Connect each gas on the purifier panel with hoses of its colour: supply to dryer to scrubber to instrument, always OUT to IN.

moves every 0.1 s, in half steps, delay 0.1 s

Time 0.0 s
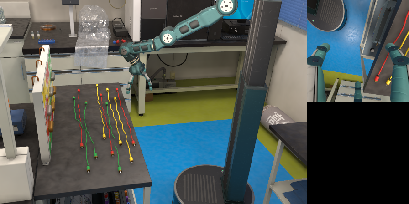C527 R483710697500600500400500509148t500416653i573542653m427542653e525627686

hold
R494500500500502504500t500506500i495497500m505497500
R484500501501508510500t500512500i490494500m510494500
R470498502501516518500i490494500m510494500
R456494500500524530500t500509500i491495500m509495500
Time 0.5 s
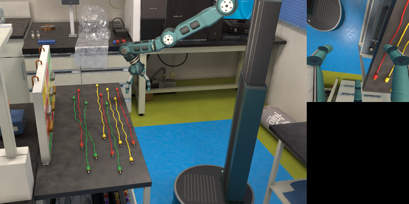C527 R480710697495600501401495513135t500424653i565538653m435538653e526629686

R448488500501528536500t500506500i491495500m509495500
R448480500499532540500t500505500i491495500m509495500
R452468498495532542500t500505500i491495500m509495500
R462458497493532542500t500507500i491495500m509495500
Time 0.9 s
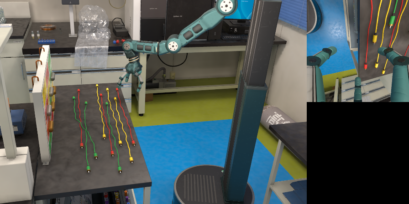C527 R468706697468595504412469535113t500433653i555532653m445532653e533637685

R470448494491532541500t500508500i491495500m509495500
R479438492489532541500t500508500i490494500m510494500
R491428489485530541500t500508500i490494500m510494500
R501418484483528541500t500508500i490494500m510494500
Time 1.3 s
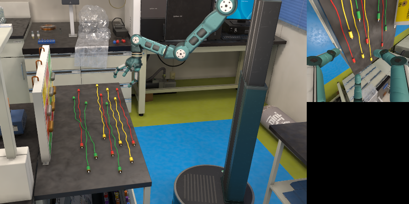C527 R462691695440580508439448559087t500443653i543525653m457525653e548650684

R514410479481526541500t500508500i490494500m510494500
R526406476479524538500t500508500i489494500m511494500
R536404473477520536500t500511500i489494500m511494500
R547404468477516534500t500512500i489493500m511493500
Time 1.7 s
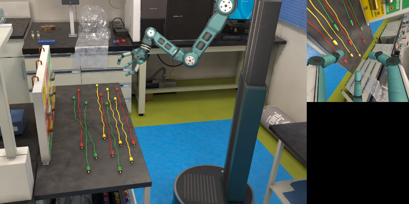C527 R465674691424564510464445575065t500452653i532519653m468519653e558656682

R551408466477514532500t500512500i489493500m511493500
R553416468480510528500t500513499i489494499m511494499
R546432474484506523500t500513499i494497499m506497499
R532454481489504515500t500513500i496498500m504498500
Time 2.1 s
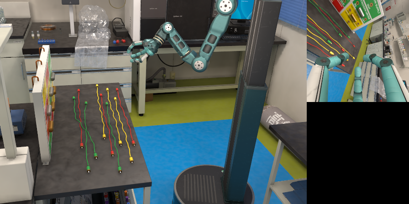C527 R476654683412547509483452586036t500467653i520511653m480511653e570661679

R517476489493502507500i499500500m501500500
R506490497t500510496i483490492m517490492
R500498500t500502500i499499500m501499500
R498500500t500508497i491495496m509495496
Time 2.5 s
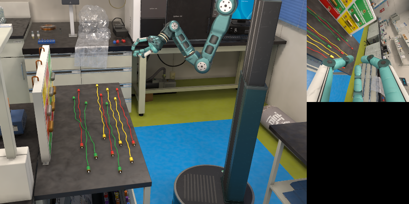C527 R480649681410543508487455588014t500480651i511507650m489507650e574662678

Rt500496502i507504503m493504503
Rt500501500i501501500m499501500 B504500502
Rt500498502i507504503m493504503 B513500506
Rt500500501 B525500512
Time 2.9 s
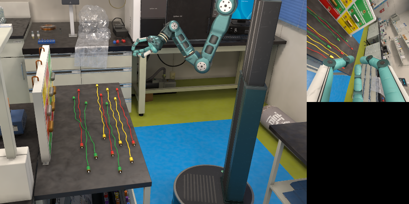C527 R479649681410543508486455588017t500480652i513508651m487508651e574662678

R490504501500500500500 B537501518
B548501524
R490506497 B556501526
B561502528
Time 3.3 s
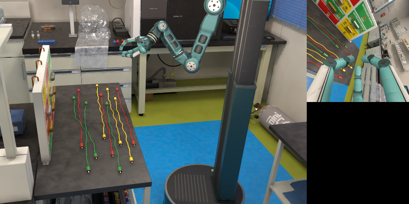C527 R457649673409542502480455587023t500480652i517510653m483510653e552662676

B563502531
B563502529
B560502527
B554501525
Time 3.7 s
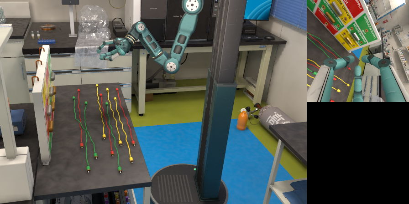C527 R433649661410542494473455585023t500480652i517510653m483510653e531662673

B546501521
B537501518
R506496502 B525501513
B511500505
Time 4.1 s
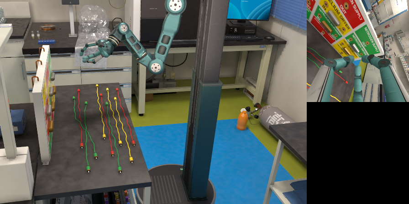C527 R414650651410543489468455583023t500480652i517510653m483510653e510662668

hold
hold
hold
hold
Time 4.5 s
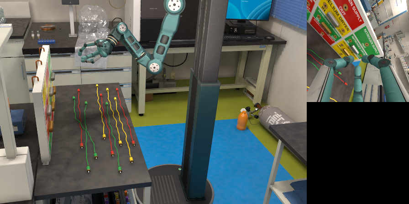C527 R414649651410542488468455583023t500480652i517510653m483510653e507662667

hold
hold
hold
hold
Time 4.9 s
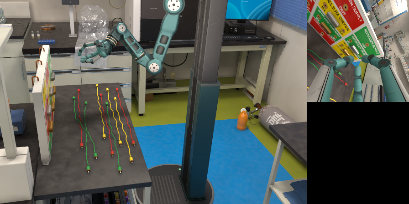C527 R413649650410543488468455583023t500480652i517510653m483510653e508662667

R504498500
R500500500
R498506500
R498514500e500512500
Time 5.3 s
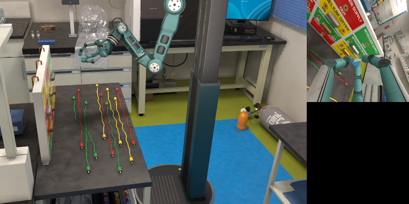C527 R414649650410542488468455583023t500480652i517510653m483510653e508662667

R500524500e498526500
R500534500e496538500
R500542500e500542500
R500552500e508544499
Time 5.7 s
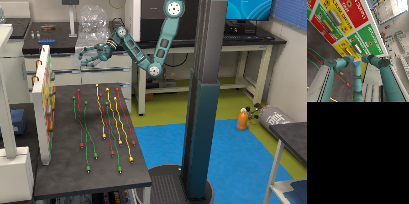C527 R414655650410542488468455583023t500480652i517510653m483510653e508667667

R500550500e508542499
R500546500e504542500
R500540500e500542500
R500540500e500542500
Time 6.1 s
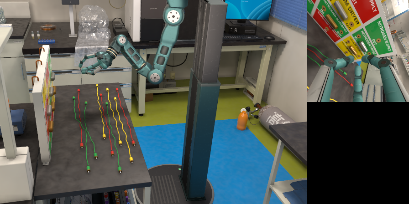C527 R414666650410542488468455583023t500480652i517510653m483510653e509677667

R500538500e498540500
R500540500e500540500
R500538500e498540500
R500540500e500540500
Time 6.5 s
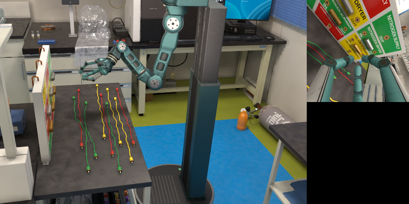C527 R414675650410542488468455583023t500480652i517510653m483510653e509685667

R500540500e500540500
R500540500e500540500
R500538500e498540500
R500540500e500540500
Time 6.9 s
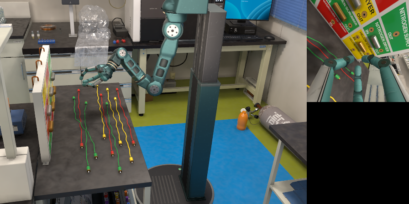C527 R414684650410542488468455583023t500480652i517510653m483510653e509694667

R500538500e500540500
R500540500e500540500
R500538500e498540500
R500532500e494540500
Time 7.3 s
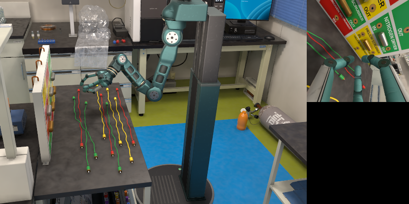C527 R414692650410542488468455583023t500480652i517510653m483510653e509703667

R500522500e490532501
Re494516500
hold
hold
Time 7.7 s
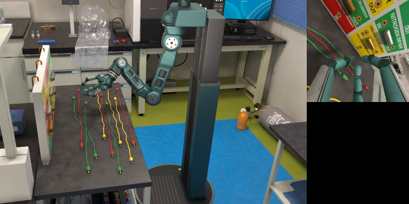C527 R414696650410542488468455583023t500480652i517510653m483510653e507710667

hold
hold
R500492494498500498500t500498500i501501500m499501500
R501480484497500494500t500493500i506504500m494504500
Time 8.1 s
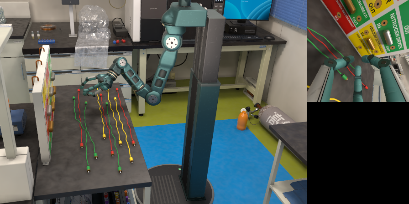C527 R414696650410543488468455583023t500480652i517510653m483510653e507709667

R505472460489498483500t500490500i509505500m491505500
R507472434480498470500
R507480414475498462500
R508492404472496456500
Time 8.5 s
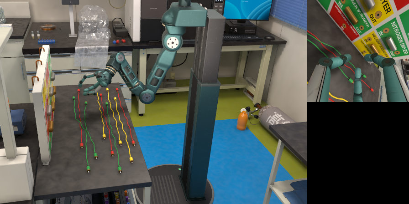C527 R415691639418555482461470587042t500471652i525514653m475514653e498706666

R508500400468496451500
R510506402468496451500
R510512402468496453500
R510516402468496453500
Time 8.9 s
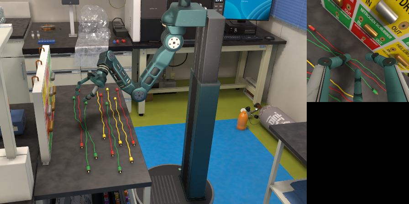C527 R418691617442574465454506589044t500470652i526515653m474515653e486701660

R508520402468496453500
R508524402468496453500
R508528406468496453500
R507532408468498453500
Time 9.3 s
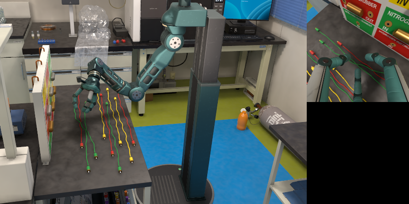C527 R421697593476579444462546580044t500470652i526515653m474515653e481697653

R507540408468498453500
R507548414468498455500
R504552428471498462500
R503552444475498466500
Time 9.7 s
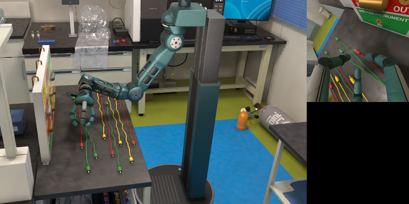C527 R424705575500569428479570568044t500470652i526515653m474515653e480695650

R501546462482500476500
R502536478489500485500
R503528490495500494500
R500518496496500498500
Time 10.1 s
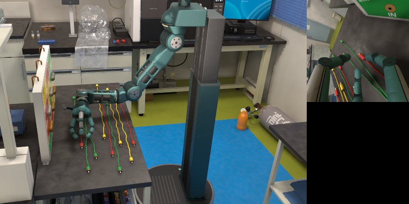C527 R424714567512560421491580559044t500470652i526515653m474515653e478693647

R500508498
hold
R500500500
hold
R500502500t500503500i497498500m503498500
R496510496502496500500t500508500i492496500m508496500
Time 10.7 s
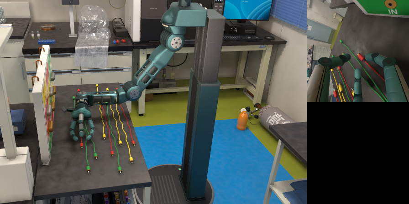C527 R424715567512558420491581558044t500470652i526515653m474515653e478693646

R497518492502490500500t500505500i497498500m503498500
R497524490500488500500t500512495i484491493m516491493
R497526490500490500500t500502500i498499500m502499500
R499520492t500503501i497498501m503498501
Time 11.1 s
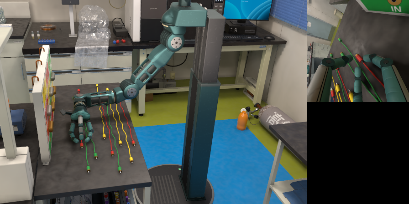C527 R424720565517559421487581557022t500480650i516509650m484509650e471687644

R502514496i501501503m499501503
R502512498t500502499i498499499m500500501
Rt500519490i477487485m520488487
R500512496t500531480i464479469m533481472
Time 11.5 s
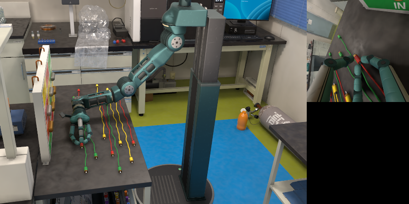C527 R424721565518559421486581557018t500480652i515509652m487507650e470685643

Rt500527483i469482473m529483474
Rt500513493i476486482m523487482
Rt500486508i510506506m490506506
Rt500487508i512507507m488507507
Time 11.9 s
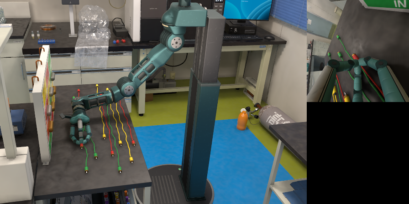C527 R424722564518559421486581557000t500495645i508504647m493504647e470685643

Rt500488506i513508507m486508507
Ri511507505m486508507
Ri510506504m486508506
Rt500505500i498499501m498501503
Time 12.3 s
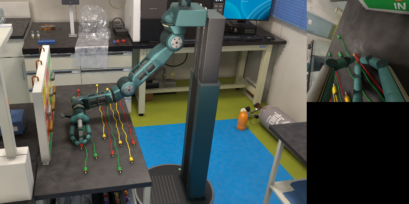C527 R424721564518559421486581557014t500482653i514508652m489506650e470685643

Ri496498500m501499502
Rt500505500
Rt500502499i498499499m499500500
Rt500505498i494497497m503498498
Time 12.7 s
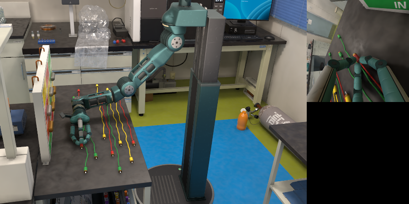C527 R424721565518559421486581557008t500487653i511507652m491505651e470685643

hold
hold
Ri495497498
hold
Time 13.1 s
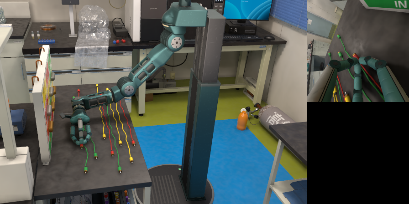C527 R424721564518559421486581557003t500491651i510506652m492505650e471685643

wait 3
R492494497498502506500
R484478495495506516500
R477456486490514523500
R473440482484522529500
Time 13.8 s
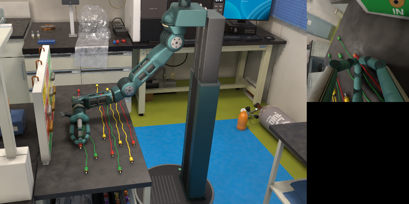C527 R422719564514558420483581556003t500491651i510506652m492505651e472687643

R471428484479528530500m503498499
R469426487478534526500
R466426497478538522500
R467428509476540518500
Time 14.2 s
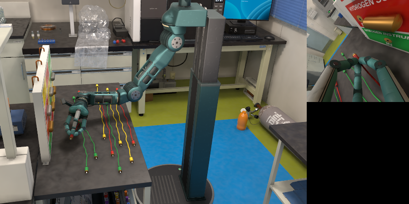C527 R414702560481545413477584548003t500491651i510506652m492505651e482696645

R468434521477542512500
R469442534477544508500
R468452546478546504500
R470464554478546498500
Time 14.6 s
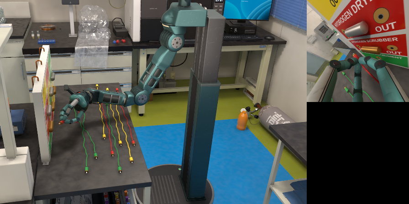C527 R407689564454530416482589542003t500491651i510506652m492505651e489700647

R473480562480546494500
R477492566483546491500
R480506573485544487500
R484520575487544483500
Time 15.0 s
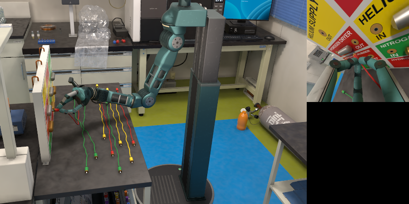C527 R400684578429521433499595531003t500491651i510506652m492505651e498705651

R486534575490544479500
R490546571492542475500
R495554562494538475500
R500558550498532476500t500501500
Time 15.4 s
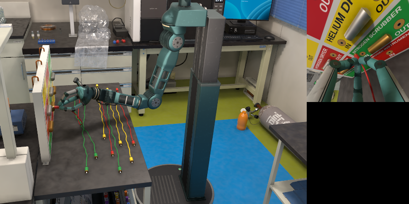C527 R397691595415529456522595520003t500491651i509505652m492505651e506708654

R503558538500526476500
R504554526502520478500i496498498
R505548518503516482500t500501499m504498498
R503540512503512484500
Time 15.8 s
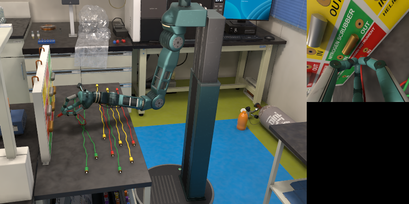C527 R397705605415545474543589513002t500492651i509505651m492505651e510709654

R497532508503508488500
R494524505503506492500
R492516503
R494510502500502496500
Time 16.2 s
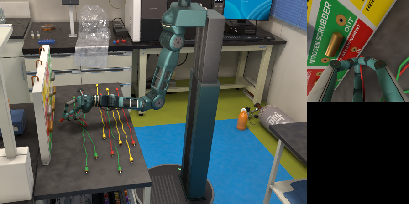C527 R397712607417552480551585512002t500492651i509505651m492505651e509709654

hold
R498500500
hold
hold
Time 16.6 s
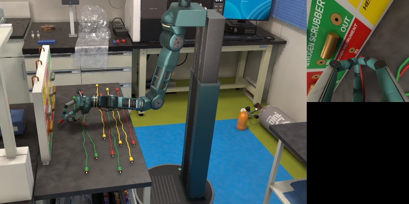C527 R396713607418553481552584512002t500492651i509505651m492505651e508709653

hold
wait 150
R504504500
R506508502502500498500
R508514503
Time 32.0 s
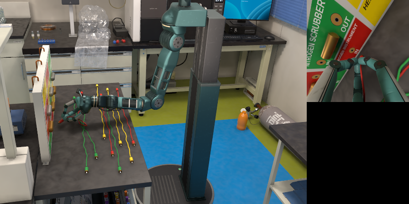C527 R396713607418553481552585512002t500492651i509505651m492505651e508709654

R510516505500500496500
R512518505500500496500
R512518505502500496500
R512520503502500496500
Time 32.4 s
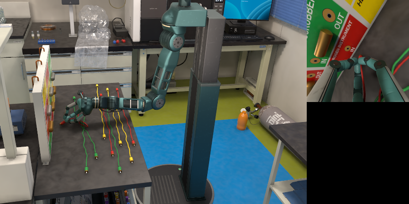C527 R398716608419556481554583512002t500492651i509505651m492505651e510709654

R512518503500500496500i496498498
R510516505500500496500
R506510502t500499502i501500502m499501502
R502508502t500501502i502501502
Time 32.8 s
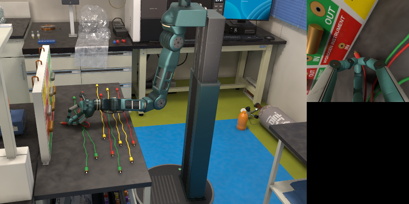C527 R401720608421558482556582513000t500491651i508504651m493504651e512710656

Rt500502501i502501501m497502501
Rt500505500
R500500500t500501499i498499499m501499500
Rt500504498i494496497m506496498
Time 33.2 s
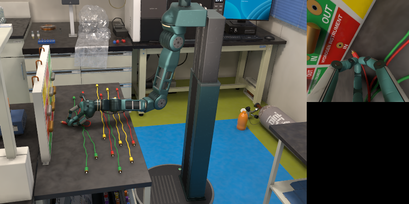C527 R401721609421558482557581513003t500492653i509505652m491505652e512710656

hold
Rt500498499i498499498m501499498
Rt500491500i505503500m494503500
Rt500488500i509505500m491505500
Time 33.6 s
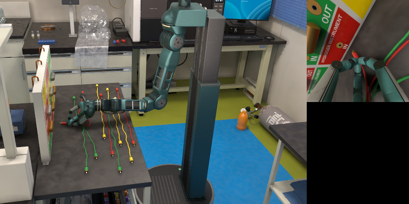C527 R401721609421558482557581513001t500493652i508505652m492505652e513710656

Rt500490501i509505501m491505501
Ri508505501m492505501
Ri506504501m493504501
Ri506503501
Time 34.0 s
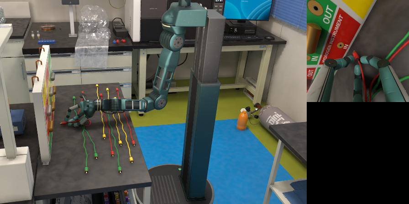C527 R401721609421558482556582513020t500481652i515509651m485509651e512710656

Ri505503502m494503502
hold
R500502500m495503503
R500500500
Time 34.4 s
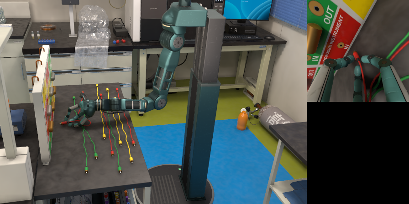C527 R401720609420558482556582513023t500481653i517510652m483510651e512710656

R500498500i504502502
R500498500
Ri501501501m498501501
hold
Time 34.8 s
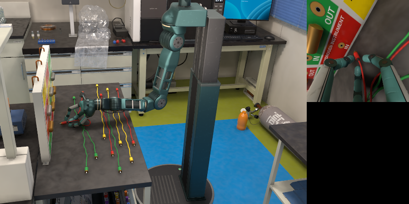C527 R401720609421558482557581513027t500481653i520511653m480511653e512710656

Ri499500500m500500501
R498502502
R492502501i498499500m501499500
R488504501i498499499
R486506501i498499499m501499499
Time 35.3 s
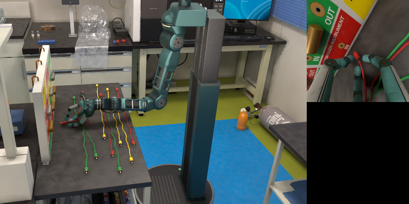C527 R400720609421558482557581513026t500480653i519511653m481511654e512710656

R488508501
R492510501
R496512500
R498512500
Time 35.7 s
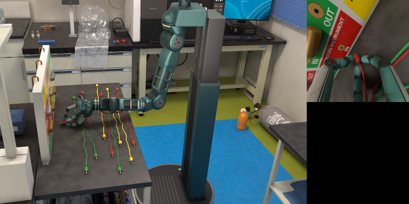C527 R398720609421558482556582513022t500480653i516509652m484509652e510709655

hold
R498512500
hold
Rt500504500i498499501m501499501
Rt500505500i497498501m503498501
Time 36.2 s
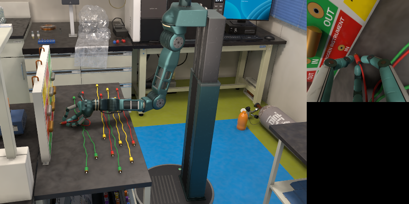C527 R398721609420558482556582513019t500481653i515509652m485509652e510709655

Rt500505500
Rt500505500i497498501m503498501
Rt500505500i497498501m503498501
Rt500503499i498499499m502499499
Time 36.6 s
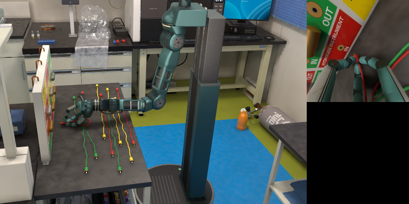C527 R398721609420558482556582513010t500486653i511506652m489506652e510709655

Rt500506497i494497497m506497497
Rt500507497i494496497m506496497
hold
hold
hold
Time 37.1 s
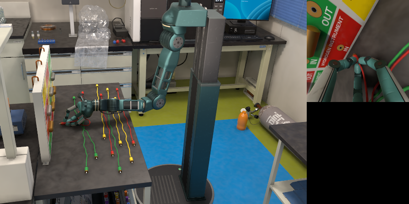C527 R398721609420558482556582513006t500488653i510506652m490506652e510709655

R500498500
R502488500500500502500
R504470500497500512500
R506458498494498520500
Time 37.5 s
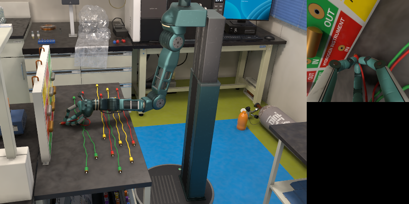C527 R398719609420557482555582513005t500489653i510506652m490506652e511709655

R500466498492498519500
R490480495495498516500
R487494493497498508500
R488500495
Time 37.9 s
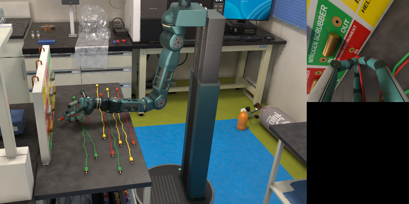C527 R397713608413545479544589510003t500492651i509505652m491505652e512710656

R494502500
hold
hold
R502504500
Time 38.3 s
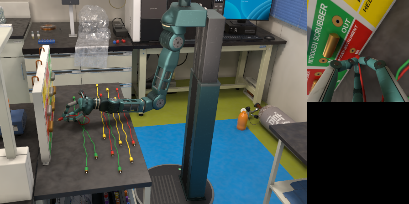C527 R396713608413545478544589510003t500492651i509505652m491505652e511709655

R504510500
R506516500
R508520501
R510522503
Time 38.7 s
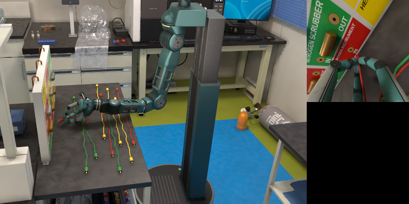C527 R398716608413545478544589510003t500492651i509505652m491505652e512710656

R510522503
R506518500
R504512500
R502506500
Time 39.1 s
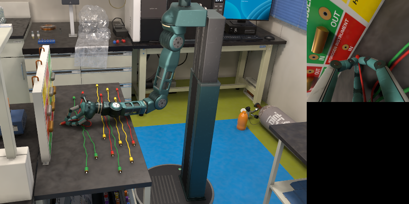C527 R399720608413545478544589510003t500492651i509505652m491505652e513710656

hold
R500502500
hold
hold
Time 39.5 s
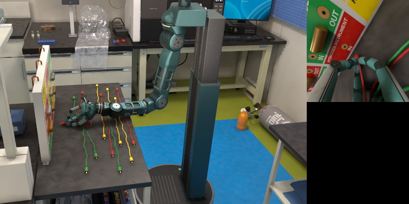C527 R399720608413545478544589510003t500492651i509505652m491505652e514710657

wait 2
Rt500498500i499499498m501499498
Rt500492501i505503500m496503500
Rt500489501i508504500m493504500
Rt500489501i508505501m492505501
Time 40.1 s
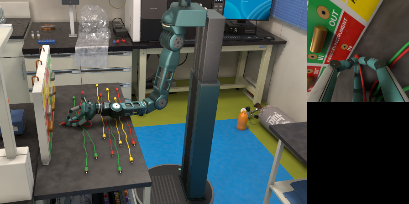C527 R399721608413545478544589510006t500490651i510506652m490506652e514710657

Rt500495501i507504501m495503501
Ri506504501
Ri506503501m498501500
hold
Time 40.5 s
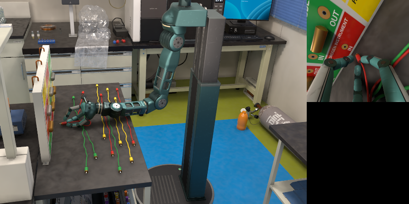C527 R399720608413545478544589510021t500480653i516509651m484509652e513710657

R500502502500500494500i506503502m498501500
R498500502503502488500
R498498502503502486500
R498496500503502482500i504502502m500500501
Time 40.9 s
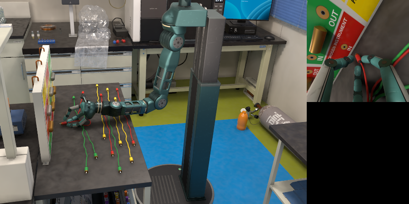C527 R399720608415549479547587511023t500480653i517510652m482510652e513710656

R496496500506502480500
R496496498506500478500m501499500
R498496500506500478500i499499500
R500496498505500482500i498499500
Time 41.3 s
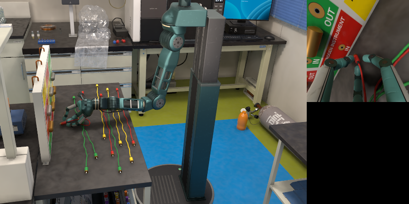C527 R399720608423561482560579513026t500480653i520512653m482510653e510709654

Ri497498499
hold
hold
R496496498501506492500
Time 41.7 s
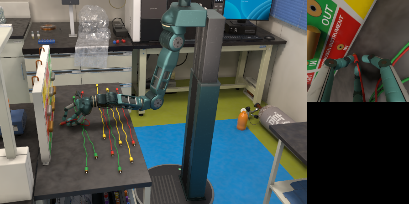C527 R399719608428567484565574515024t500480653i518510653m483510653e508708653

R492494495503510482500
R491492493504512476500
R491492493504512478500
R494494496503506486500
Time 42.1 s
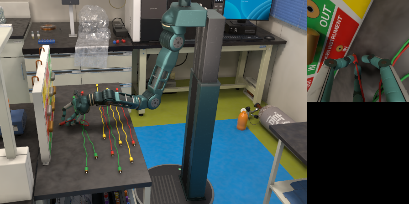C527 R398719608435575489574566512023t500480653i518510653m483510653e502706649

hold
hold
hold
hold
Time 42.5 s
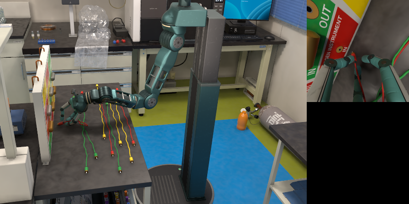C527 R397718607439579492578561511023t500480653i518510653m483510653e499705647

R500504496499510508500t500499500
R498506494501522514500t500498500i501501500m498501500
R499506490503528518500
R497506488502530520500
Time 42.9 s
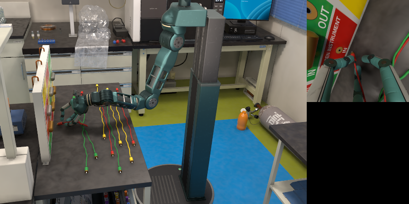C527 R397719607435576497576565505024t500480653i518510653m483510653e500705646

R497508488502530522500
R495506490502528522500
R495502494501518516500
R496500498499508508500
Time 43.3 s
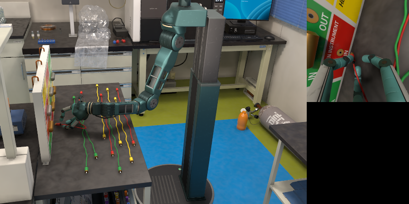C527 R396720605425565514564576490027t500478653i519511653m481511652e499703639

hold
hold
hold
hold
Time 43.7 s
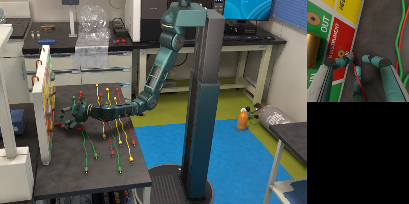C527 R396720605423562516561579488027t500478653i519511653m481511652e499702638

Rt500505500i496498500m503498500
Rt500506500i495497500m504497500
Rt500506500
Rt500506500i495497500m505497500
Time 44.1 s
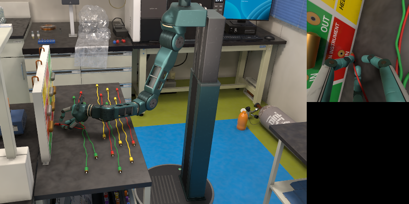C527 R395720604423562516561579488021t500482653i516509653m483510653e499702638

Rt500506500i495497500m505497500
Rt500506500i495497500
Rt500506500i495497500m505497500
Rt500506500i495497500m505497500
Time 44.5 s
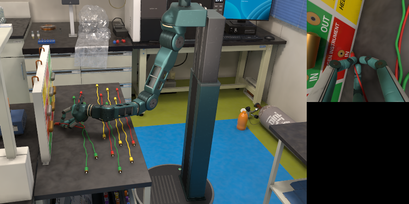C527 R396720604423562516561579488008t500489653i511506653m488507653e499702638

Rt500506499i495497499m505497499
Rt500507499i494497499m505497499
Ri494496499m506497499
hold
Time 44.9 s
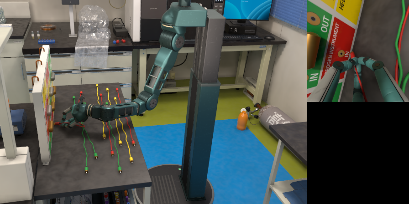C527 R396720605423562516561579488000t500493654i508504654m491505653e499702638

Rt500506498i493496498m507496499
Ri494497497
Rt500510495i490494494m508495495
R502498500500498502500t500514493i485491491m513493492
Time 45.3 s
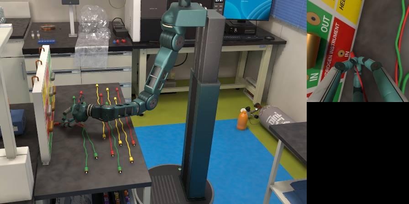C527 R396720604423562516561579488000t500493655i507504655m493504655e499702638

R510490501498496506500
R518480501495490512500
R524474502493480517500
R528472500494472524500
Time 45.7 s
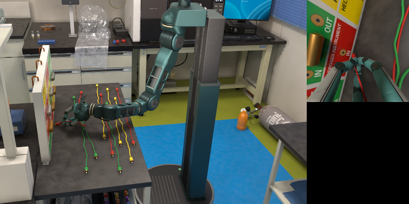C527 R398717604419557510556582489000t500494655i507504655m493504654e504705643

R528472496496468526500
R525472490498464522500
R524474482500462520500
R524476474503460516500
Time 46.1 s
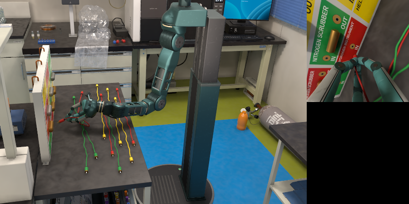C527 R403711603411544490545589498000t500494655i507504655m493504654e512709651

R523478468505458512500
R519478461507456511500
R516482455511456507500
R514484453512458501500
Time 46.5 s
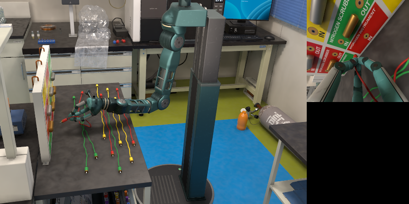C527 R408705594415536461532593516000t500494655i507504655m493504654e516711657

R509490459512466497500
R507496464515472493500
R507502464517474489500
R505504458521470484500
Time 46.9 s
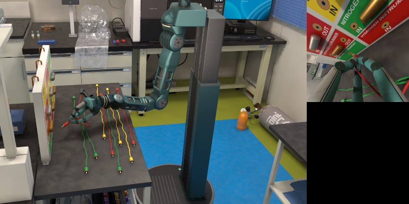C527 R411704585428544446529590534000t500494655i507504655m493504654e511710655

R506504450526468478500
R506504446530470474500
R506504446532474473500
R506504448533478469500
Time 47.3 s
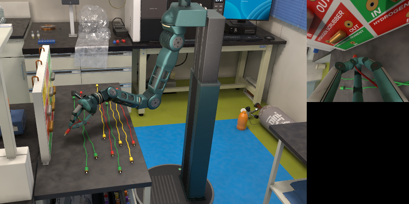C527 R413706574450565443533575557000t500494655i507504655m493504654e498704647

R506506452533484467500
R505506458531488468500
R505506462528492472500
R504506470520494482500
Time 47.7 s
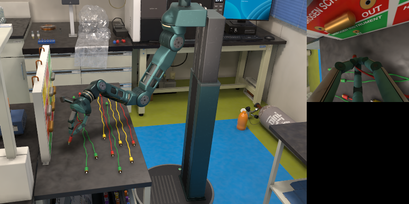C527 R414708565471584455539553575000t500494655i507504655m493504654e487696638

R506504480509496489500
R503502492
R500498498500500500500
hold
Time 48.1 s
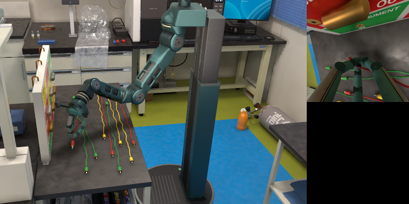C527 R415709561481591462542542581000t500494655i507504655m494504654e483691632

hold
hold
R505502488502502500500
R508504477502502498500
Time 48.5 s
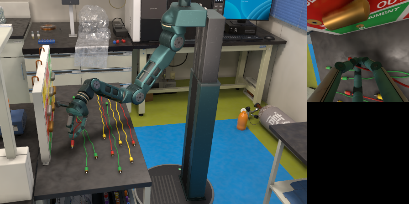C527 R415709561481591463542542580000t500494655i507504655m494504654e483690631

R511506465504504498500
R513508459506506498500
R515512465504506498500
R512516479502504498500
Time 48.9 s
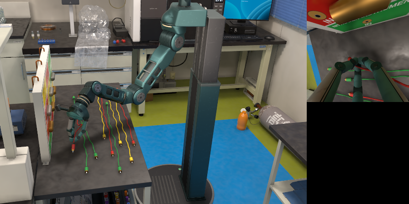C527 R418711553481592467545538581000t500494655i507504655m494504654e484688626

R510524495
R508528505
R507530509
R507528509
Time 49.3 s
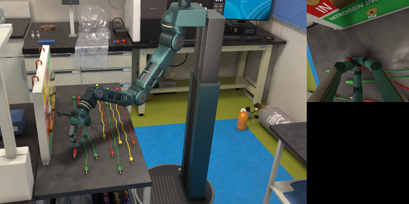C527 R420715552481593468547538580000t500494655i507504655m494504654e485689627

R507524507
R504516504
R502508504
hold
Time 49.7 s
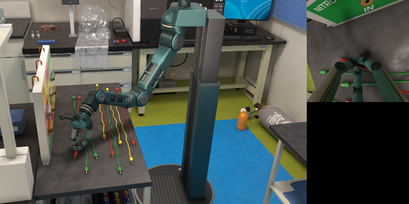C527 R421721553481593467546538580000t500494655i507504655m494504654e488692629

R500502500
hold
Rt500512494i486492492
Rt500504496i493496494m505497495
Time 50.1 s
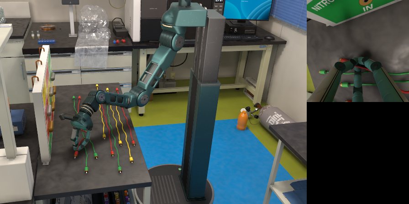C527 R421721553481593467546538580000t500494655i507504655m494504654e487692629

Rt500490498i506504497m493504498
R500502500t500480498i515509498m485509498
Rt500481499i516509499m485509500
Rm488507500
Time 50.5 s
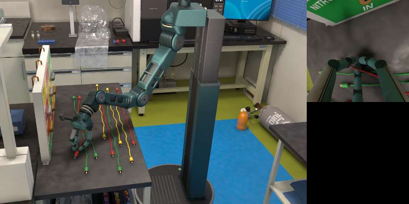C527 R421721553481593467546538580017t500481653i513508652m486508652e488692629

Ri509505501m491505501
Ri506504501
Rm495503501
Ri505503501
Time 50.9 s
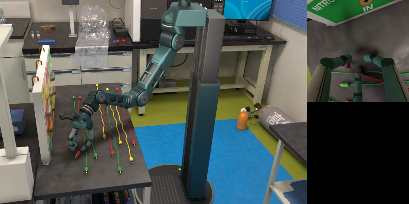C527 R421720553481593467546538580036t500473653i523513652m477513652e487692629

Rm496502501
R500502500
R500500500
R500498500i502501501
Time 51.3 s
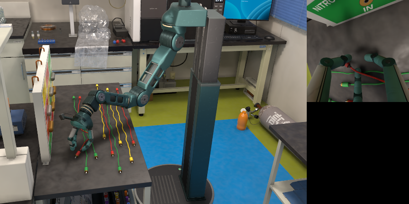C527 R421720553481593467546538580039t500473653i525514652m475514652e487692629

R500498500m499501501
R500498500
Ri499500500m501499500
Ri498499500m502499500
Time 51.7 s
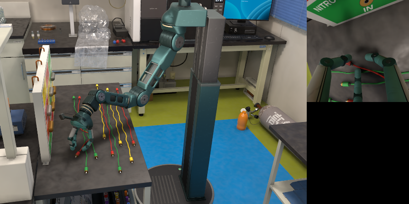C527 R421720553481593467547538580041t500473653i526515653m474515653e487692629

Ri497498500m503498500
R500498500t500503500m503498500
R502492500498500500500t500506500i495497500m506497500
R504484498494496503500i494497500m506497500
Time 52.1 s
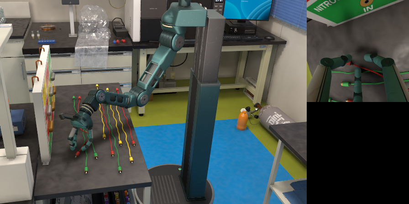C527 R421719553481593467546538580036t500475653i523514653m477513653e487692628

R506482498479488508500t500506500m506497500
R508480499465480513500t500502500i497498499m502499499
R510482499457474517500t500510496i487493494m513493494
R510488499454472518500t500501500i497498500m502499500
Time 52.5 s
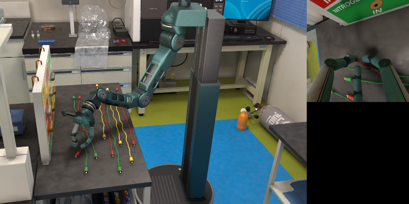C527 R423715552479581445531559574020t500482652i516509652m484509652e491697636

R510496497455474516500t500507497i491495496m509495496
R511502493461478515500t500497502i504502502m496502502
R507506493473488510500
R504510494488494505500t500496502
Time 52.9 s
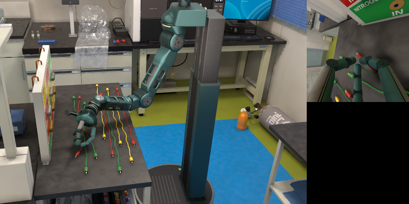C527 R425714550482560422514580559015t500484652i513508651m487508651e493701642

hold
hold
hold
R498510496
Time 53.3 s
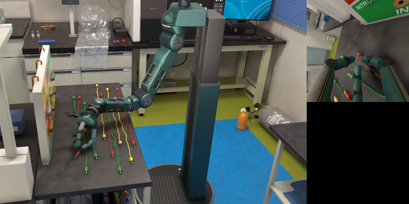C527 R426715550482559421513581558019t500482653i515509652m485509652e493701642

R497520492
R495524490
R495524490498500498500
R497520492
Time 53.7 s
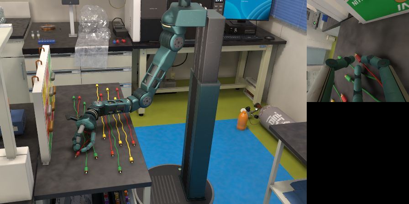C527 R425720548483559421513581557019t500482653i515509652m485509652e492700641

R498516494500500500500
hold
Ri501501501m499501501
hold
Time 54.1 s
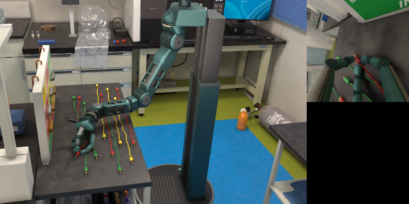C527 R424721547482558421513581557017t500482653i514508651m486508652e491699640

Ri502501502
Rm497501502
hold
Ri503502502
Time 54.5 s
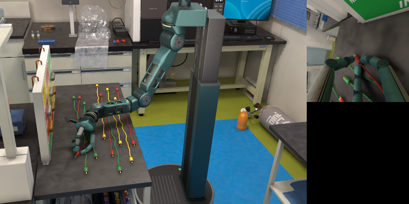C527 R424721547482558421513581557017t500482653i514508652m486508652e491699640

Rt500503500i500500501m500500501
Rt500505500i497498501m504498501
Rt500505500i496498500m504498500
Rt500505500i496498500m504498500
Rt500504498i496498498m504498498
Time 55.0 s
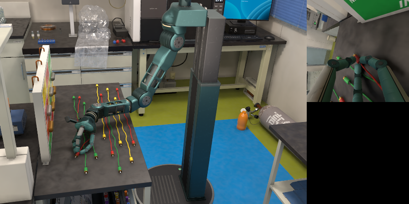C527 R424721547483558421513581557009t500487653i511506652m489506653e491699640

Rt500505498i494497497m506497497
Rt500504498
hold
hold
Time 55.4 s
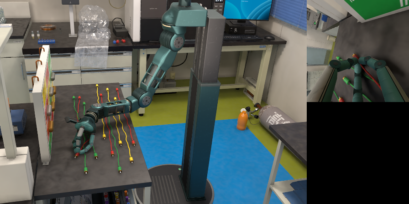C527 R424721547483558421513581557004t500491651i509505652m491505652e491699640

R500504500
R498494500498500504500
R494478498495502508500
R490454495491506511500
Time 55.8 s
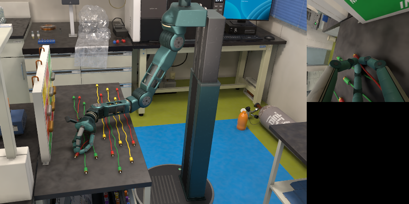C527 R424719547481557420511582556003t500492651i509505652m491505652e491699640

R489434493487512515500
R487422493482520519500
R483414493480524518500
R482412499481528516500
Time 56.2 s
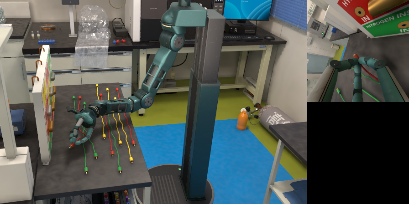C527 R421705546466546418507588546003t500492651i509505652m491505652e494701640

R481412507481532516500
R480414518479534512500
R478416528479536508500
R479424538480540504500
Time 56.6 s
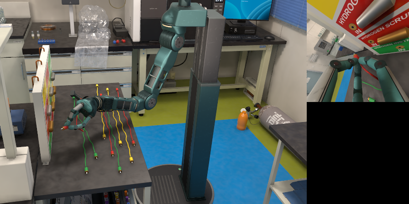C527 R415683549440527425508596528003t500492651i509505652m491505652e498702639

R478436546480542502500
R477456556484544495500
R479478564491546485500
R481506567498544478500
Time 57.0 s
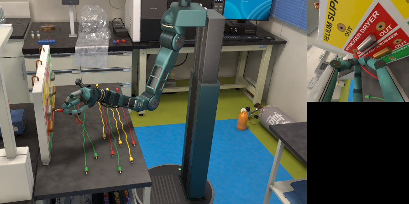C527 R410674559422522442516598514003t500492651i509505652m491505652e501703639

R481532561502540474500
R482546549506536474500
R487554535510530475500
R492554521512522477500
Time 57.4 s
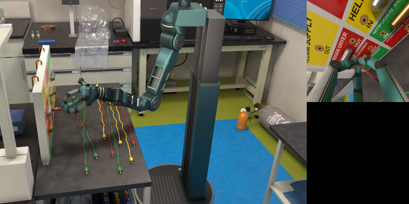C527 R406682572414539466538592509003t500492651i509505652m491505652e503703638

R493546511510514481500
R491536507507510485500
R491530507507508489500
R492520505506504495500
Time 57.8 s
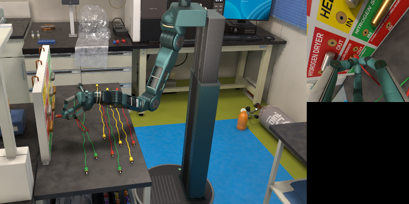C527 R404693575418553479552585511003t500492651i509505652m491505652e501702635

R492512503504502496500
hold
hold
R500500500
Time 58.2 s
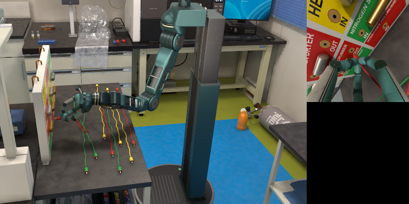C527 R403694576418555481553584512003t500492651i509505652m491505652e501701635

hold
R498500500
R492498499498500504500
R486498499498500506500
R484500499498498506500
R484500499
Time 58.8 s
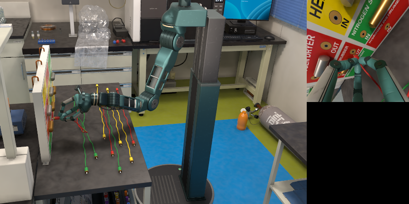C527 R400694576417552480550586511003t500492651i509505652m491505652e500701635

R484500497500500504500
R484500497500500506500
R486502499497500514500
R486504499494500520500
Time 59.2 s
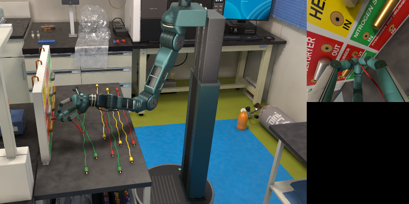C527 R398694575414547479546588510003t500492651i510505652m491505652e499701635

R486506499497500516500
R488504499
hold
hold
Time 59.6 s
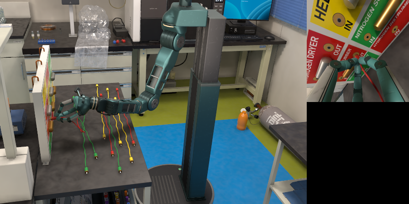C527 R398694575411540478540591509003t500492651i510506652m491505652e500701636

hold
R482502499
R476504498
R474504498
R470506498
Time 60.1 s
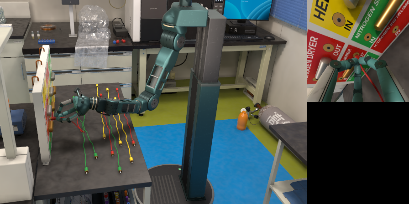C527 R397694575411540478539591509003t500492651i510506651m491505651e499701635

R474506498
hold
hold
hold
hold
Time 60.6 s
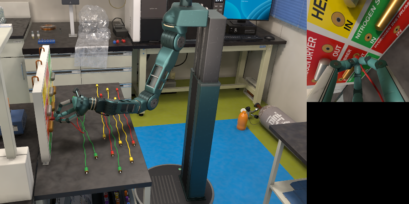C527 R396695575411541478540591509003t500492651i510506651m491505651e499701635

hold
R488502499
R496500500t500497501i498499500m502499500
R498498500t500492502i503502501m497502501
R500494500t500490502i506503501m494503501
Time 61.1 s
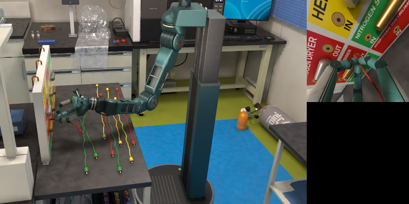C527 R396694575411541478540591509004t500491651i510506651m490506652e499701635

R508480505498500502500i506504501m494504501
R519468512498498506500m495503500
R528466526501494514500m498501500
R533468543506490525500
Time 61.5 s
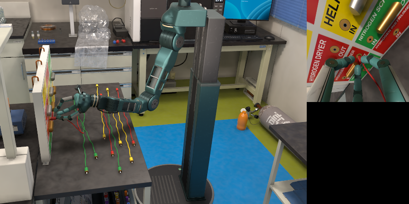C527 R400689577410536476535593509020t500482653i516509652m484509652e502703638

R529478561517486532500
R526488572529484533500
R522494578542486529500
R520496578548488524500
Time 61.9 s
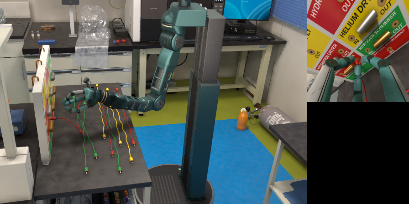C527 R406685592406520472511594532020t500482653i516509653m484509652e512709652

R516506578549494514500
R510518577550500504500e531508535
R508522579552506496500
R506532597561512487500
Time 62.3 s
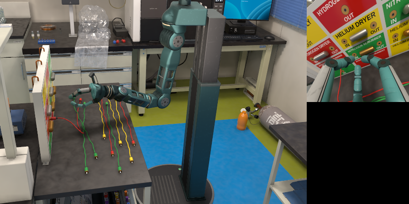C527 R409688607406524477504577563020t500482653i516509653m484509652e518711660

R506528603562518481500
R507528589554522476500
R505530583548528472500
R504530579543532467500
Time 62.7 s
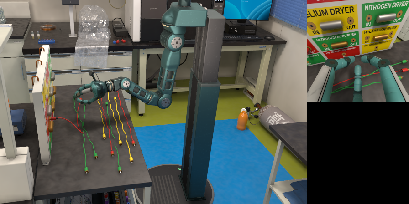C527 R410694627409541502523547585020t500482653i516509653m484509652e520711662

R502532572537536465500
R501534566533540465500i499500500
R499534560529542462500
R498534552525544462500
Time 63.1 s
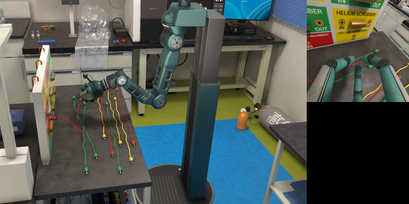C527 R411701643428557538555514583020t500482653i516509653m484509652e512710658

R497536542525544462500
R497536534525542462500
R498534526525536464500
R497534518523530466500
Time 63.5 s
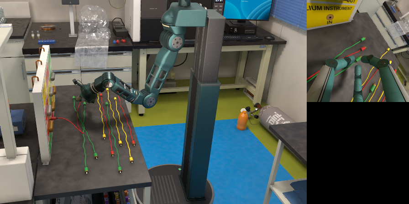C527 R411709653463563568577481560020t500482653i516509653m484509652e499705651

R497528512518520473500
R497520508511510483500
R500514504505504490500
hold
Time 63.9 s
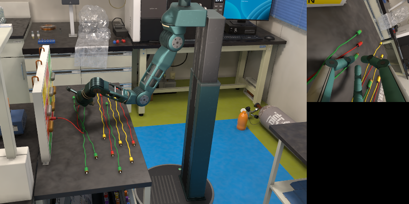C527 R411715656483559579579461546020t500482653i516509653m484509652e490700646

R500500500500500500500
R500500500
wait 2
R498510506
R497520510
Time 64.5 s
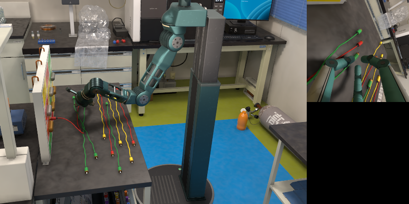C527 R411715656484559579579460546020t500482653i516509653m484509652e489700646

R497524514500500498500
R497524514
R497520510
R498516506
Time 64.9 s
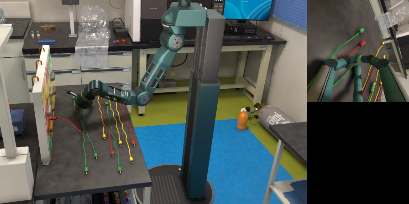C527 R411720659484559579579459546020t500482653i516509653m484509652e490701647

hold
Rt500497501
Rm498501501
Rt500496501
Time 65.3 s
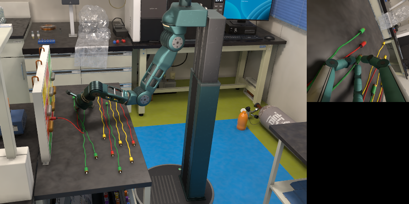C527 R410721659484559579579460546017t500484651i516509653m486508651e490701648

Rt500500501i497499500m500500501
Rt500502501i496497500m502499501
Rm502499501
Rt500503501i495497500m502499501
Rt500502501m502499501
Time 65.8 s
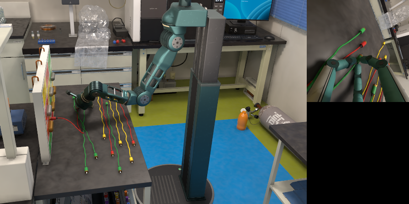C527 R410721659484559579579460546010t500487651i512507653m489507651e490701648

Rt500500499i497498498m502499499
Rt500503499i494496497m505497498
hold
Rm505497498
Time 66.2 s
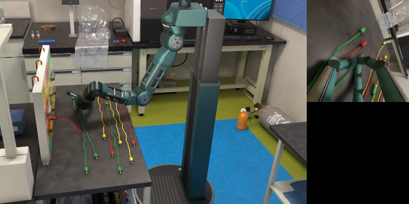C527 R410721659484559579579460546004t500489651i508504651m490506651e490701648

Rt500503499
hold
R502504500
R502494498500496500500
R503478492500492500500
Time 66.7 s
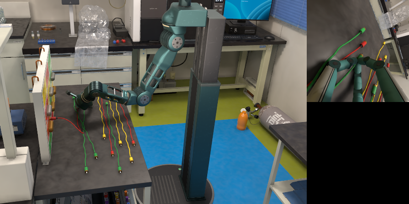C527 R410721659484559579579460546004t500489652i508504652m491505652e490701648

R504454478500480500500m504498498
R505440464500466500500t500502499i499499499
R506442454502458502500
R504446446502456502500
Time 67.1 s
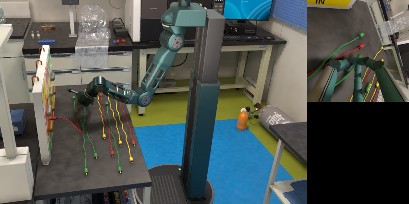C527 R411713655472559576571460558003t500489652i506503651m490506652e492702647

R505454440502456500500
R503460438502456500500
R501466434502454502500
R502468432502454502500
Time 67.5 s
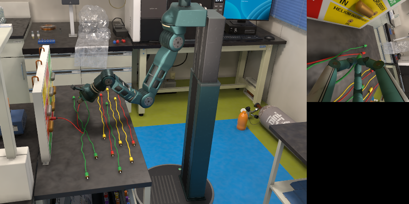C527 R411702641447557563548460578003t500489652i506504651m490505652e495703646

R502472430500454500500
R500476430500454500500
R496480429500456502500
R494482429502456502500
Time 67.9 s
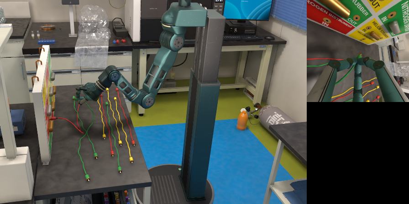C527 R411696625428556541519459589003t500489652i506504651m490505652e495702644

R492484429502454502500
R490488429500454500500
R484492430500454500500
R477494434500454500500
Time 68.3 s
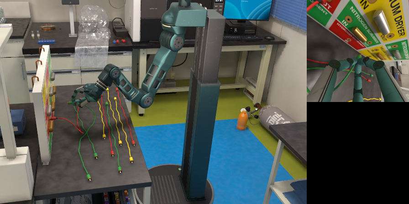C527 R409692607417555511485458590003t500489652i506504651m491505652e492700641

R471500441500458502500
R468504451500464502500
R471508467500476500500
R475508482500484500500
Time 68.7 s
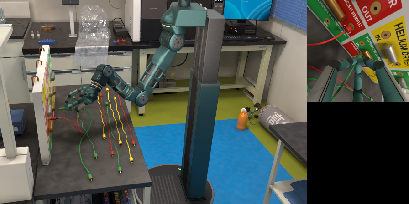C527 R402693594417554487460458581003t500489652i506504651m491505652e486696641

R483508491
R488504495
hold
R498500500
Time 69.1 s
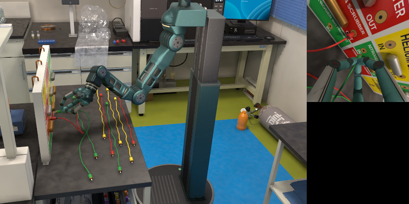C527 R399694592418554483456458579003t500489652i506504651m491505652e484696641

hold
hold
R496502500499500510500
R490504497498502520500
R486502497499502516500
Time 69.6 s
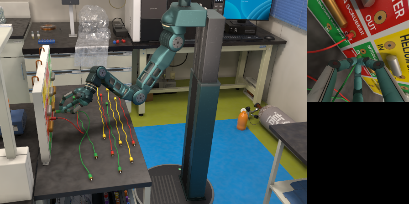C527 R398694592416552483457457579003t500489652i506504651m491505652e485696641

R486502497499500508500
R482500499500500506500
R482500499500500506500
R480500498497500508500
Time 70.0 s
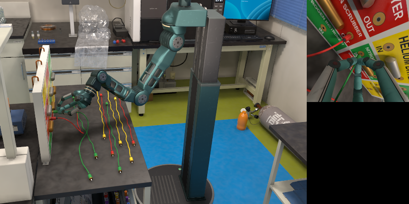C527 R395694591412544484462454580003t500489652i506503651m490505652e487697642

R476502498
R472504496
R470502496
R470500498t500503499i498499499
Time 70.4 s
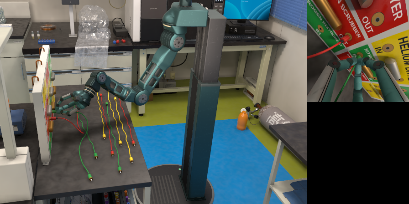C527 R393694591411542483463453580003t500489651i506503651m490506651e486697642

Rm505497498
R480502498
hold
hold
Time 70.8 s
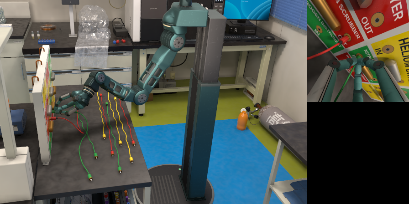C527 R392694591411542483463453580003t500489651i506503650m490506651e486697642

R490502499t500501500i501500500m503499499
R498500500t500496500i506503501m498501500
R500498500t500493501i509505502m495503501
R502492502500502502500t500493501i509505502m494503501
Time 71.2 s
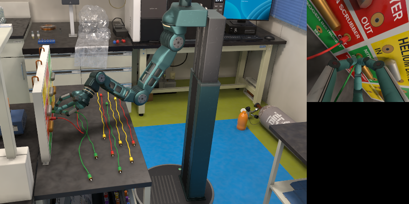C527 R393694591411541483463453580006t500488651i508505651m489506651e486697642

R515476509t500494501m494503501
R530458521500506500500t500497501m497501501
R536458549498524498500t500499500
R532472575496542496500t500501500
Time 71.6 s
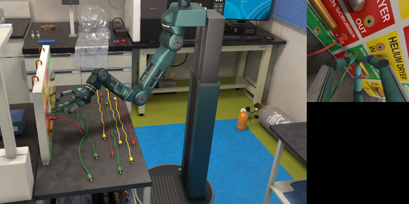C527 R397688594410541487467453582021t500481653i516509653m484509652e488698642

R525490590495554494500
R516504598495560494500
R508516599495564494500
R504522601495564494500
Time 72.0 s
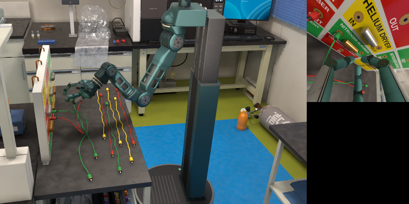C527 R402686615413545521500458591020t500482652i516509653m484509653e491700643

R502526600495564494500
R500530598495564494500
R498534596497562494500
R496538596497562492500
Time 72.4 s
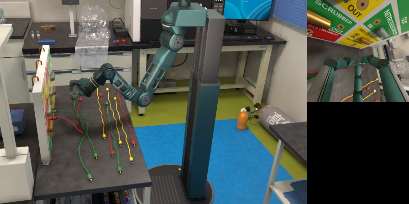C527 R403693638435551556541461582020t500482652i516509653m484509653e490700644

R496544594495562494500
R495550590495562494500
R493554580495558494500
R495556566494552496500
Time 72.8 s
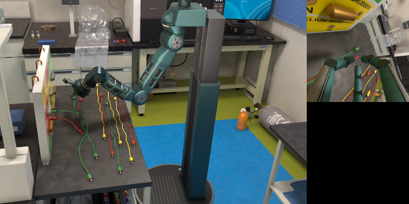C527 R403701656465555576569460561020t500482652i516509653m484509653e486698646

R496552546496538498500
R498544528498524498500
R499528512498512498500
R500518506
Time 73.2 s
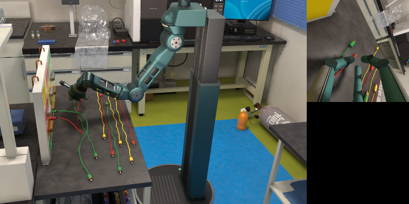C527 R402713668491558581583459539020t500482652i516509653m484509653e480695648

R500510502500502500500
hold
hold
R500508504500498500500
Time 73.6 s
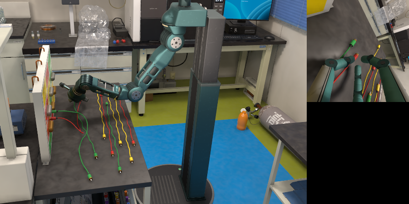C527 R402715668493558581584459536020t500482652i516509653m484509653e480695649

R501518508500496500500
R501524512
R499524512498498502500
R499522508
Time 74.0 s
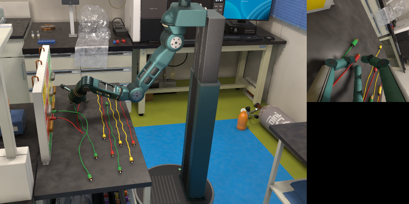C527 R402718670492558581583459538020t500482652i516509653m484509653e482696650

R498516504500498500500
R500512502
hold
Rt500498501
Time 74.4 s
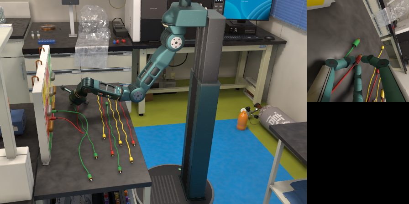C527 R402721671491559581583460539017t500484652i516509653m486508652e483697651

hold
Rt500500501i497498500m501500501
Rt500503501i495497500m503498501
hold
Rt500503501i495497500m503498501
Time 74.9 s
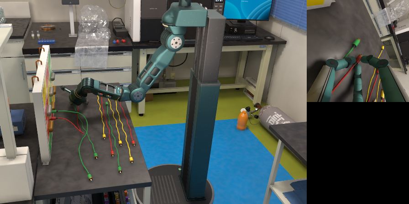C527 R402721671491559580583460539013t500486652i514508653m488507652e483697651

Rt500499500i497498498m501499499
Rt500502498i495497496m504497497
Rt500504499i494497497m506497497
hold
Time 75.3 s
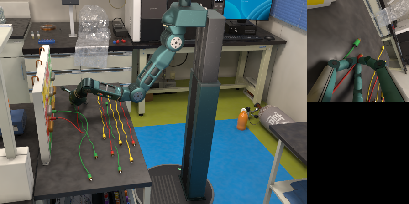C527 R402721671491559580583460539005t500488651i508505651m490506652e483697651

hold
hold
hold
R500492496498498500500
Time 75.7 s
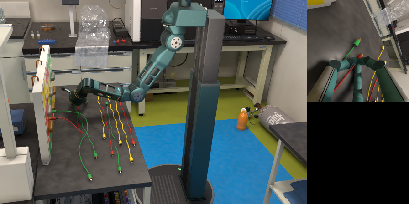C527 R402721671491559580583460539003t500490652i507504651m491505652e483697651

R501474490496492502500
R498452480491478507500
R498442472487468511500m504498498
R499442462483462515500
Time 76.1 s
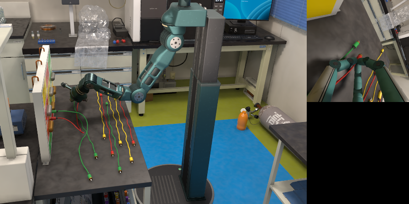C527 R401714668479562576579465550002t500489652i506503651m491505652e484698651

R498448456481458514500
R496456450481456514500
R494462445483456515500
R497470442483456515500m505497498
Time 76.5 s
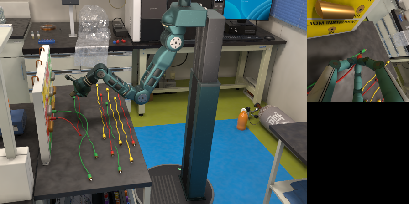C527 R400704657451567555562482577002t500489652i506503651m491505652e489701653

R499478438481458514500
R501488436481458514500m504497498
R501492434481456516500
R503500434481456514500
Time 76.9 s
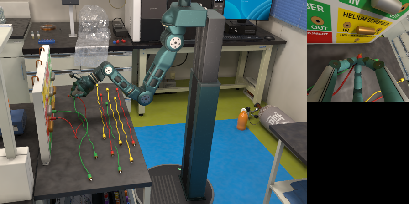C527 R399699642430566526534499594002t500489652i506503651m491505652e493704656

R503508434481456514500
R505516436481456514500
R505522436481456514500
R503528438481456514500t500504498m506497497
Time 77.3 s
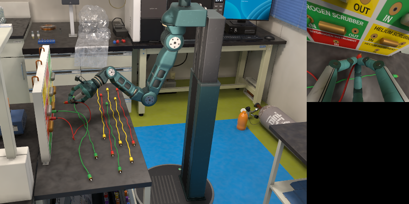C527 R400702625419558488497517599002t500489652i506503651m491505652e501707660

R501534442481456514500m505497497
R494538447481458514500i498499499
R488538455481460514500t500503499i499499500m504498498
R483530466485470511500
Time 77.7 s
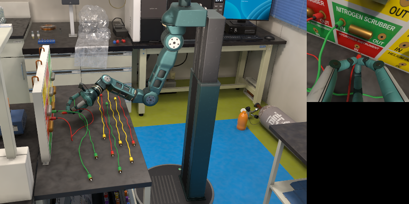C527 R399710612423545456465528589002t500489652i506503651m491505652e500707662

R480522478491480507500
R483514489496490504500m505497498
R491508493498496502500
R496502498
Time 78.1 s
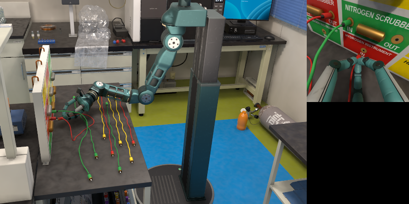C527 R396713609426540447456531584002t500489653i506503651m491505652e496706662

hold
R500500500
hold
hold
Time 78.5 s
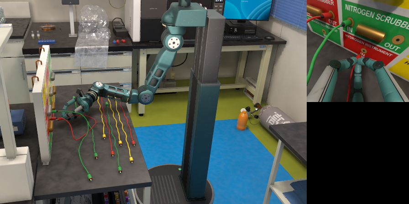C527 R395713609426540446456531584002t500489653i506503651m491505653e495705662

R494502500499508508500
R490504497497514514500
R488504497497512512500
R486502497499508508500
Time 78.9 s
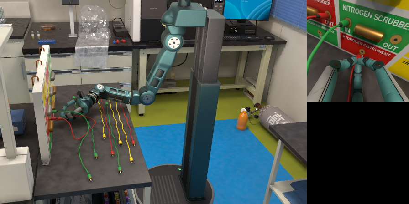C527 R394714608420534451460529587002t500489653i506503651m491505653e498706661

R484500497
R484500497500502502500
R484500497500502502500
R484498499500504504500
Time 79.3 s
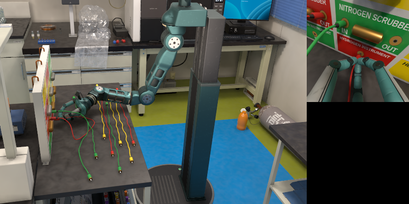C527 R391714608418532453461528588002t500489653i506503651m491505653e497706661

hold
R488502497
R488502497t500504498i497498499m506497497
Ri497498498
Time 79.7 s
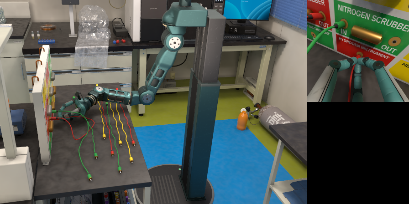C527 R391714608417531454462528588002t500489652i506503651m491505653e496706660

Rt500505498m507496497
R486500497
R482500497
R478498496
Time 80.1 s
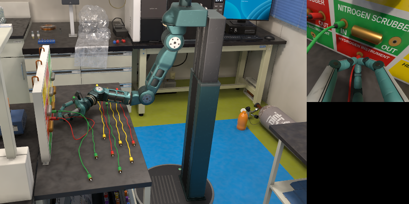C527 R390714608417532454462528588002t500490652i505503651m491505653e496705660

R474498496
R472498494
R470498494
R470500496
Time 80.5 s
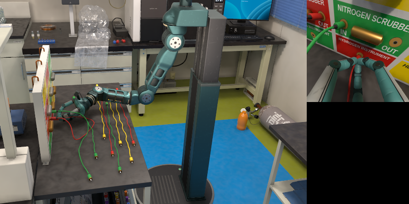C527 R390714608417532453461528588002t500490652i505503651m491505652e495705660

hold
hold
R488500497t500503498i498499499m506497497
R496500500t500498500i503502501m501500499
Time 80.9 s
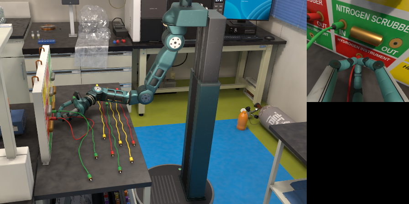C527 R389713608417532454461528588002t500490652i505503651m490506653e494705660

R498500500t500493500i509505501m495503499
R500496504t500492501i511506502m493504500
R509482519t500492501m493504501
R519468536504500496500
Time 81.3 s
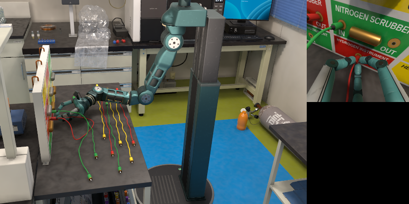C527 R389713608417531454462528588016t500483652i513508652m486508652e495705660

R526458556515502489500t500499500
R526454570528506480500
R520462580538512473500t500501500
R511472585545520470500
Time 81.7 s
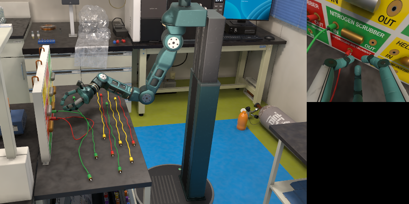C527 R395703624420549465469515594022t500481653i516509653m483510653e495705664

R505482585545530470500
R501488584542536473500
R501492580538542477500m501500500
R500496578534546481500
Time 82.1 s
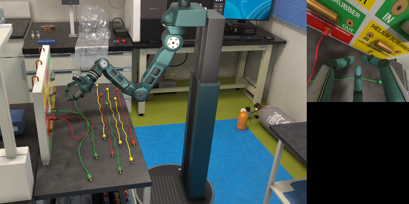C527 R396701641427568498490492599021t500481653i516509653m483510653e489702663

R496502574531550484500
R494510572529552488500
R494516568527554494500
R493522562524554500500
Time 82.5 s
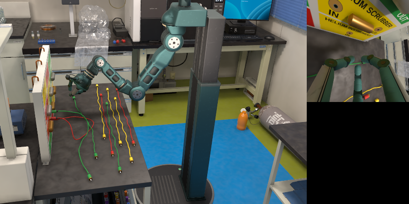C527 R396703659442571539525470592021t500481653i516509653m484509653e483699660

R491530555520554506500
R492540548517552507500
R493542534513542507500
R494540520509530509500
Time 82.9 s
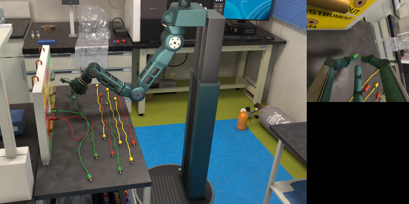C527 R395709671462562568559459570021t500481653i516509653m484509653e483699656

R497530512505518506500
R500520506
hold
R500504500500500500500
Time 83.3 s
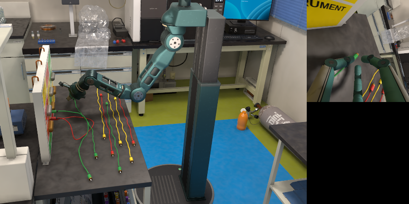C527 R394715674468559574568459561021t500481653i516509653m484509653e484699655

hold
hold
R496510504
R493520509
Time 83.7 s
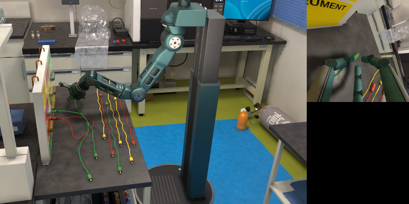C527 R394715674468559574568459561021t500481653i516509653m484509653e484699655

R493524511
R493524511
R495522510
R498518506
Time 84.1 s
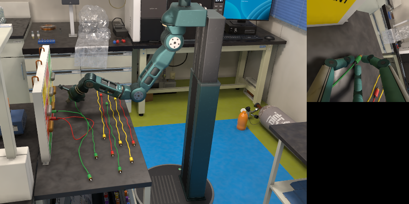C527 R393720676468559574568459561021t500482652i516509653m484509653e484699656

hold
R502512502
R502512502500500498500t500498501
Rt500497501m498501501
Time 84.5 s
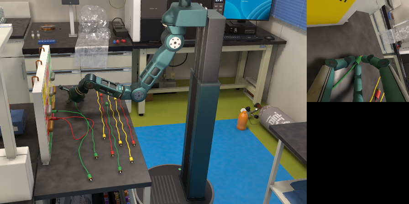C527 R392721676467558575568460561018t500483652i516509653m485508652e485699657

hold
Rm497502501
Rt500502501i496498500m502499501
Rt500503501i495497500m503498501
Rt500503501
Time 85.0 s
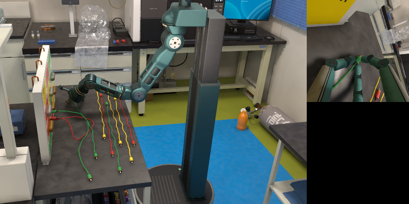C527 R392721676467558575568460561016t500484652i515509653m486508652e485700657

Rt500504500i495497499m504498500
Rt500501500i497498498m502499499
Rt500503499i494497497m505497497
Rt500503498i495497497m505497497
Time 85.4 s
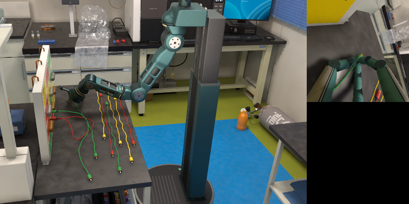C527 R392721676467558575568460561006t500489652i510506652m490506652e485700657

Rt500503499
hold
hold
R502492498500496498500
R505474492500490498500
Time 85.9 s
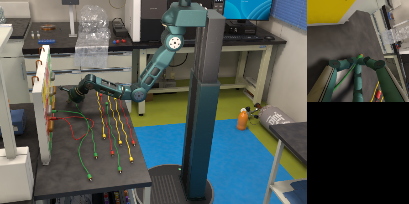C527 R392721676467558574568460561003t500489652i507504650m491505652e485700657

R508450479500478500500t500502499i499499500m504498498
R515436467500464502500i500500501m503498499
R518434455502454502500
R518442447502452502500
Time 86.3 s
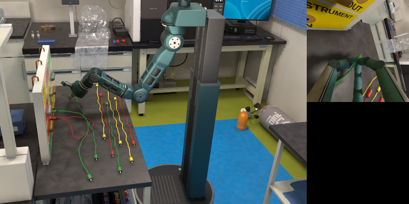C527 R395708669449558564550460576003t500489652i507504651m491505652e489702657

R515450441502452502500m504498498
R515456437502450502500
R515464433502450500500t500503499i499499499
R516468429502450500500i498499499m505497498
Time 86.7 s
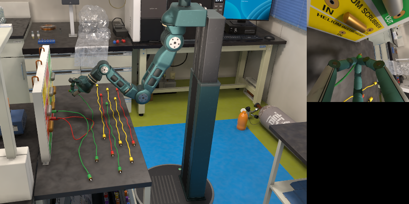C527 R397700657430556545524459588003t500489652i507504651m491505652e491703657

R512472427502450502500
R508476426500452502500i498499499
R502480426500452502500t500504498m505497497
R496486425502450502500i498499499
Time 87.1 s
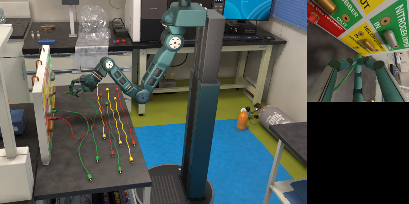C527 R399693638417554513486458590002t500489652i506503650m491505652e489702656

R486496431502452500500t500503499m504497498
R477500440500458500500i499500500m504498498
R473506458500468500500
R472510476500480500500
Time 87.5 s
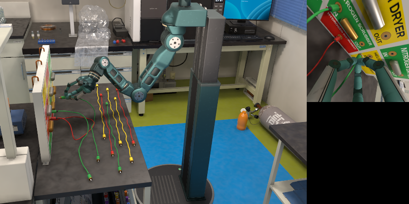C527 R396693625416554489462457582002t500489652i506503651m491505652e485700656

R479508488500490500500
R486506495
hold
hold
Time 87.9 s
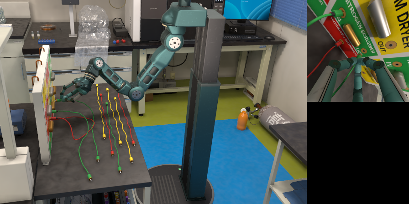C527 R392694622417554483456457579003t500489652i506503651m491505652e482698656

R500500500
hold
R498500500500500502500
R494500500499502508500
R488500497499502512500
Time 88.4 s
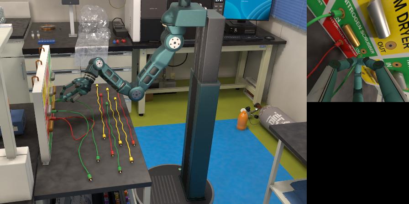C527 R391694622416552484457456579003t500489652i506503651m491505652e482698656

R486500497499502510500
R486500497
R484500497498500506500
R482500497497500512500
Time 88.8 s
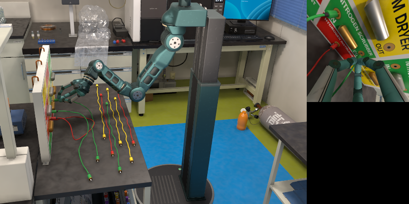C527 R388694621413547484461454580003t500489652i506503651m491505652e483698656

R480502496497500512500
R474502496497500510500
R472504496
R468504495t500503499i498499499m505497498
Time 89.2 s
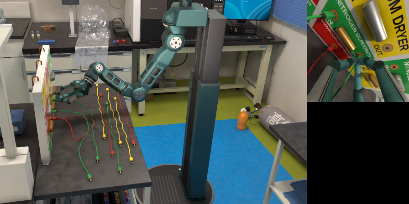C527 R387694621411541483463453581003t500489652i506503651m490506652e485699656

Rm506496498
Rt500504499
Ri498499499
hold
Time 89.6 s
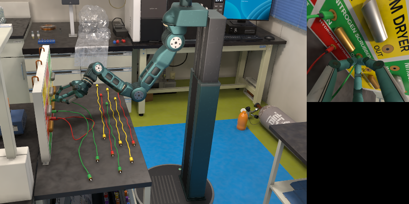C527 R386694621411541483463453581002t500490652i506503651m490506652e484699656

R478502496
R488502499t500500499i501501499m503498498
R496500500t500495500i507504501m497502500
R498498500t500492500i510506502m493504500
R504492500t500491501i510506502m492504501
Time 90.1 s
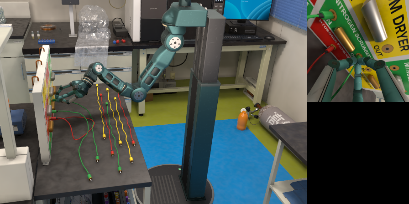C527 R386694621410541483464453581010t500486652i511506651m488507651e485699656

R520474502498500498500t500493501m493504501
R540456499497500494500t500497501m497502501
R559456489490498479500t500500501
R574468478481494462500t500501500m501500500
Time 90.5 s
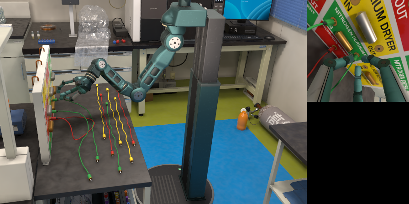C527 R392688621412544482462457582024t500479653i517510652m482510653e484699656

R579486468476492450500
R577502462474492444500
R576512458472492444500
R574520456473492442500
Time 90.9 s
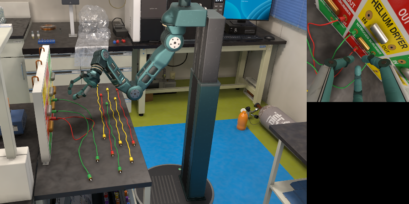C527 R409686613434568468447488584023t500480653i517510652m483510653e480696655

R572526454471492441500
R570530454471492441500
R568536455472492444500
R566540455472492444500
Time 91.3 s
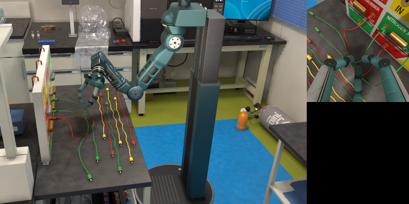C527 R428693601474581447448534578023t500480653i517510652m483510653e482697656

R562546455470492443500
R558552457470492443500
R549558460472492446500
R541560465476492450500
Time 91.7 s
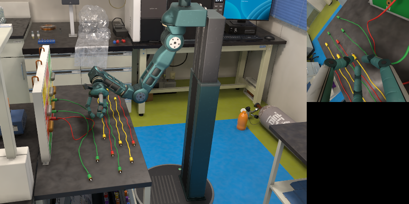C527 R442704591510571430466568564023t500480653i517510652m483510653e489702656

R528554476481494462500
R517546485486498475500
R507534493493500487500
R502520496498498496500
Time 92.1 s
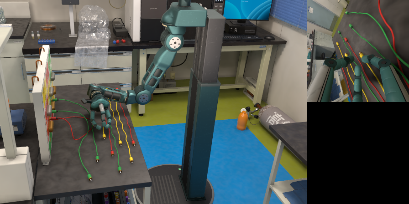C527 R447714587526559424480581556023t500480653i517510652m483510653e491703656

R502508498
R500502500500500500500
R500500500
R500500500
R500502500
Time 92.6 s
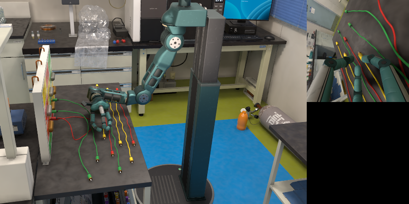C527 R447715587527559424480581555023t500480653i517510652m483510653e491703656

R500510496500506500500
R503518492500510500500
R505524490500510500500
R505524490500508500500
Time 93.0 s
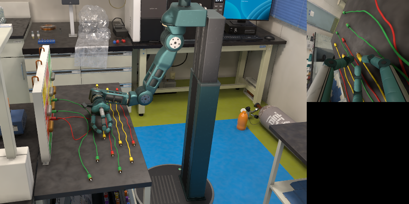C527 R447718586524559423483581556023t500480653i517510652m483510653e494704657

R503522492500506500500
R500516494
R500514496
hold
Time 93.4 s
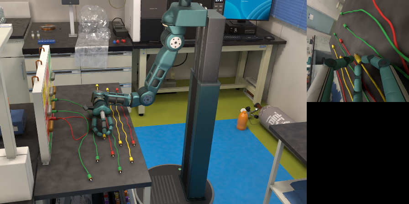C527 R448721585521558421485581556021t500480653i516509652m485509652e496705657

Rm498501501
Ri501501502
Rt500503500i500500501m500500501
Rt500505500i498499501m502499501
Rt500505500i497498501m502499501
Rt500505500i497498501m503499501
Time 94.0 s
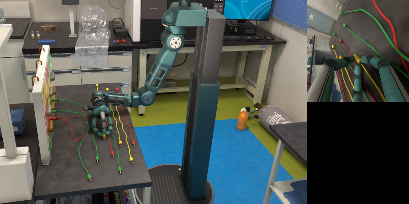C527 R448721585521559422485581557015t500484653i514508652m487507652e496705657

Rt500505500i497498501m503498501
Rt500501500i499500500m499500501
Rt500504498i495497498m504498498
Rt500505498i494497497m505497497
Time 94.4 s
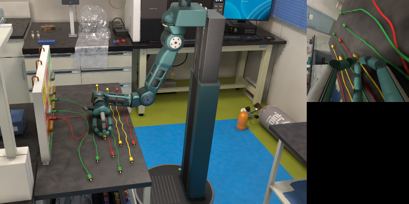C527 R448721585521559422485581557007t500488653i511506652m490506652e496705657

hold
hold
hold
hold
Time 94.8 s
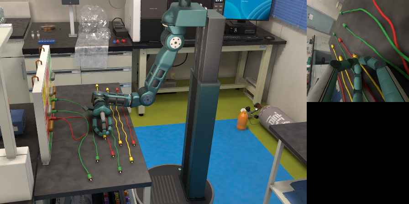C527 R448721584521559422485581557003t500492651i510506652m491505651e496705657

R500486500500504502500
R500460506500512502500
R501430514498522500500
R502412526498530500500
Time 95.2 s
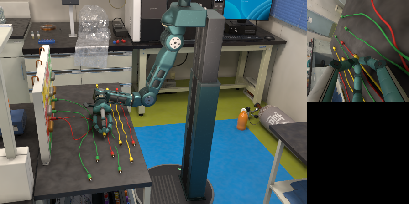C527 R447716585516559421488581558003t500492651i510506652m491505651e498706657

R503406538498536502500
R500414550498538502500
R495428564498538502500
R488442573498538500500
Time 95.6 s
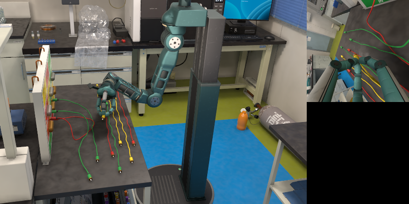C527 R447696595493558419503581558003t500492651i510506652m491505651e507709661

R477460582498540500500
R469476588498540502500
R461494587498538502500
R455506585498538502500
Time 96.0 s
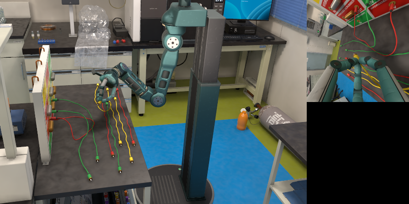C527 R439689616466556425521583552003t500492651i510506652m491505651e515711666

R447518580500540502500
R442524576500540500500
R438530569500540500500
R433532565500540502500
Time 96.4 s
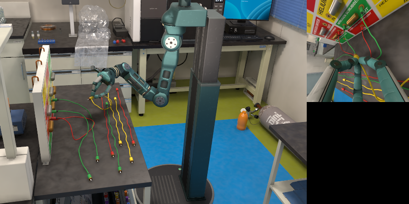C527 R428692631448556435534583544003t500492651i510506652m491505651e518711667

R429534558500540502500
R427536554498540502500
R424538548498540502500
R422540544500540502500
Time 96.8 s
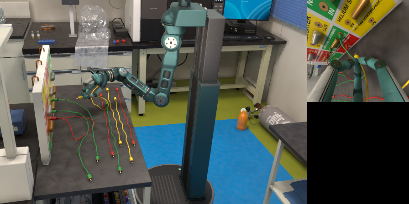C527 R410701645429554455545584529003t500492651i510506652m491505651e518711667

R421540536500538502500
R421538528500536502500
R432532519500532500500
R445524510500524500500
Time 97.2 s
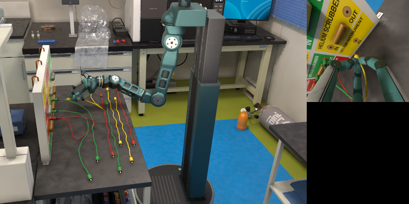C527 R395708652420554473551584518003t500492651i510506652m491505651e514711667

R460518503500516502500
R470514500500510502500
R480508498
R486506499500502500500
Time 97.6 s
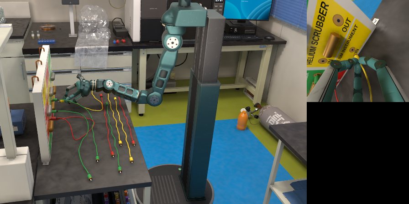C527 R386712654417553482552585512003t500492651i510506652m491505651e508709666

hold
hold
hold
R500500498
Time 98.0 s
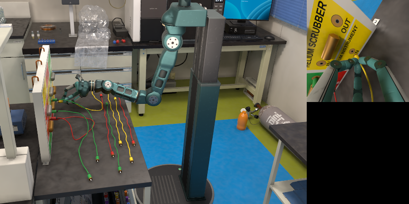C527 R385713653417553482552585512003t500492651i510506652m491505651e507709665

R494502496498496504500
R488502497495494508500
R484500501495498508500
R484500501498500504500
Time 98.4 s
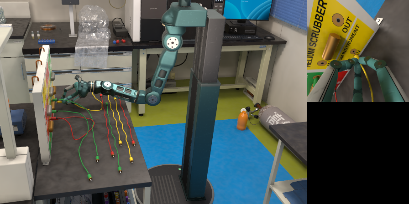C527 R383713653415549479548587511003t500492651i510506652m491505651e506709666

R486500497
R486500497
R486500497
R486500495
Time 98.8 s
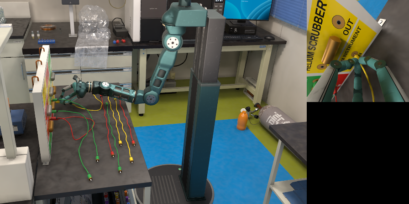C527 R381713653415549479548587510003t500492651i510506652m491505651e504708666

hold
hold
R490500497
hold
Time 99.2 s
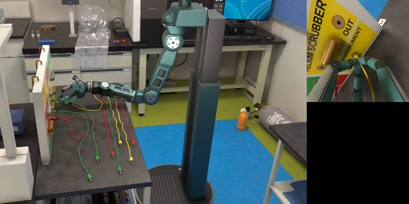C527 R380713652415549479548587510003t500493651i510506652m491505651e503708666

hold
R484498495
R478498494
R476498494i495497498
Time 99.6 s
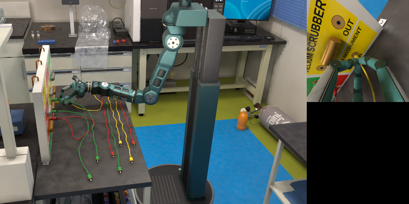C527 R379713652415549479548587510003t500493651i510505651m490505651e502708666

R477500492
R481500492
hold
hold
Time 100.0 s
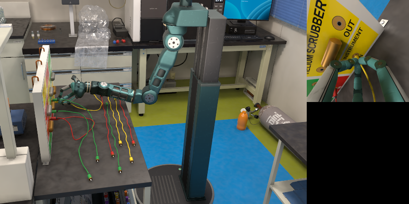C527 R379713652415549479548587510003t500493651i509505651m490506651e501707666

R490500497t500499500i497498499m503498499
R498500498t500490501i504503500m496503500
R500498498t500481501i513507501m487507501
R504492500t500480501i516509501m485509501
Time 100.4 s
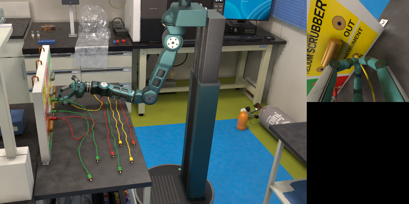C527 R379713652415549479548587510008t500488651i511506651m489506651e502708666

R516470503502498500500i514508502m487508502
R531448509506494500500i507504501m493504501
R543436516520486500500
R549434520536478499500
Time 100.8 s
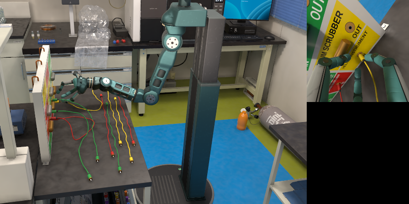C527 R383705653416549478547587516042t500471652i525515653m475514653e503708666

R550436524548474496500
R552440526553472494500
R556446531555476490500
R560452533557480485500
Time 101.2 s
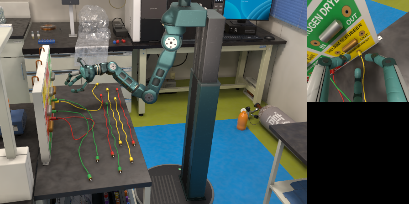C527 R396691660422561484543569558042t500470652i525515653m474515653e501707670

R565464537560486481500
R569476540558492479500
R569494540556500476500
R569512540556506474500
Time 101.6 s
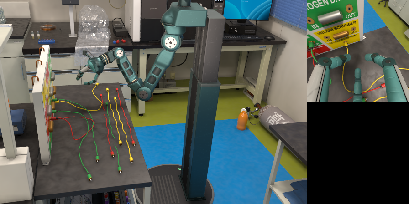C527 R412686669433573510547532583042t500470652i525515653m474515653e494704672

R565532537556514472500
R557548535552520474500
R548562528548528476500
R540570525546534476500
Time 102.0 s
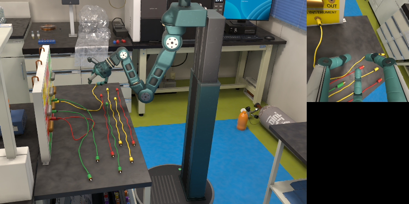C527 R424694678449574543559494581042t500470652i525515653m474515653e497706667

R530572523542538479500
R521570518536538483500
R513560513527532488500
R507546509517522493500
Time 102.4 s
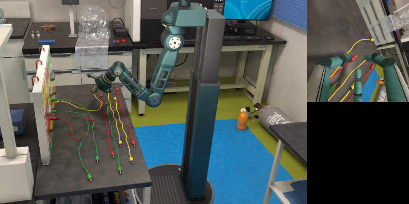C527 R430709683475563574575464556042t500470652i525515653m474515653e506709661

R503532506508512497500
R502518504504506500500
R502508502
R500504500
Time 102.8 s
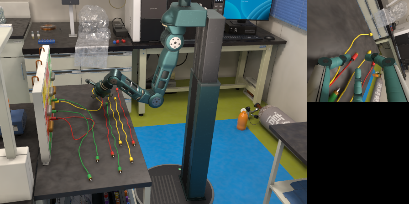C527 R432715684483558579579459546042t500470652i525515653m474515653e509710660

hold
hold
R498508506
R497518510498498500500
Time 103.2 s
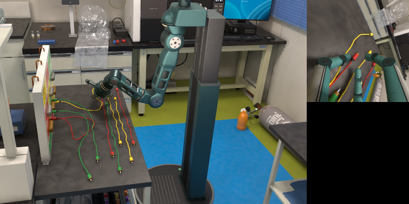C527 R431716685483559579579460547042t500470652i525515653m474515653e509710661

R497524512498496500500
R497526514
R497522510500498500500
R501520508
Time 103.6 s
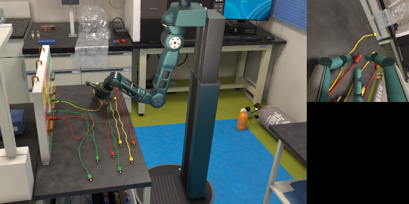C527 R430719687481559578578461549040t500473651i525515653m475514652e512710662

R501522508t500497502
Rt500496503
R500520506
Rt500494503
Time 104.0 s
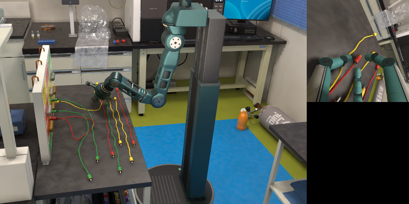C527 R430720687480559578578461549038t500474652i525515653m476514652e512710662

Rt500493502m497502501
Rt500492503
Rt500500502i497498500m501500501
Rt500502501i495497500m502499501
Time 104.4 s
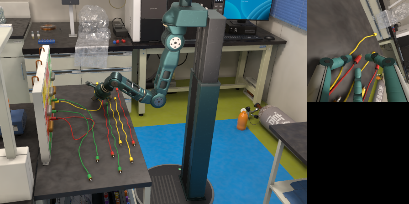C527 R430720687480559578578461549038t500474652i525515653m476514652e512710662

Rt500503501m503498501
Rt500504501i495497500m503498501
Rt500503501i495497500m503498501
Rt500502501i495497500m503498501
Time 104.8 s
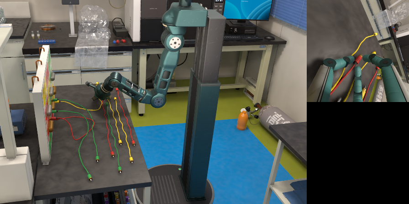C527 R430720687480559578578461549025t500482651i520511653m481511652e512710662

Rt500503501i495497500m503498501
Rt500502501i495497499m503498500
Rt500502501i495497499m503498500
Rt500502502i495497500m503498501
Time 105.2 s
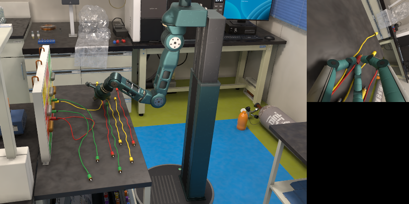C527 R430721687481559578578460549012t500488651i513508652m487508652e512710662

Rt500502501m503498501
Rt500498501i499499500m499500500
Rt500502499i495497497m505497497
Rt500503499i494496497m506496497
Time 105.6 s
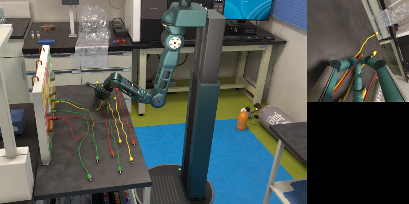C527 R430721687481559578578460549007t500490651i510506652m489507652e512710662

hold
hold
hold
Rt500503499
R500502504
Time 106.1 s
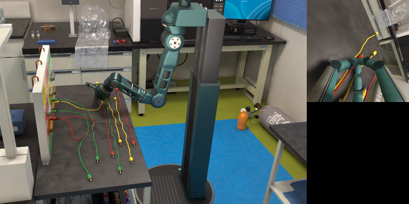C527 R430721687481559578578460549002t500491651i507504651m490506652e512710662

R494494503
R484484503
R472480502i498499499
R456486502t500503499i499499499m504498498
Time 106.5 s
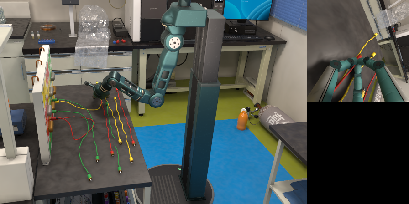C527 R428719688481559578578460549002t500491652i506504651m490506652e510710662

R444494501
R442500501500502500500
R448506504
R464512503
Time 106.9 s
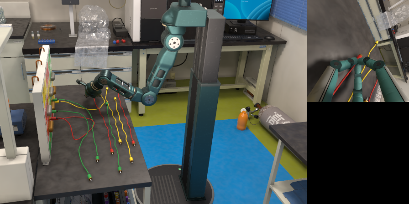C527 R416718688483559579578459548002t500491652i507504651m490506652e500707661

R480516500
R490516499
R494512500
hold
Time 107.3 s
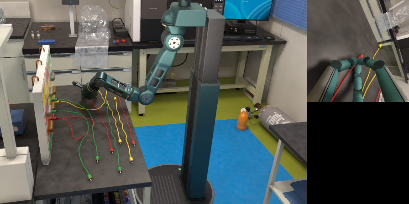C527 R412721688482559579578460548002t500491652i507504651m490506652e496705661

hold
hold
Rt500502499
R500504500t500498499i502501500m500500499
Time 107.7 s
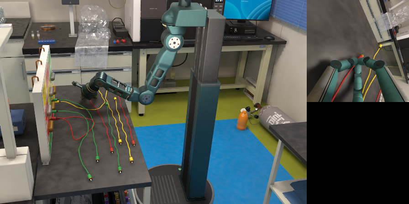C527 R412721688482559579578460548002t500491652i507504651m490506652e496705660

Rt500493500i507504501m495503500
Rt500490501i510506502m493504501
Rt500490501m493504501
Rt500490502m492504502
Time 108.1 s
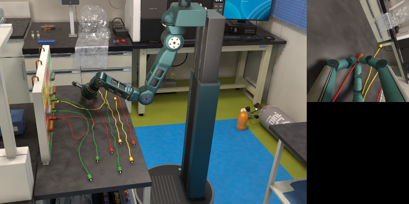C527 R412721688482559579578460548015t500485651i515509652m487507651e496705661

Rt500491502m493504502
R500506500t500491502m493504502
hold
Rt500492503m493504503
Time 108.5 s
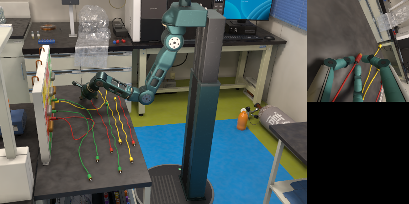C527 R412721688482559579578460548020t500482651i517510653m485509651e496705661

R500504500t500491503
R500502500t500501500i492495496m504497498
R500500500t500510496i484491491m514492492
R500500500500500498500t500515493i480488488m520488488
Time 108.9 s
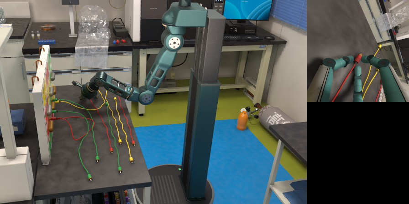C527 R412720688482559579578460548019t500481651i514508651m484509651e496705660

Rt500498502i507504503m496503503
Ri512507506
hold
Rm495503502
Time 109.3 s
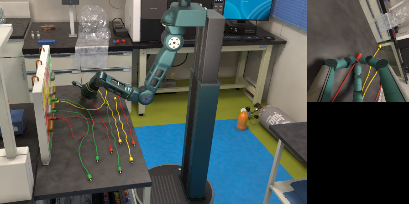C527 R412720688482559579578459548017t500482652i514508651m486508652e495705660

hold
Rt500499500
hold
Rt500498500
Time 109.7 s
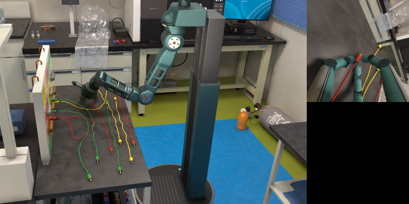C527 R412720688482559579578459548022t500481652i517510652m483510653e495705660

R500502500
R498504504
R496508506t500499501
R498514506
R498516504t500498502
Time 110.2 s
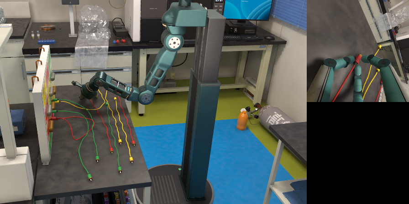C527 R411721689482559579578460548021t500482651i517510652m484509652e495705661

R500516504t500496502
hold
Rm497502501
Rt500494502
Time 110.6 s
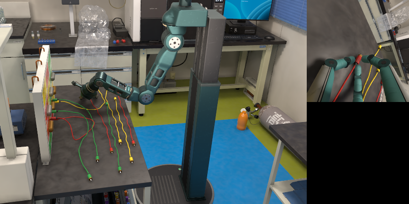C527 R411721689482559579578460548019t500483651i517510652m485509651e495705661

Rt500499502i497498500m500500501
Rt500502501i496498500m502499501
hold
Rt500503501i496497500m502499501
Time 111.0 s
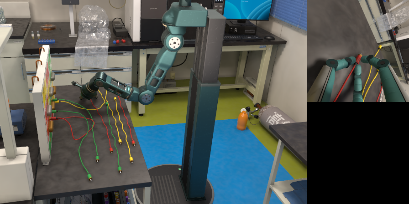C527 R411721689482559579578460548014t500486651i514508652m487507651e495705661

Rt500502501i496498500m502499501
Rt500497501i496498500m497502501
Rt500499500i497498498m501500500
Rt500503499i495497497m504498498
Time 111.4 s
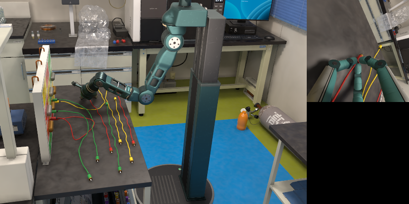C527 R411721689482559579578460548007t500489651i510506653m489506651e495705661

hold
hold
hold
hold
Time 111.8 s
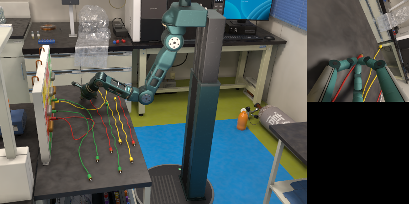C527 R411721689482559579578460548004t500490651i508504651m490506651e495705661

R502494496500498498500
R503476486500494500500
R503450466500482502500t500502499m503498499
R507434444500472500500t500501499i500500501m502499499
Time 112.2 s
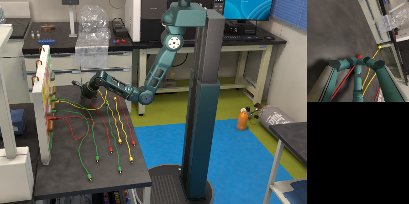C527 R411716685477559577575460553003t500489652i507504650m490506651e496705660

R508432428500466500500
R507436420500464502500
R505444414502464502500i500500499
R503450412502464500500i500500499
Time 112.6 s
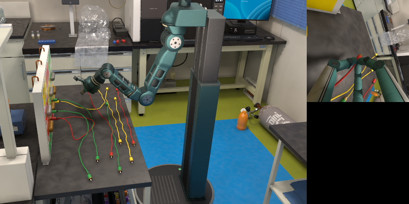C527 R412703671459558570561460569004t500489651i507504651m490506651e496705657

R503454410500462500500t500502499i499500499m503498499
R505458408500462500500t500503499
R506460406502464502500t500502499
R504462406502464502500m502499499
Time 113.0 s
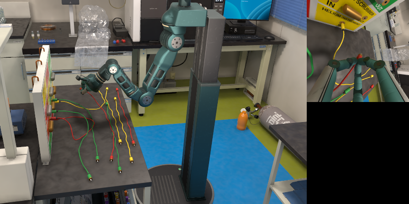C527 R413693650440557556539460583003t500489651i507504650m490506651e494703651

R501464408500462500500
R500466406500462500500
R500466406500464502500t500502500
R500468406500462502500
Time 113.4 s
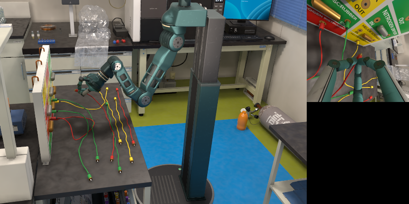C527 R413686629426556538515459590003t500489651i507504650m490506651e491700644

R498470404500462500500
R496470403500462500500
R494472403500462502500m503498499
R492474403500462502500
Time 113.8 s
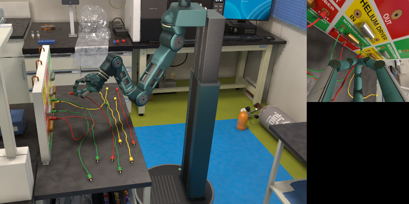C527 R412679607418555515489459591003t500489652i507504650m490506651e487695636

R488478405500462502500
R481482408500464500500
R476488420500466500500t500503499
R475492434500472502500
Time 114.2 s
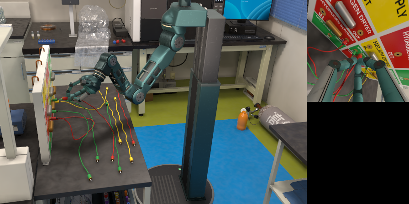C527 R409674585417555493465458584003t500489652i507504650m490505652e482689629

R474500456500480502500
R476504472500488500500i498499500m504498498
R481504486i499499500
R489504493500498500500m503498498
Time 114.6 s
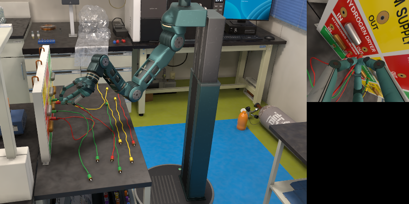C527 R403674576418554483455458579003t500489652i506504650m490506652e478685627

hold
hold
R500500502
hold
hold
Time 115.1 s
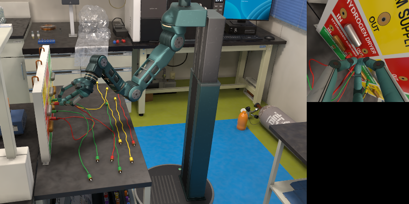C527 R402675576418554482455458579003t500489652i506504650m490506652e478684627

hold
R494496500500500502500
R488494499
R486496499498500502500
R484498497
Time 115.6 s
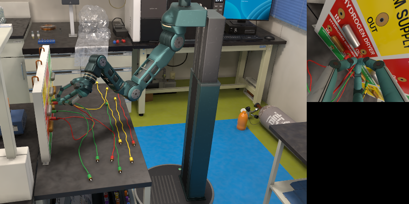C527 R400674575417553482455458579003t500489652i506504650m490506652e477683627

R484498497500500502500
R486498497500500506500
R488502499497500516500
R486504499494500524500
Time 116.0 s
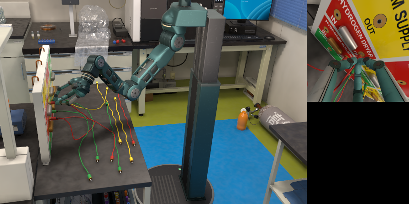C527 R398674575416550481457457579003t500490652i506504650m490506652e476683627

R480506498495500518500
R474504498497502510500
R470504498
R468504497t500503498i498499499m505497498
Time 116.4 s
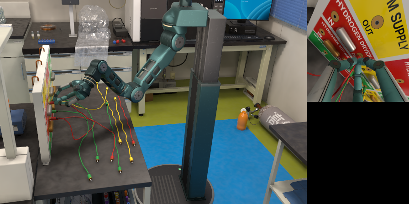C527 R397674574411541480461455580003t500490652i506504650m489506651e480687629

R468506497500500502500
hold
R470508500t500504499m506497499
hold
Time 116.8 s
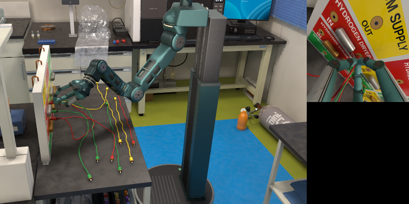C527 R397674575411541480461455580003t500490651i506503650m489506651e479686629

hold
R472508496
hold
hold
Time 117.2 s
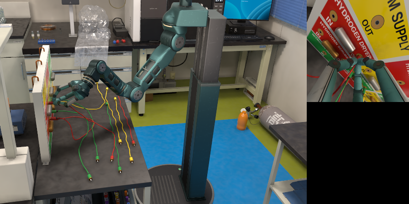C527 R396674574411541480461455580003t500490651i506503650m490506651e479686629

hold
R474506498
R470506498
hold
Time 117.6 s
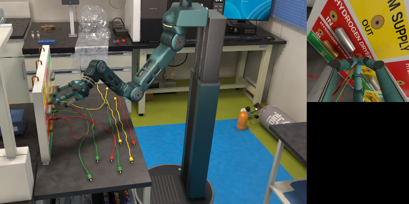C527 R396674574411541480461455580003t500490651i506503650m490506651e479686629

hold
R484504499
R496500500t500501500i501501500m503498499
R498498500t500496500i506504501m498501500
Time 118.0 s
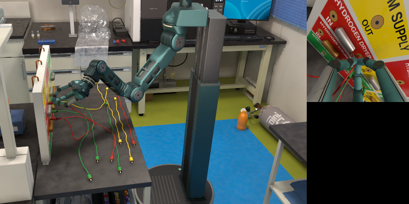C527 R396674574411541480461455580003t500490652i506503650m490506652e479687629

R500494502t500493501i509505502m495503501
R509478509t500492501i509505502m494503501
R522464520500504500500t500494501
R532466547500510498500t500498500m498501500
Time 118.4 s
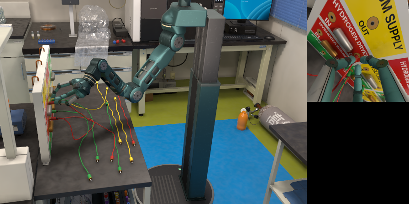C527 R398671576411541481462454580017t500483652i514508652m485508652e479687629

R536478573498518498500
R531492593498524498500
R524504602498530496500
R518514604498532496500
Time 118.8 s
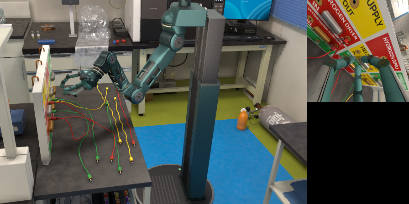C527 R405667593409542493473456586020t500481652i516509652m484509652e481690632

R516518604498532496500
R516520604498532496500
R514522603498532496500
R512524603498532496500
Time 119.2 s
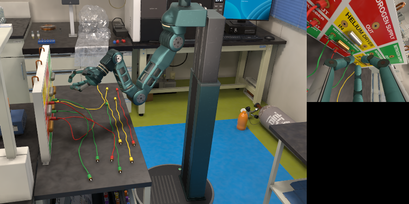C527 R408671616411545513492458591020t500481652i516509652m484509652e485695639

R512524601498530496500
R510524603498530496500
R510524601496532496500
R510526601496532496500
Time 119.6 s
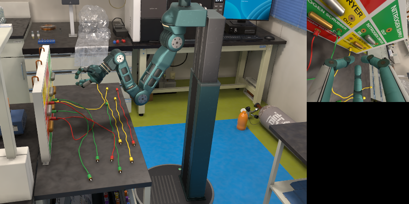C527 R411677642419548534514460591020t500481652i516509652m484509652e489701650

R510528601498530496500
R508528601498530496500
R508528601498532498500
R508530601498532498500
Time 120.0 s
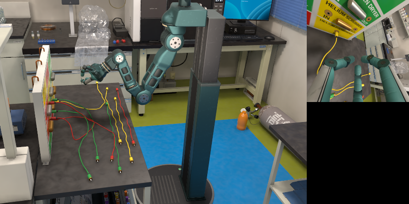C527 R413682662429551548531461587020t500481652i516509652m484509652e491703656

R508532599498530496500
R506532599498530496500
R506534599498530496500
R506536599498530496500
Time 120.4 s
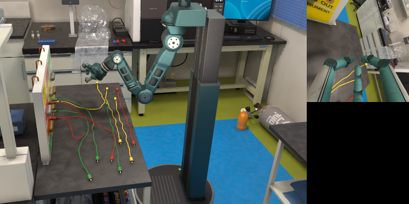C527 R415690684443554562549462578020t500481652i516509652m484509652e495705663

R506536599498530496500
R506538599498530496500
R506542597498530496500
R504544593498530498500
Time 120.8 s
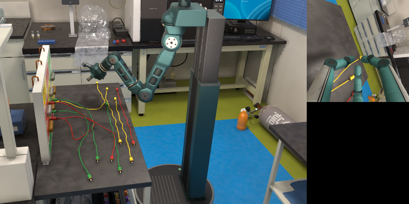C527 R417698706460556572565461566020t500481652i516509652m484509652e496706669

R503546589498530498500
R502546576498526498500
R503546562498522498500
R503540542500514498500
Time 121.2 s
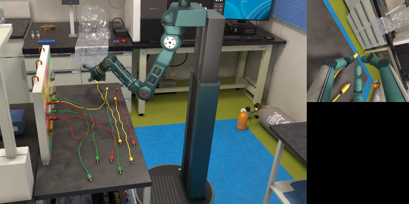C527 R418708725478559578576461551020t500481652i516509652m484509652e496705674

R500532526500508498500
R499524514500504500500
R499516508500502500500
hold
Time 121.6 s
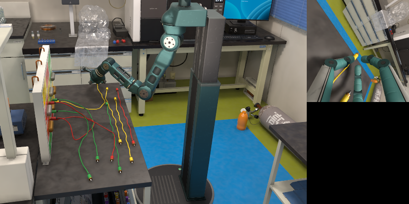C527 R418715730483559579579460547020t500481652i516509652m484509652e497705675

R500502500
hold
hold
R500510504
R497518510
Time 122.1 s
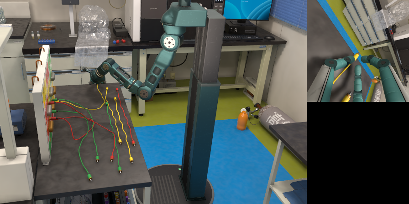C527 R418716731483559579579460547020t500481652i516509652m484509652e497705675

R497522512
R497524510
R499522508
R500514506
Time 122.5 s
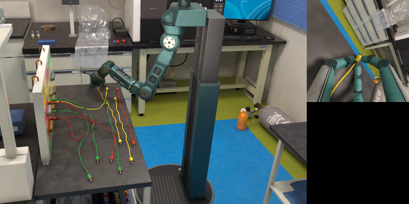C527 R417720733483559579579460547019t500482652i516509652m484509652e498706676

hold
hold
R500512502t500500501i498499500m501500501
Rt500503501i496498500m503499501
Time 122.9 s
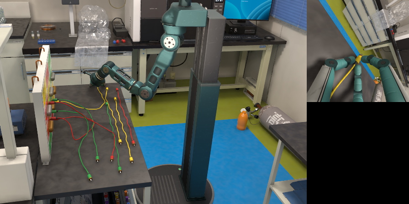C527 R417721733483558579579460547017t500484651i516509652m486508651e498706676

hold
Rt500503501i496498500m503499501
Rt500502501i496498500m502499501
Rt500500499i497498498m502499499
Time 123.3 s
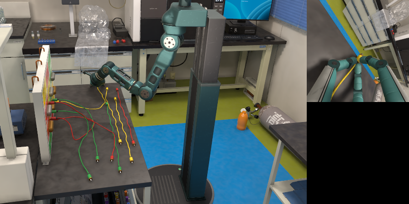C527 R417721733483558579579460547007t500489652i511507652m490506652e498706676

Rt500503498i494497497m505497497
Rt500504498i495497497
Rm505497498
hold
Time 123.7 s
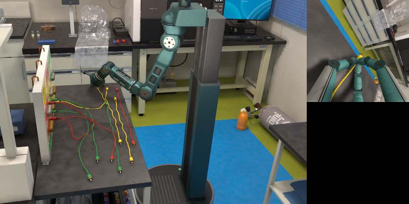C527 R417721733483558579579460547003t500489651i508504650m491505651e498706676

hold
R500492496498498500500
R501476490496492500500
R498452480494480505500t500503499i499499500m504498498
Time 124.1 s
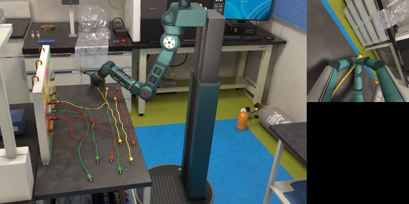C527 R417720733482559579578460548003t500489652i507504650m491505652e498706676

R495438467491468509500t500502499
R492436455489460509500
R486444447487458509500
R479454442487458509500
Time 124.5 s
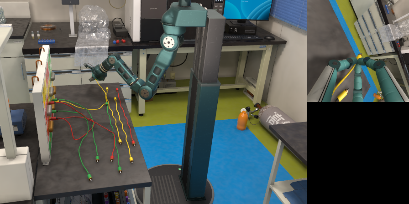C527 R415708724460563567566469569003t500489652i506504650m491505652e499706677

R475460440487456511500
R473464436487456511500t500503499
R473468434487456511500t500504499m505497498
R471472433487456511500t500503499m504498498
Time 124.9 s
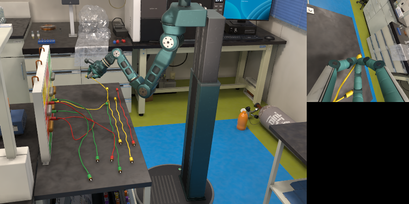C527 R409699710437564544542480589003t500489652i506504650m491505652e497705680

R469478433487456511500t500504498m505497497
R465480433487456511500t500503499m505497498
R465484433487456509500m504498498
R463486435487456509500
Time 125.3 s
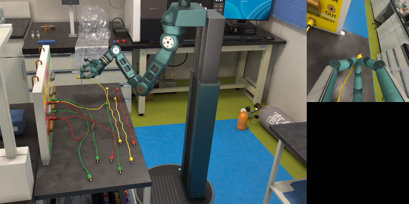C527 R402694694422561514511491599003t500489652i506504650m491505652e494703682

R459490434485456511500
R455494438485456511500
R453498442487456511500
R452502450489460509500
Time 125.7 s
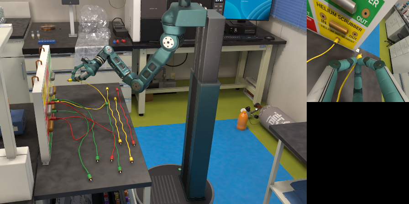C527 R393692679418554481478501598003t500489652i506504650m491505652e487699684

R455506460491466507500
R464508473494476505500
R471510484496486504500
R481508490498494502500
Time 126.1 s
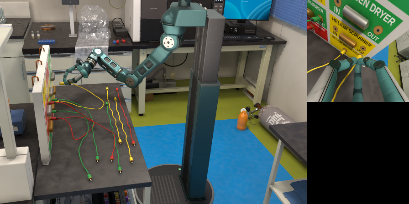C527 R383694670422548459456505590003t500489652i506504650m491505652e477691687

R488504495
hold
R498500500
hold
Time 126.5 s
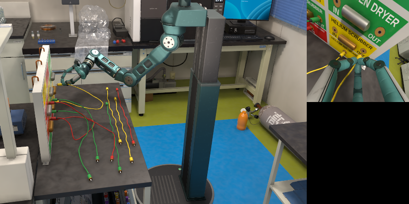C527 R381694670423548458455506589003t500489652i506504650m491505652e476691686

hold
R494500500500500502500
R488502499498498504500
R484502497
R484500497
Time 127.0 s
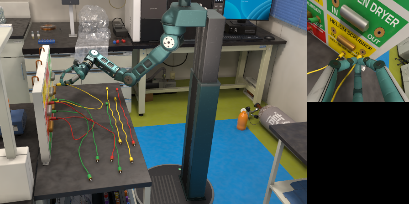C527 R380694670422546457455506589003t500489652i506504650m491505652e475690687

R486500497500504504500
R488500497499506510500
R486500495497508514500
R483502493497510516500
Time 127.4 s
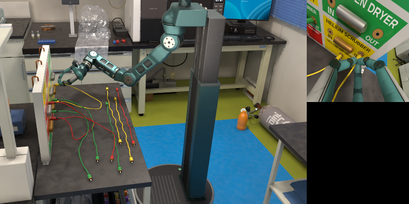C527 R377694669419542459457504590003t500489652i506504650m491505652e475690686

R477504492497508512500
R473504490
R469504489t500503499i499499500m506497498
R467504489t500504499i498499499
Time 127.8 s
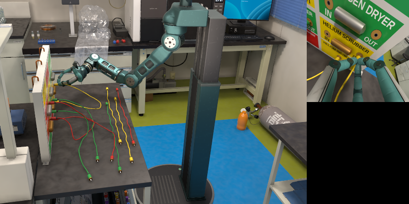C527 R376694669415537462460504592003t500490652i506504650m490506652e476692685

R467506489
hold
hold
R486502497
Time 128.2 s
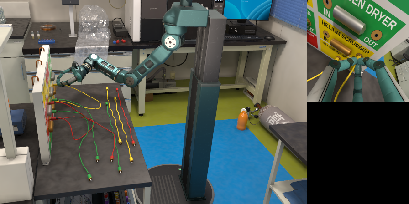C527 R375695668415537461460504592003t500490652i506503650m490506652e476691685

R496500500t500501499i501501500m503498499
R498498502t500496500i506503502m498501500
R500492504t500493500i509505502m495503500
R511474515t500493501i508505502m494503501
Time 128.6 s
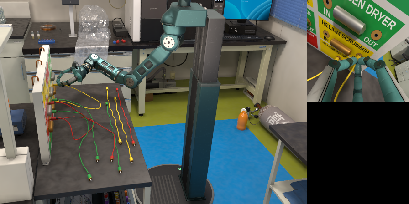C527 R375694669415536462460503592009t500486652i510506652m488507652e477692685

R524458528502506498500m495503501
R540450545505522492500m498501500
R556454555509536489500
R568474556511548485500
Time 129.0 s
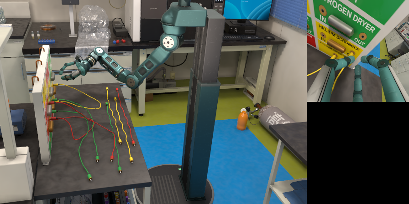C527 R382685677413540472471502596019t500482653i515509653m484509653e479693686

R576496552511554483500
R580514549512558481500
R583526545514558481500
R581534543514558481500
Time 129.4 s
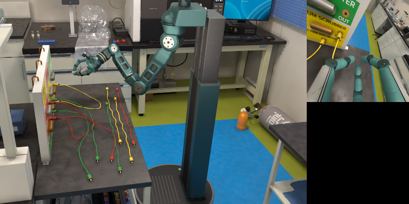C527 R399686689416553512511494599019t500482653i515509653m485509652e490701682

R581538539514558481500
R579542537514558481500
R577548536514558481500
R575552534514558479500
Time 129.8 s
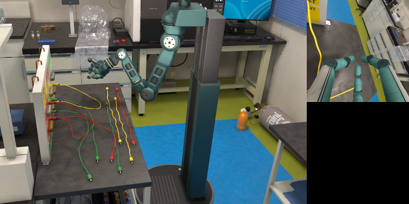C527 R419696700441560554554479582019t500482653i515509653m485509652e504708672

R571556534514558479500
R562558531511554483500
R550556526511546485500
R535548519509534489500
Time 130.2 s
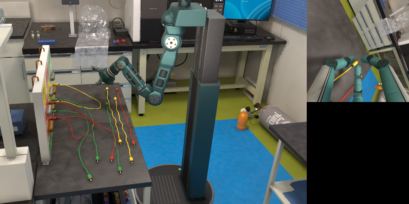C527 R433707706472561574575466556019t500482653i515509653m485509652e510710668

R519538512507522493500
R509528507504512494500
R506518504
R502508502500502500500
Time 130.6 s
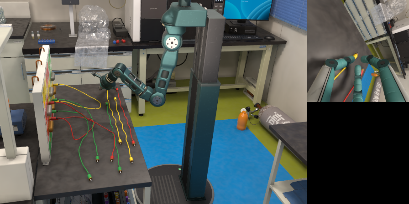C527 R437715709487558580581459543019t500482653i515509653m485509652e513711666

hold
R500500500
hold
R500502502
R498510506
R497518510498498500500
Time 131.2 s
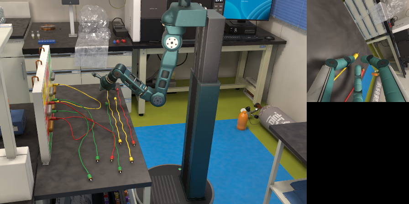C527 R437716710487558580581460542019t500482653i515509653m485509652e514711667

R497524510
R497524510500498500500
R497520510
R498516506
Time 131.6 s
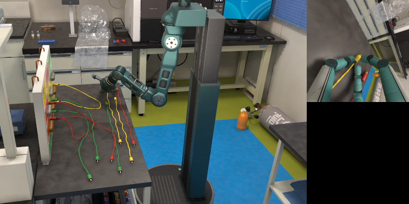C527 R436720712486559580580460544019t500483652i515509653m485509652e516711667

hold
hold
Rt500501501i497498500m500500501
Rt500503501i495497500m502499501
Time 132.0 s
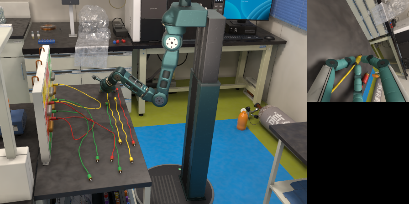C527 R436721712485558580581460544016t500484652i515509653m486508651e516711667

Rt500503501m502499501
Rt500503501i496497500m502499501
Rt500500501m502499501
Rt500501499i496498498m501499499
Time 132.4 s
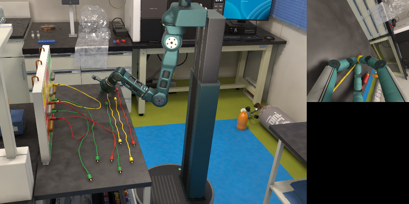C527 R436721712486558580581460544008t500489652i511506653m489506652e517711667

Rt500504498i493496497m505497498
hold
hold
hold
hold
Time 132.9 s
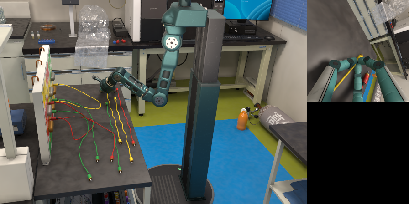C527 R436721712486558580581460544004t500490652i508504652m490506652e517711667

R500492496498496498500
R499474488498492500500
R492450473496478504500i497498498m504498498
R485436457496466506500i498499499
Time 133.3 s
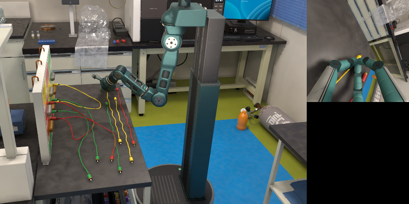C527 R436718710482559578578461548000t500491651i506503651m492505651e516711667

R478436444496458506500i498499498
R471442433494452505500t500503501i497499501m502499501
R468452429494452505500
R464462427493452507500t500503501
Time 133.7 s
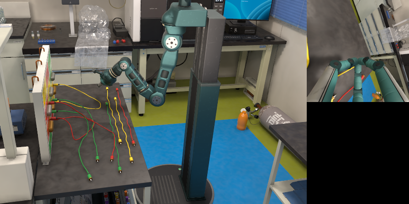C527 R429703695452561563557467575001t500491653i506504653m492505653e512710667

R460468425491452507500t500504499m504497500
R460470423492452505500t500505498i494497497m505497498
R472480448496468504500t500506497i493496496m506497497
R488494481498488502500
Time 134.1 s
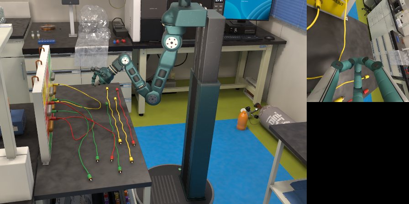C527 R421697679432561542531473591000t500492653i506504654m493504653e506709667

hold
hold
R500500500
Rt500502498i497498497m502499498
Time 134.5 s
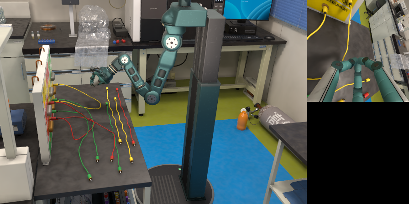C527 R420697679432561541531473591000t500492653i506504654m493504653e506709668

Rt500494499i505503499m496502499
Rt500490499i510505499m492505499
Rt500490500
Rt500494500
Rt500498500
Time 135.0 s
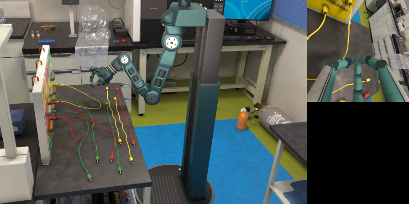C527 R420697679432561541531473591014t500484652i513507652m487507652e506709668

hold
hold
R500498500
R502494500
R504478504
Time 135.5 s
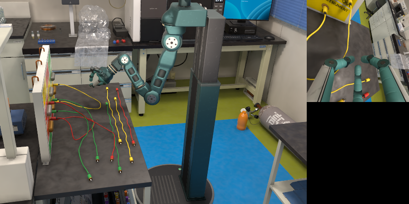C527 R421697679432561541531473591020t500482652i516509652m485509652e505709668

R507466511500502500500
R517468532502512498500
R532482555504524496500
R540508570506538495500
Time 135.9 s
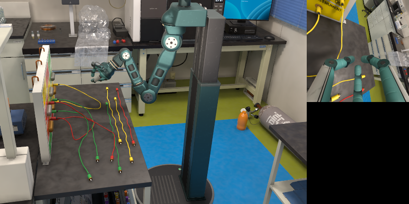C527 R423691684435561545536472589020t500482652i516509652m485509652e501707669

R542532576507548493500
R540552572507550493500
R535562567509550493500
R528566556509548493500
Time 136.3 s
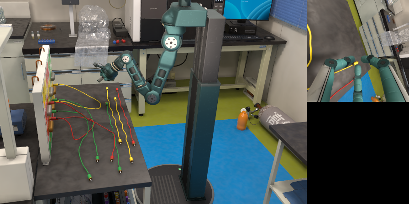C527 R433699700458561567562466571020t500482652i516509652m485509652e507709669

R519566544508542495500
R510556529506530497500
R505544514504518498500
R503530506502510498500
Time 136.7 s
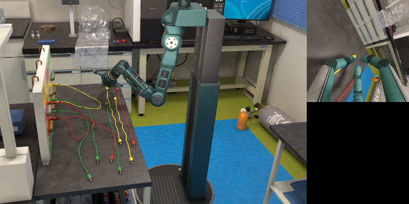C527 R437711709480559578577460549020t500482652i516509652m485509652e514711667

R502520504
hold
hold
hold
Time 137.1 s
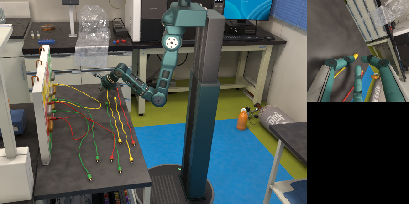C527 R437715710483558579578459547020t500482652i516509652m485509652e516711667

R498510504500502500500
R495520508498506500500
R493524511498506500500
R493524511500506502500
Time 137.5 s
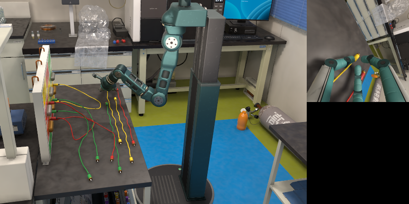C527 R437718711485559579580460545020t500482652i516509652m485509652e515711667

R495522508
R498516504
R502512502
Rm499501501
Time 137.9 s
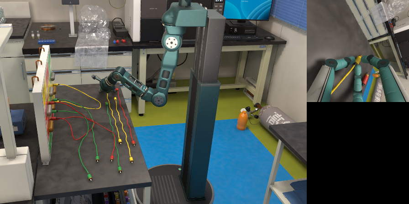C527 R436721713486558580581461543018t500484651i516509652m486508651e516711667

Rt500498502m498501502
Rt500497502
Rm497502502
Rt500500501i497498500m500500501
Rt500503501i496497500m502499501
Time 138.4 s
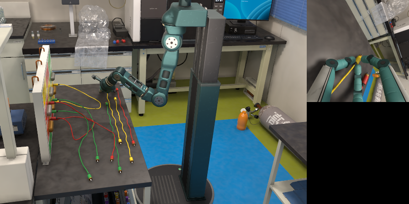C527 R436721713486558580581461543016t500484652i516509652m487508652e516711667

Rm503499501
Rt500503501i495497500m503499501
Rt500499500i498499499m500500499
Rt500502499i495497497m503498498
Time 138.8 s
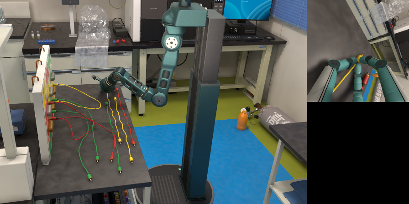C527 R436721713486558580581460543008t500489652i512507653m490506652e516711667

Rt500504498i494497497m505497497
hold
hold
hold
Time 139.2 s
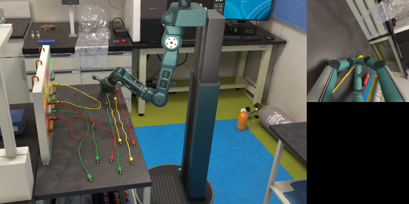C527 R436721713486558580581460543004t500490651i507504651m490506651e516711667

R500492496498496498500
R499474488498492500500
R492448471498478504500t500503499i499499499m504498499
R486434455496466506500t500502499m503498499
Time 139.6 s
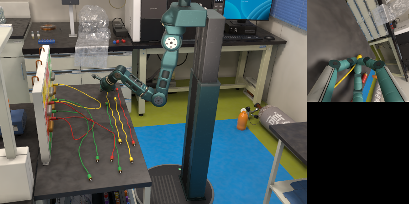C527 R436718711482559579579461547003t500489652i506504650m490506651e516711667

R479436442494458505500
R473444434494454505500t500503499
R468452427494452505500m504498498
R462460425493452507500t500504499i499499500m505497498
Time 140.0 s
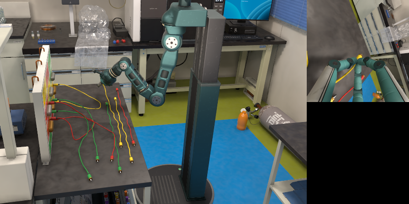C527 R430704697456561566561467572003t500489652i506504650m490506652e513710667

R460466425493452507500
R460472425495452508500t500504498i498499499
R458474422493452507500
R456478422494452505500t500504498i498499499
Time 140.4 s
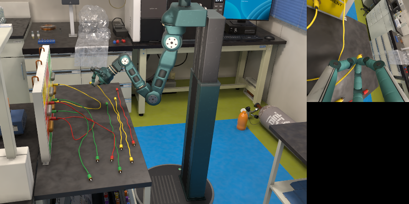C527 R419696677430560539529474592002t500490652i506503650m491505652e506709667

R454482424494452505500
R452484424493452507500
R450486424493452507500
R446490425493452507500
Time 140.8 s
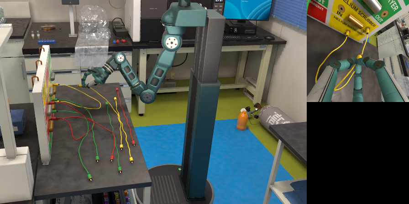C527 R410693662419558513500478597002t500489652i506503650m491505652e500707668

R444494429493452507500
R441498433493454507500
R444502445494460505500
R449504456496466504500
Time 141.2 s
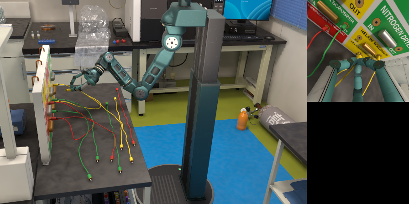C527 R396692644418553478464481591002t500489652i506503650m491505652e487701669

R460506473496476504500
R469508483498486502500
R481506492500494502500t500503499i499500500m504498498
R488504495500498500500
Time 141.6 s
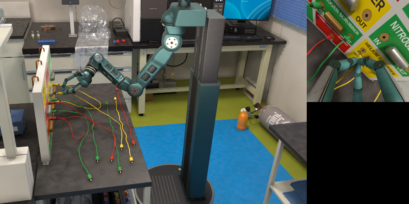C527 R389693639420551468453482587002t500489652i506503650m491505652e482698669

R494502498
R498502500500500500500
R500500500
hold
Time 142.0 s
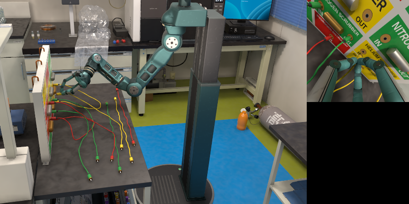C527 R388694639420551467453482586002t500489652i506503651m490505652e481697669

R500500500
R494502500500500502500
R490502497500500504500
R486500497500502504500
R486500497
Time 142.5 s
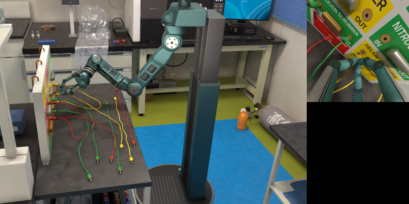C527 R387694639420550467453482586002t500489652i506503651m490505652e481697669

R486502497500502506500
R486502497497502510500
R486502495497502514500
R482502495497504516500
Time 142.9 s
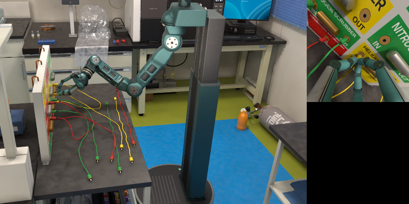C527 R384694638417546468455480587003t500489652i506503651m490506652e481698668

R478504494497504512500
R473504492
R469502491t500504498m505497498
R470504494i498499499m506497498
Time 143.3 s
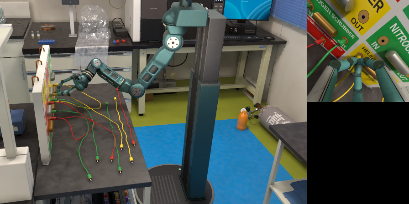C527 R383694638413539469459479589003t500490652i506503651m490506652e483699668

R472502494
hold
hold
R486500497500500502500t500503499i499500499m505497498
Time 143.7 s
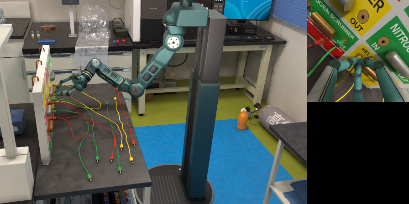C527 R382694638414540469458479588003t500490652i506503650m490506651e482698668

R498500500t500497500i505503501m499501500
R500498500t500490501i512507502m493504501
R502492500t500488501i514508502m490506501
R510472505500500504500t500488500m489506501
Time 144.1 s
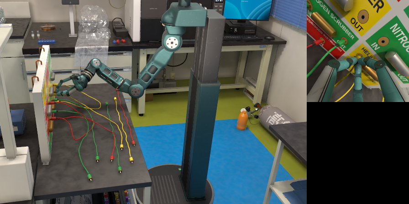C527 R382694638414539469458479588008t500487652i510506651m489506651e483699668

R518452505499500508500t500495500m494503501
R515432493497500518500m498501500
R510420475494498528500
R514422451488494525500
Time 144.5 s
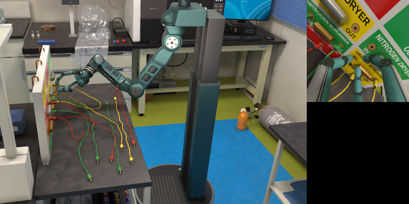C527 R385682637410530468461476589030t500476652i520512652m479512653e483699668

R522432430482490519500
R531444416479488512500
R537454411477486506500
R540462407476482500500
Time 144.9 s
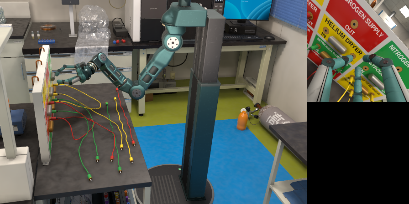C527 R389669624410515460458481589030t500477653i520512652m480512652e484700664

R542468407476480498500
R544474405476480496500
R546480405477480492500
R548484406477478488500
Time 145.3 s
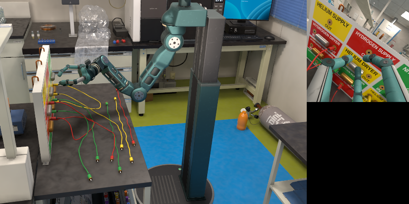C527 R399661603416508446446498584030t500477653i520512652m480512652e486700657

R548488406477478486500
R550492406479478482500
R550498408480478478500
R550504408480478476500
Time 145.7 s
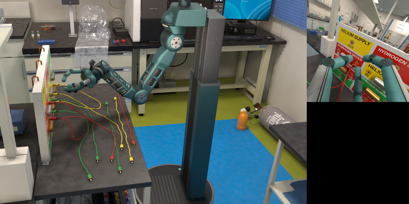C527 R410658581427507433434518573030t500477653i520512652m480512652e488700651

R550510406480478472500
R550514406483478468500
R548522408485478465500
R546530407487480461500
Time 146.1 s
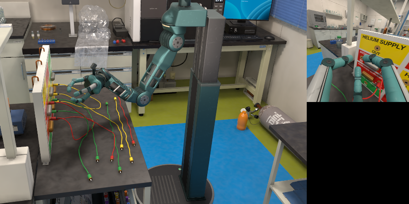C527 R421660560440510420430542558030t500477653i520512652m480512652e490700643

R544536409491482459500
R539542413493484457500
R535550415496486455500
R533560418498488454500
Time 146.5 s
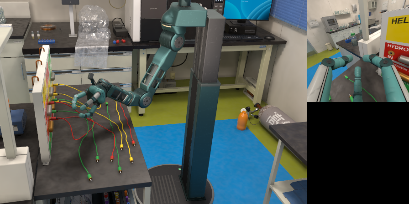C527 R431668540457520412440566545030t500477653i520512652m480512652e491698636

R528566424502490452500
R524574430506494452500
R519580437510496453500
R514584449512498455500
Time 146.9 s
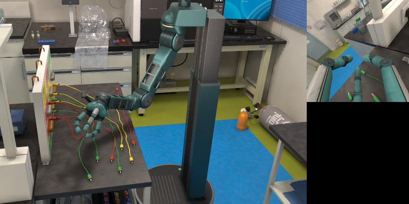C527 R438686521475536410468585543030t500477653i520512652m480512652e492693626

R511580459513500461500
R508572471513502467500
R503562482512504473500
R503552490512504481500
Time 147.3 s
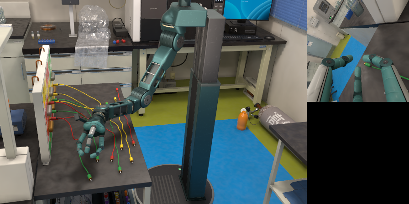C527 R441703513487550414493586551030t500477653i520512652m480512652e490689621

R502540494509502487500
R502534498509500489500
R502530500507500493500
R502522500504500494500
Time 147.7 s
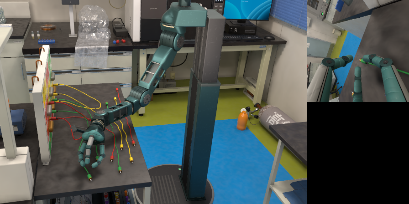C527 R442712512492557418503582557030t500477653i520512652m480512652e489687619

R502516500504500496500
hold
hold
R500500500
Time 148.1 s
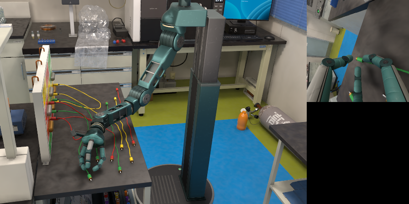C527 R442715512493559419504581559030t500477653i520512652m480512652e489687619

hold
hold
R498508494500498498500
R497518490
R497524490
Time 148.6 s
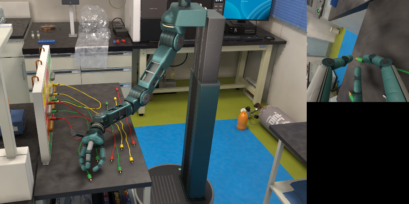C527 R442716511494559419504581559030t500477653i520512652m480512652e488685618

R499524492500498500500
R500520494
R500516498
R500516500
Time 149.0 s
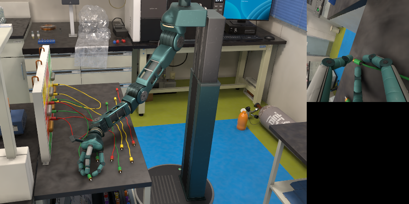C527 R441720509495558419504581558029t500477653i520511652m480511652e485680615

hold
Ri501501501
Rm498501501
Rt500503500i500500501m500500501
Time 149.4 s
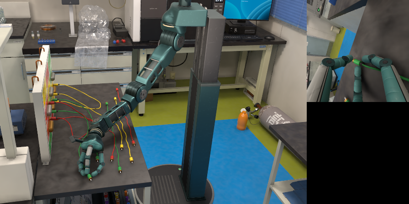C527 R441720509495558419504581558027t500476653i518511651m482511651e485679614

Rt500505500i498499501m502499501
Rt500505500i498499501m502499501
Rt500505500i498499501m502499501
Rt500505500i498499501m502499501
Rt500505500i497499501m503499501
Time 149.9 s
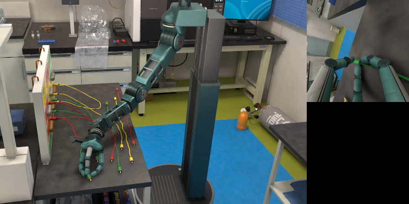C527 R441721509495558419504581558018t500482653i515509652m485509652e485679614

Rt500505500i497498501m503498501
Rt500501500i499500500m501500500
Rt500504498i495497498m505497498
Rt500505498i495497498m505497498
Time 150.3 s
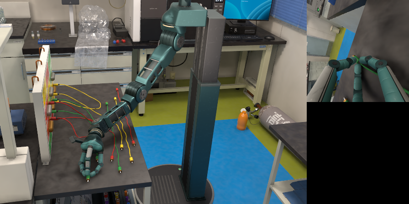C527 R441721509495558419504581558009t500487653i511506652m489506652e485679614

hold
hold
hold
Rt500502499
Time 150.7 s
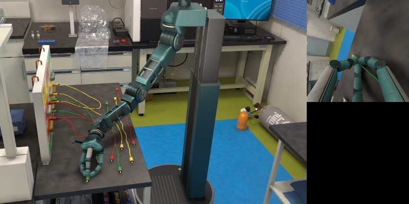C527 R441721509495558419504581558004t500491651i509505651m491505651e485679614

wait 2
R500490500498502504500
R498472500491502507500
R496448502485500513500i496498498m504498498
R496428506483498517500
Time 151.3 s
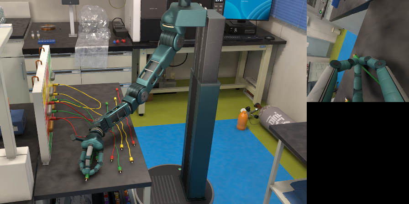C527 R441717509492555417501584555003t500492650i509505652m490505652e486682615

R499416514480498520500
R502408522480500524500
R501410534484502525500
R498414546486504523500
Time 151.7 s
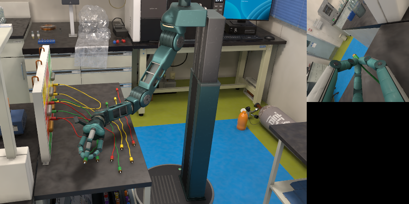C527 R440696514483540410485589542003t500492650i509505652m491505652e491691623

R493420560488506521500
R488428567492508519500
R482436573495512518500
R476442578497516516500
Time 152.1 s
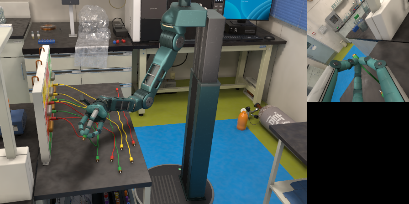C527 R437680528472531409474589538003t500492650i509505652m491505652e494697632

R469450582499518514500
R465458581501520512500
R463464583501522508500
R459468585502524506500
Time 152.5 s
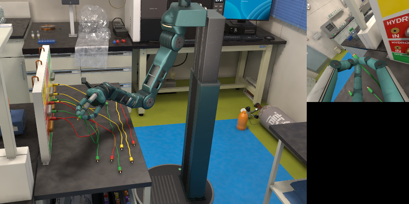C527 R431671544458528414472586542003t500492650i509505652m491505652e495700637

R457472587502524506500
R457476585502524504500
R457480587500526502500
R457482587500526500500
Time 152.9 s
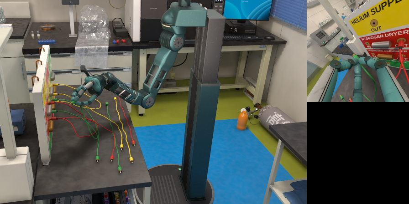C527 R421665563442527423477585547003t500492650i509505652m491505652e496703644

R459484587502526500500
R459486589502528500500
R459488589500528500500
R461490589500528498500
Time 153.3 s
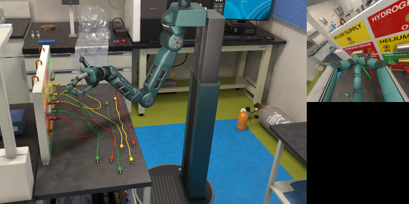C527 R411662583428528436487585551003t500492650i509505652m491505652e496704650

R463492589500528498500
R463494589500528498500
R464496591498528496500
R466498592498526496500
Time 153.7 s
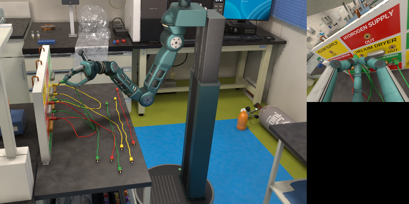C527 R403660603417529452499585553003t500492650i509505652m491505652e496705654

R468500594498528496500
R470504594498528496500
R472504594498528494500
R472506596498528494500
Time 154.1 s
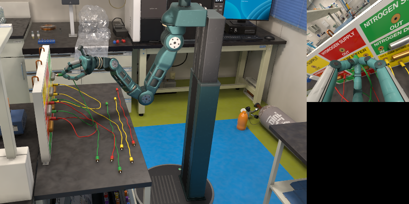C527 R396661625410531469513586550003t500492650i509505652m491505652e495705659

R474508594498528494500
R476512594497528492500
R478516595497528492500
R479520591497526492500
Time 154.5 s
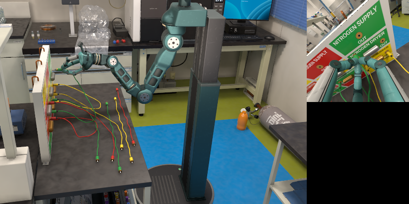C527 R390663646408536488528586544003t500492650i509505652m491505652e494705663

R481524581497524492500
R482526569497520490500
R484526553497516490500
R485526537499512492500
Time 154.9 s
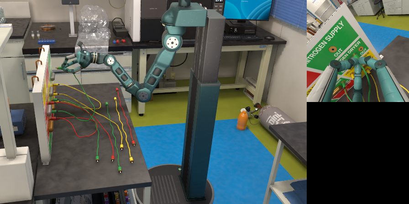C527 R386668663409542501540584536003t500492650i509505652m491505652e493704666

R486524523501508492500
R487520511501504492500
R490514505498502494500
R492510503
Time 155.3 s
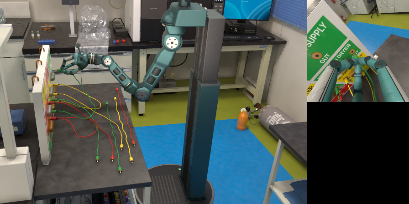C527 R383674668413548506547582533003t500492650i509505652m491505652e491704668

R496506502
hold
hold
hold
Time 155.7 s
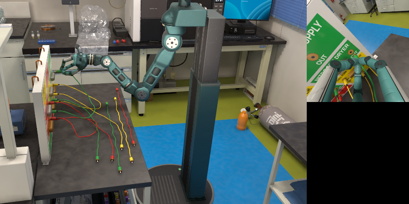C527 R382674668413548506547582533003t500492650i509505652m491505652e491704668

hold
hold
hold
hold
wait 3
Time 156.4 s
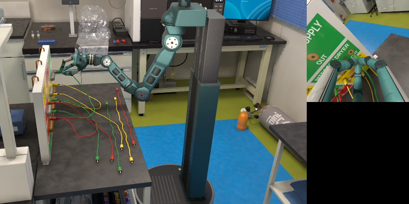C527 R382674668413548506547582533003t500492650i509505652m491505652e491704668

hold
hold
R494500498498494500500
R488498497494490502500
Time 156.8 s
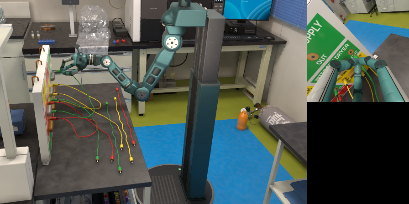C527 R382675668413548505547582533003t500492650i509505652m491505652e491704668

R484498499494492503500
R484500499
R486500497498498504500
R486500495498496506500
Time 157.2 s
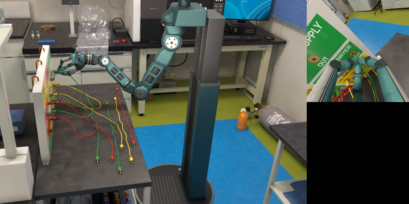C527 R379674667412547499544584533003t500492650i509505652m491505652e490703669

R486502497499496512500
R486504497497496516500
R488506499497496512500
hold
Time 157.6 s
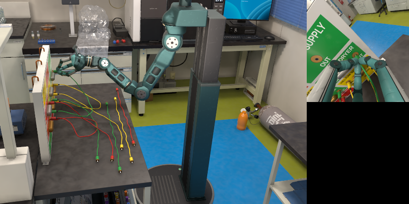C527 R377674667408539496536588532003t500493650i510506652m490506651e491703669

hold
hold
hold
hold
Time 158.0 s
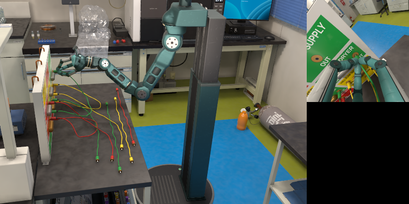C527 R377674667408538495535588532003t500493650i510506652m490506651e492704669

hold
hold
hold
R486504497
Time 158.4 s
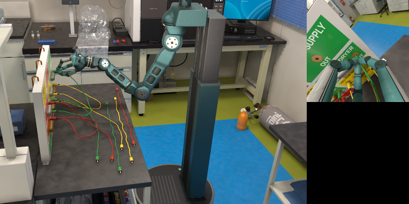C527 R377674667408538495535588532003t500493650i510506652m490506651e492704669

R482504497
R476504496
R472504496
R470506496
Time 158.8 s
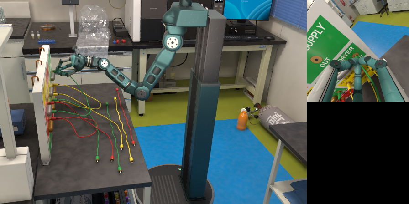C527 R376674667408538495535588532003t500493650i510506651m490506651e491703669

R474506496
R472508496
hold
hold
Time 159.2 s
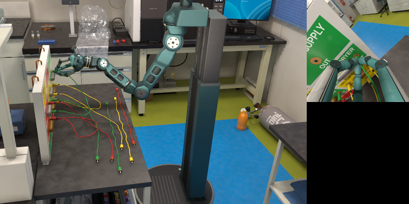C527 R376674667408538495535588532004t500493650i510506651m490506651e490703669

R486504497t500499500i497498499m504498499
R498500498t500495501i501500500m500500501
R500498498t500491502i505503501m495503501
R502492496t500490502i506504501m494504502
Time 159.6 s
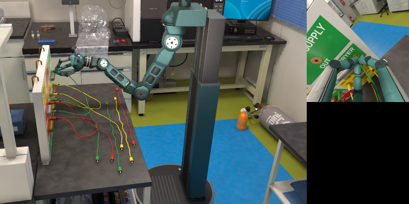C527 R376674667408538495535588532006t500490651i510506651m490506651e490703669

R515470493500500502500i506504502m493504502
R527446486501500508500i504502501m496502501
R528426476503496518500i501501500m499501500
R525414464504490526500
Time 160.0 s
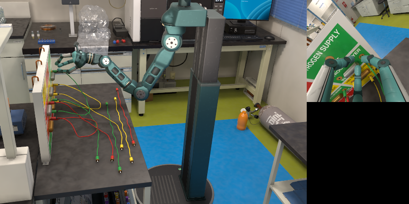C527 R380666664406534495531589533021t500482652i516510653m483510653e490703669

R522416446504484526500
R524428428502480522500
R525444412503476516500
R528458402505474510500
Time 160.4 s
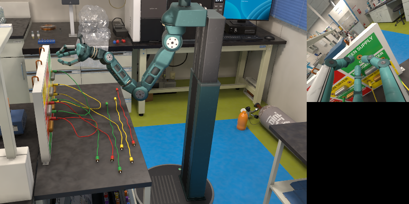C527 R386647648403516481508592538021t500481652i516509652m484509652e488702665

R530472398505472506500
R533480396504470504500
R533490394504470502500
R535500394506470502500
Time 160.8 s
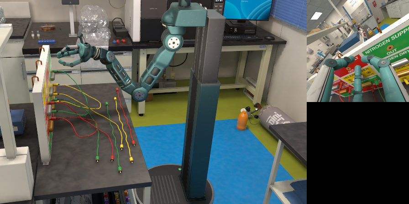C527 R393643625409514462496591542021t500481652i516509652m484509652e487701660

R537510397506470500500
R538516399506470497500
R540522401506470495500
R542528401506468495500
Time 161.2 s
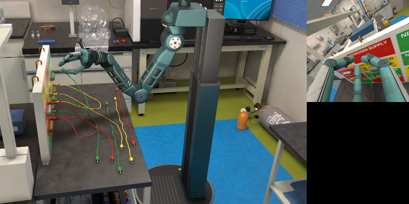C527 R400645605418517446489589544021t500481652i516509652m484509652e487701656

R544536405506468495500
R544542409507470493500
R545546413509470491500
R547550416509470489500
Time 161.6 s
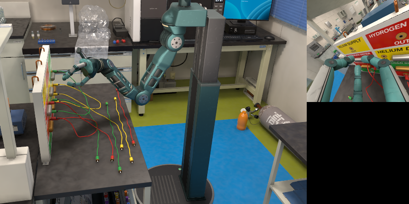C527 R412655581435525428483587546021t500481652i516509652m484509652e490701649

R549556418509470489500
R548562424509472487500
R548566428509472485500
R550570432509472485500
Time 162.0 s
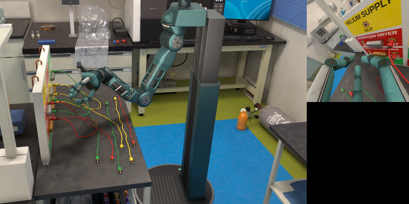C527 R421667566452535419481586548021t500481652i516509652m484509652e492701646

R549574436509472485500
R549580442509472483500
R546582450510474481500
R546586454512474479500
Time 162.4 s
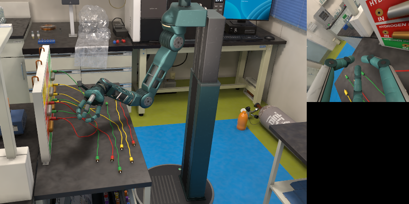C527 R434686550478546414482585550021t500481652i516509652m484509652e494701642

R539590461512478477500
R535590469512480475500
R526578480510484477500
R517562489507490483500
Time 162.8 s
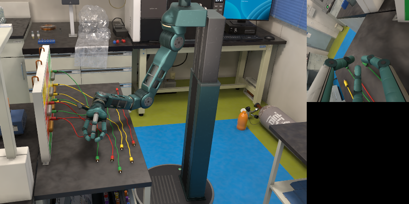C527 R443705543500555417489583555021t500481652i516509652m484509652e493700640

R512550495507494487500
R510538499507496491500
R506526500505498492500
R504516500502500494500
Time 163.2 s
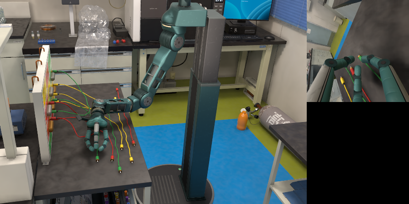C527 R445714543507558419493581558021t500481652i516509652m484509652e492699639

R500508500
R500502500
hold
hold
R500510496
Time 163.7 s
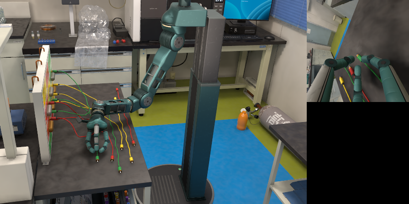C527 R445715543508559419495581559021t500481652i516509652m484509652e493699639

R503520492500498500500
R503524490
R501522492
R500518494
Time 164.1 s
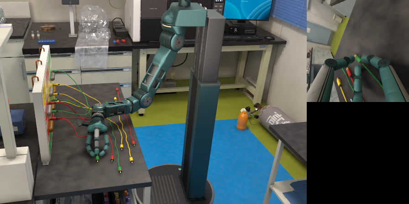C527 R446720541509559420494581558021t500481652i516509652m484509652e492699638

R500514494
R502512496
R502512498502500500500i501501501
Rm498501501
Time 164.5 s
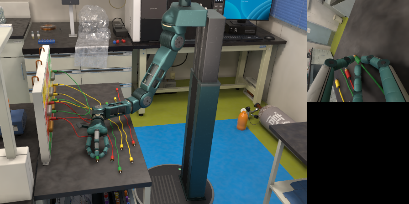C527 R446721541508558419494581558019t500481652i515509651m485509651e492698637

Ri502501502
Rt500503500i500500501m500500501
Rt500505500i497499501m502499501
Rt500505500i497498501
R500510498t500505500i497498501m502499501
Rt500504500i497498501m502499501
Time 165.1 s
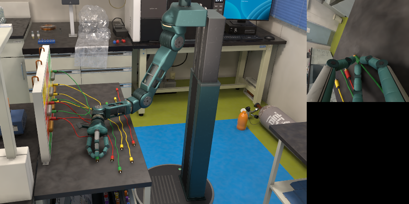C527 R446721541508559419494581558011t500486653i512507652m488507651e492699637

Rm502499501
Rt500502499i497498498m502499499
Rt500505498i494496497m505497498
Rt500501500i499500499m502499500
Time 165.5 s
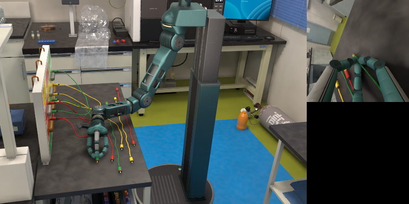C527 R446721540508559419494581558005t500490652i509505652m490506652e492698637

Rm500500501
Rt500503499i494497497m504498498
Rt500504498m505497497
hold
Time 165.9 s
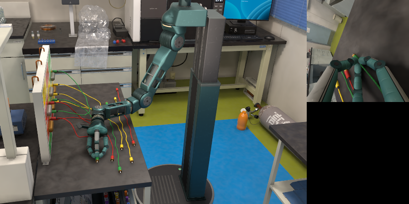C527 R446721540508559419494581558004t500491652i509505652m490505652e492698637

hold
Rt500499499i497498498m502499498
Rt500493500i503502500m496502500
Rt500490501i508504500m493504501
Rt500490501i509505500m492505501
Ri509505501m491505502
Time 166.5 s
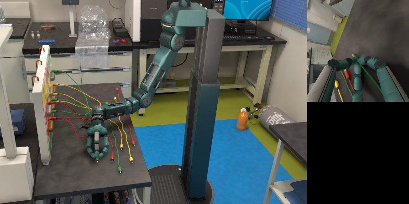C527 R446721540508559419494581558011t500484652i511506651m489506651e492698637

Rt500498500i509505502m491505502
Ri509505503m491505503
Ri509505503m491505503
Ri508505504m491505504
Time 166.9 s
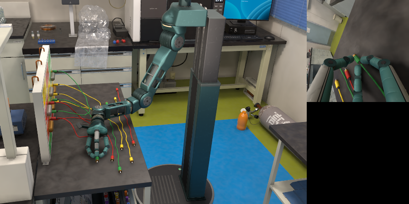C527 R446721540508558419494581558020t500480652i515509650m485509650e492698637

R500508500i508505504
R502506500m491505504
R502504500i508504504
R500504500m493504503
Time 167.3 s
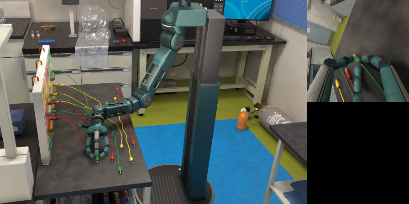C527 R446720540508559419494581558024t500480652i518510652m482510652e492698637

hold
Ri505503502
Ri504502501m496502502
Ri503502501m497502502
R502508496
R502508494i502501501m498501501
R502514494i501501500
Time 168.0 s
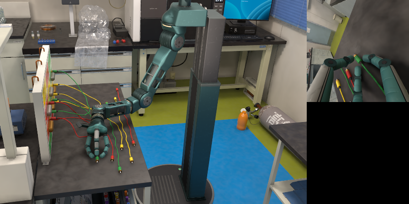C527 R446720540508559419494581558027t500480652i520511654m480511654e492698637

R500516496m499501500
R500518498i501500500
Rm499501500
Ri500500501
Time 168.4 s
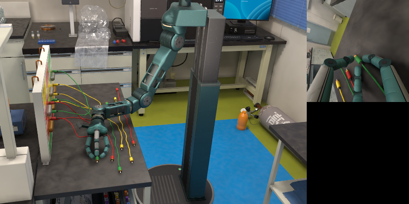C527 R446720540508558419494581558025t500480652i519511653m482511653e491698637

Rm499501500
Rt500503500i498499500m502499500
R502514498t500505500i495497500m504498500
hold
Rt500505500i496498500m503498501
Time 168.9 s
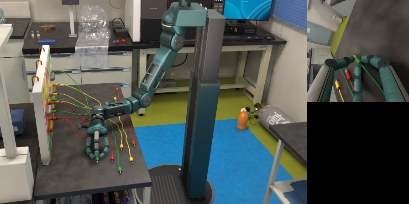C527 R445721540508559419494581558018t500483652i515509652m485509652e491698637

Rt500505500i496498500m503499501
Rm503499501
Rt500501500i499500500m500500499
Rt500502498i496498497m503498498
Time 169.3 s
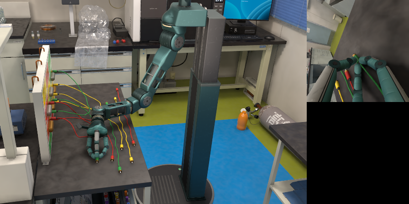C527 R446721540508559419494581558007t500489652i510506652m490506652e492698637

Rt500502498
Rt500504498i495497497m505497498
Ri495497498
hold
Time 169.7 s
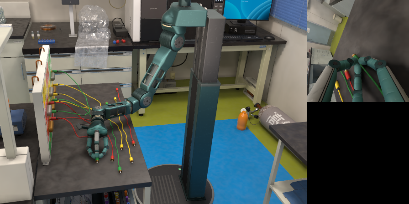C527 R446721539508559420494581558004t500491651i509505651m491505651e492698637

hold
R498490498498500506500
R498468496493504511500
R499438486486510519500
R504418480480516524500
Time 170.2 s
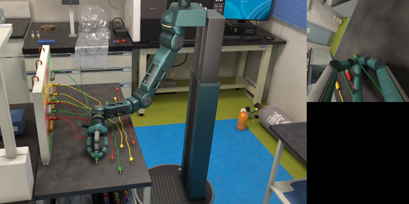C527 R445717539503556417490582556003t500492650i509505652m490506651e494700637

R512406479478522528500
R520400482476526528500
R521400488474526524500
R520402496472528520500
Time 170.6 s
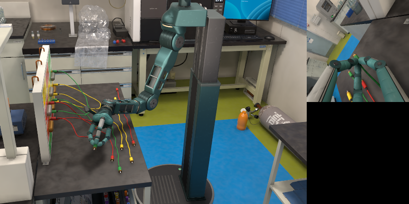C527 R447698534482542411482587545003t500492650i509505652m490506651e500703639

R507408509475532516500
R490422521477534512500
R462452527483540507500
R437482529490546499500
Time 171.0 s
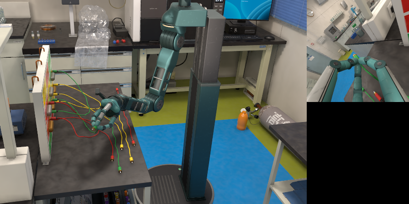C527 R447678536457522413480592533003t500492650i509505652m490506651e508705640

R420514526497548494500
R416538521503548492500
R422552520507546491500
R434558521511544489500
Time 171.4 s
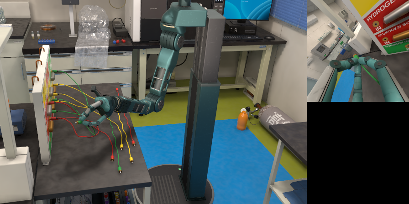C527 R428681543427523435497593536003t500492650i509505652m490506651e507704637

R442562523515544489500
R448564524517542489500
R454562526517540489500
R462560527519540490500
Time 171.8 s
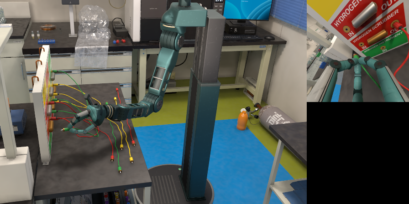C527 R415695549413534464517588544003t500492650i509505652m490506651e505701630

R470556528521538492500
R476550526521534494500
R482542523521528494500
R486534519517522493500
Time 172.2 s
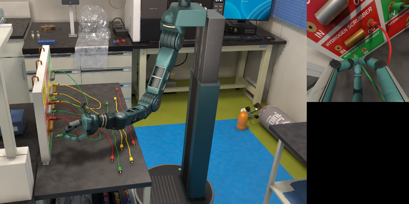C527 R409706555410542491533581549003t500492650i509505652m490506651e503697625

R489526515512516495500
R489520511510510495500
R491512507506506497500
R494510505504504498500
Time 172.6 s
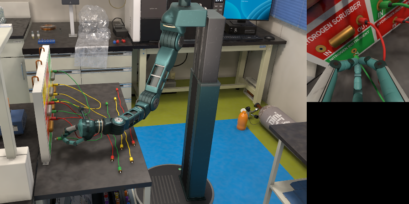C527 R407712559411546508543574552003t500492650i509505652m490506651e500693620

hold
hold
hold
R492500499498496504500
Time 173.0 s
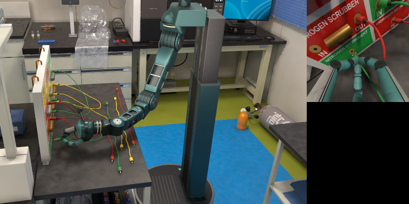C527 R406713559412546509544573553003t500492650i509505652m490506651e499692619

R486502499497494508500
R484502499
R486500497500498504500
R486500497500498504500
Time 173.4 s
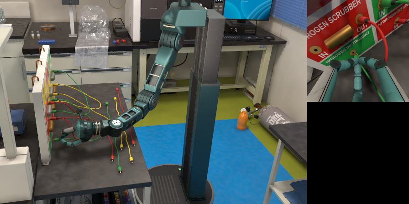C527 R404713559410543507540575553003t500492650i509505652m490506651e498692619

R484502499498496506500
R482500501497494510500
R480500500497492512500
R476502500497494508500
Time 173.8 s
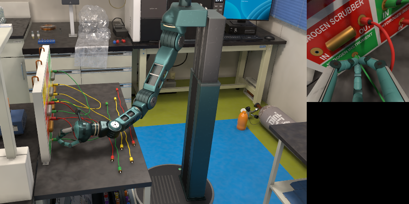C527 R401713559408539504534577553003t500492650i509505651m490506651e497691619

R470502500
R466500499500500502500
R466500501
R470498502m504498499
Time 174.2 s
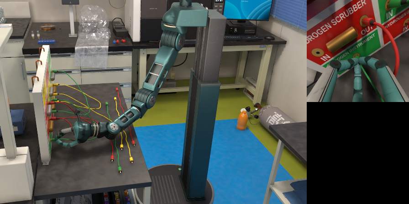C527 R400714558406535501530579554004t500493650i510506651m490506651e495690619

hold
hold
R484500501t500499500i496498499m503498499
R496500500t500495501i500500501m500500501
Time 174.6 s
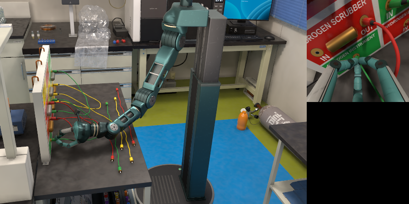C527 R400713558407535501530579554004t500493650i510506651m490506651e495690619

R500498498t500491502i504503501m496502501
R500492496t500491502i506503502m494503502
R513474491498500502500i506504502m494504502
R527454484494496503500m495503501
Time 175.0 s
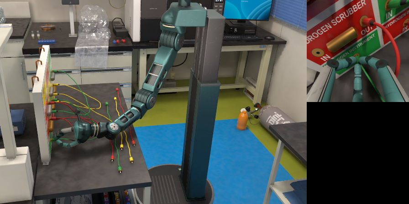C527 R400713558406535501530579554013t500485652i512507652m487507651e496691619

R534434475481488509500i502501500m498501500
R534418471469478514500
R535410469465466509500m501499500
R539410467467456505500
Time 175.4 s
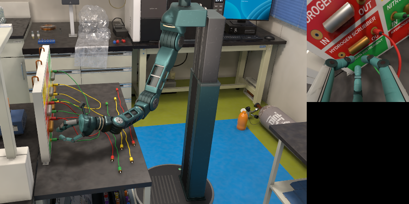C527 R407697551405528484519589542020t500482652i516509653m483510652e502697625

R549412470472450502500
R561416471480446502500
R574424474486446505500
R584436477492446505500i499500500
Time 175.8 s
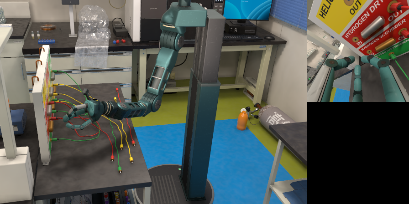C527 R420678543419520446504595529020t500482652i516509652m484509652e505702633

R592456479498448502500
R598476484502448500500
R595508488510450497500
R589538491517452493500
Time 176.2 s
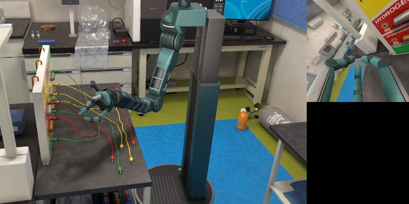C527 R440671539445519419492596528019t500482652i516509652m484509652e507705639

R575566496521458490500
R558582501521464486500
R541594509524468482500
R527596514524472482500
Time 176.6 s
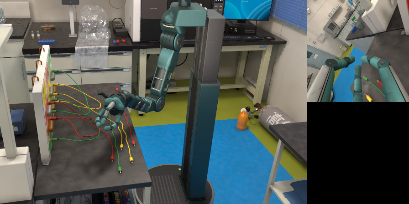C527 R455683538470534411490592538019t500482652i515509652m484509652e509707643

R516588519522478482500
R512576521520482482500
R509562519517486485500
R505550516513488487500
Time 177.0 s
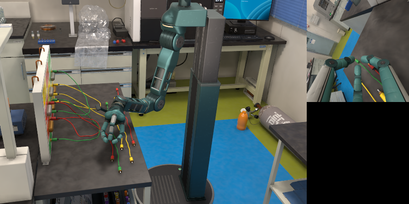C527 R461703542492550414494586551019t500482652i515509652m484509652e509707646

R503540510509492491500
R503532506507496493500
R504524504506498495500
R502516502504500496500
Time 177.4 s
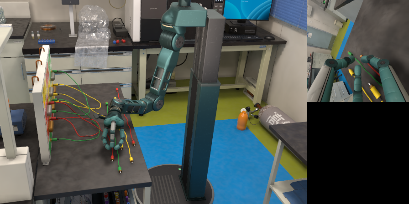C527 R462712544501557418497582557019t500482652i515509652m484509652e508707646

R500508500502500498500
hold
R500500500
hold
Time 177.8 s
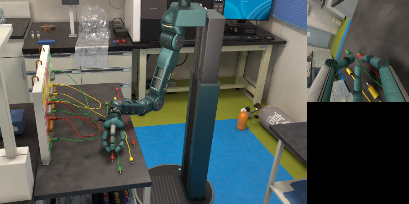C527 R462715545503559419499581559019t500482652i515509652m484509652e508707646

R500502500
R500510496
R501520492
R499524490
R499526490502500502500
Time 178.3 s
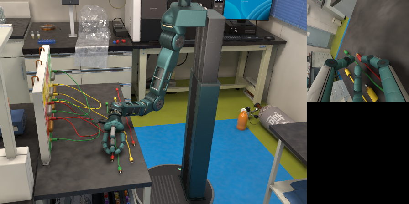C527 R462718544503559419499581559019t500482652i515509652m484509652e508707646

R499522492
R500516496500500500500
R500512498
hold
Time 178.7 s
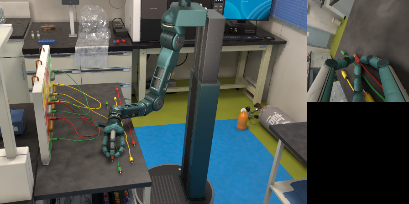C527 R462721542502559419498581558017t500482652i514508652m486508652e507707645

Ri502501501m498501501
hold
Rm497502501
Ri503502501
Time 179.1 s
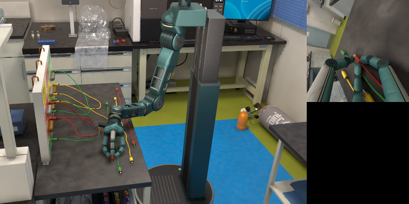C527 R462721542502559419498581559017t500482652i514508652m486508652e507707645

Rt500504500i499499501m501499501
Rt500505500i497498501m502499501
Rt500505500m502499501
Rt500505500i496498501m503498501
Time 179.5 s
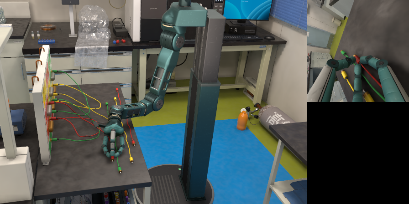C527 R462721542502559419498581559011t500486652i512507652m488507652e507707645

Rt500501500i499499500m501500500
Rt500504498i495497497m505497498
Rt500505498i494496497m505497497
hold
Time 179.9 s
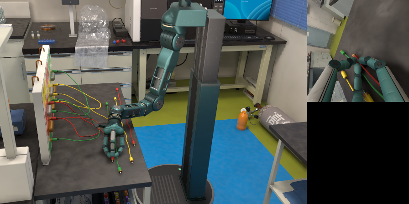C527 R462721542503559419498581559005t500490652i509505652m490506652e507707645

hold
hold
R496492498498502504500m505497498
R490476495493504507500
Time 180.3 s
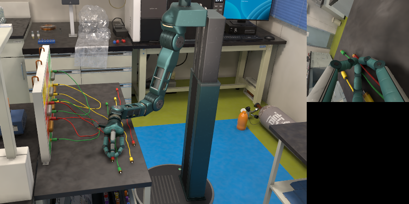C527 R462721542502558419498581558003t500492651i509505652m490506652e508707645

R481450484489508511500
R476430476485514515500
R468420469481520516500
R463418465479526516500
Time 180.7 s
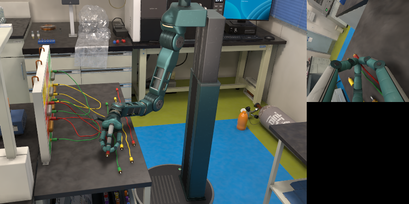C527 R456707537488549414495587550003t500493651i509505652m491505652e507706643

R455418464479530514500
R451422466481534510500
R444422471481538509500
R442426477481538509500
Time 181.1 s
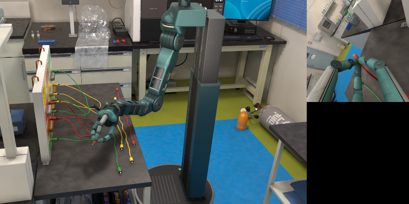C527 R447691530466536413497592539003t500493651i509505653m491505652e506704638

R451444486487532507500
R462464493492526503500
R468472497494522502500
R470472498494520500500
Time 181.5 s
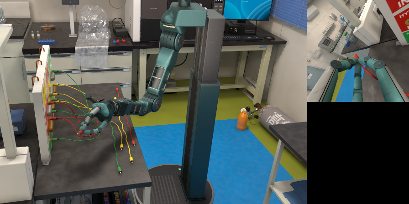C527 R436680528446527420501595531003t500493651i509505653m491505652e504701631

R466476499496524500500
R456480502498532498500
R449482506498538494500
R445488514501544492500
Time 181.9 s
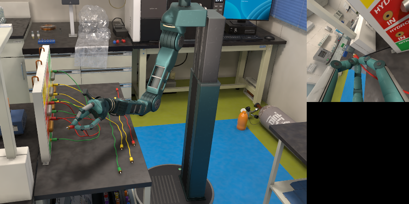C527 R427675528431525433509596527003t500493651i509505653m491505652e502698626

R446500522505548490500
R449514530509548489500
R459526537511546487500
R471540540515542485500
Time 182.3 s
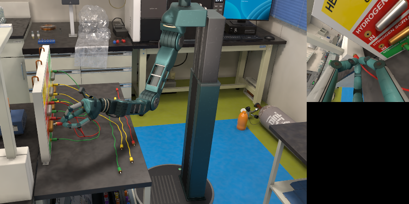C527 R414678535413535465528593525003t500493651i509505653m491505652e500690616

R483552539519536486500
R492554529519528488500
R498548522517520489500
R497538516513514491500
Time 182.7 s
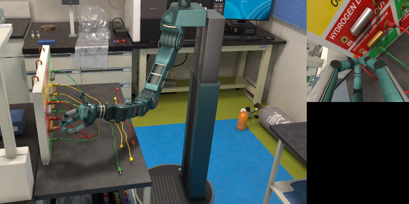C527 R411688542412546488541586529003t500493651i509505653m491505652e500687612

R491530511511510493500
R489520507508506495500
R492510505506502497500
R496504504
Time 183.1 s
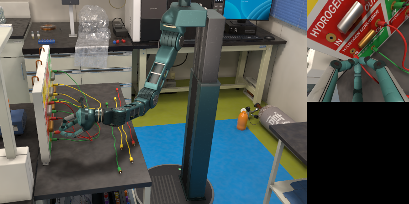C527 R410694545414550497547582533003t500493651i509505652m491505652e499685610

hold
R500500500
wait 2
R494500498
R488502495498500502500
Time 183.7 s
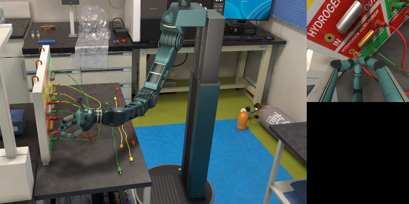C527 R409694545414551498547582533003t500493651i509505653m491505652e498684610

R484502495
R484500497500500502500
R484500497500500504500
R486502499497498508500
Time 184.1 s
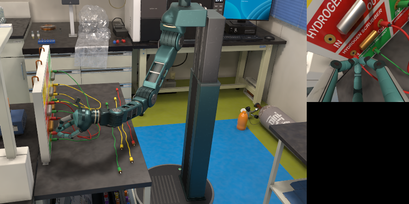C527 R406694544413550497546582533003t500493651i509505653m491505652e497682609

R484502501497496514500
R480504502496496520500
R474506502497496514500
R470506502
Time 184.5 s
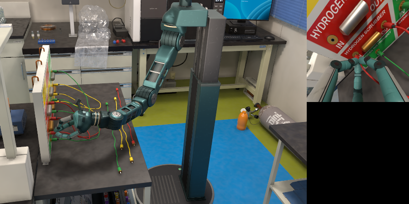C527 R405694544408540494536588532003t500493651i509505652m490506652e496683610

R466502501
R460502501
R462504503
R470504502
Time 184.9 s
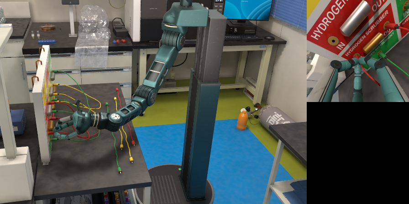C527 R403694543408539494535588532003t500493651i510506652m490506651e495681609

hold
hold
R484502501m505497499
R496500498t500496501i498499500m501500500
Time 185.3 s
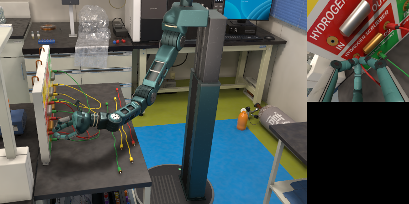C527 R403694544408539493535588532003t500493651i510506652m490506651e495681609

R498500498t500491501i504502500m496502500
R500494498t500490502i506503501m494503501
R510476497498500504500i506504500m494504501
R525456492494496505500m495503501
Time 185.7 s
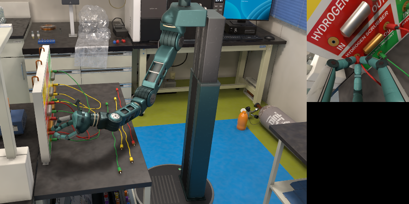C527 R403693543408539494535588532014t500484652i513508652m487508652e496683610

R533438485481488509500i502501500m498501500
R536426481471480514500
R538430479471468516500
R544440481475456514500i499500500
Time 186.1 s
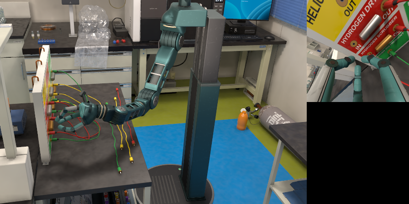C527 R411679539407530478525595521020t500483653i516509652m484509652e499687612

R553452490483446513500
R564462497489442511500
R576478506495440512500
R585492513503440510500
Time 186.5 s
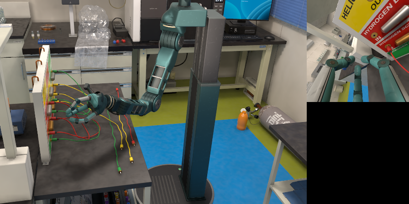C527 R426669536426516435507598517020t500483653i516509652m484509652e504700628

R588516525511444507500
R589534535516446503500
R585552543520450500500
R576560548522456498500
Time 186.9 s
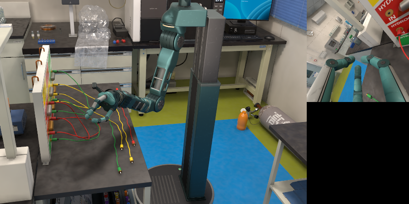C527 R444674541452521415496596526019t500483653i516509652m484509652e508705640

R568570552523460494500
R560576551523464492500
R552578552525468490500
R544578552523472488500
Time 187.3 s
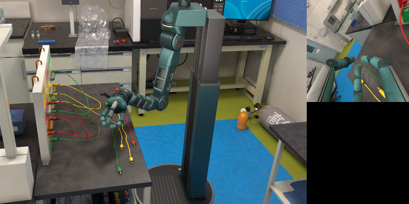C527 R459689552478538410490591540019t500483653i516509652m484509652e514710652

R536574547521476488500
R529568540519480488500
R519558534517484487500
R514548527515488487500
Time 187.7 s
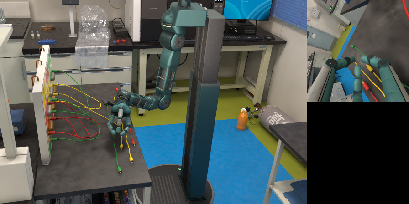C527 R468705562497552415491585552019t500483653i516509652m484509652e518711657

R511538517511492489500
R509532511507494491500
R508524505504496494500
R504518502504498496500
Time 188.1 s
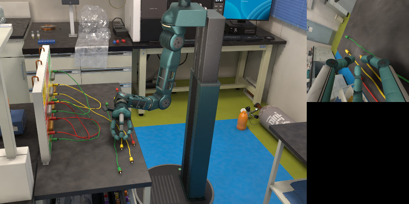C527 R470713566507557418494582557019t500483653i516509652m484509652e518711659

R502510502
hold
hold
hold
R500510496
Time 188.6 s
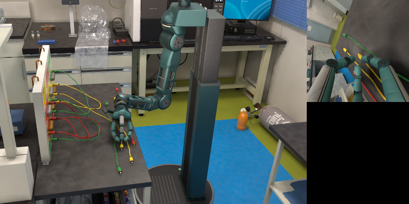C527 R471715566508559419494581558019t500483653i516509652m484509652e518711659

R499520492
R499524492
R499524492502500500500
R501520492
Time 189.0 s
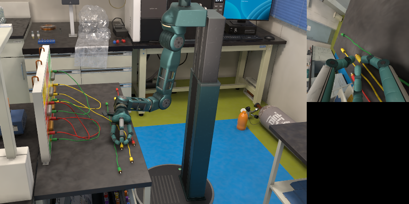C527 R470719565508559419494581558019t500483653i516509652m484509652e518711659

R500514494
R500512498
hold
Rm499500501
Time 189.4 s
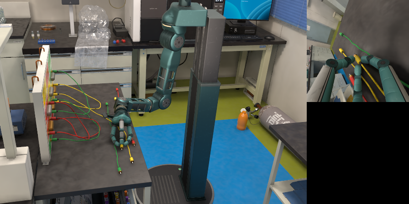C527 R470721564507559420494581559018t500483653i515509652m485509652e518711658

hold
Ri501501501
Rm499501501
hold
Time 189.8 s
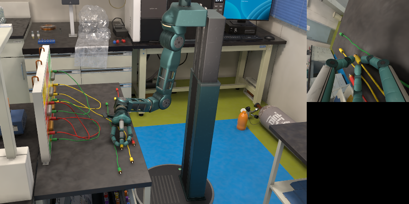C527 R470721564507559420494581559018t500483653i515509652m485508652e518711658

hold
Rt500503500i499500501m501500501
Rt500506499i496498500m503498500
Rt500506499m504498500
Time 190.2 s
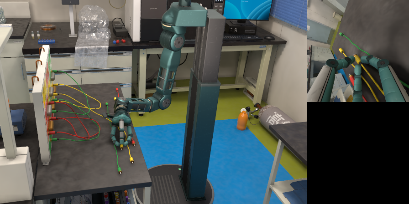C527 R470721564507559420494581559014t500485653i514508653m487508652e518711658

Rt500505500i496497500m504498500
Rt500502499i498499499m502499499
R500508498t500504498i495497497m505497497
Rt500504498i494497497m505497497
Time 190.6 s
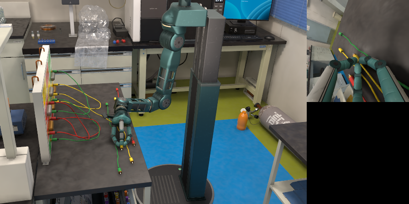C527 R470721564507559420494581559006t500490652i510506652m490506652e518711658

hold
hold
hold
R498492502500502500500
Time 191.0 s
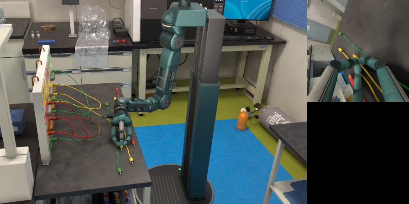C527 R470721564507559420494581559003t500492651i509505652m491505651e518711658

R493474509502506502500
R484448523503516506500
R473430536505526508500
R462426545505534510500
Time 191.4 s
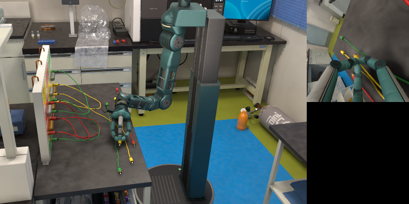C527 R467714567499561421497579561003t500492651i509505652m491505651e519711659

R454430550507538513500
R445438554507538515500
R441444555507538515500
R439448555507538515500
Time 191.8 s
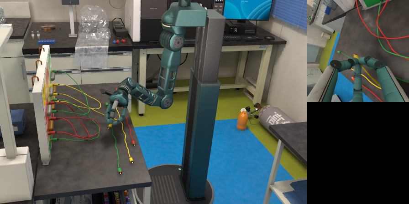C527 R456699579472563428507576564003t500492651i509505652m491505651e521711661

R437452557509538515500
R435454557509538515500
R431456557507538513500
R431460557507538513500
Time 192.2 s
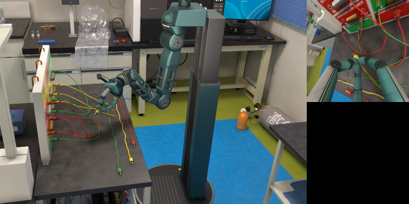C527 R441688592447563443517574565003t500492651i509505652m491505651e518711659

R431464555509538515500
R429466554509538515500
R425466554509538515500
R423470554509538515500
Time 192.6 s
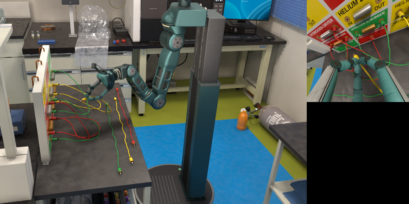C527 R425680605427559465528572563003t500492651i509505652m491505651e511710656

R424472552509538515500
R422476548507538513500
R420480542507536513500
R427488532507532513500
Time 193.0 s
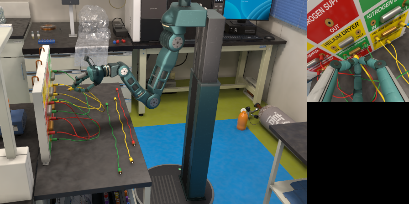C527 R405674618415552494539572557003t500492651i509505652m491505651e501706651

R438496521505526510500
R453502510503518508500
R465506505504510504500
R478506502502504502500
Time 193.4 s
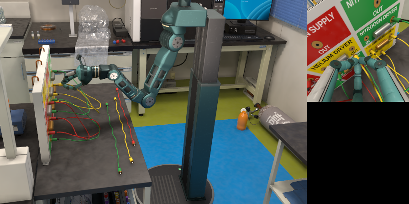C527 R395674621412547507543573553003t500492651i509505652m491505651e497704649

R486504501
hold
hold
hold
R492500497500502500500
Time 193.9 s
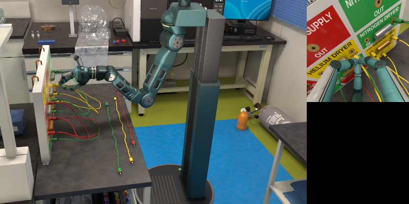C527 R392674621412546508543573553003t500492651i509505652m491505651e496704649

R486502495
R483502493
R484500495
R484500497500498504500
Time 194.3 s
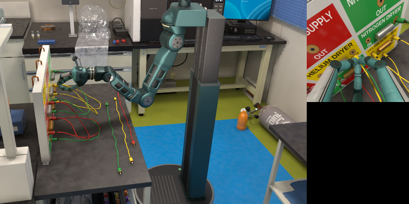C527 R390675620412546509544573553003t500492651i509505652m491505651e494703648

R486502499499494510500
R488504501497490516500
R486506501494488520500
R488506499497492514500
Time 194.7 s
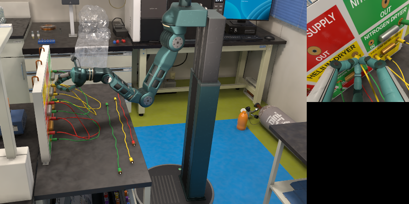C527 R388674620409540505537576553003t500492651i509505652m490506651e495703649

hold
hold
hold
hold
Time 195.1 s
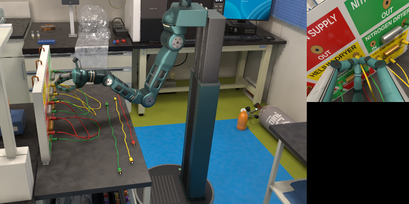C527 R388674620406535501530579554003t500492651i509505651m490506651e497705651

R484506501
R480506500
R476508498
R472508498
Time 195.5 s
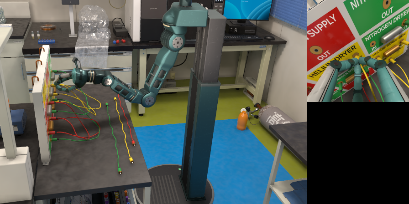C527 R387674620406535501530579553003t500493651i509505651m490506651e496704651

R472510498
R474510498m505497499
hold
hold
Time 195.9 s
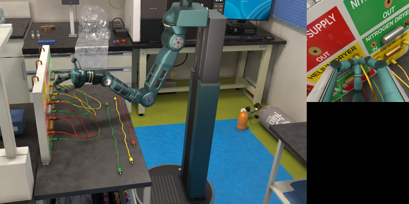C527 R386675620406535501530579553003t500493651i510505651m490506651e495704651

R486504499
R498500498t500498500i498499499m502499499
R500498498t500493501i503501500m498501500
R502494496t500490502i506503501m494503501
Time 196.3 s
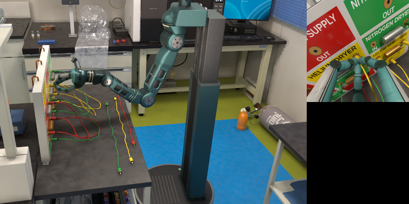C527 R386675620406535501530579554004t500492651i510506651m490506651e496704651

R519480488
R536468477500496500500i505503501m495503501
R557470461498486494500i502501501m498501501
R573482446497478490500
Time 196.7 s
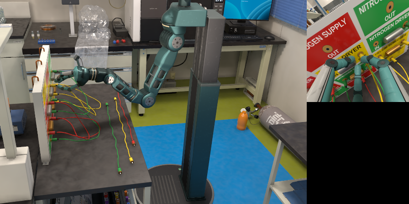C527 R394669614407536497529579554019t500482653i516509652m484509652e497705649

R578496432497470488500
R576510426497464486500
R572518424497462486500
R568522423497464484500
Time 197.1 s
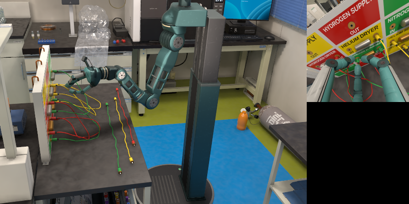C527 R409670600413544477524578559020t500482653i516509653m484509653e501706649

R569524421497462484500
R567528421497462486500
R566530423497462486500
R565530421497464484500
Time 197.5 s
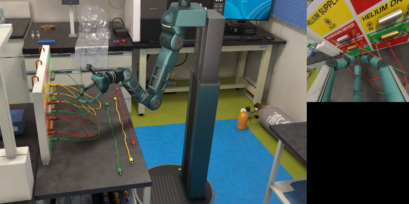C527 R424676583428552454515576563020t500482653i516509653m484509653e505707648

R562532423497464484500
R561534421497462484500
R561536421497462484500
R560538423495464486500
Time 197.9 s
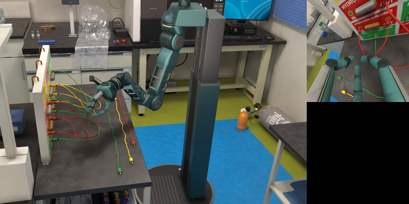C527 R439684565450559436507576565020t500482653i516509653m484509653e506707646

R560540423495462486500
R558542422497462484500
R558544422497464484500
R558548422497464484500
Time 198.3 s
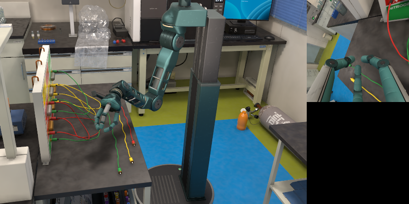C527 R453693547477561424498577563020t500482653i516509653m484509653e505706643

R554550424497462486500
R552552428495464486500
R543554439495468486500
R536554449497472488500
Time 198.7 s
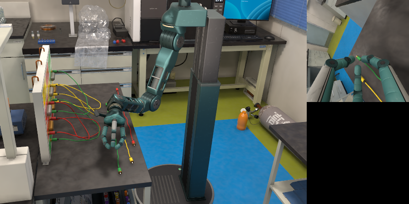C527 R465704531504560420490580560020t500482653i516509653m484509653e503703636

R525546464499478492500
R514536479498486496500
R507526489500494498500
R504518494500498498500
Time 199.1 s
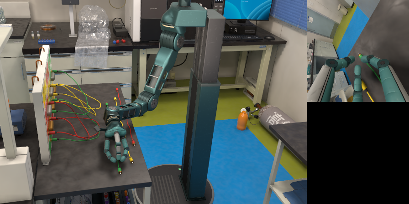C527 R470713524519559421486581557020t500482653i516509653m484509653e499699630

hold
hold
hold
R500512498
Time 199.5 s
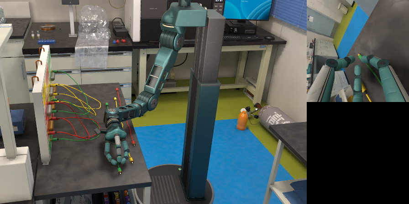C527 R471715523519559421486581557020t500482653i516509653m484509653e499698630

R500522494500502500500
R503526492
R503526492502502500500
R500520494
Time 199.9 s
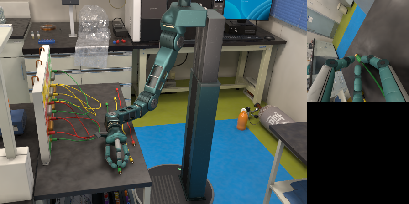C527 R471720522519559421487581557020t500482653i516509653m484509653e499698629

R500514496500502502500
R500514498
Ri501501500m499501500
R500512498
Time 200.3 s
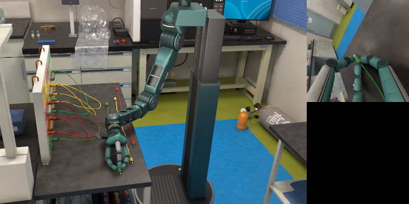C527 R471721521517559421486581557017t500482653i514508652m486508652e499698629

Rm497501501
Ri503502501
Rm496502502
Rt500504500i501500502m499501502
Rt500506499i498499501m502499501
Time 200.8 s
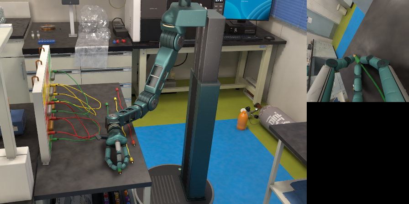C527 R471721521517559421486581557016t500482653i514508651m487508651e499698629

Rt500506500
Rt500504500i497498501m503498501
Rt500501500i500500501m499500500
Rt500503498i497498498m503498498
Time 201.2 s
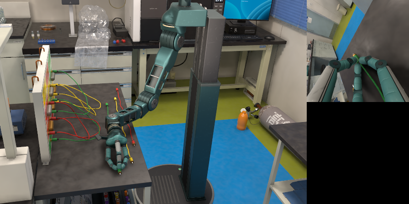C527 R471721521517559421486581557007t500489653i511506652m490506652e499698629

hold
Rt500504498i495497498m505497498
hold
hold
R498490506502502500500i496498498
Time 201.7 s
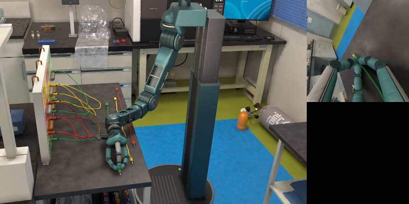C527 R471721521517559421486581557004t500491651i509505652m491505651e499698629

R495472514502506500500
R488444529502514504500
R480424545503520506500
R473418556503526508500
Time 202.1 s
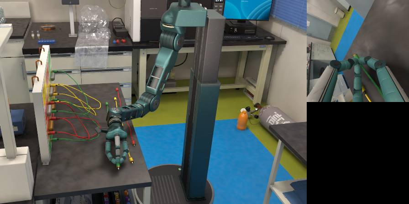C527 R469713526510561421489580560003t500492651i510505652m491505652e501700632

R469424562505528510500
R465430565505528510500
R462434569505530508500
R460438571505530508500
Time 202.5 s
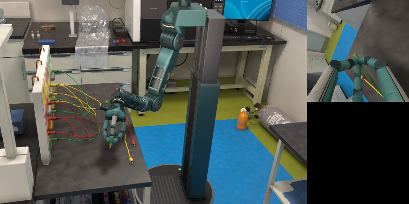C527 R460695542486563424498577564003t500492651i510506652m491505652e505705640

R460442573505528510500
R458446575505528510500
R456450577505530510500
R453454578505530510500
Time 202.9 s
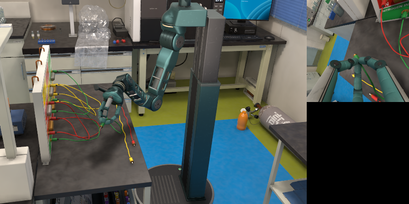C527 R450683558466564431506574566003t500492651i510505652m491505652e505705643

R453456580505528510500
R451460580505528508500
R451464580505530508500
R449468582507530511500
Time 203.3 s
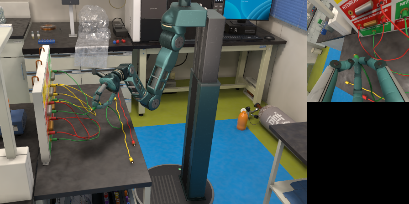C527 R440675574450564441515573567003t500492651i510505652m491505652e502705644

R447472582507530511500
R447476582505530510500
R447480584505528510500
R445484584505528510500
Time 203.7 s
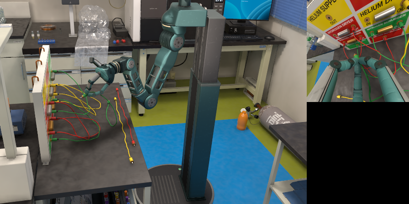C527 R427669595432561459525572565003t500492651i510505652m491505652e498704647

R443488584505530510500
R443492582507530511500
R441498581507530511500
R437502579505530510500
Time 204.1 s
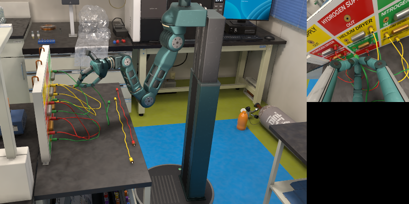C527 R416667612422557475532571562003t500492651i510505652m491505652e496704650

R438508577505530510500
R436514573505528510500
R436518569505528508500
R441520553503524508500
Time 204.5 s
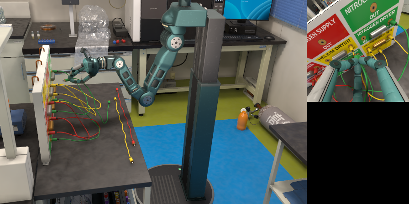C527 R401669629414552495540572557003t500492651i509505652m491505652e495704654

R449520538503518508500
R460518523504512504500
R471514512502508502500
R480510504500504502500
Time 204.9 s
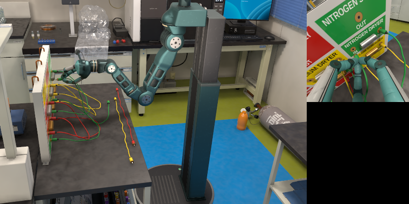C527 R391673637413548507544572554003t500492651i509505652m491505652e494704655

R488506501500502502500
R494502500
hold
hold
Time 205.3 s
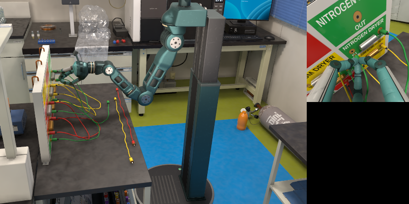C527 R388674637412547508544573553003t500492651i509505652m491505652e494704655

hold
hold
R494502500497494508500
R490504499497490514500
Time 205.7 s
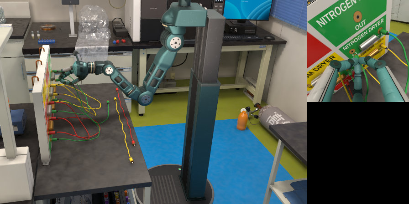C527 R388674637412547507543573553003t500492651i509505652m491505652e494704655

R488504501497494510500
R486502499498498504500
R484500497498498504500
R486502497500496504500
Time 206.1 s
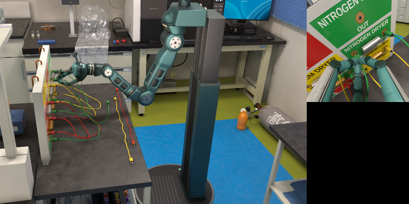C527 R385674636409541503536577553003t500492651i509505652m491505652e495705657

R488504497500496506500
R486504499497496508500
R486506499498496506500
hold
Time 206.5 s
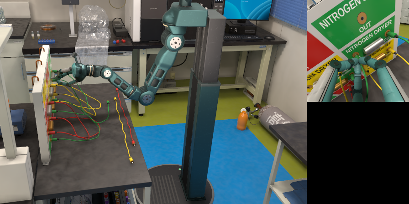C527 R384674636407536499531579553003t500493650i510506651m490505651e496705658

hold
hold
R486504497
R480504496
R476506496
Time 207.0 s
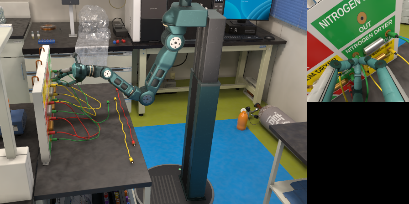C527 R384675636407536499530579553003t500493650i510506651m491505651e495705658

R474508496
R472508496
R474508496
hold
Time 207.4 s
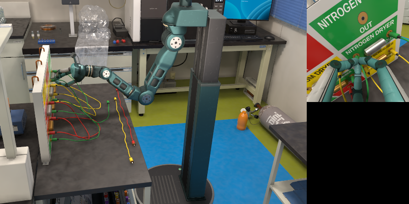C527 R382675636407536499530579553003t500493650i510506651m490506651e494705658

hold
R486504499
R498500500t500498501i498499500m502499500
R500498498t500493502i503502501m497502501
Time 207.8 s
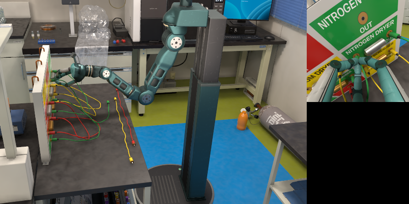C527 R383675636407536499530579553003t500493650i510506651m490506651e495705658

R502492496t500489502i506504501m494503501
R519476493502500500500i507504501m493504501
R541462493504502496500i505503501
R566460501513506487500m498501500
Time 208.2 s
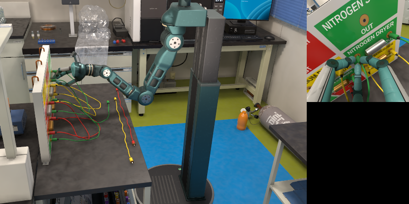C527 R385671635407537500531578554019t500482653i515509652m485509652e495705657

R585468515524508476500
R596490532531512468500
R597514540533516465500
R595532542535516461500
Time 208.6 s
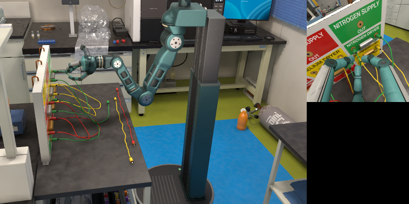C527 R402667639414549511545564563021t500481653i517510652m484509652e494704655

R589546541535516461500
R581558541535516461500
R575566538537516461500
R571574538537516461500
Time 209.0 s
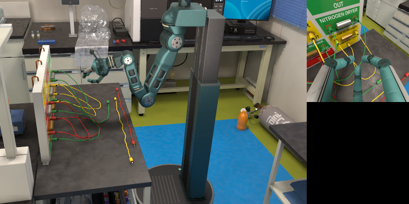C527 R421676648432564535566532568021t500481653i517510652m484509652e497705651

R565580535535514461500
R558586533535514461500
R550590530535516463500
R538586525533514467500
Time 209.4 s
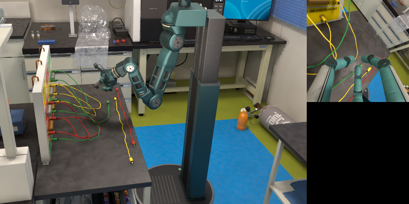C527 R437694657457567560576493564021t500481653i517510652m484509652e507708653

R528578520527512470500
R519562516518508479500
R509546511511506487500
R503530506507502493500
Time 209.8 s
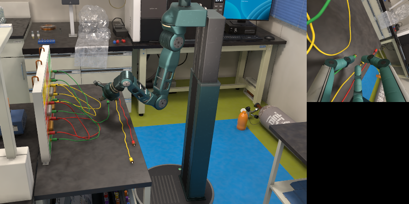C527 R444710662477560576577464552021t500481653i517510652m484509652e514710656

R502520502
R500510500500500500500
hold
hold
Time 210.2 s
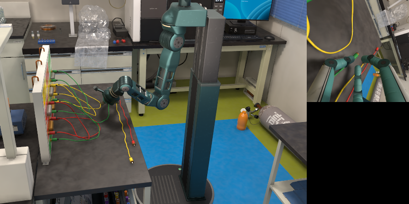C527 R445715663479559578576460550021t500481653i517510652m484509652e516711657

hold
R498508506
R495518512
R493524513500498498500
R495526512
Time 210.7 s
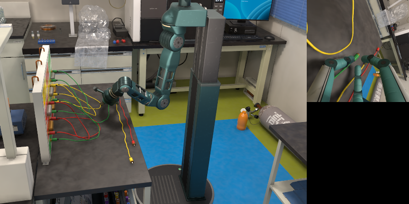C527 R444718665480559578576460550021t500481653i517510652m484509652e517711659

R497522510
R498516506
R500510502
Rt500497501m499501501
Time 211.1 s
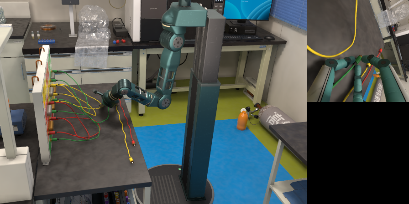C527 R443721666479559578576459551019t500484651i517510652m485509652e518711660

hold
Rt500496502m498501502
hold
Rt500495502m497502502
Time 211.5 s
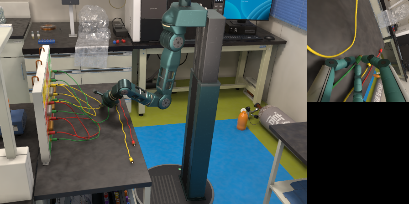C527 R443721666479559578576460551018t500484651i517510652m486508652e518711660

Rt500500502i497498500m501499501
Rt500503501i496497500m503498501
hold
Rt500504501i495497500m504498501
Rt500500501i497498500m501500500
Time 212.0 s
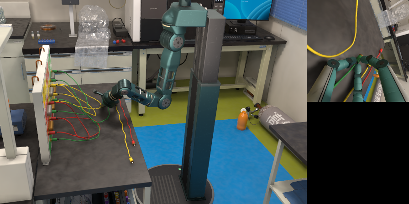C527 R443721666479559578576459551011t500488652i513508653m489506652e518711660

Rt500501499i496498498m503498498
Rt500504498i494496497m507496497
hold
hold
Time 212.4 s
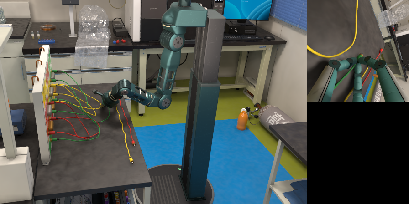C527 R443721666479559578576459551005t500489651i509505651m490506652e519711660

hold
hold
R492494495494498503500
R483480491487494507500
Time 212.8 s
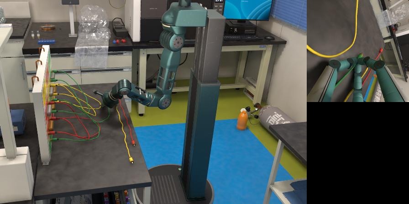C527 R442721666478560577576461552003t500489652i507504651m491505653e518711660

R469462485479486510500i499499499m505497497
R459452485473476510500t500503499
R449440488471472514500
R443432491474470518500
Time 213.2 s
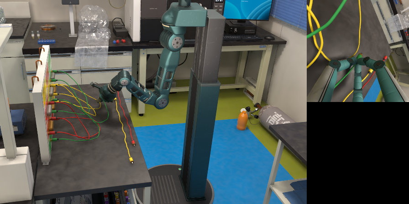C527 R435713663465569563570475566003t500489652i506504650m491505653e515711659

R438424495478470520500
R438422499482472521500
R442420503488474523500
R445420506492474523500
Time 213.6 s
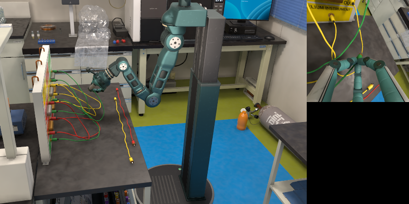C527 R421696661443570542556496582003t500489652i506504650m491505653e504708660

R447418508494474524500
R447418510498474522500
R447418510500474522500
R447416508502472522500
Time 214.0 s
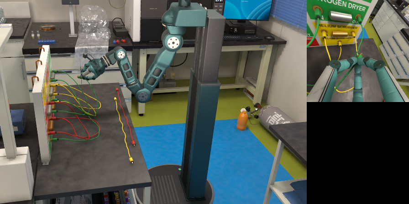C527 R409678663425560527539507592003t500489652i506504650m491505653e492704663

R449416508502468522500
R449420506502464520500
R450428502503458518500
R452438496501454514500
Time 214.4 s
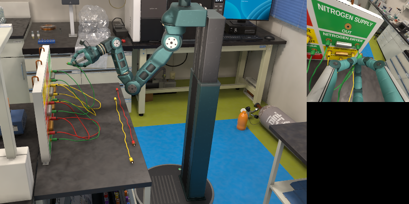C527 R397660663412547507513509599003t500489652i506504650m491505653e479696671

R457456490497454508500
R463474485492454501500
R471492482484454499500
R479506482480458496500
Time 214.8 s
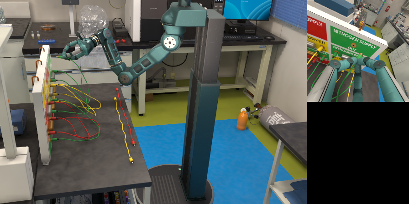C527 R388651660413542475479513597003t500489652i506504650m491505653e469686681

R485512485479464492500
R489514487481472492500
R491512489487484493500
R493510491494494496500
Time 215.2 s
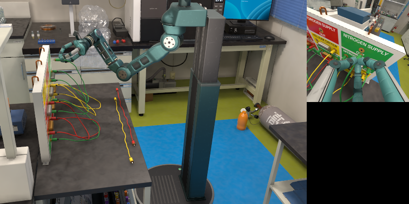C527 R385654656425540448457529585003t500489652i506504650m491505653e466682686

R497504494498498498500
hold
hold
hold
R494500498500498498500
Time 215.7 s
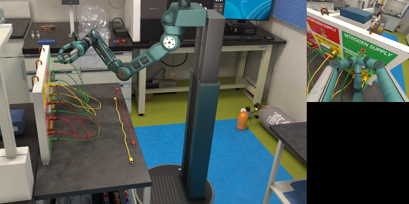C527 R384655655426541447456530585003t500489652i506504650m491505653e466681686

R488498497502496496500
R484498495
R484500497500500500500
R486500497498506506500
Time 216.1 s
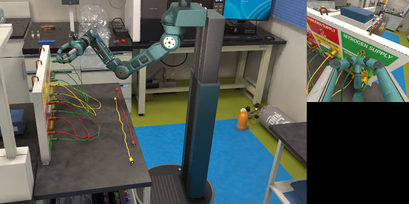C527 R382655655427543446455530584003t500489652i506504650m491505653e464679686

R488502497497512510500
R490504495497518516500
R488504495497518518500
R488504495497512512500
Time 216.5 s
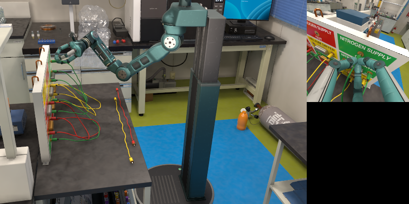C527 R381655655421536451460529587003t500489652i506504650m491505652e466682684

hold
Rt500504498
Ri499499499m506496497
hold
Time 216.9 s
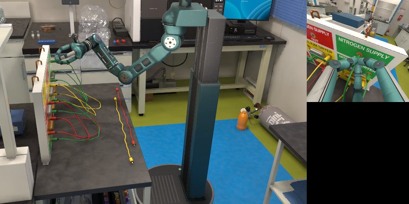C527 R380655654417532454462528588003t500489652i506504650m491505652e469685682

R488504497
R484504495
R480506494
R477506492
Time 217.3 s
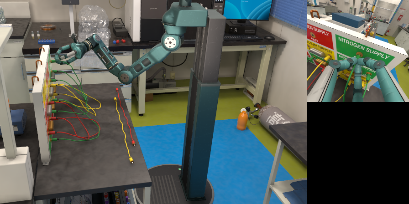C527 R380655654417532454462528588002t500489652i506503650m491505652e468685682

R473508490
R469510489
R469510489
hold
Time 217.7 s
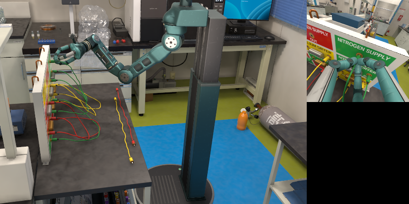C527 R379655654417531454462528588002t500490651i506503650m491505652e468685682

hold
R486504497i499500500m506497498
R498500500t500500499i503502501m502499499
R500498502t500495500i507504502m497502500
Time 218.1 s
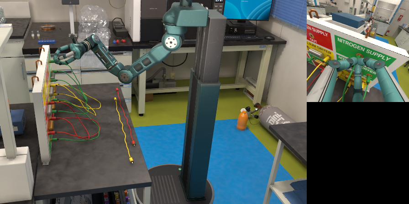C527 R379655654417531454462528588002t500489652i506503650m490506652e468685682

R502494506t500492501i510506503m494504501
R508478521502502502500t500492501m493504501
R515464535505506506500i505503501
R514456545513518513500t500499500
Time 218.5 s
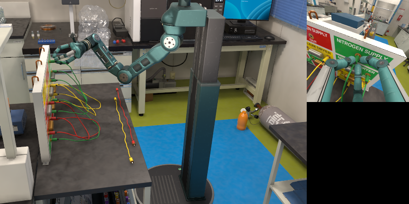C527 R379653656416531455463528589017t500482652i514508652m486508653e468684683

R512456547521532516500
R525474542525544510500
R541496537526554502500
R558522533517558493500
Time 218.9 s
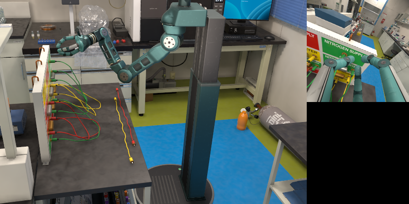C527 R384645668405529484487509599021t500481652i516509652m483510653e470687682

R568544530507558487500
R572564522499554484500m501500500
R571576514493550481500
R568582504492542477500
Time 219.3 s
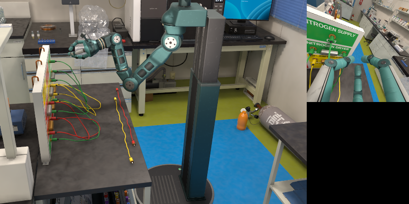C527 R397654674409536521524504597021t500481652i516509652m483510653e478695675

R566586497492538475500
R567586493494534475500
R567586491496530476500
R567586489496528474500
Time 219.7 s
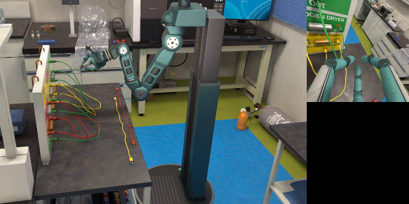C527 R413672674426552542551503586021t500481652i516509652m484509653e491703665

R567586489498528474500
R569584492502526474500
R571580492506526474500
R575578494510528473500
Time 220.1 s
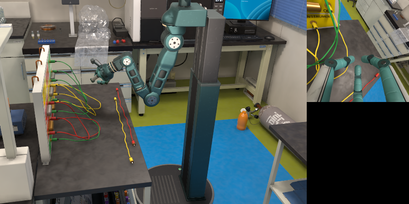C527 R430694672450566556569491572021t500481652i516509652m484509653e509709660

R576574498514530473500
R570562502518530479500
R560552505519528484500
R546540508517522485500
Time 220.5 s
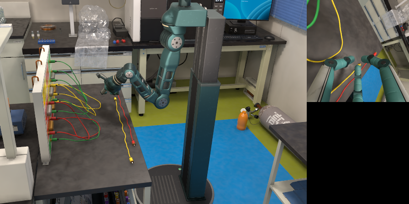C527 R447709673476565572579471553021t500481652i516509652m484509653e519711661

R531528509513514489500
R520518506509506493500
R512512505504504494500
R506506502502502496500
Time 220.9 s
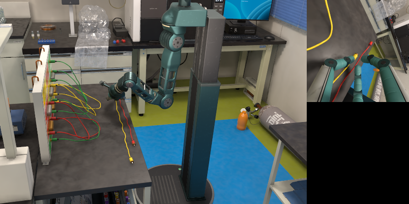C527 R453714674487559579581461543021t500481652i516509652m484509653e522712662

hold
hold
R498500500
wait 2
R498510506500498500500
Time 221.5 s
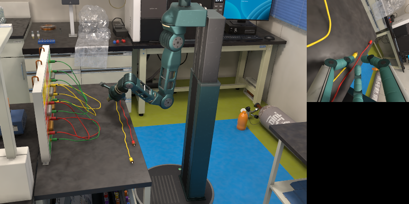C527 R454715675488559580581459542021t500481652i516509652m484509653e522712662

R495520510500496500500
R497526512500496502500
R497526512500496502500
R497522510
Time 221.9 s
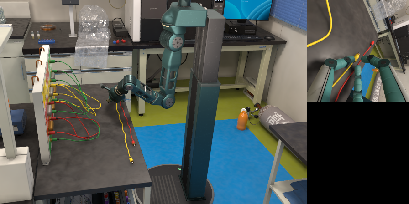C527 R453718676486559580580460544021t500481652i516509652m484509653e525712664

R498516506
R500512502
R500512502t500498501
Rm497502501
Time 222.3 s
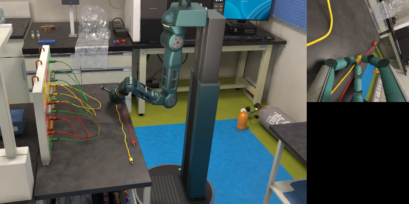C527 R453721677485558580580460544018t500483651i516509652m486508652e527712665

Rt500496502
Rt500499502i498499500m500500501
Rt500502501i496498500m502499501
Rt500502501
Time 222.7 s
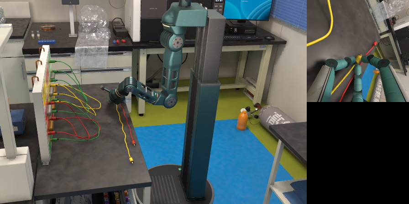C527 R453721677485558580580460545016t500485651i516509652m487508651e527712665

Rt500503501i496498500m502499501
Rt500502501i496497500m502499501
Rt500499500i498499499m501500500
Rt500503499i494496497m505497498
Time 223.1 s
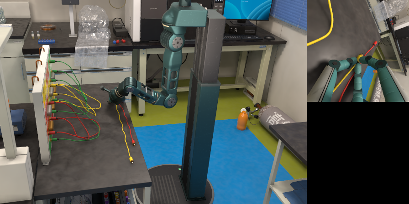C527 R453721677485559580580460545007t500489652i511506652m490506652e527712665

hold
hold
hold
hold
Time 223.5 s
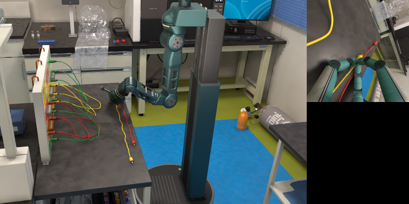C527 R453721677485559580580460545003t500489652i507504650m491505652e527712665

R498504502
R492496497498498504500
R485482489493494507500
R472462476487488515500
R461444463482480519500m503498498
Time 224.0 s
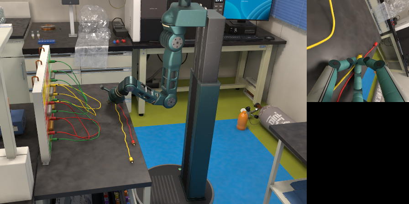C527 R451720676482560578580463547003t500489652i507504650m491505652e527712665

R458438452482472521500
R456438446484468519500
R457440442486466519500
R457444440489466517500
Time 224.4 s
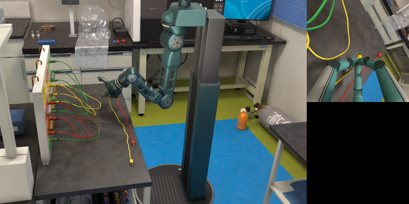C527 R440705664456565562571483568003t500489652i506504650m490505652e519711661

R459446436493466517500
R461446435493468515500
R463446433493468515500
R463446433495466516500
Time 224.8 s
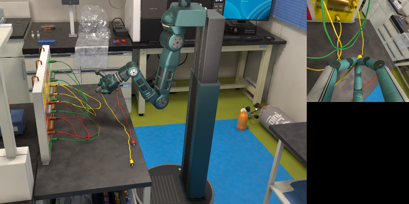C527 R431693650435562544553496584003t500489652i506504650m490505652e512710657

R465448431497466516500
R465450431499466514500
R466452429499464514500
R466456427499464514500
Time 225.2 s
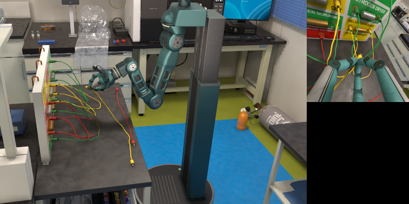C527 R424683636421555527533502594003t500489652i506504650m490506652e505708653

R466458425501462512500
R466462423501460510500
R464468423501458510500
R460474421501456508500
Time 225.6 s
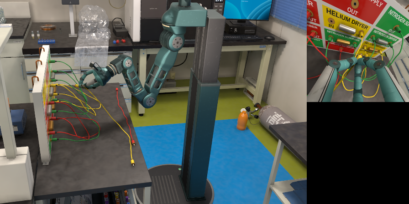C527 R416674619412548503505503600003t500489652i506504650m490506652e496704649

R458482424502454506500
R456492428500454504500m505497498
R455504440498458500500
R456514454496464496500
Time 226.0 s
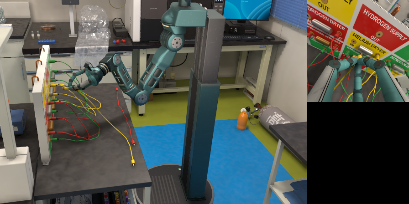C527 R407669601414543474472502596003t500489652i506504650m491505652e486699648

R466520473497476494500t500504498
R477520488497488494500
R486514495498494494500t500503499m504498498
R492510497
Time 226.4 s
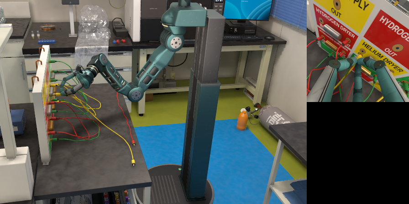C527 R399673593422546458455505589003t500489652i506504650m491505652e480695649

R496506500
hold
hold
hold
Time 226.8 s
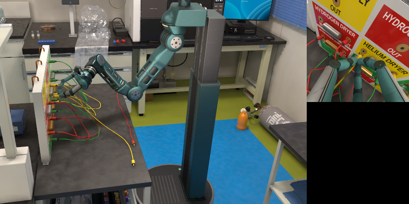C527 R398674593423547457454506589003t500489652i506504650m491505652e479695649

R500500500500500498500
R494500500500498496500
R486500499500496496500
R484500499
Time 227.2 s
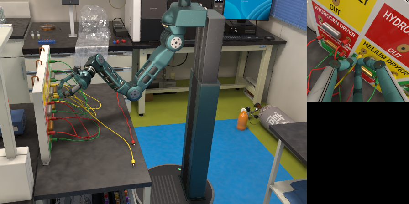C527 R397674593424548456453507588003t500489652i506504650m491505652e478693649

R484500499
R486500497498504506500
R486502497497508512500
R486504497497510518500
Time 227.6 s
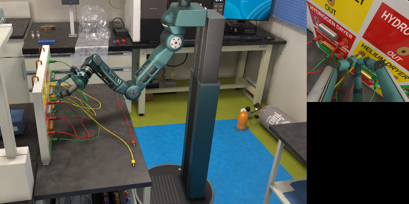C527 R394675593423546456454507589003t500489652i506504650m491505652e477693649

R482504497496512522500
R476506496497510516500
R472506496
R468506495t500503499m505497498
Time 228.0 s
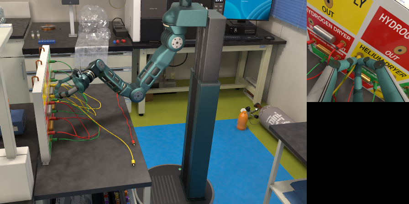C527 R393675592416536460459504591003t500489652i506504650m490506652e482696648

R464506495t500504499i498499500
R464506495
R472506498
hold
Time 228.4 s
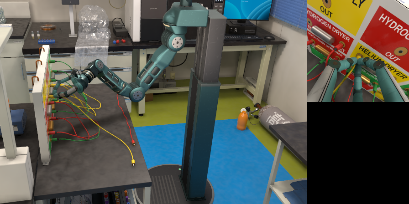C527 R392675592416536460458504591003t500489652i506503650m490506652e481696648

hold
R486504499
R498502500t500502499i501500500m504498499
R500498502t500498500i505503501m499500500
R502494504t500494500i509505501m495503500
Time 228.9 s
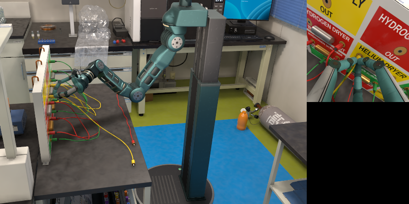C527 R393675592415536461459504591003t500489652i506504651m490506652e482696648

R515478513498500500500t500493500i509505501m494503500
R537464517498498498500i506504501m494503500
R565468509493494489500m497502501
R591478495487492483500
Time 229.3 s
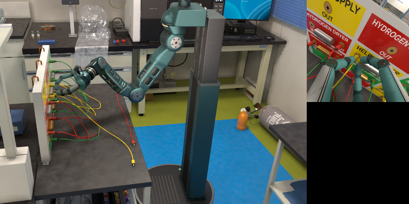C527 R398669594416537459458506591019t500482652i515509652m485509652e483697649

R602490482484490477500
R607500471482488472500
R603510464480486470500
R602516458482486470500
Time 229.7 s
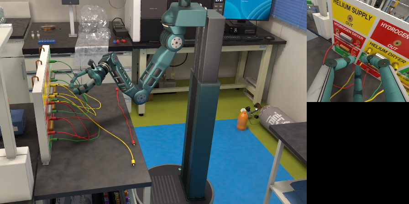C527 R421668590428545448454525585020t500481652i515509652m484509653e490701649

R598520456484486471500
R596524454484488469500
R592528449485488467500
R589532447487488467500
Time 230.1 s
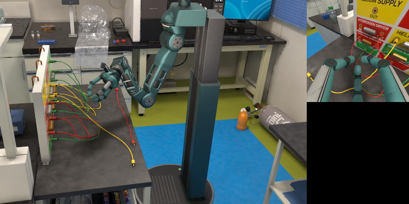C527 R440672581442552437454543578020t500481652i515509652m484509653e498704649

R585536445487488467500
R581540442489488467500
R577546440489488465500
R573550436491488465500
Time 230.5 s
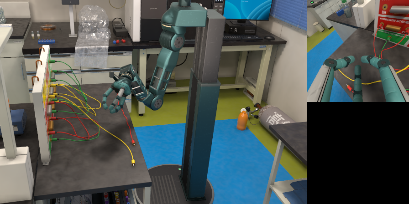C527 R459680569462558428461561569020t500481652i515509652m484509653e508708649

R568554433493488465500
R562560433493488463500
R554566434493490463500
R545570435495490465500
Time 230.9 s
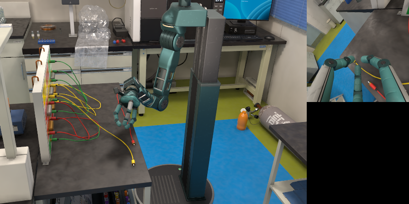C527 R475692554485561422474574562020t500481652i515509652m484509653e514709650

R535570443497490468500
R524566452496492472500
R515556467498496480500
R508542481499498488500
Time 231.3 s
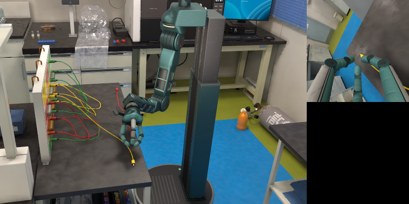C527 R484707541505560420489580559020t500481652i515509652m484509653e516709648

R503528490500498494500
R500518496500498496500
R500510498
hold
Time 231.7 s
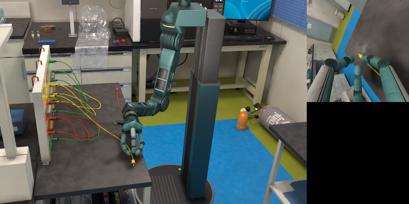C527 R485714538510559420493581559020t500481652i515509652m484509653e515709647

hold
hold
R498510498
R498520494500498502500
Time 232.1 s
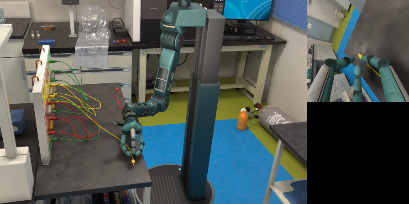C527 R485715538511559420493581559020t500481652i515509652m484509653e515709647

R499526492500496502500
R499526490
R499522492500498500500
R500514496
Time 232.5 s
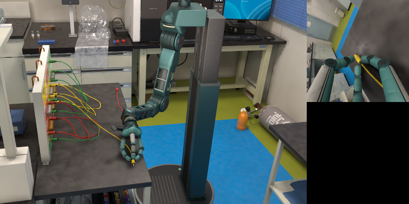C527 R485721536512559420491581558019t500481652i515509652m485509652e514708646

R500512498
Ri501500501
hold
Rm498501501
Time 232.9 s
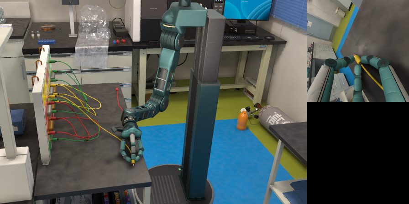C527 R485721536512558420491581558018t500481652i514508652m486508652e514708646

R500510500t500502500i500500501m501500501
Rt500504500i497498501m503498501
hold
Rt500504500i497498500m504498500
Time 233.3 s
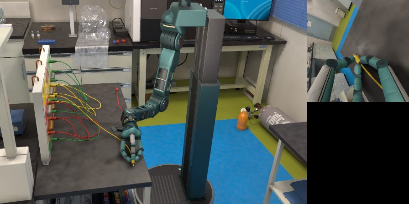C527 R485721536512559420491581558012t500484652i512507652m488507652e514708646

Rt500504500i498499500
Rt500501500i499500500m501500500
Rt500502499i496498498m504498498
Rt500503498i494497497m506497497
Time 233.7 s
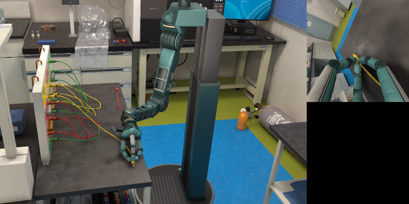C527 R485721536512559420491581558007t500487652i510506652m490506652e514708646

hold
R500506500
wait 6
R498490504502502502500
R493470507503506506500
R485442511509514515500
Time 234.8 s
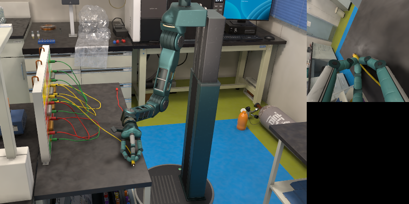C527 R485721536511559420491581559004t500490650i510506652m491505652e514708646

R476424518514522523500
R464418521518530528500
R456418521520532530500
R448424522519534532500
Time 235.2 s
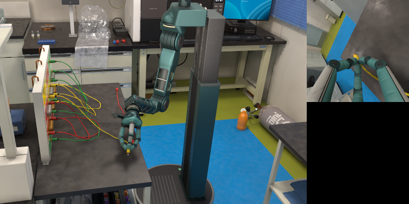C527 R477704540486568428489571569004t500490650i510506652m491505652e514708643

R442428523519534532500
R438430523521534532500
R436434523521534532500
R436438521519534532500
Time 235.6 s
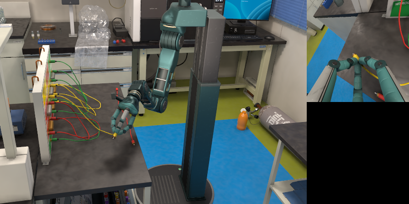C527 R464688546453570446492558581004t500490650i510506652m491505652e511703632

R434440521519532532500
R432440521521532532500
R430442520521532534500
R428446518521532534500
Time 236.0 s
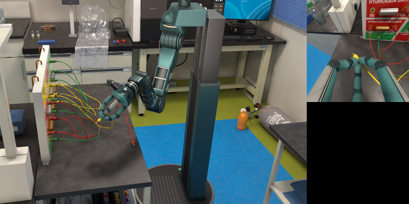C527 R451677550430564467500546589004t500490650i510506652m491505652e509698624

R426448518519534532500
R422450518519534532500
R420454518519532532500
R418458515519532532500
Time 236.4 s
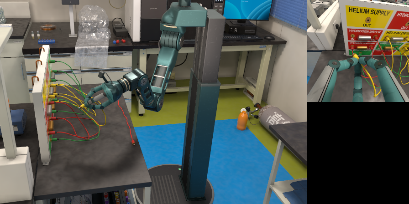C527 R434665555412547496513533593004t500490650i510506652m491505652e505692615

R419464513519530532500
R425474508518526530500
R433486505514522523500
R448494502509516517500
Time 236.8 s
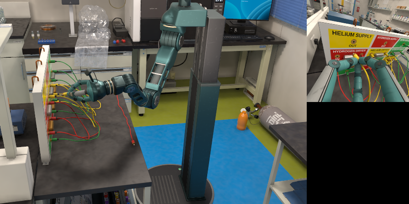C527 R416656559406525522528524593004t500490650i510506652m491505652e500685610

R462502499505510510500
R476504498
R486502499502500502500
hold
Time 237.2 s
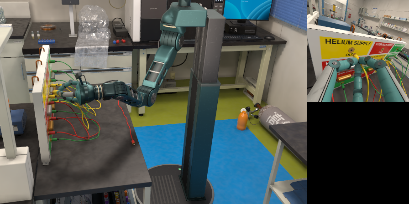C527 R407656559406515531534522591004t500490650i510506652m491505652e496681608

R498502502500500500500
hold
hold
R500500500
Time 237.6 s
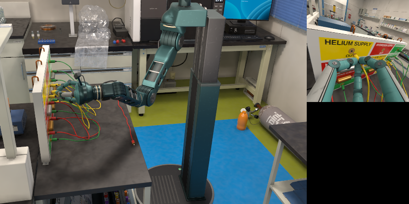C527 R406656559406515531534522591004t500490650i510506652m491505652e496681608

hold
hold
hold
hold
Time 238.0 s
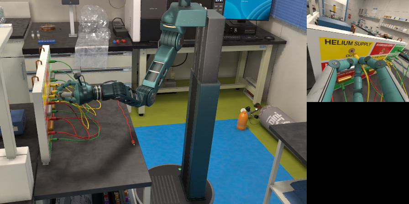C527 R406656559406515531534522591004t500490650i510506652m491505652e496681608

hold
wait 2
R494500498500504498500
R488500495498508496500
R484500495498506496500
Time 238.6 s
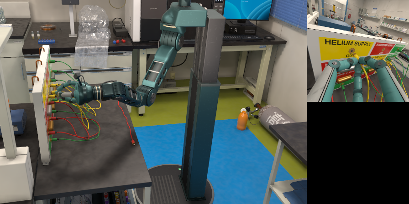C527 R406656558407515532535522591004t500490650i510506652m491505652e495680607

R484500497500504496500
R486500497
R488498497500498500500
R490500499500488502500
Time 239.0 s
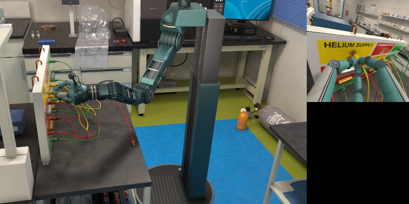C527 R403656558408518536539521590004t500490650i510506652m491505652e493676605

R488502503498478506500
R486504505498476506500
R486504505500478506500
R486504503500486504500
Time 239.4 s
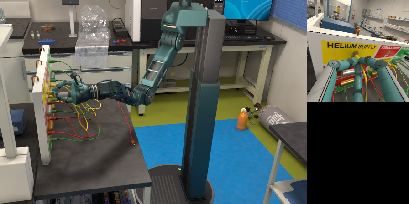C527 R402656557404516524527523593004t500490650i510506652m491505652e493681610

hold
hold
hold
hold
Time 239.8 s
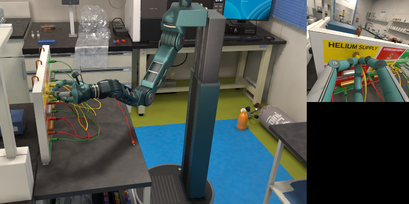C527 R402656557403514518521524595004t500490650i510506651m491505652e493683612

hold
hold
hold
hold
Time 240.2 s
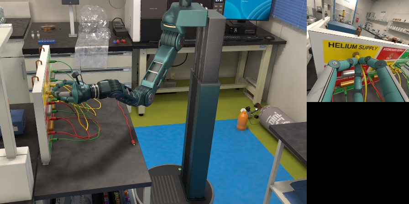C527 R402656557403514518521524595004t500490650i510506651m491505652e493683612

R482504501
R478506502
R472506502
R468508501
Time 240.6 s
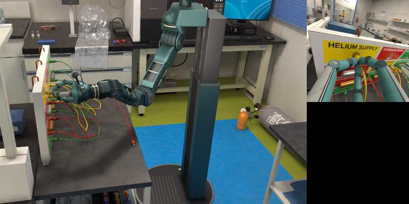C527 R402656557403514518521524595004t500490650i510506651m491505652e493683612

R466508501
R464510501
R464510501
hold
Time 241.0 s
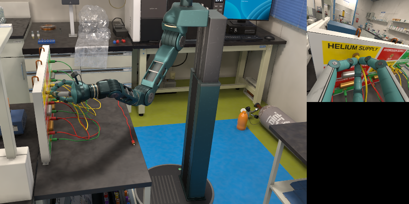C527 R400656558403513519521524595004t500490650i510506651m491505651e492682612

hold
hold
hold
hold
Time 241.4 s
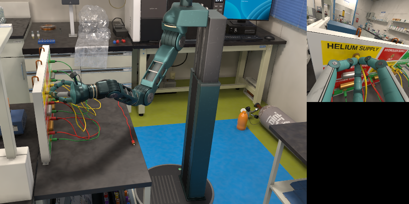C527 R400656557403514518521524595004t500490650i510506651m491505651e492682612

hold
Ri495497499
hold
hold
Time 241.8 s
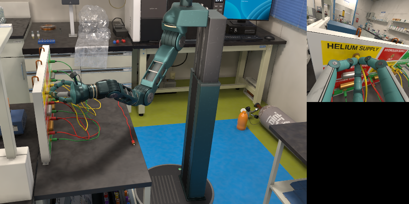C527 R400656557403514518521524595004t500490650i510506651m491505651e492682612

hold
hold
hold
hold
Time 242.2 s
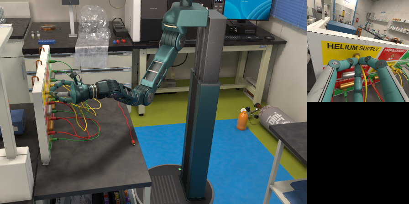C527 R400656557403514518521524595004t500490650i510506651m491505651e492682612

hold
hold
hold
hold
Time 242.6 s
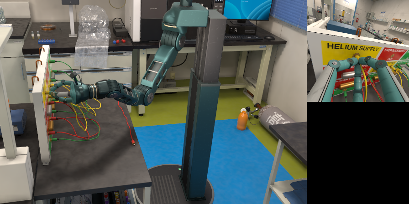C527 R400656557403514518521524595004t500490650i510506651m491505651e492682612

hold
hold
hold
hold
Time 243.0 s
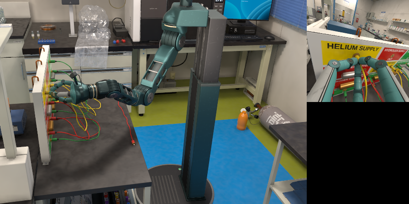C527 R400656557403514518521524595004t500490650i510506651m491505651e492682612

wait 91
R484504501
R496500500t500499501i497498500m504498499
R498500498t500495501i502501500m499501500
R502498496t500492502i506503501m494503501
R515490491t500492501i507504501m493504500
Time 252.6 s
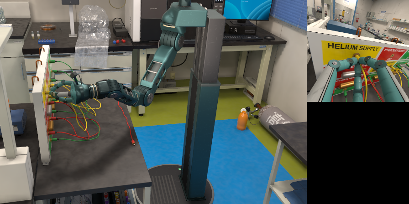C527 R400656557403514519522524595006t500489651i510506651m490506652e492683612

R533480491t500495501m494504501
R542470524502508496500m497502500
R541466562505514492500
R535472591505520490500
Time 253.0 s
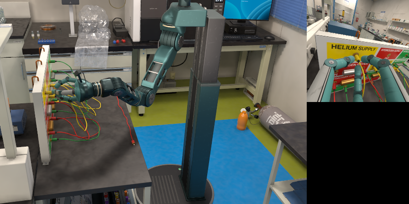C527 R406652558403515521524523594021t500481652i516509652m483510652e495683611

R527482607505522486500
R521494610507524487500
R521500606507524487500
R522508604507524487500
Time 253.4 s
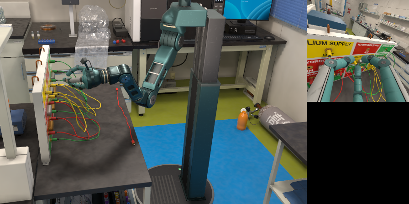C527 R413648583410523537541515590022t500481652i517510652m483510652e496687615

R523510606505524486500
R523516608505522484500
R523520606505522484500
R524526604503522484500
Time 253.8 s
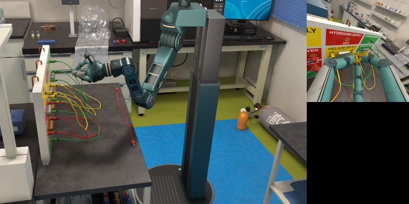C527 R419651606420530551555506583022t500481652i517510652m483510652e495691620

R526528602503522486500
R526530602503522484500
R526534600503520484500
R526536598503518484500
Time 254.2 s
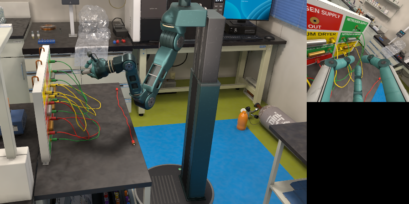C527 R424657626431536562567499575022t500481652i517510652m483510652e495695626

R528540599503518484500
R528542597501518484500
R528546595501518484500
R529548593501518484500
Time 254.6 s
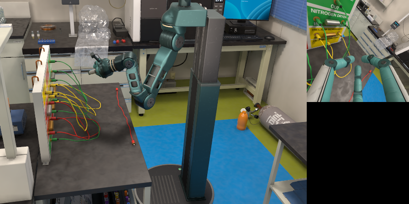C527 R430666648444542571575489565022t500481652i517510652m483510652e496700636

R529550591499518484500
R529552589499516484500
R529556589499516484500
R529558587499516484500
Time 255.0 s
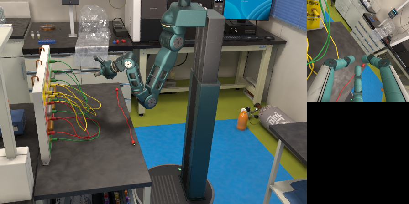C527 R438678671461549578581478554022t500481652i517510652m483510652e501706651

R529562585497516484500
R529564583497514484500
R530566579497514486500
R530570575497512486500
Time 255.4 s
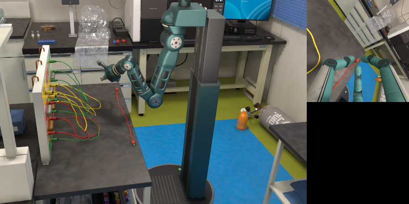C527 R445692689476554581584469545022t500481652i517510652m483510652e512710662

R528572571497512486500
R523564558497510488500
R518556546497508490500
R512546531497506492500
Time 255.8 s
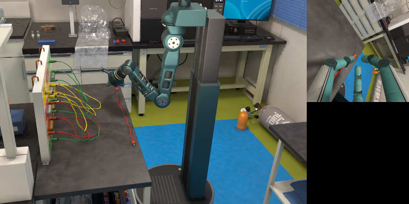C527 R450706702487557581584462539022t500481652i517510652m483510652e520711665

R506536521498504496500
R503526510
R502516506
R502508504
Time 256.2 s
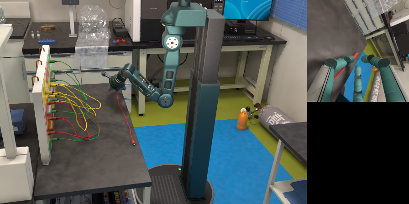C527 R452714708492559581584460537022t500481652i517510652m483510652e525712666

hold
R500500500500500498500
hold
hold
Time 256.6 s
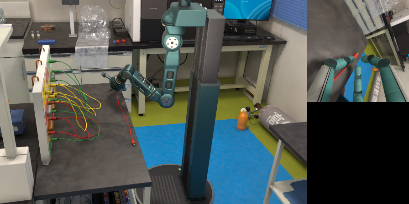C527 R452715708493559581583459537022t500481652i517510652m483510652e526712666

R498508504500502500500
R495518510500506502500
R495524512500506502500
R497524510500504500500
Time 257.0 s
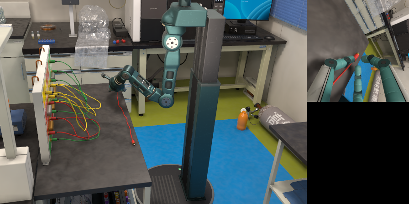C527 R452717709494559581584459536022t500481652i517510652m483510652e525712666

R497520508500502500500
R500516506
Rm500500501
hold
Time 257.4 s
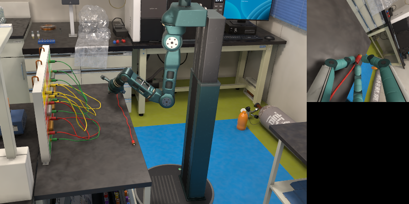C527 R451721711495558581585460534019t500483652i517510652m485509651e527712666

R500510502t500497501
Rm498501502
Rt500499501i498499500m500500501
Rt500502501i496498500m502499501
Rm503498501
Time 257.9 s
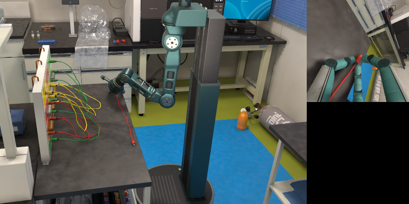C527 R451721711495558581585460534017t500484651i517510652m486508652e527712666

Rt500502501i496497500m503498501
Rt500502501i496497500m502499501
Rt500498501i498499500m499500500
Rt500500499i496498498m504498498
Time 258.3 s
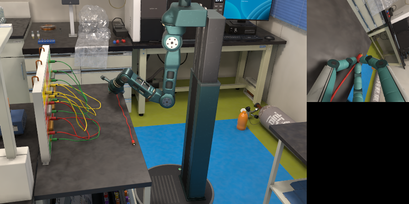C527 R451721711495558581585460534008t500488651i512507653m490506652e527712665

Rt500503499i495497497m506496497
hold
hold
hold
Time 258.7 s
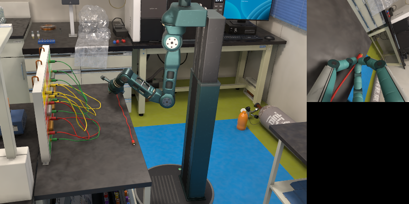C527 R451721711495558581585460534003t500489651i508504650m491505652e527712666

hold
R494492500498500504500
R482474497497498510500
R466448493497494518500
R455432488496490524500t500502499m504498498
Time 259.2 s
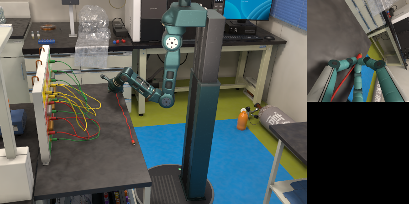C527 R448717710491559580587465535003t500488652i507504650m491505652e524712666

R447422486496486528500
R443418481494484528500
R442418477494482526500
R442420473496480524500
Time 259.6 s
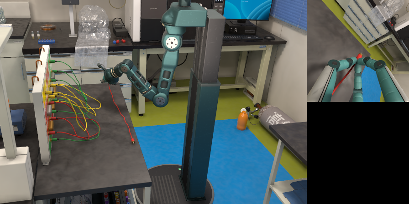C527 R438703707474559576588482544003t500488652i507504650m491505652e516711667

R444422469498478524500
R447422466500478524500
R449422462500476522500
R449422458500476520500
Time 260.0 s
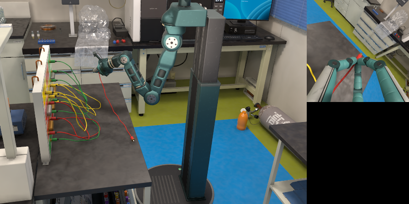C527 R425685700452554569582498558003t500488652i507504650m491505652e504708667

R451426456501476518500
R454426452501474518500
R458426446503474516500
R461428443503472516500
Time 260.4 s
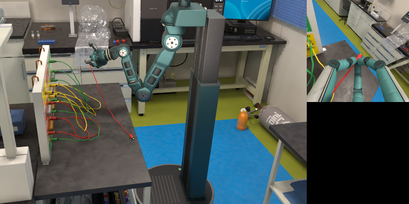C527 R414668690433545559569509572003t500488652i507504650m491505652e492704667

R463432439503470514500
R465434435505470512500
R466438429505470512500
R468442423505468510500
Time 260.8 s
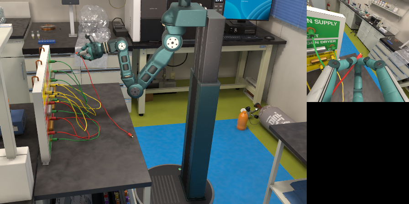C527 R405653676418536544551513585003t500488652i507504650m491505652e480697666

R474450420505466508500
R477456416507464507500
R481462410508464505500
R484470406506462500500
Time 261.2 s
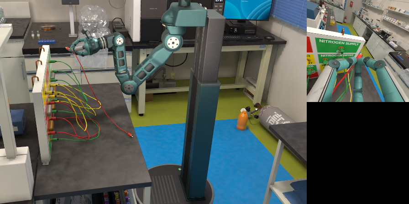C527 R398640655406528520524511597003t500488652i507504650m491505652e470689661

R488482403506460498500
R490492403508460497500
R496504403508460495500
R500516404507460491500
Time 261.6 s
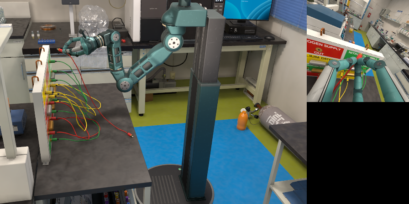C527 R395637636404529497499506600003t500488652i507504650m491505652e466685657

R501532410507460487500
R503542420507462483500
R503548440505468482500
R501546458503476484500
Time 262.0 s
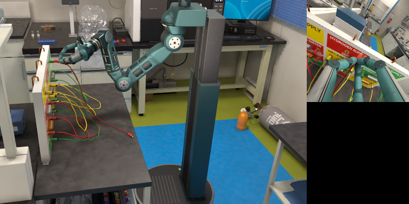C527 R396643616412539472470502595003t500488652i507504650m491505652e465683653

R498540476503486486500
R495530488503492488500
R495522494501496492500
R494512498500498494500
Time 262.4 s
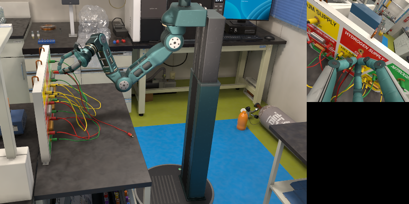C527 R396653609421549462458503591003t500488652i507504650m491505652e465683653

R498506500
hold
hold
R500500500
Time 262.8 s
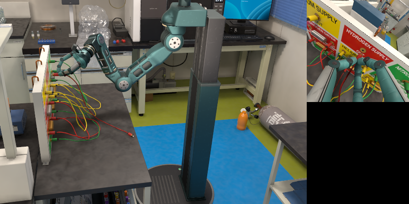C527 R395654608422550462458504591003t500488652i507504650m491505652e465683653

R498500500
R492502499500498498500
R486502499500496496500
R482502497
R482500497498498500500
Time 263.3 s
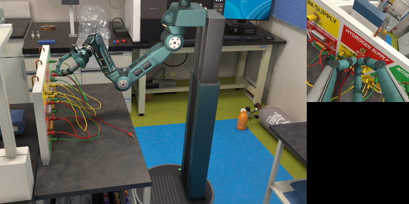C527 R394654608424552461457504590003t500488652i507504650m491505652e464682653

R484500497498502506500
R488502497497508514500
R490504495496512520500
R488504497496514522500
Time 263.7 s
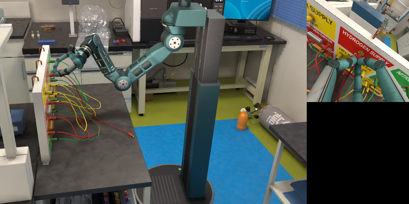C527 R391654608420546462459504591003t500488652i507504650m491505652e466684652

R488504499497510516500
hold
Rt500503499m505497498
hold
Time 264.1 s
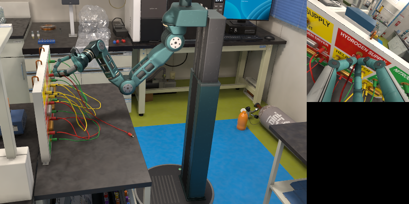C527 R391654607414539466464502593003t500488652i507504650m491505652e469687652

hold
R484504497
R480506494
R476506494
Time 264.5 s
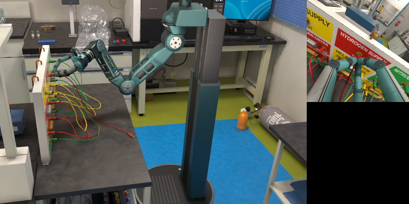C527 R390654607414539466463502593003t500488652i507504650m491505652e469687652

R470508496
R468508495
R472508494
hold
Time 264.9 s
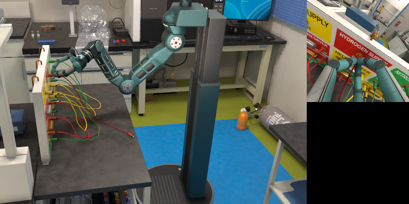C527 R389655607414538465463502593003t500488651i507504650m491505652e469686652

hold
R486504497m506497498
R496500500t500500499i502501501m502499499
R498498500t500496501i507504502m497502500
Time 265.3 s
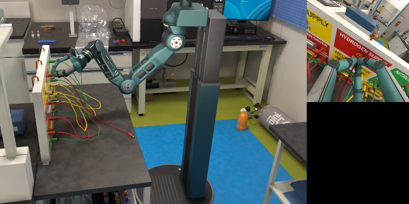C527 R389655607414538466463502593003t500488652i507504650m491505652e469686652

R502492504t500493501i510506502m493504500
R517476513500500500500t500493502m492505501
R536466521498498496500t500495501i505503501
R565472515497490484500t500498500
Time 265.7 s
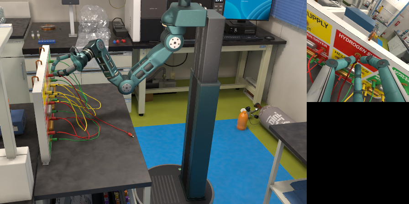C527 R390652608414539466464502593017t500482653i515508652m486508652e468686652

R590484505496482474500
R601506494497478466500
R601528486495476459500
R598542482495476457500
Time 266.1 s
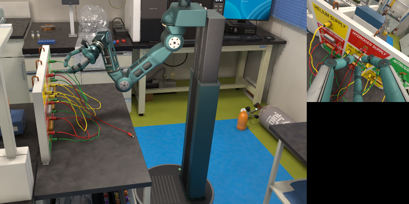C527 R409649609426551456455511588022t500480653i516510652m483510653e466684654

R594550480496474455500
R590558477496474455500
R588564477495474457500
R584568477495476457500
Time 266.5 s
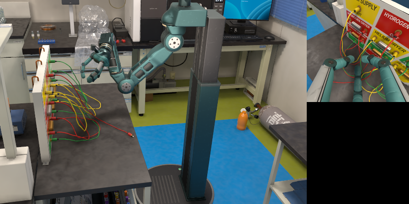C527 R430660605455568443446530579022t500480653i516510652m483510653e469688656

R580572476495476457500
R578574476495476457500
R574578478495476457500
R570582478493476459500
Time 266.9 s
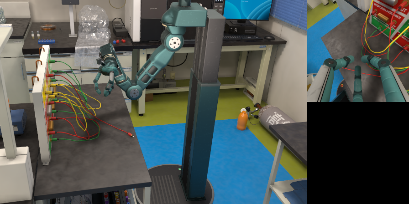C527 R451678599493575435446552566022t500480653i516510652m483510653e484699656

R566586479493478459500
R562588479495478461500
R556590480495478463500
R546584482495480465500
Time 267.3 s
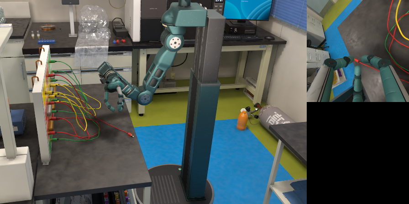C527 R464695595523571433453568556022t500480653i516510652m483510653e495705657

R537576485494484469500
R525560490498490480500
R515546493499494488500
R506530497498496494500
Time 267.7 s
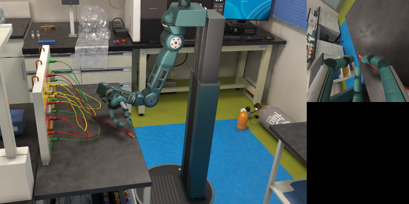C527 R474711592545560435463580548022t500480653i516510652m483510653e502707657

R504518498
R502508498
hold
hold
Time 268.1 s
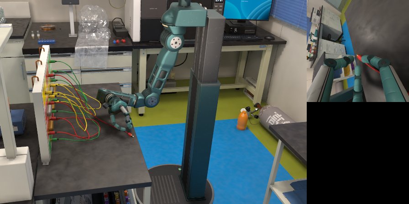C527 R475715591548559435465581547022t500480653i516510652m483510653e502707657

R500510496
R502520494502498500500
R505524492
R505522492
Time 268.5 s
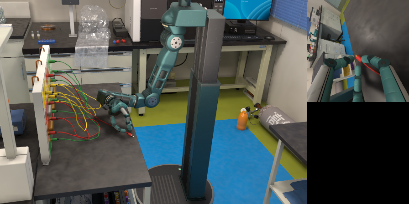C527 R475718590549559436464581547022t500480653i516510652m483510653e502707657

R504520494
R504514496
R502512498
hold
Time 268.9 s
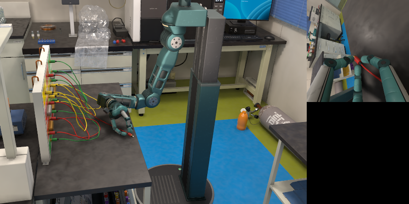C527 R476721589549559436464581547020t500480653i516509652m485509652e503708656

Ri502501501
Ri503502502m497502502
Rt500503500i500500502m499500502
Rt500505500i498499501m502499501
Rt500505500i497498501m502499501
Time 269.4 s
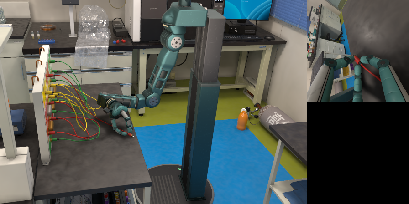C527 R476721589549559436464581547017t500482653i514508652m486508652e503708656

Rt500505500i497498501m503498501
Rt500505500i497498501m502499501
Rt500501500i501500501m499501501
Rt500504498i496497498m504498498
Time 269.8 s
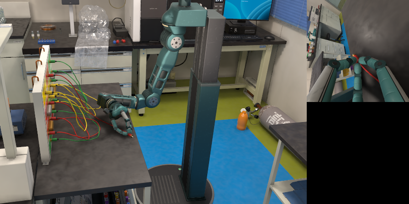C527 R476721589549559436464581547006t500488653i510506652m490506652e503708656

Rt500505498i494497497m505497498
Rm505497498
hold
hold
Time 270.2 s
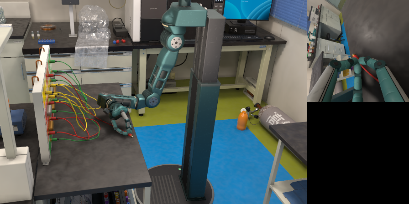C527 R476721589549559436464581547003t500491651i509505652m491505652e503708656

R495492492498502506500
R486478481493506511500
R475458460484514519500
R470442443478522524500
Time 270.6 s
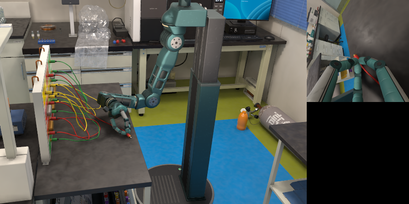C527 R473717584540559430460580544003t500492651i509505652m490505652e503708656

R469434435474526524500
R469432433472526522500
R467428433472526522500
R465426437472528520500
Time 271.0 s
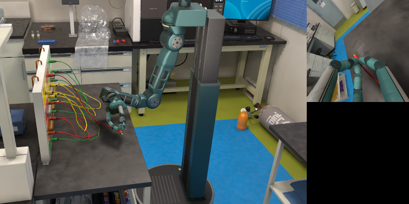C527 R466704571519550416454580538003t500492651i509505652m490506652e504708654

R465426441472528518500
R467424443473526516500
R466420447473526514500
R464418449473528514500
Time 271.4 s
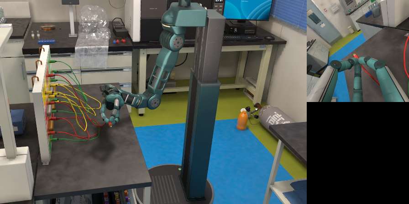C527 R458686558495533406450581531003t500492651i509505652m490506652e504707651

R462420453473530512500
R460418455473532510500
R457418458473534508500
R453420460475538506500
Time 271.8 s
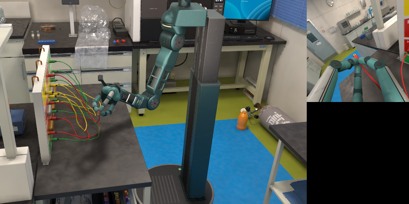C527 R448668547472513405450583526003t500492651i509505652m490506652e502705645

R449426464478542504500
R445432465478544502500
R442442471482546499500
R440454475486548495500
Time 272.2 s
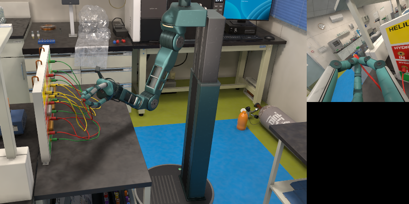C527 R434650539440497420458587528003t500492651i509505652m490505652e500700633

R443470481491548491500
R447484484495546490500
R451504486501544486500
R455522488507544485500
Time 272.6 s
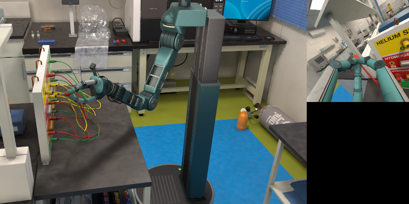C527 R422646536416499445476590536003t500492651i509505652m490506652e499694622

R458534493515544483500
R464542497520544482500
R472548500522542480500
R480550504524538482500
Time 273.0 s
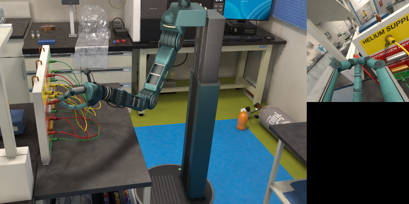C527 R413656536404517476502586551003t500492651i509505652m490506652e499686612

R487552511528536482500
R491554515530534482500
R495550518527532484500
R498546520527528486500
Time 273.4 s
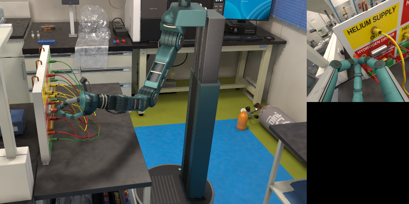C527 R411668540405530506527572564003t500492651i509505652m490506652e499679605

R497536518523520490500
R493528513517514491500
R491518509511508493500
R492512505506504497500
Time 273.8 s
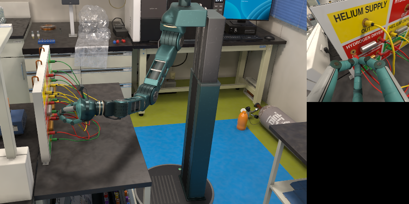C527 R410674543408534521539561569003t500492651i509505652m490506652e498676602

R496506502502502498500
hold
hold
R494498500500496502500
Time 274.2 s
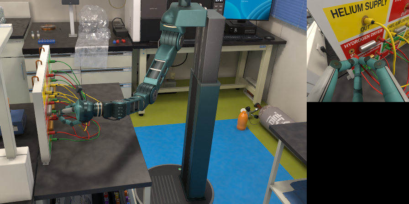C527 R410675544409535523540559570003t500492651i509505652m490506652e498674602

R488498499498494502500
R484500501498494502500
R484500499
R486500497500496502500
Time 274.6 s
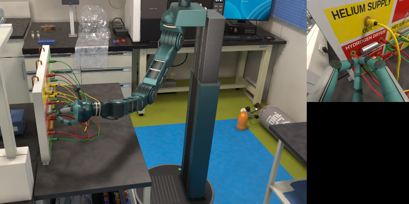C527 R407675543408534519537560571003t500492651i509505652m490506652e496675603

R486500497498494506500
R488502501497490512500
R486502505497486514500
hold
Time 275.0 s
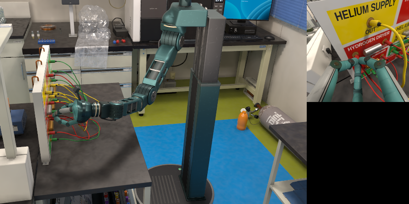C527 R405675543405529514530563572003t500492651i509505652m490506652e496677604

R488502503500496504500
hold
hold
hold
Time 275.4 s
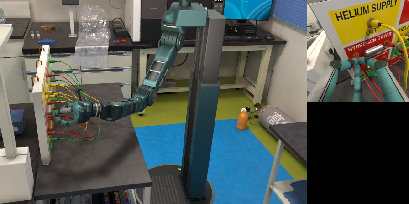C527 R405675543404526510525564572003t500493651i509505652m490506652e496680607

hold
R484502503
R480502502
R474502504
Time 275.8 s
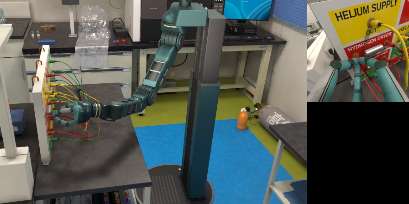C527 R405675543404526510525564572003t500493651i509505652m490506652e496680607

R470504504
R467504505
R471502506
R471502506
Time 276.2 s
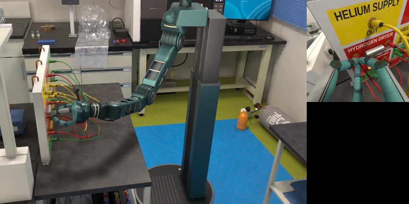C527 R403675543404526510525564572003t500493651i509505652m490506651e495679607

hold
hold
hold
hold
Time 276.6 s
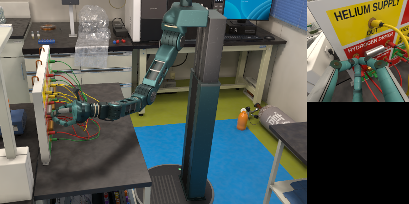C527 R403675543404527510525564572003t500493651i509505651m490506651e495679607

R486502501t500499500i496497499m504497499
R498500500t500492501i503502500m497502500
R500498498t500482502i513507501m488507501
R502494496t500478502i518510501m483510501
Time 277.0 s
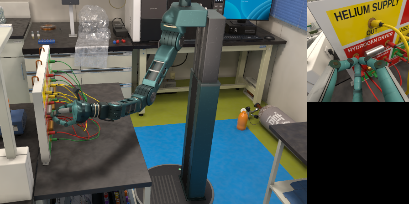C527 R403675543404527511526564572012t500485652i512507652m488507651e495679607

R519480490t500484501i516510501m483510501
R541466483i509505500m491505500
R567458491498502502500m497502500
R584458507498504504500
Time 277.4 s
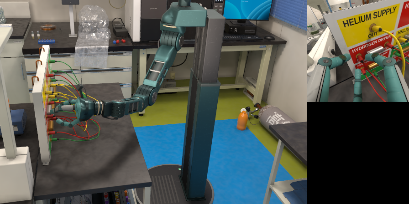C527 R412669540404526511526565572045t500469653i527515652m473516652e499680605

R592466524
R593476536
R587486541500500498500
R575492538502500498500
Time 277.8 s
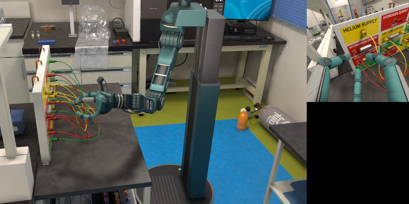C527 R429663546404525511525566571046t500469653i527516652m473516652e508686608

R554496528502500498500
R531498517
R511500507
R502500502500500500500
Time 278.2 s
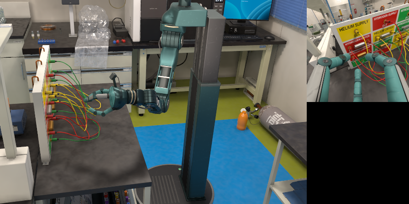C527 R440662551404526511526565572046t500469653i527516652m473516652e514692612

R500500500
hold
hold
hold
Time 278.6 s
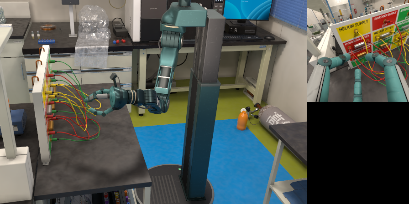C527 R440662551404526510525565572046t500469653i527516652m473516652e514692613

hold
hold
hold
hold
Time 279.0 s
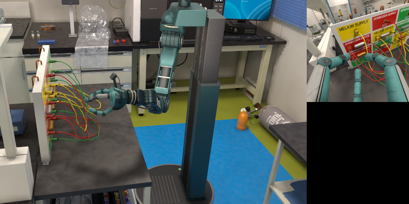C527 R440662551404526510526565572046t500469653i527516652m473516652e514692613

done
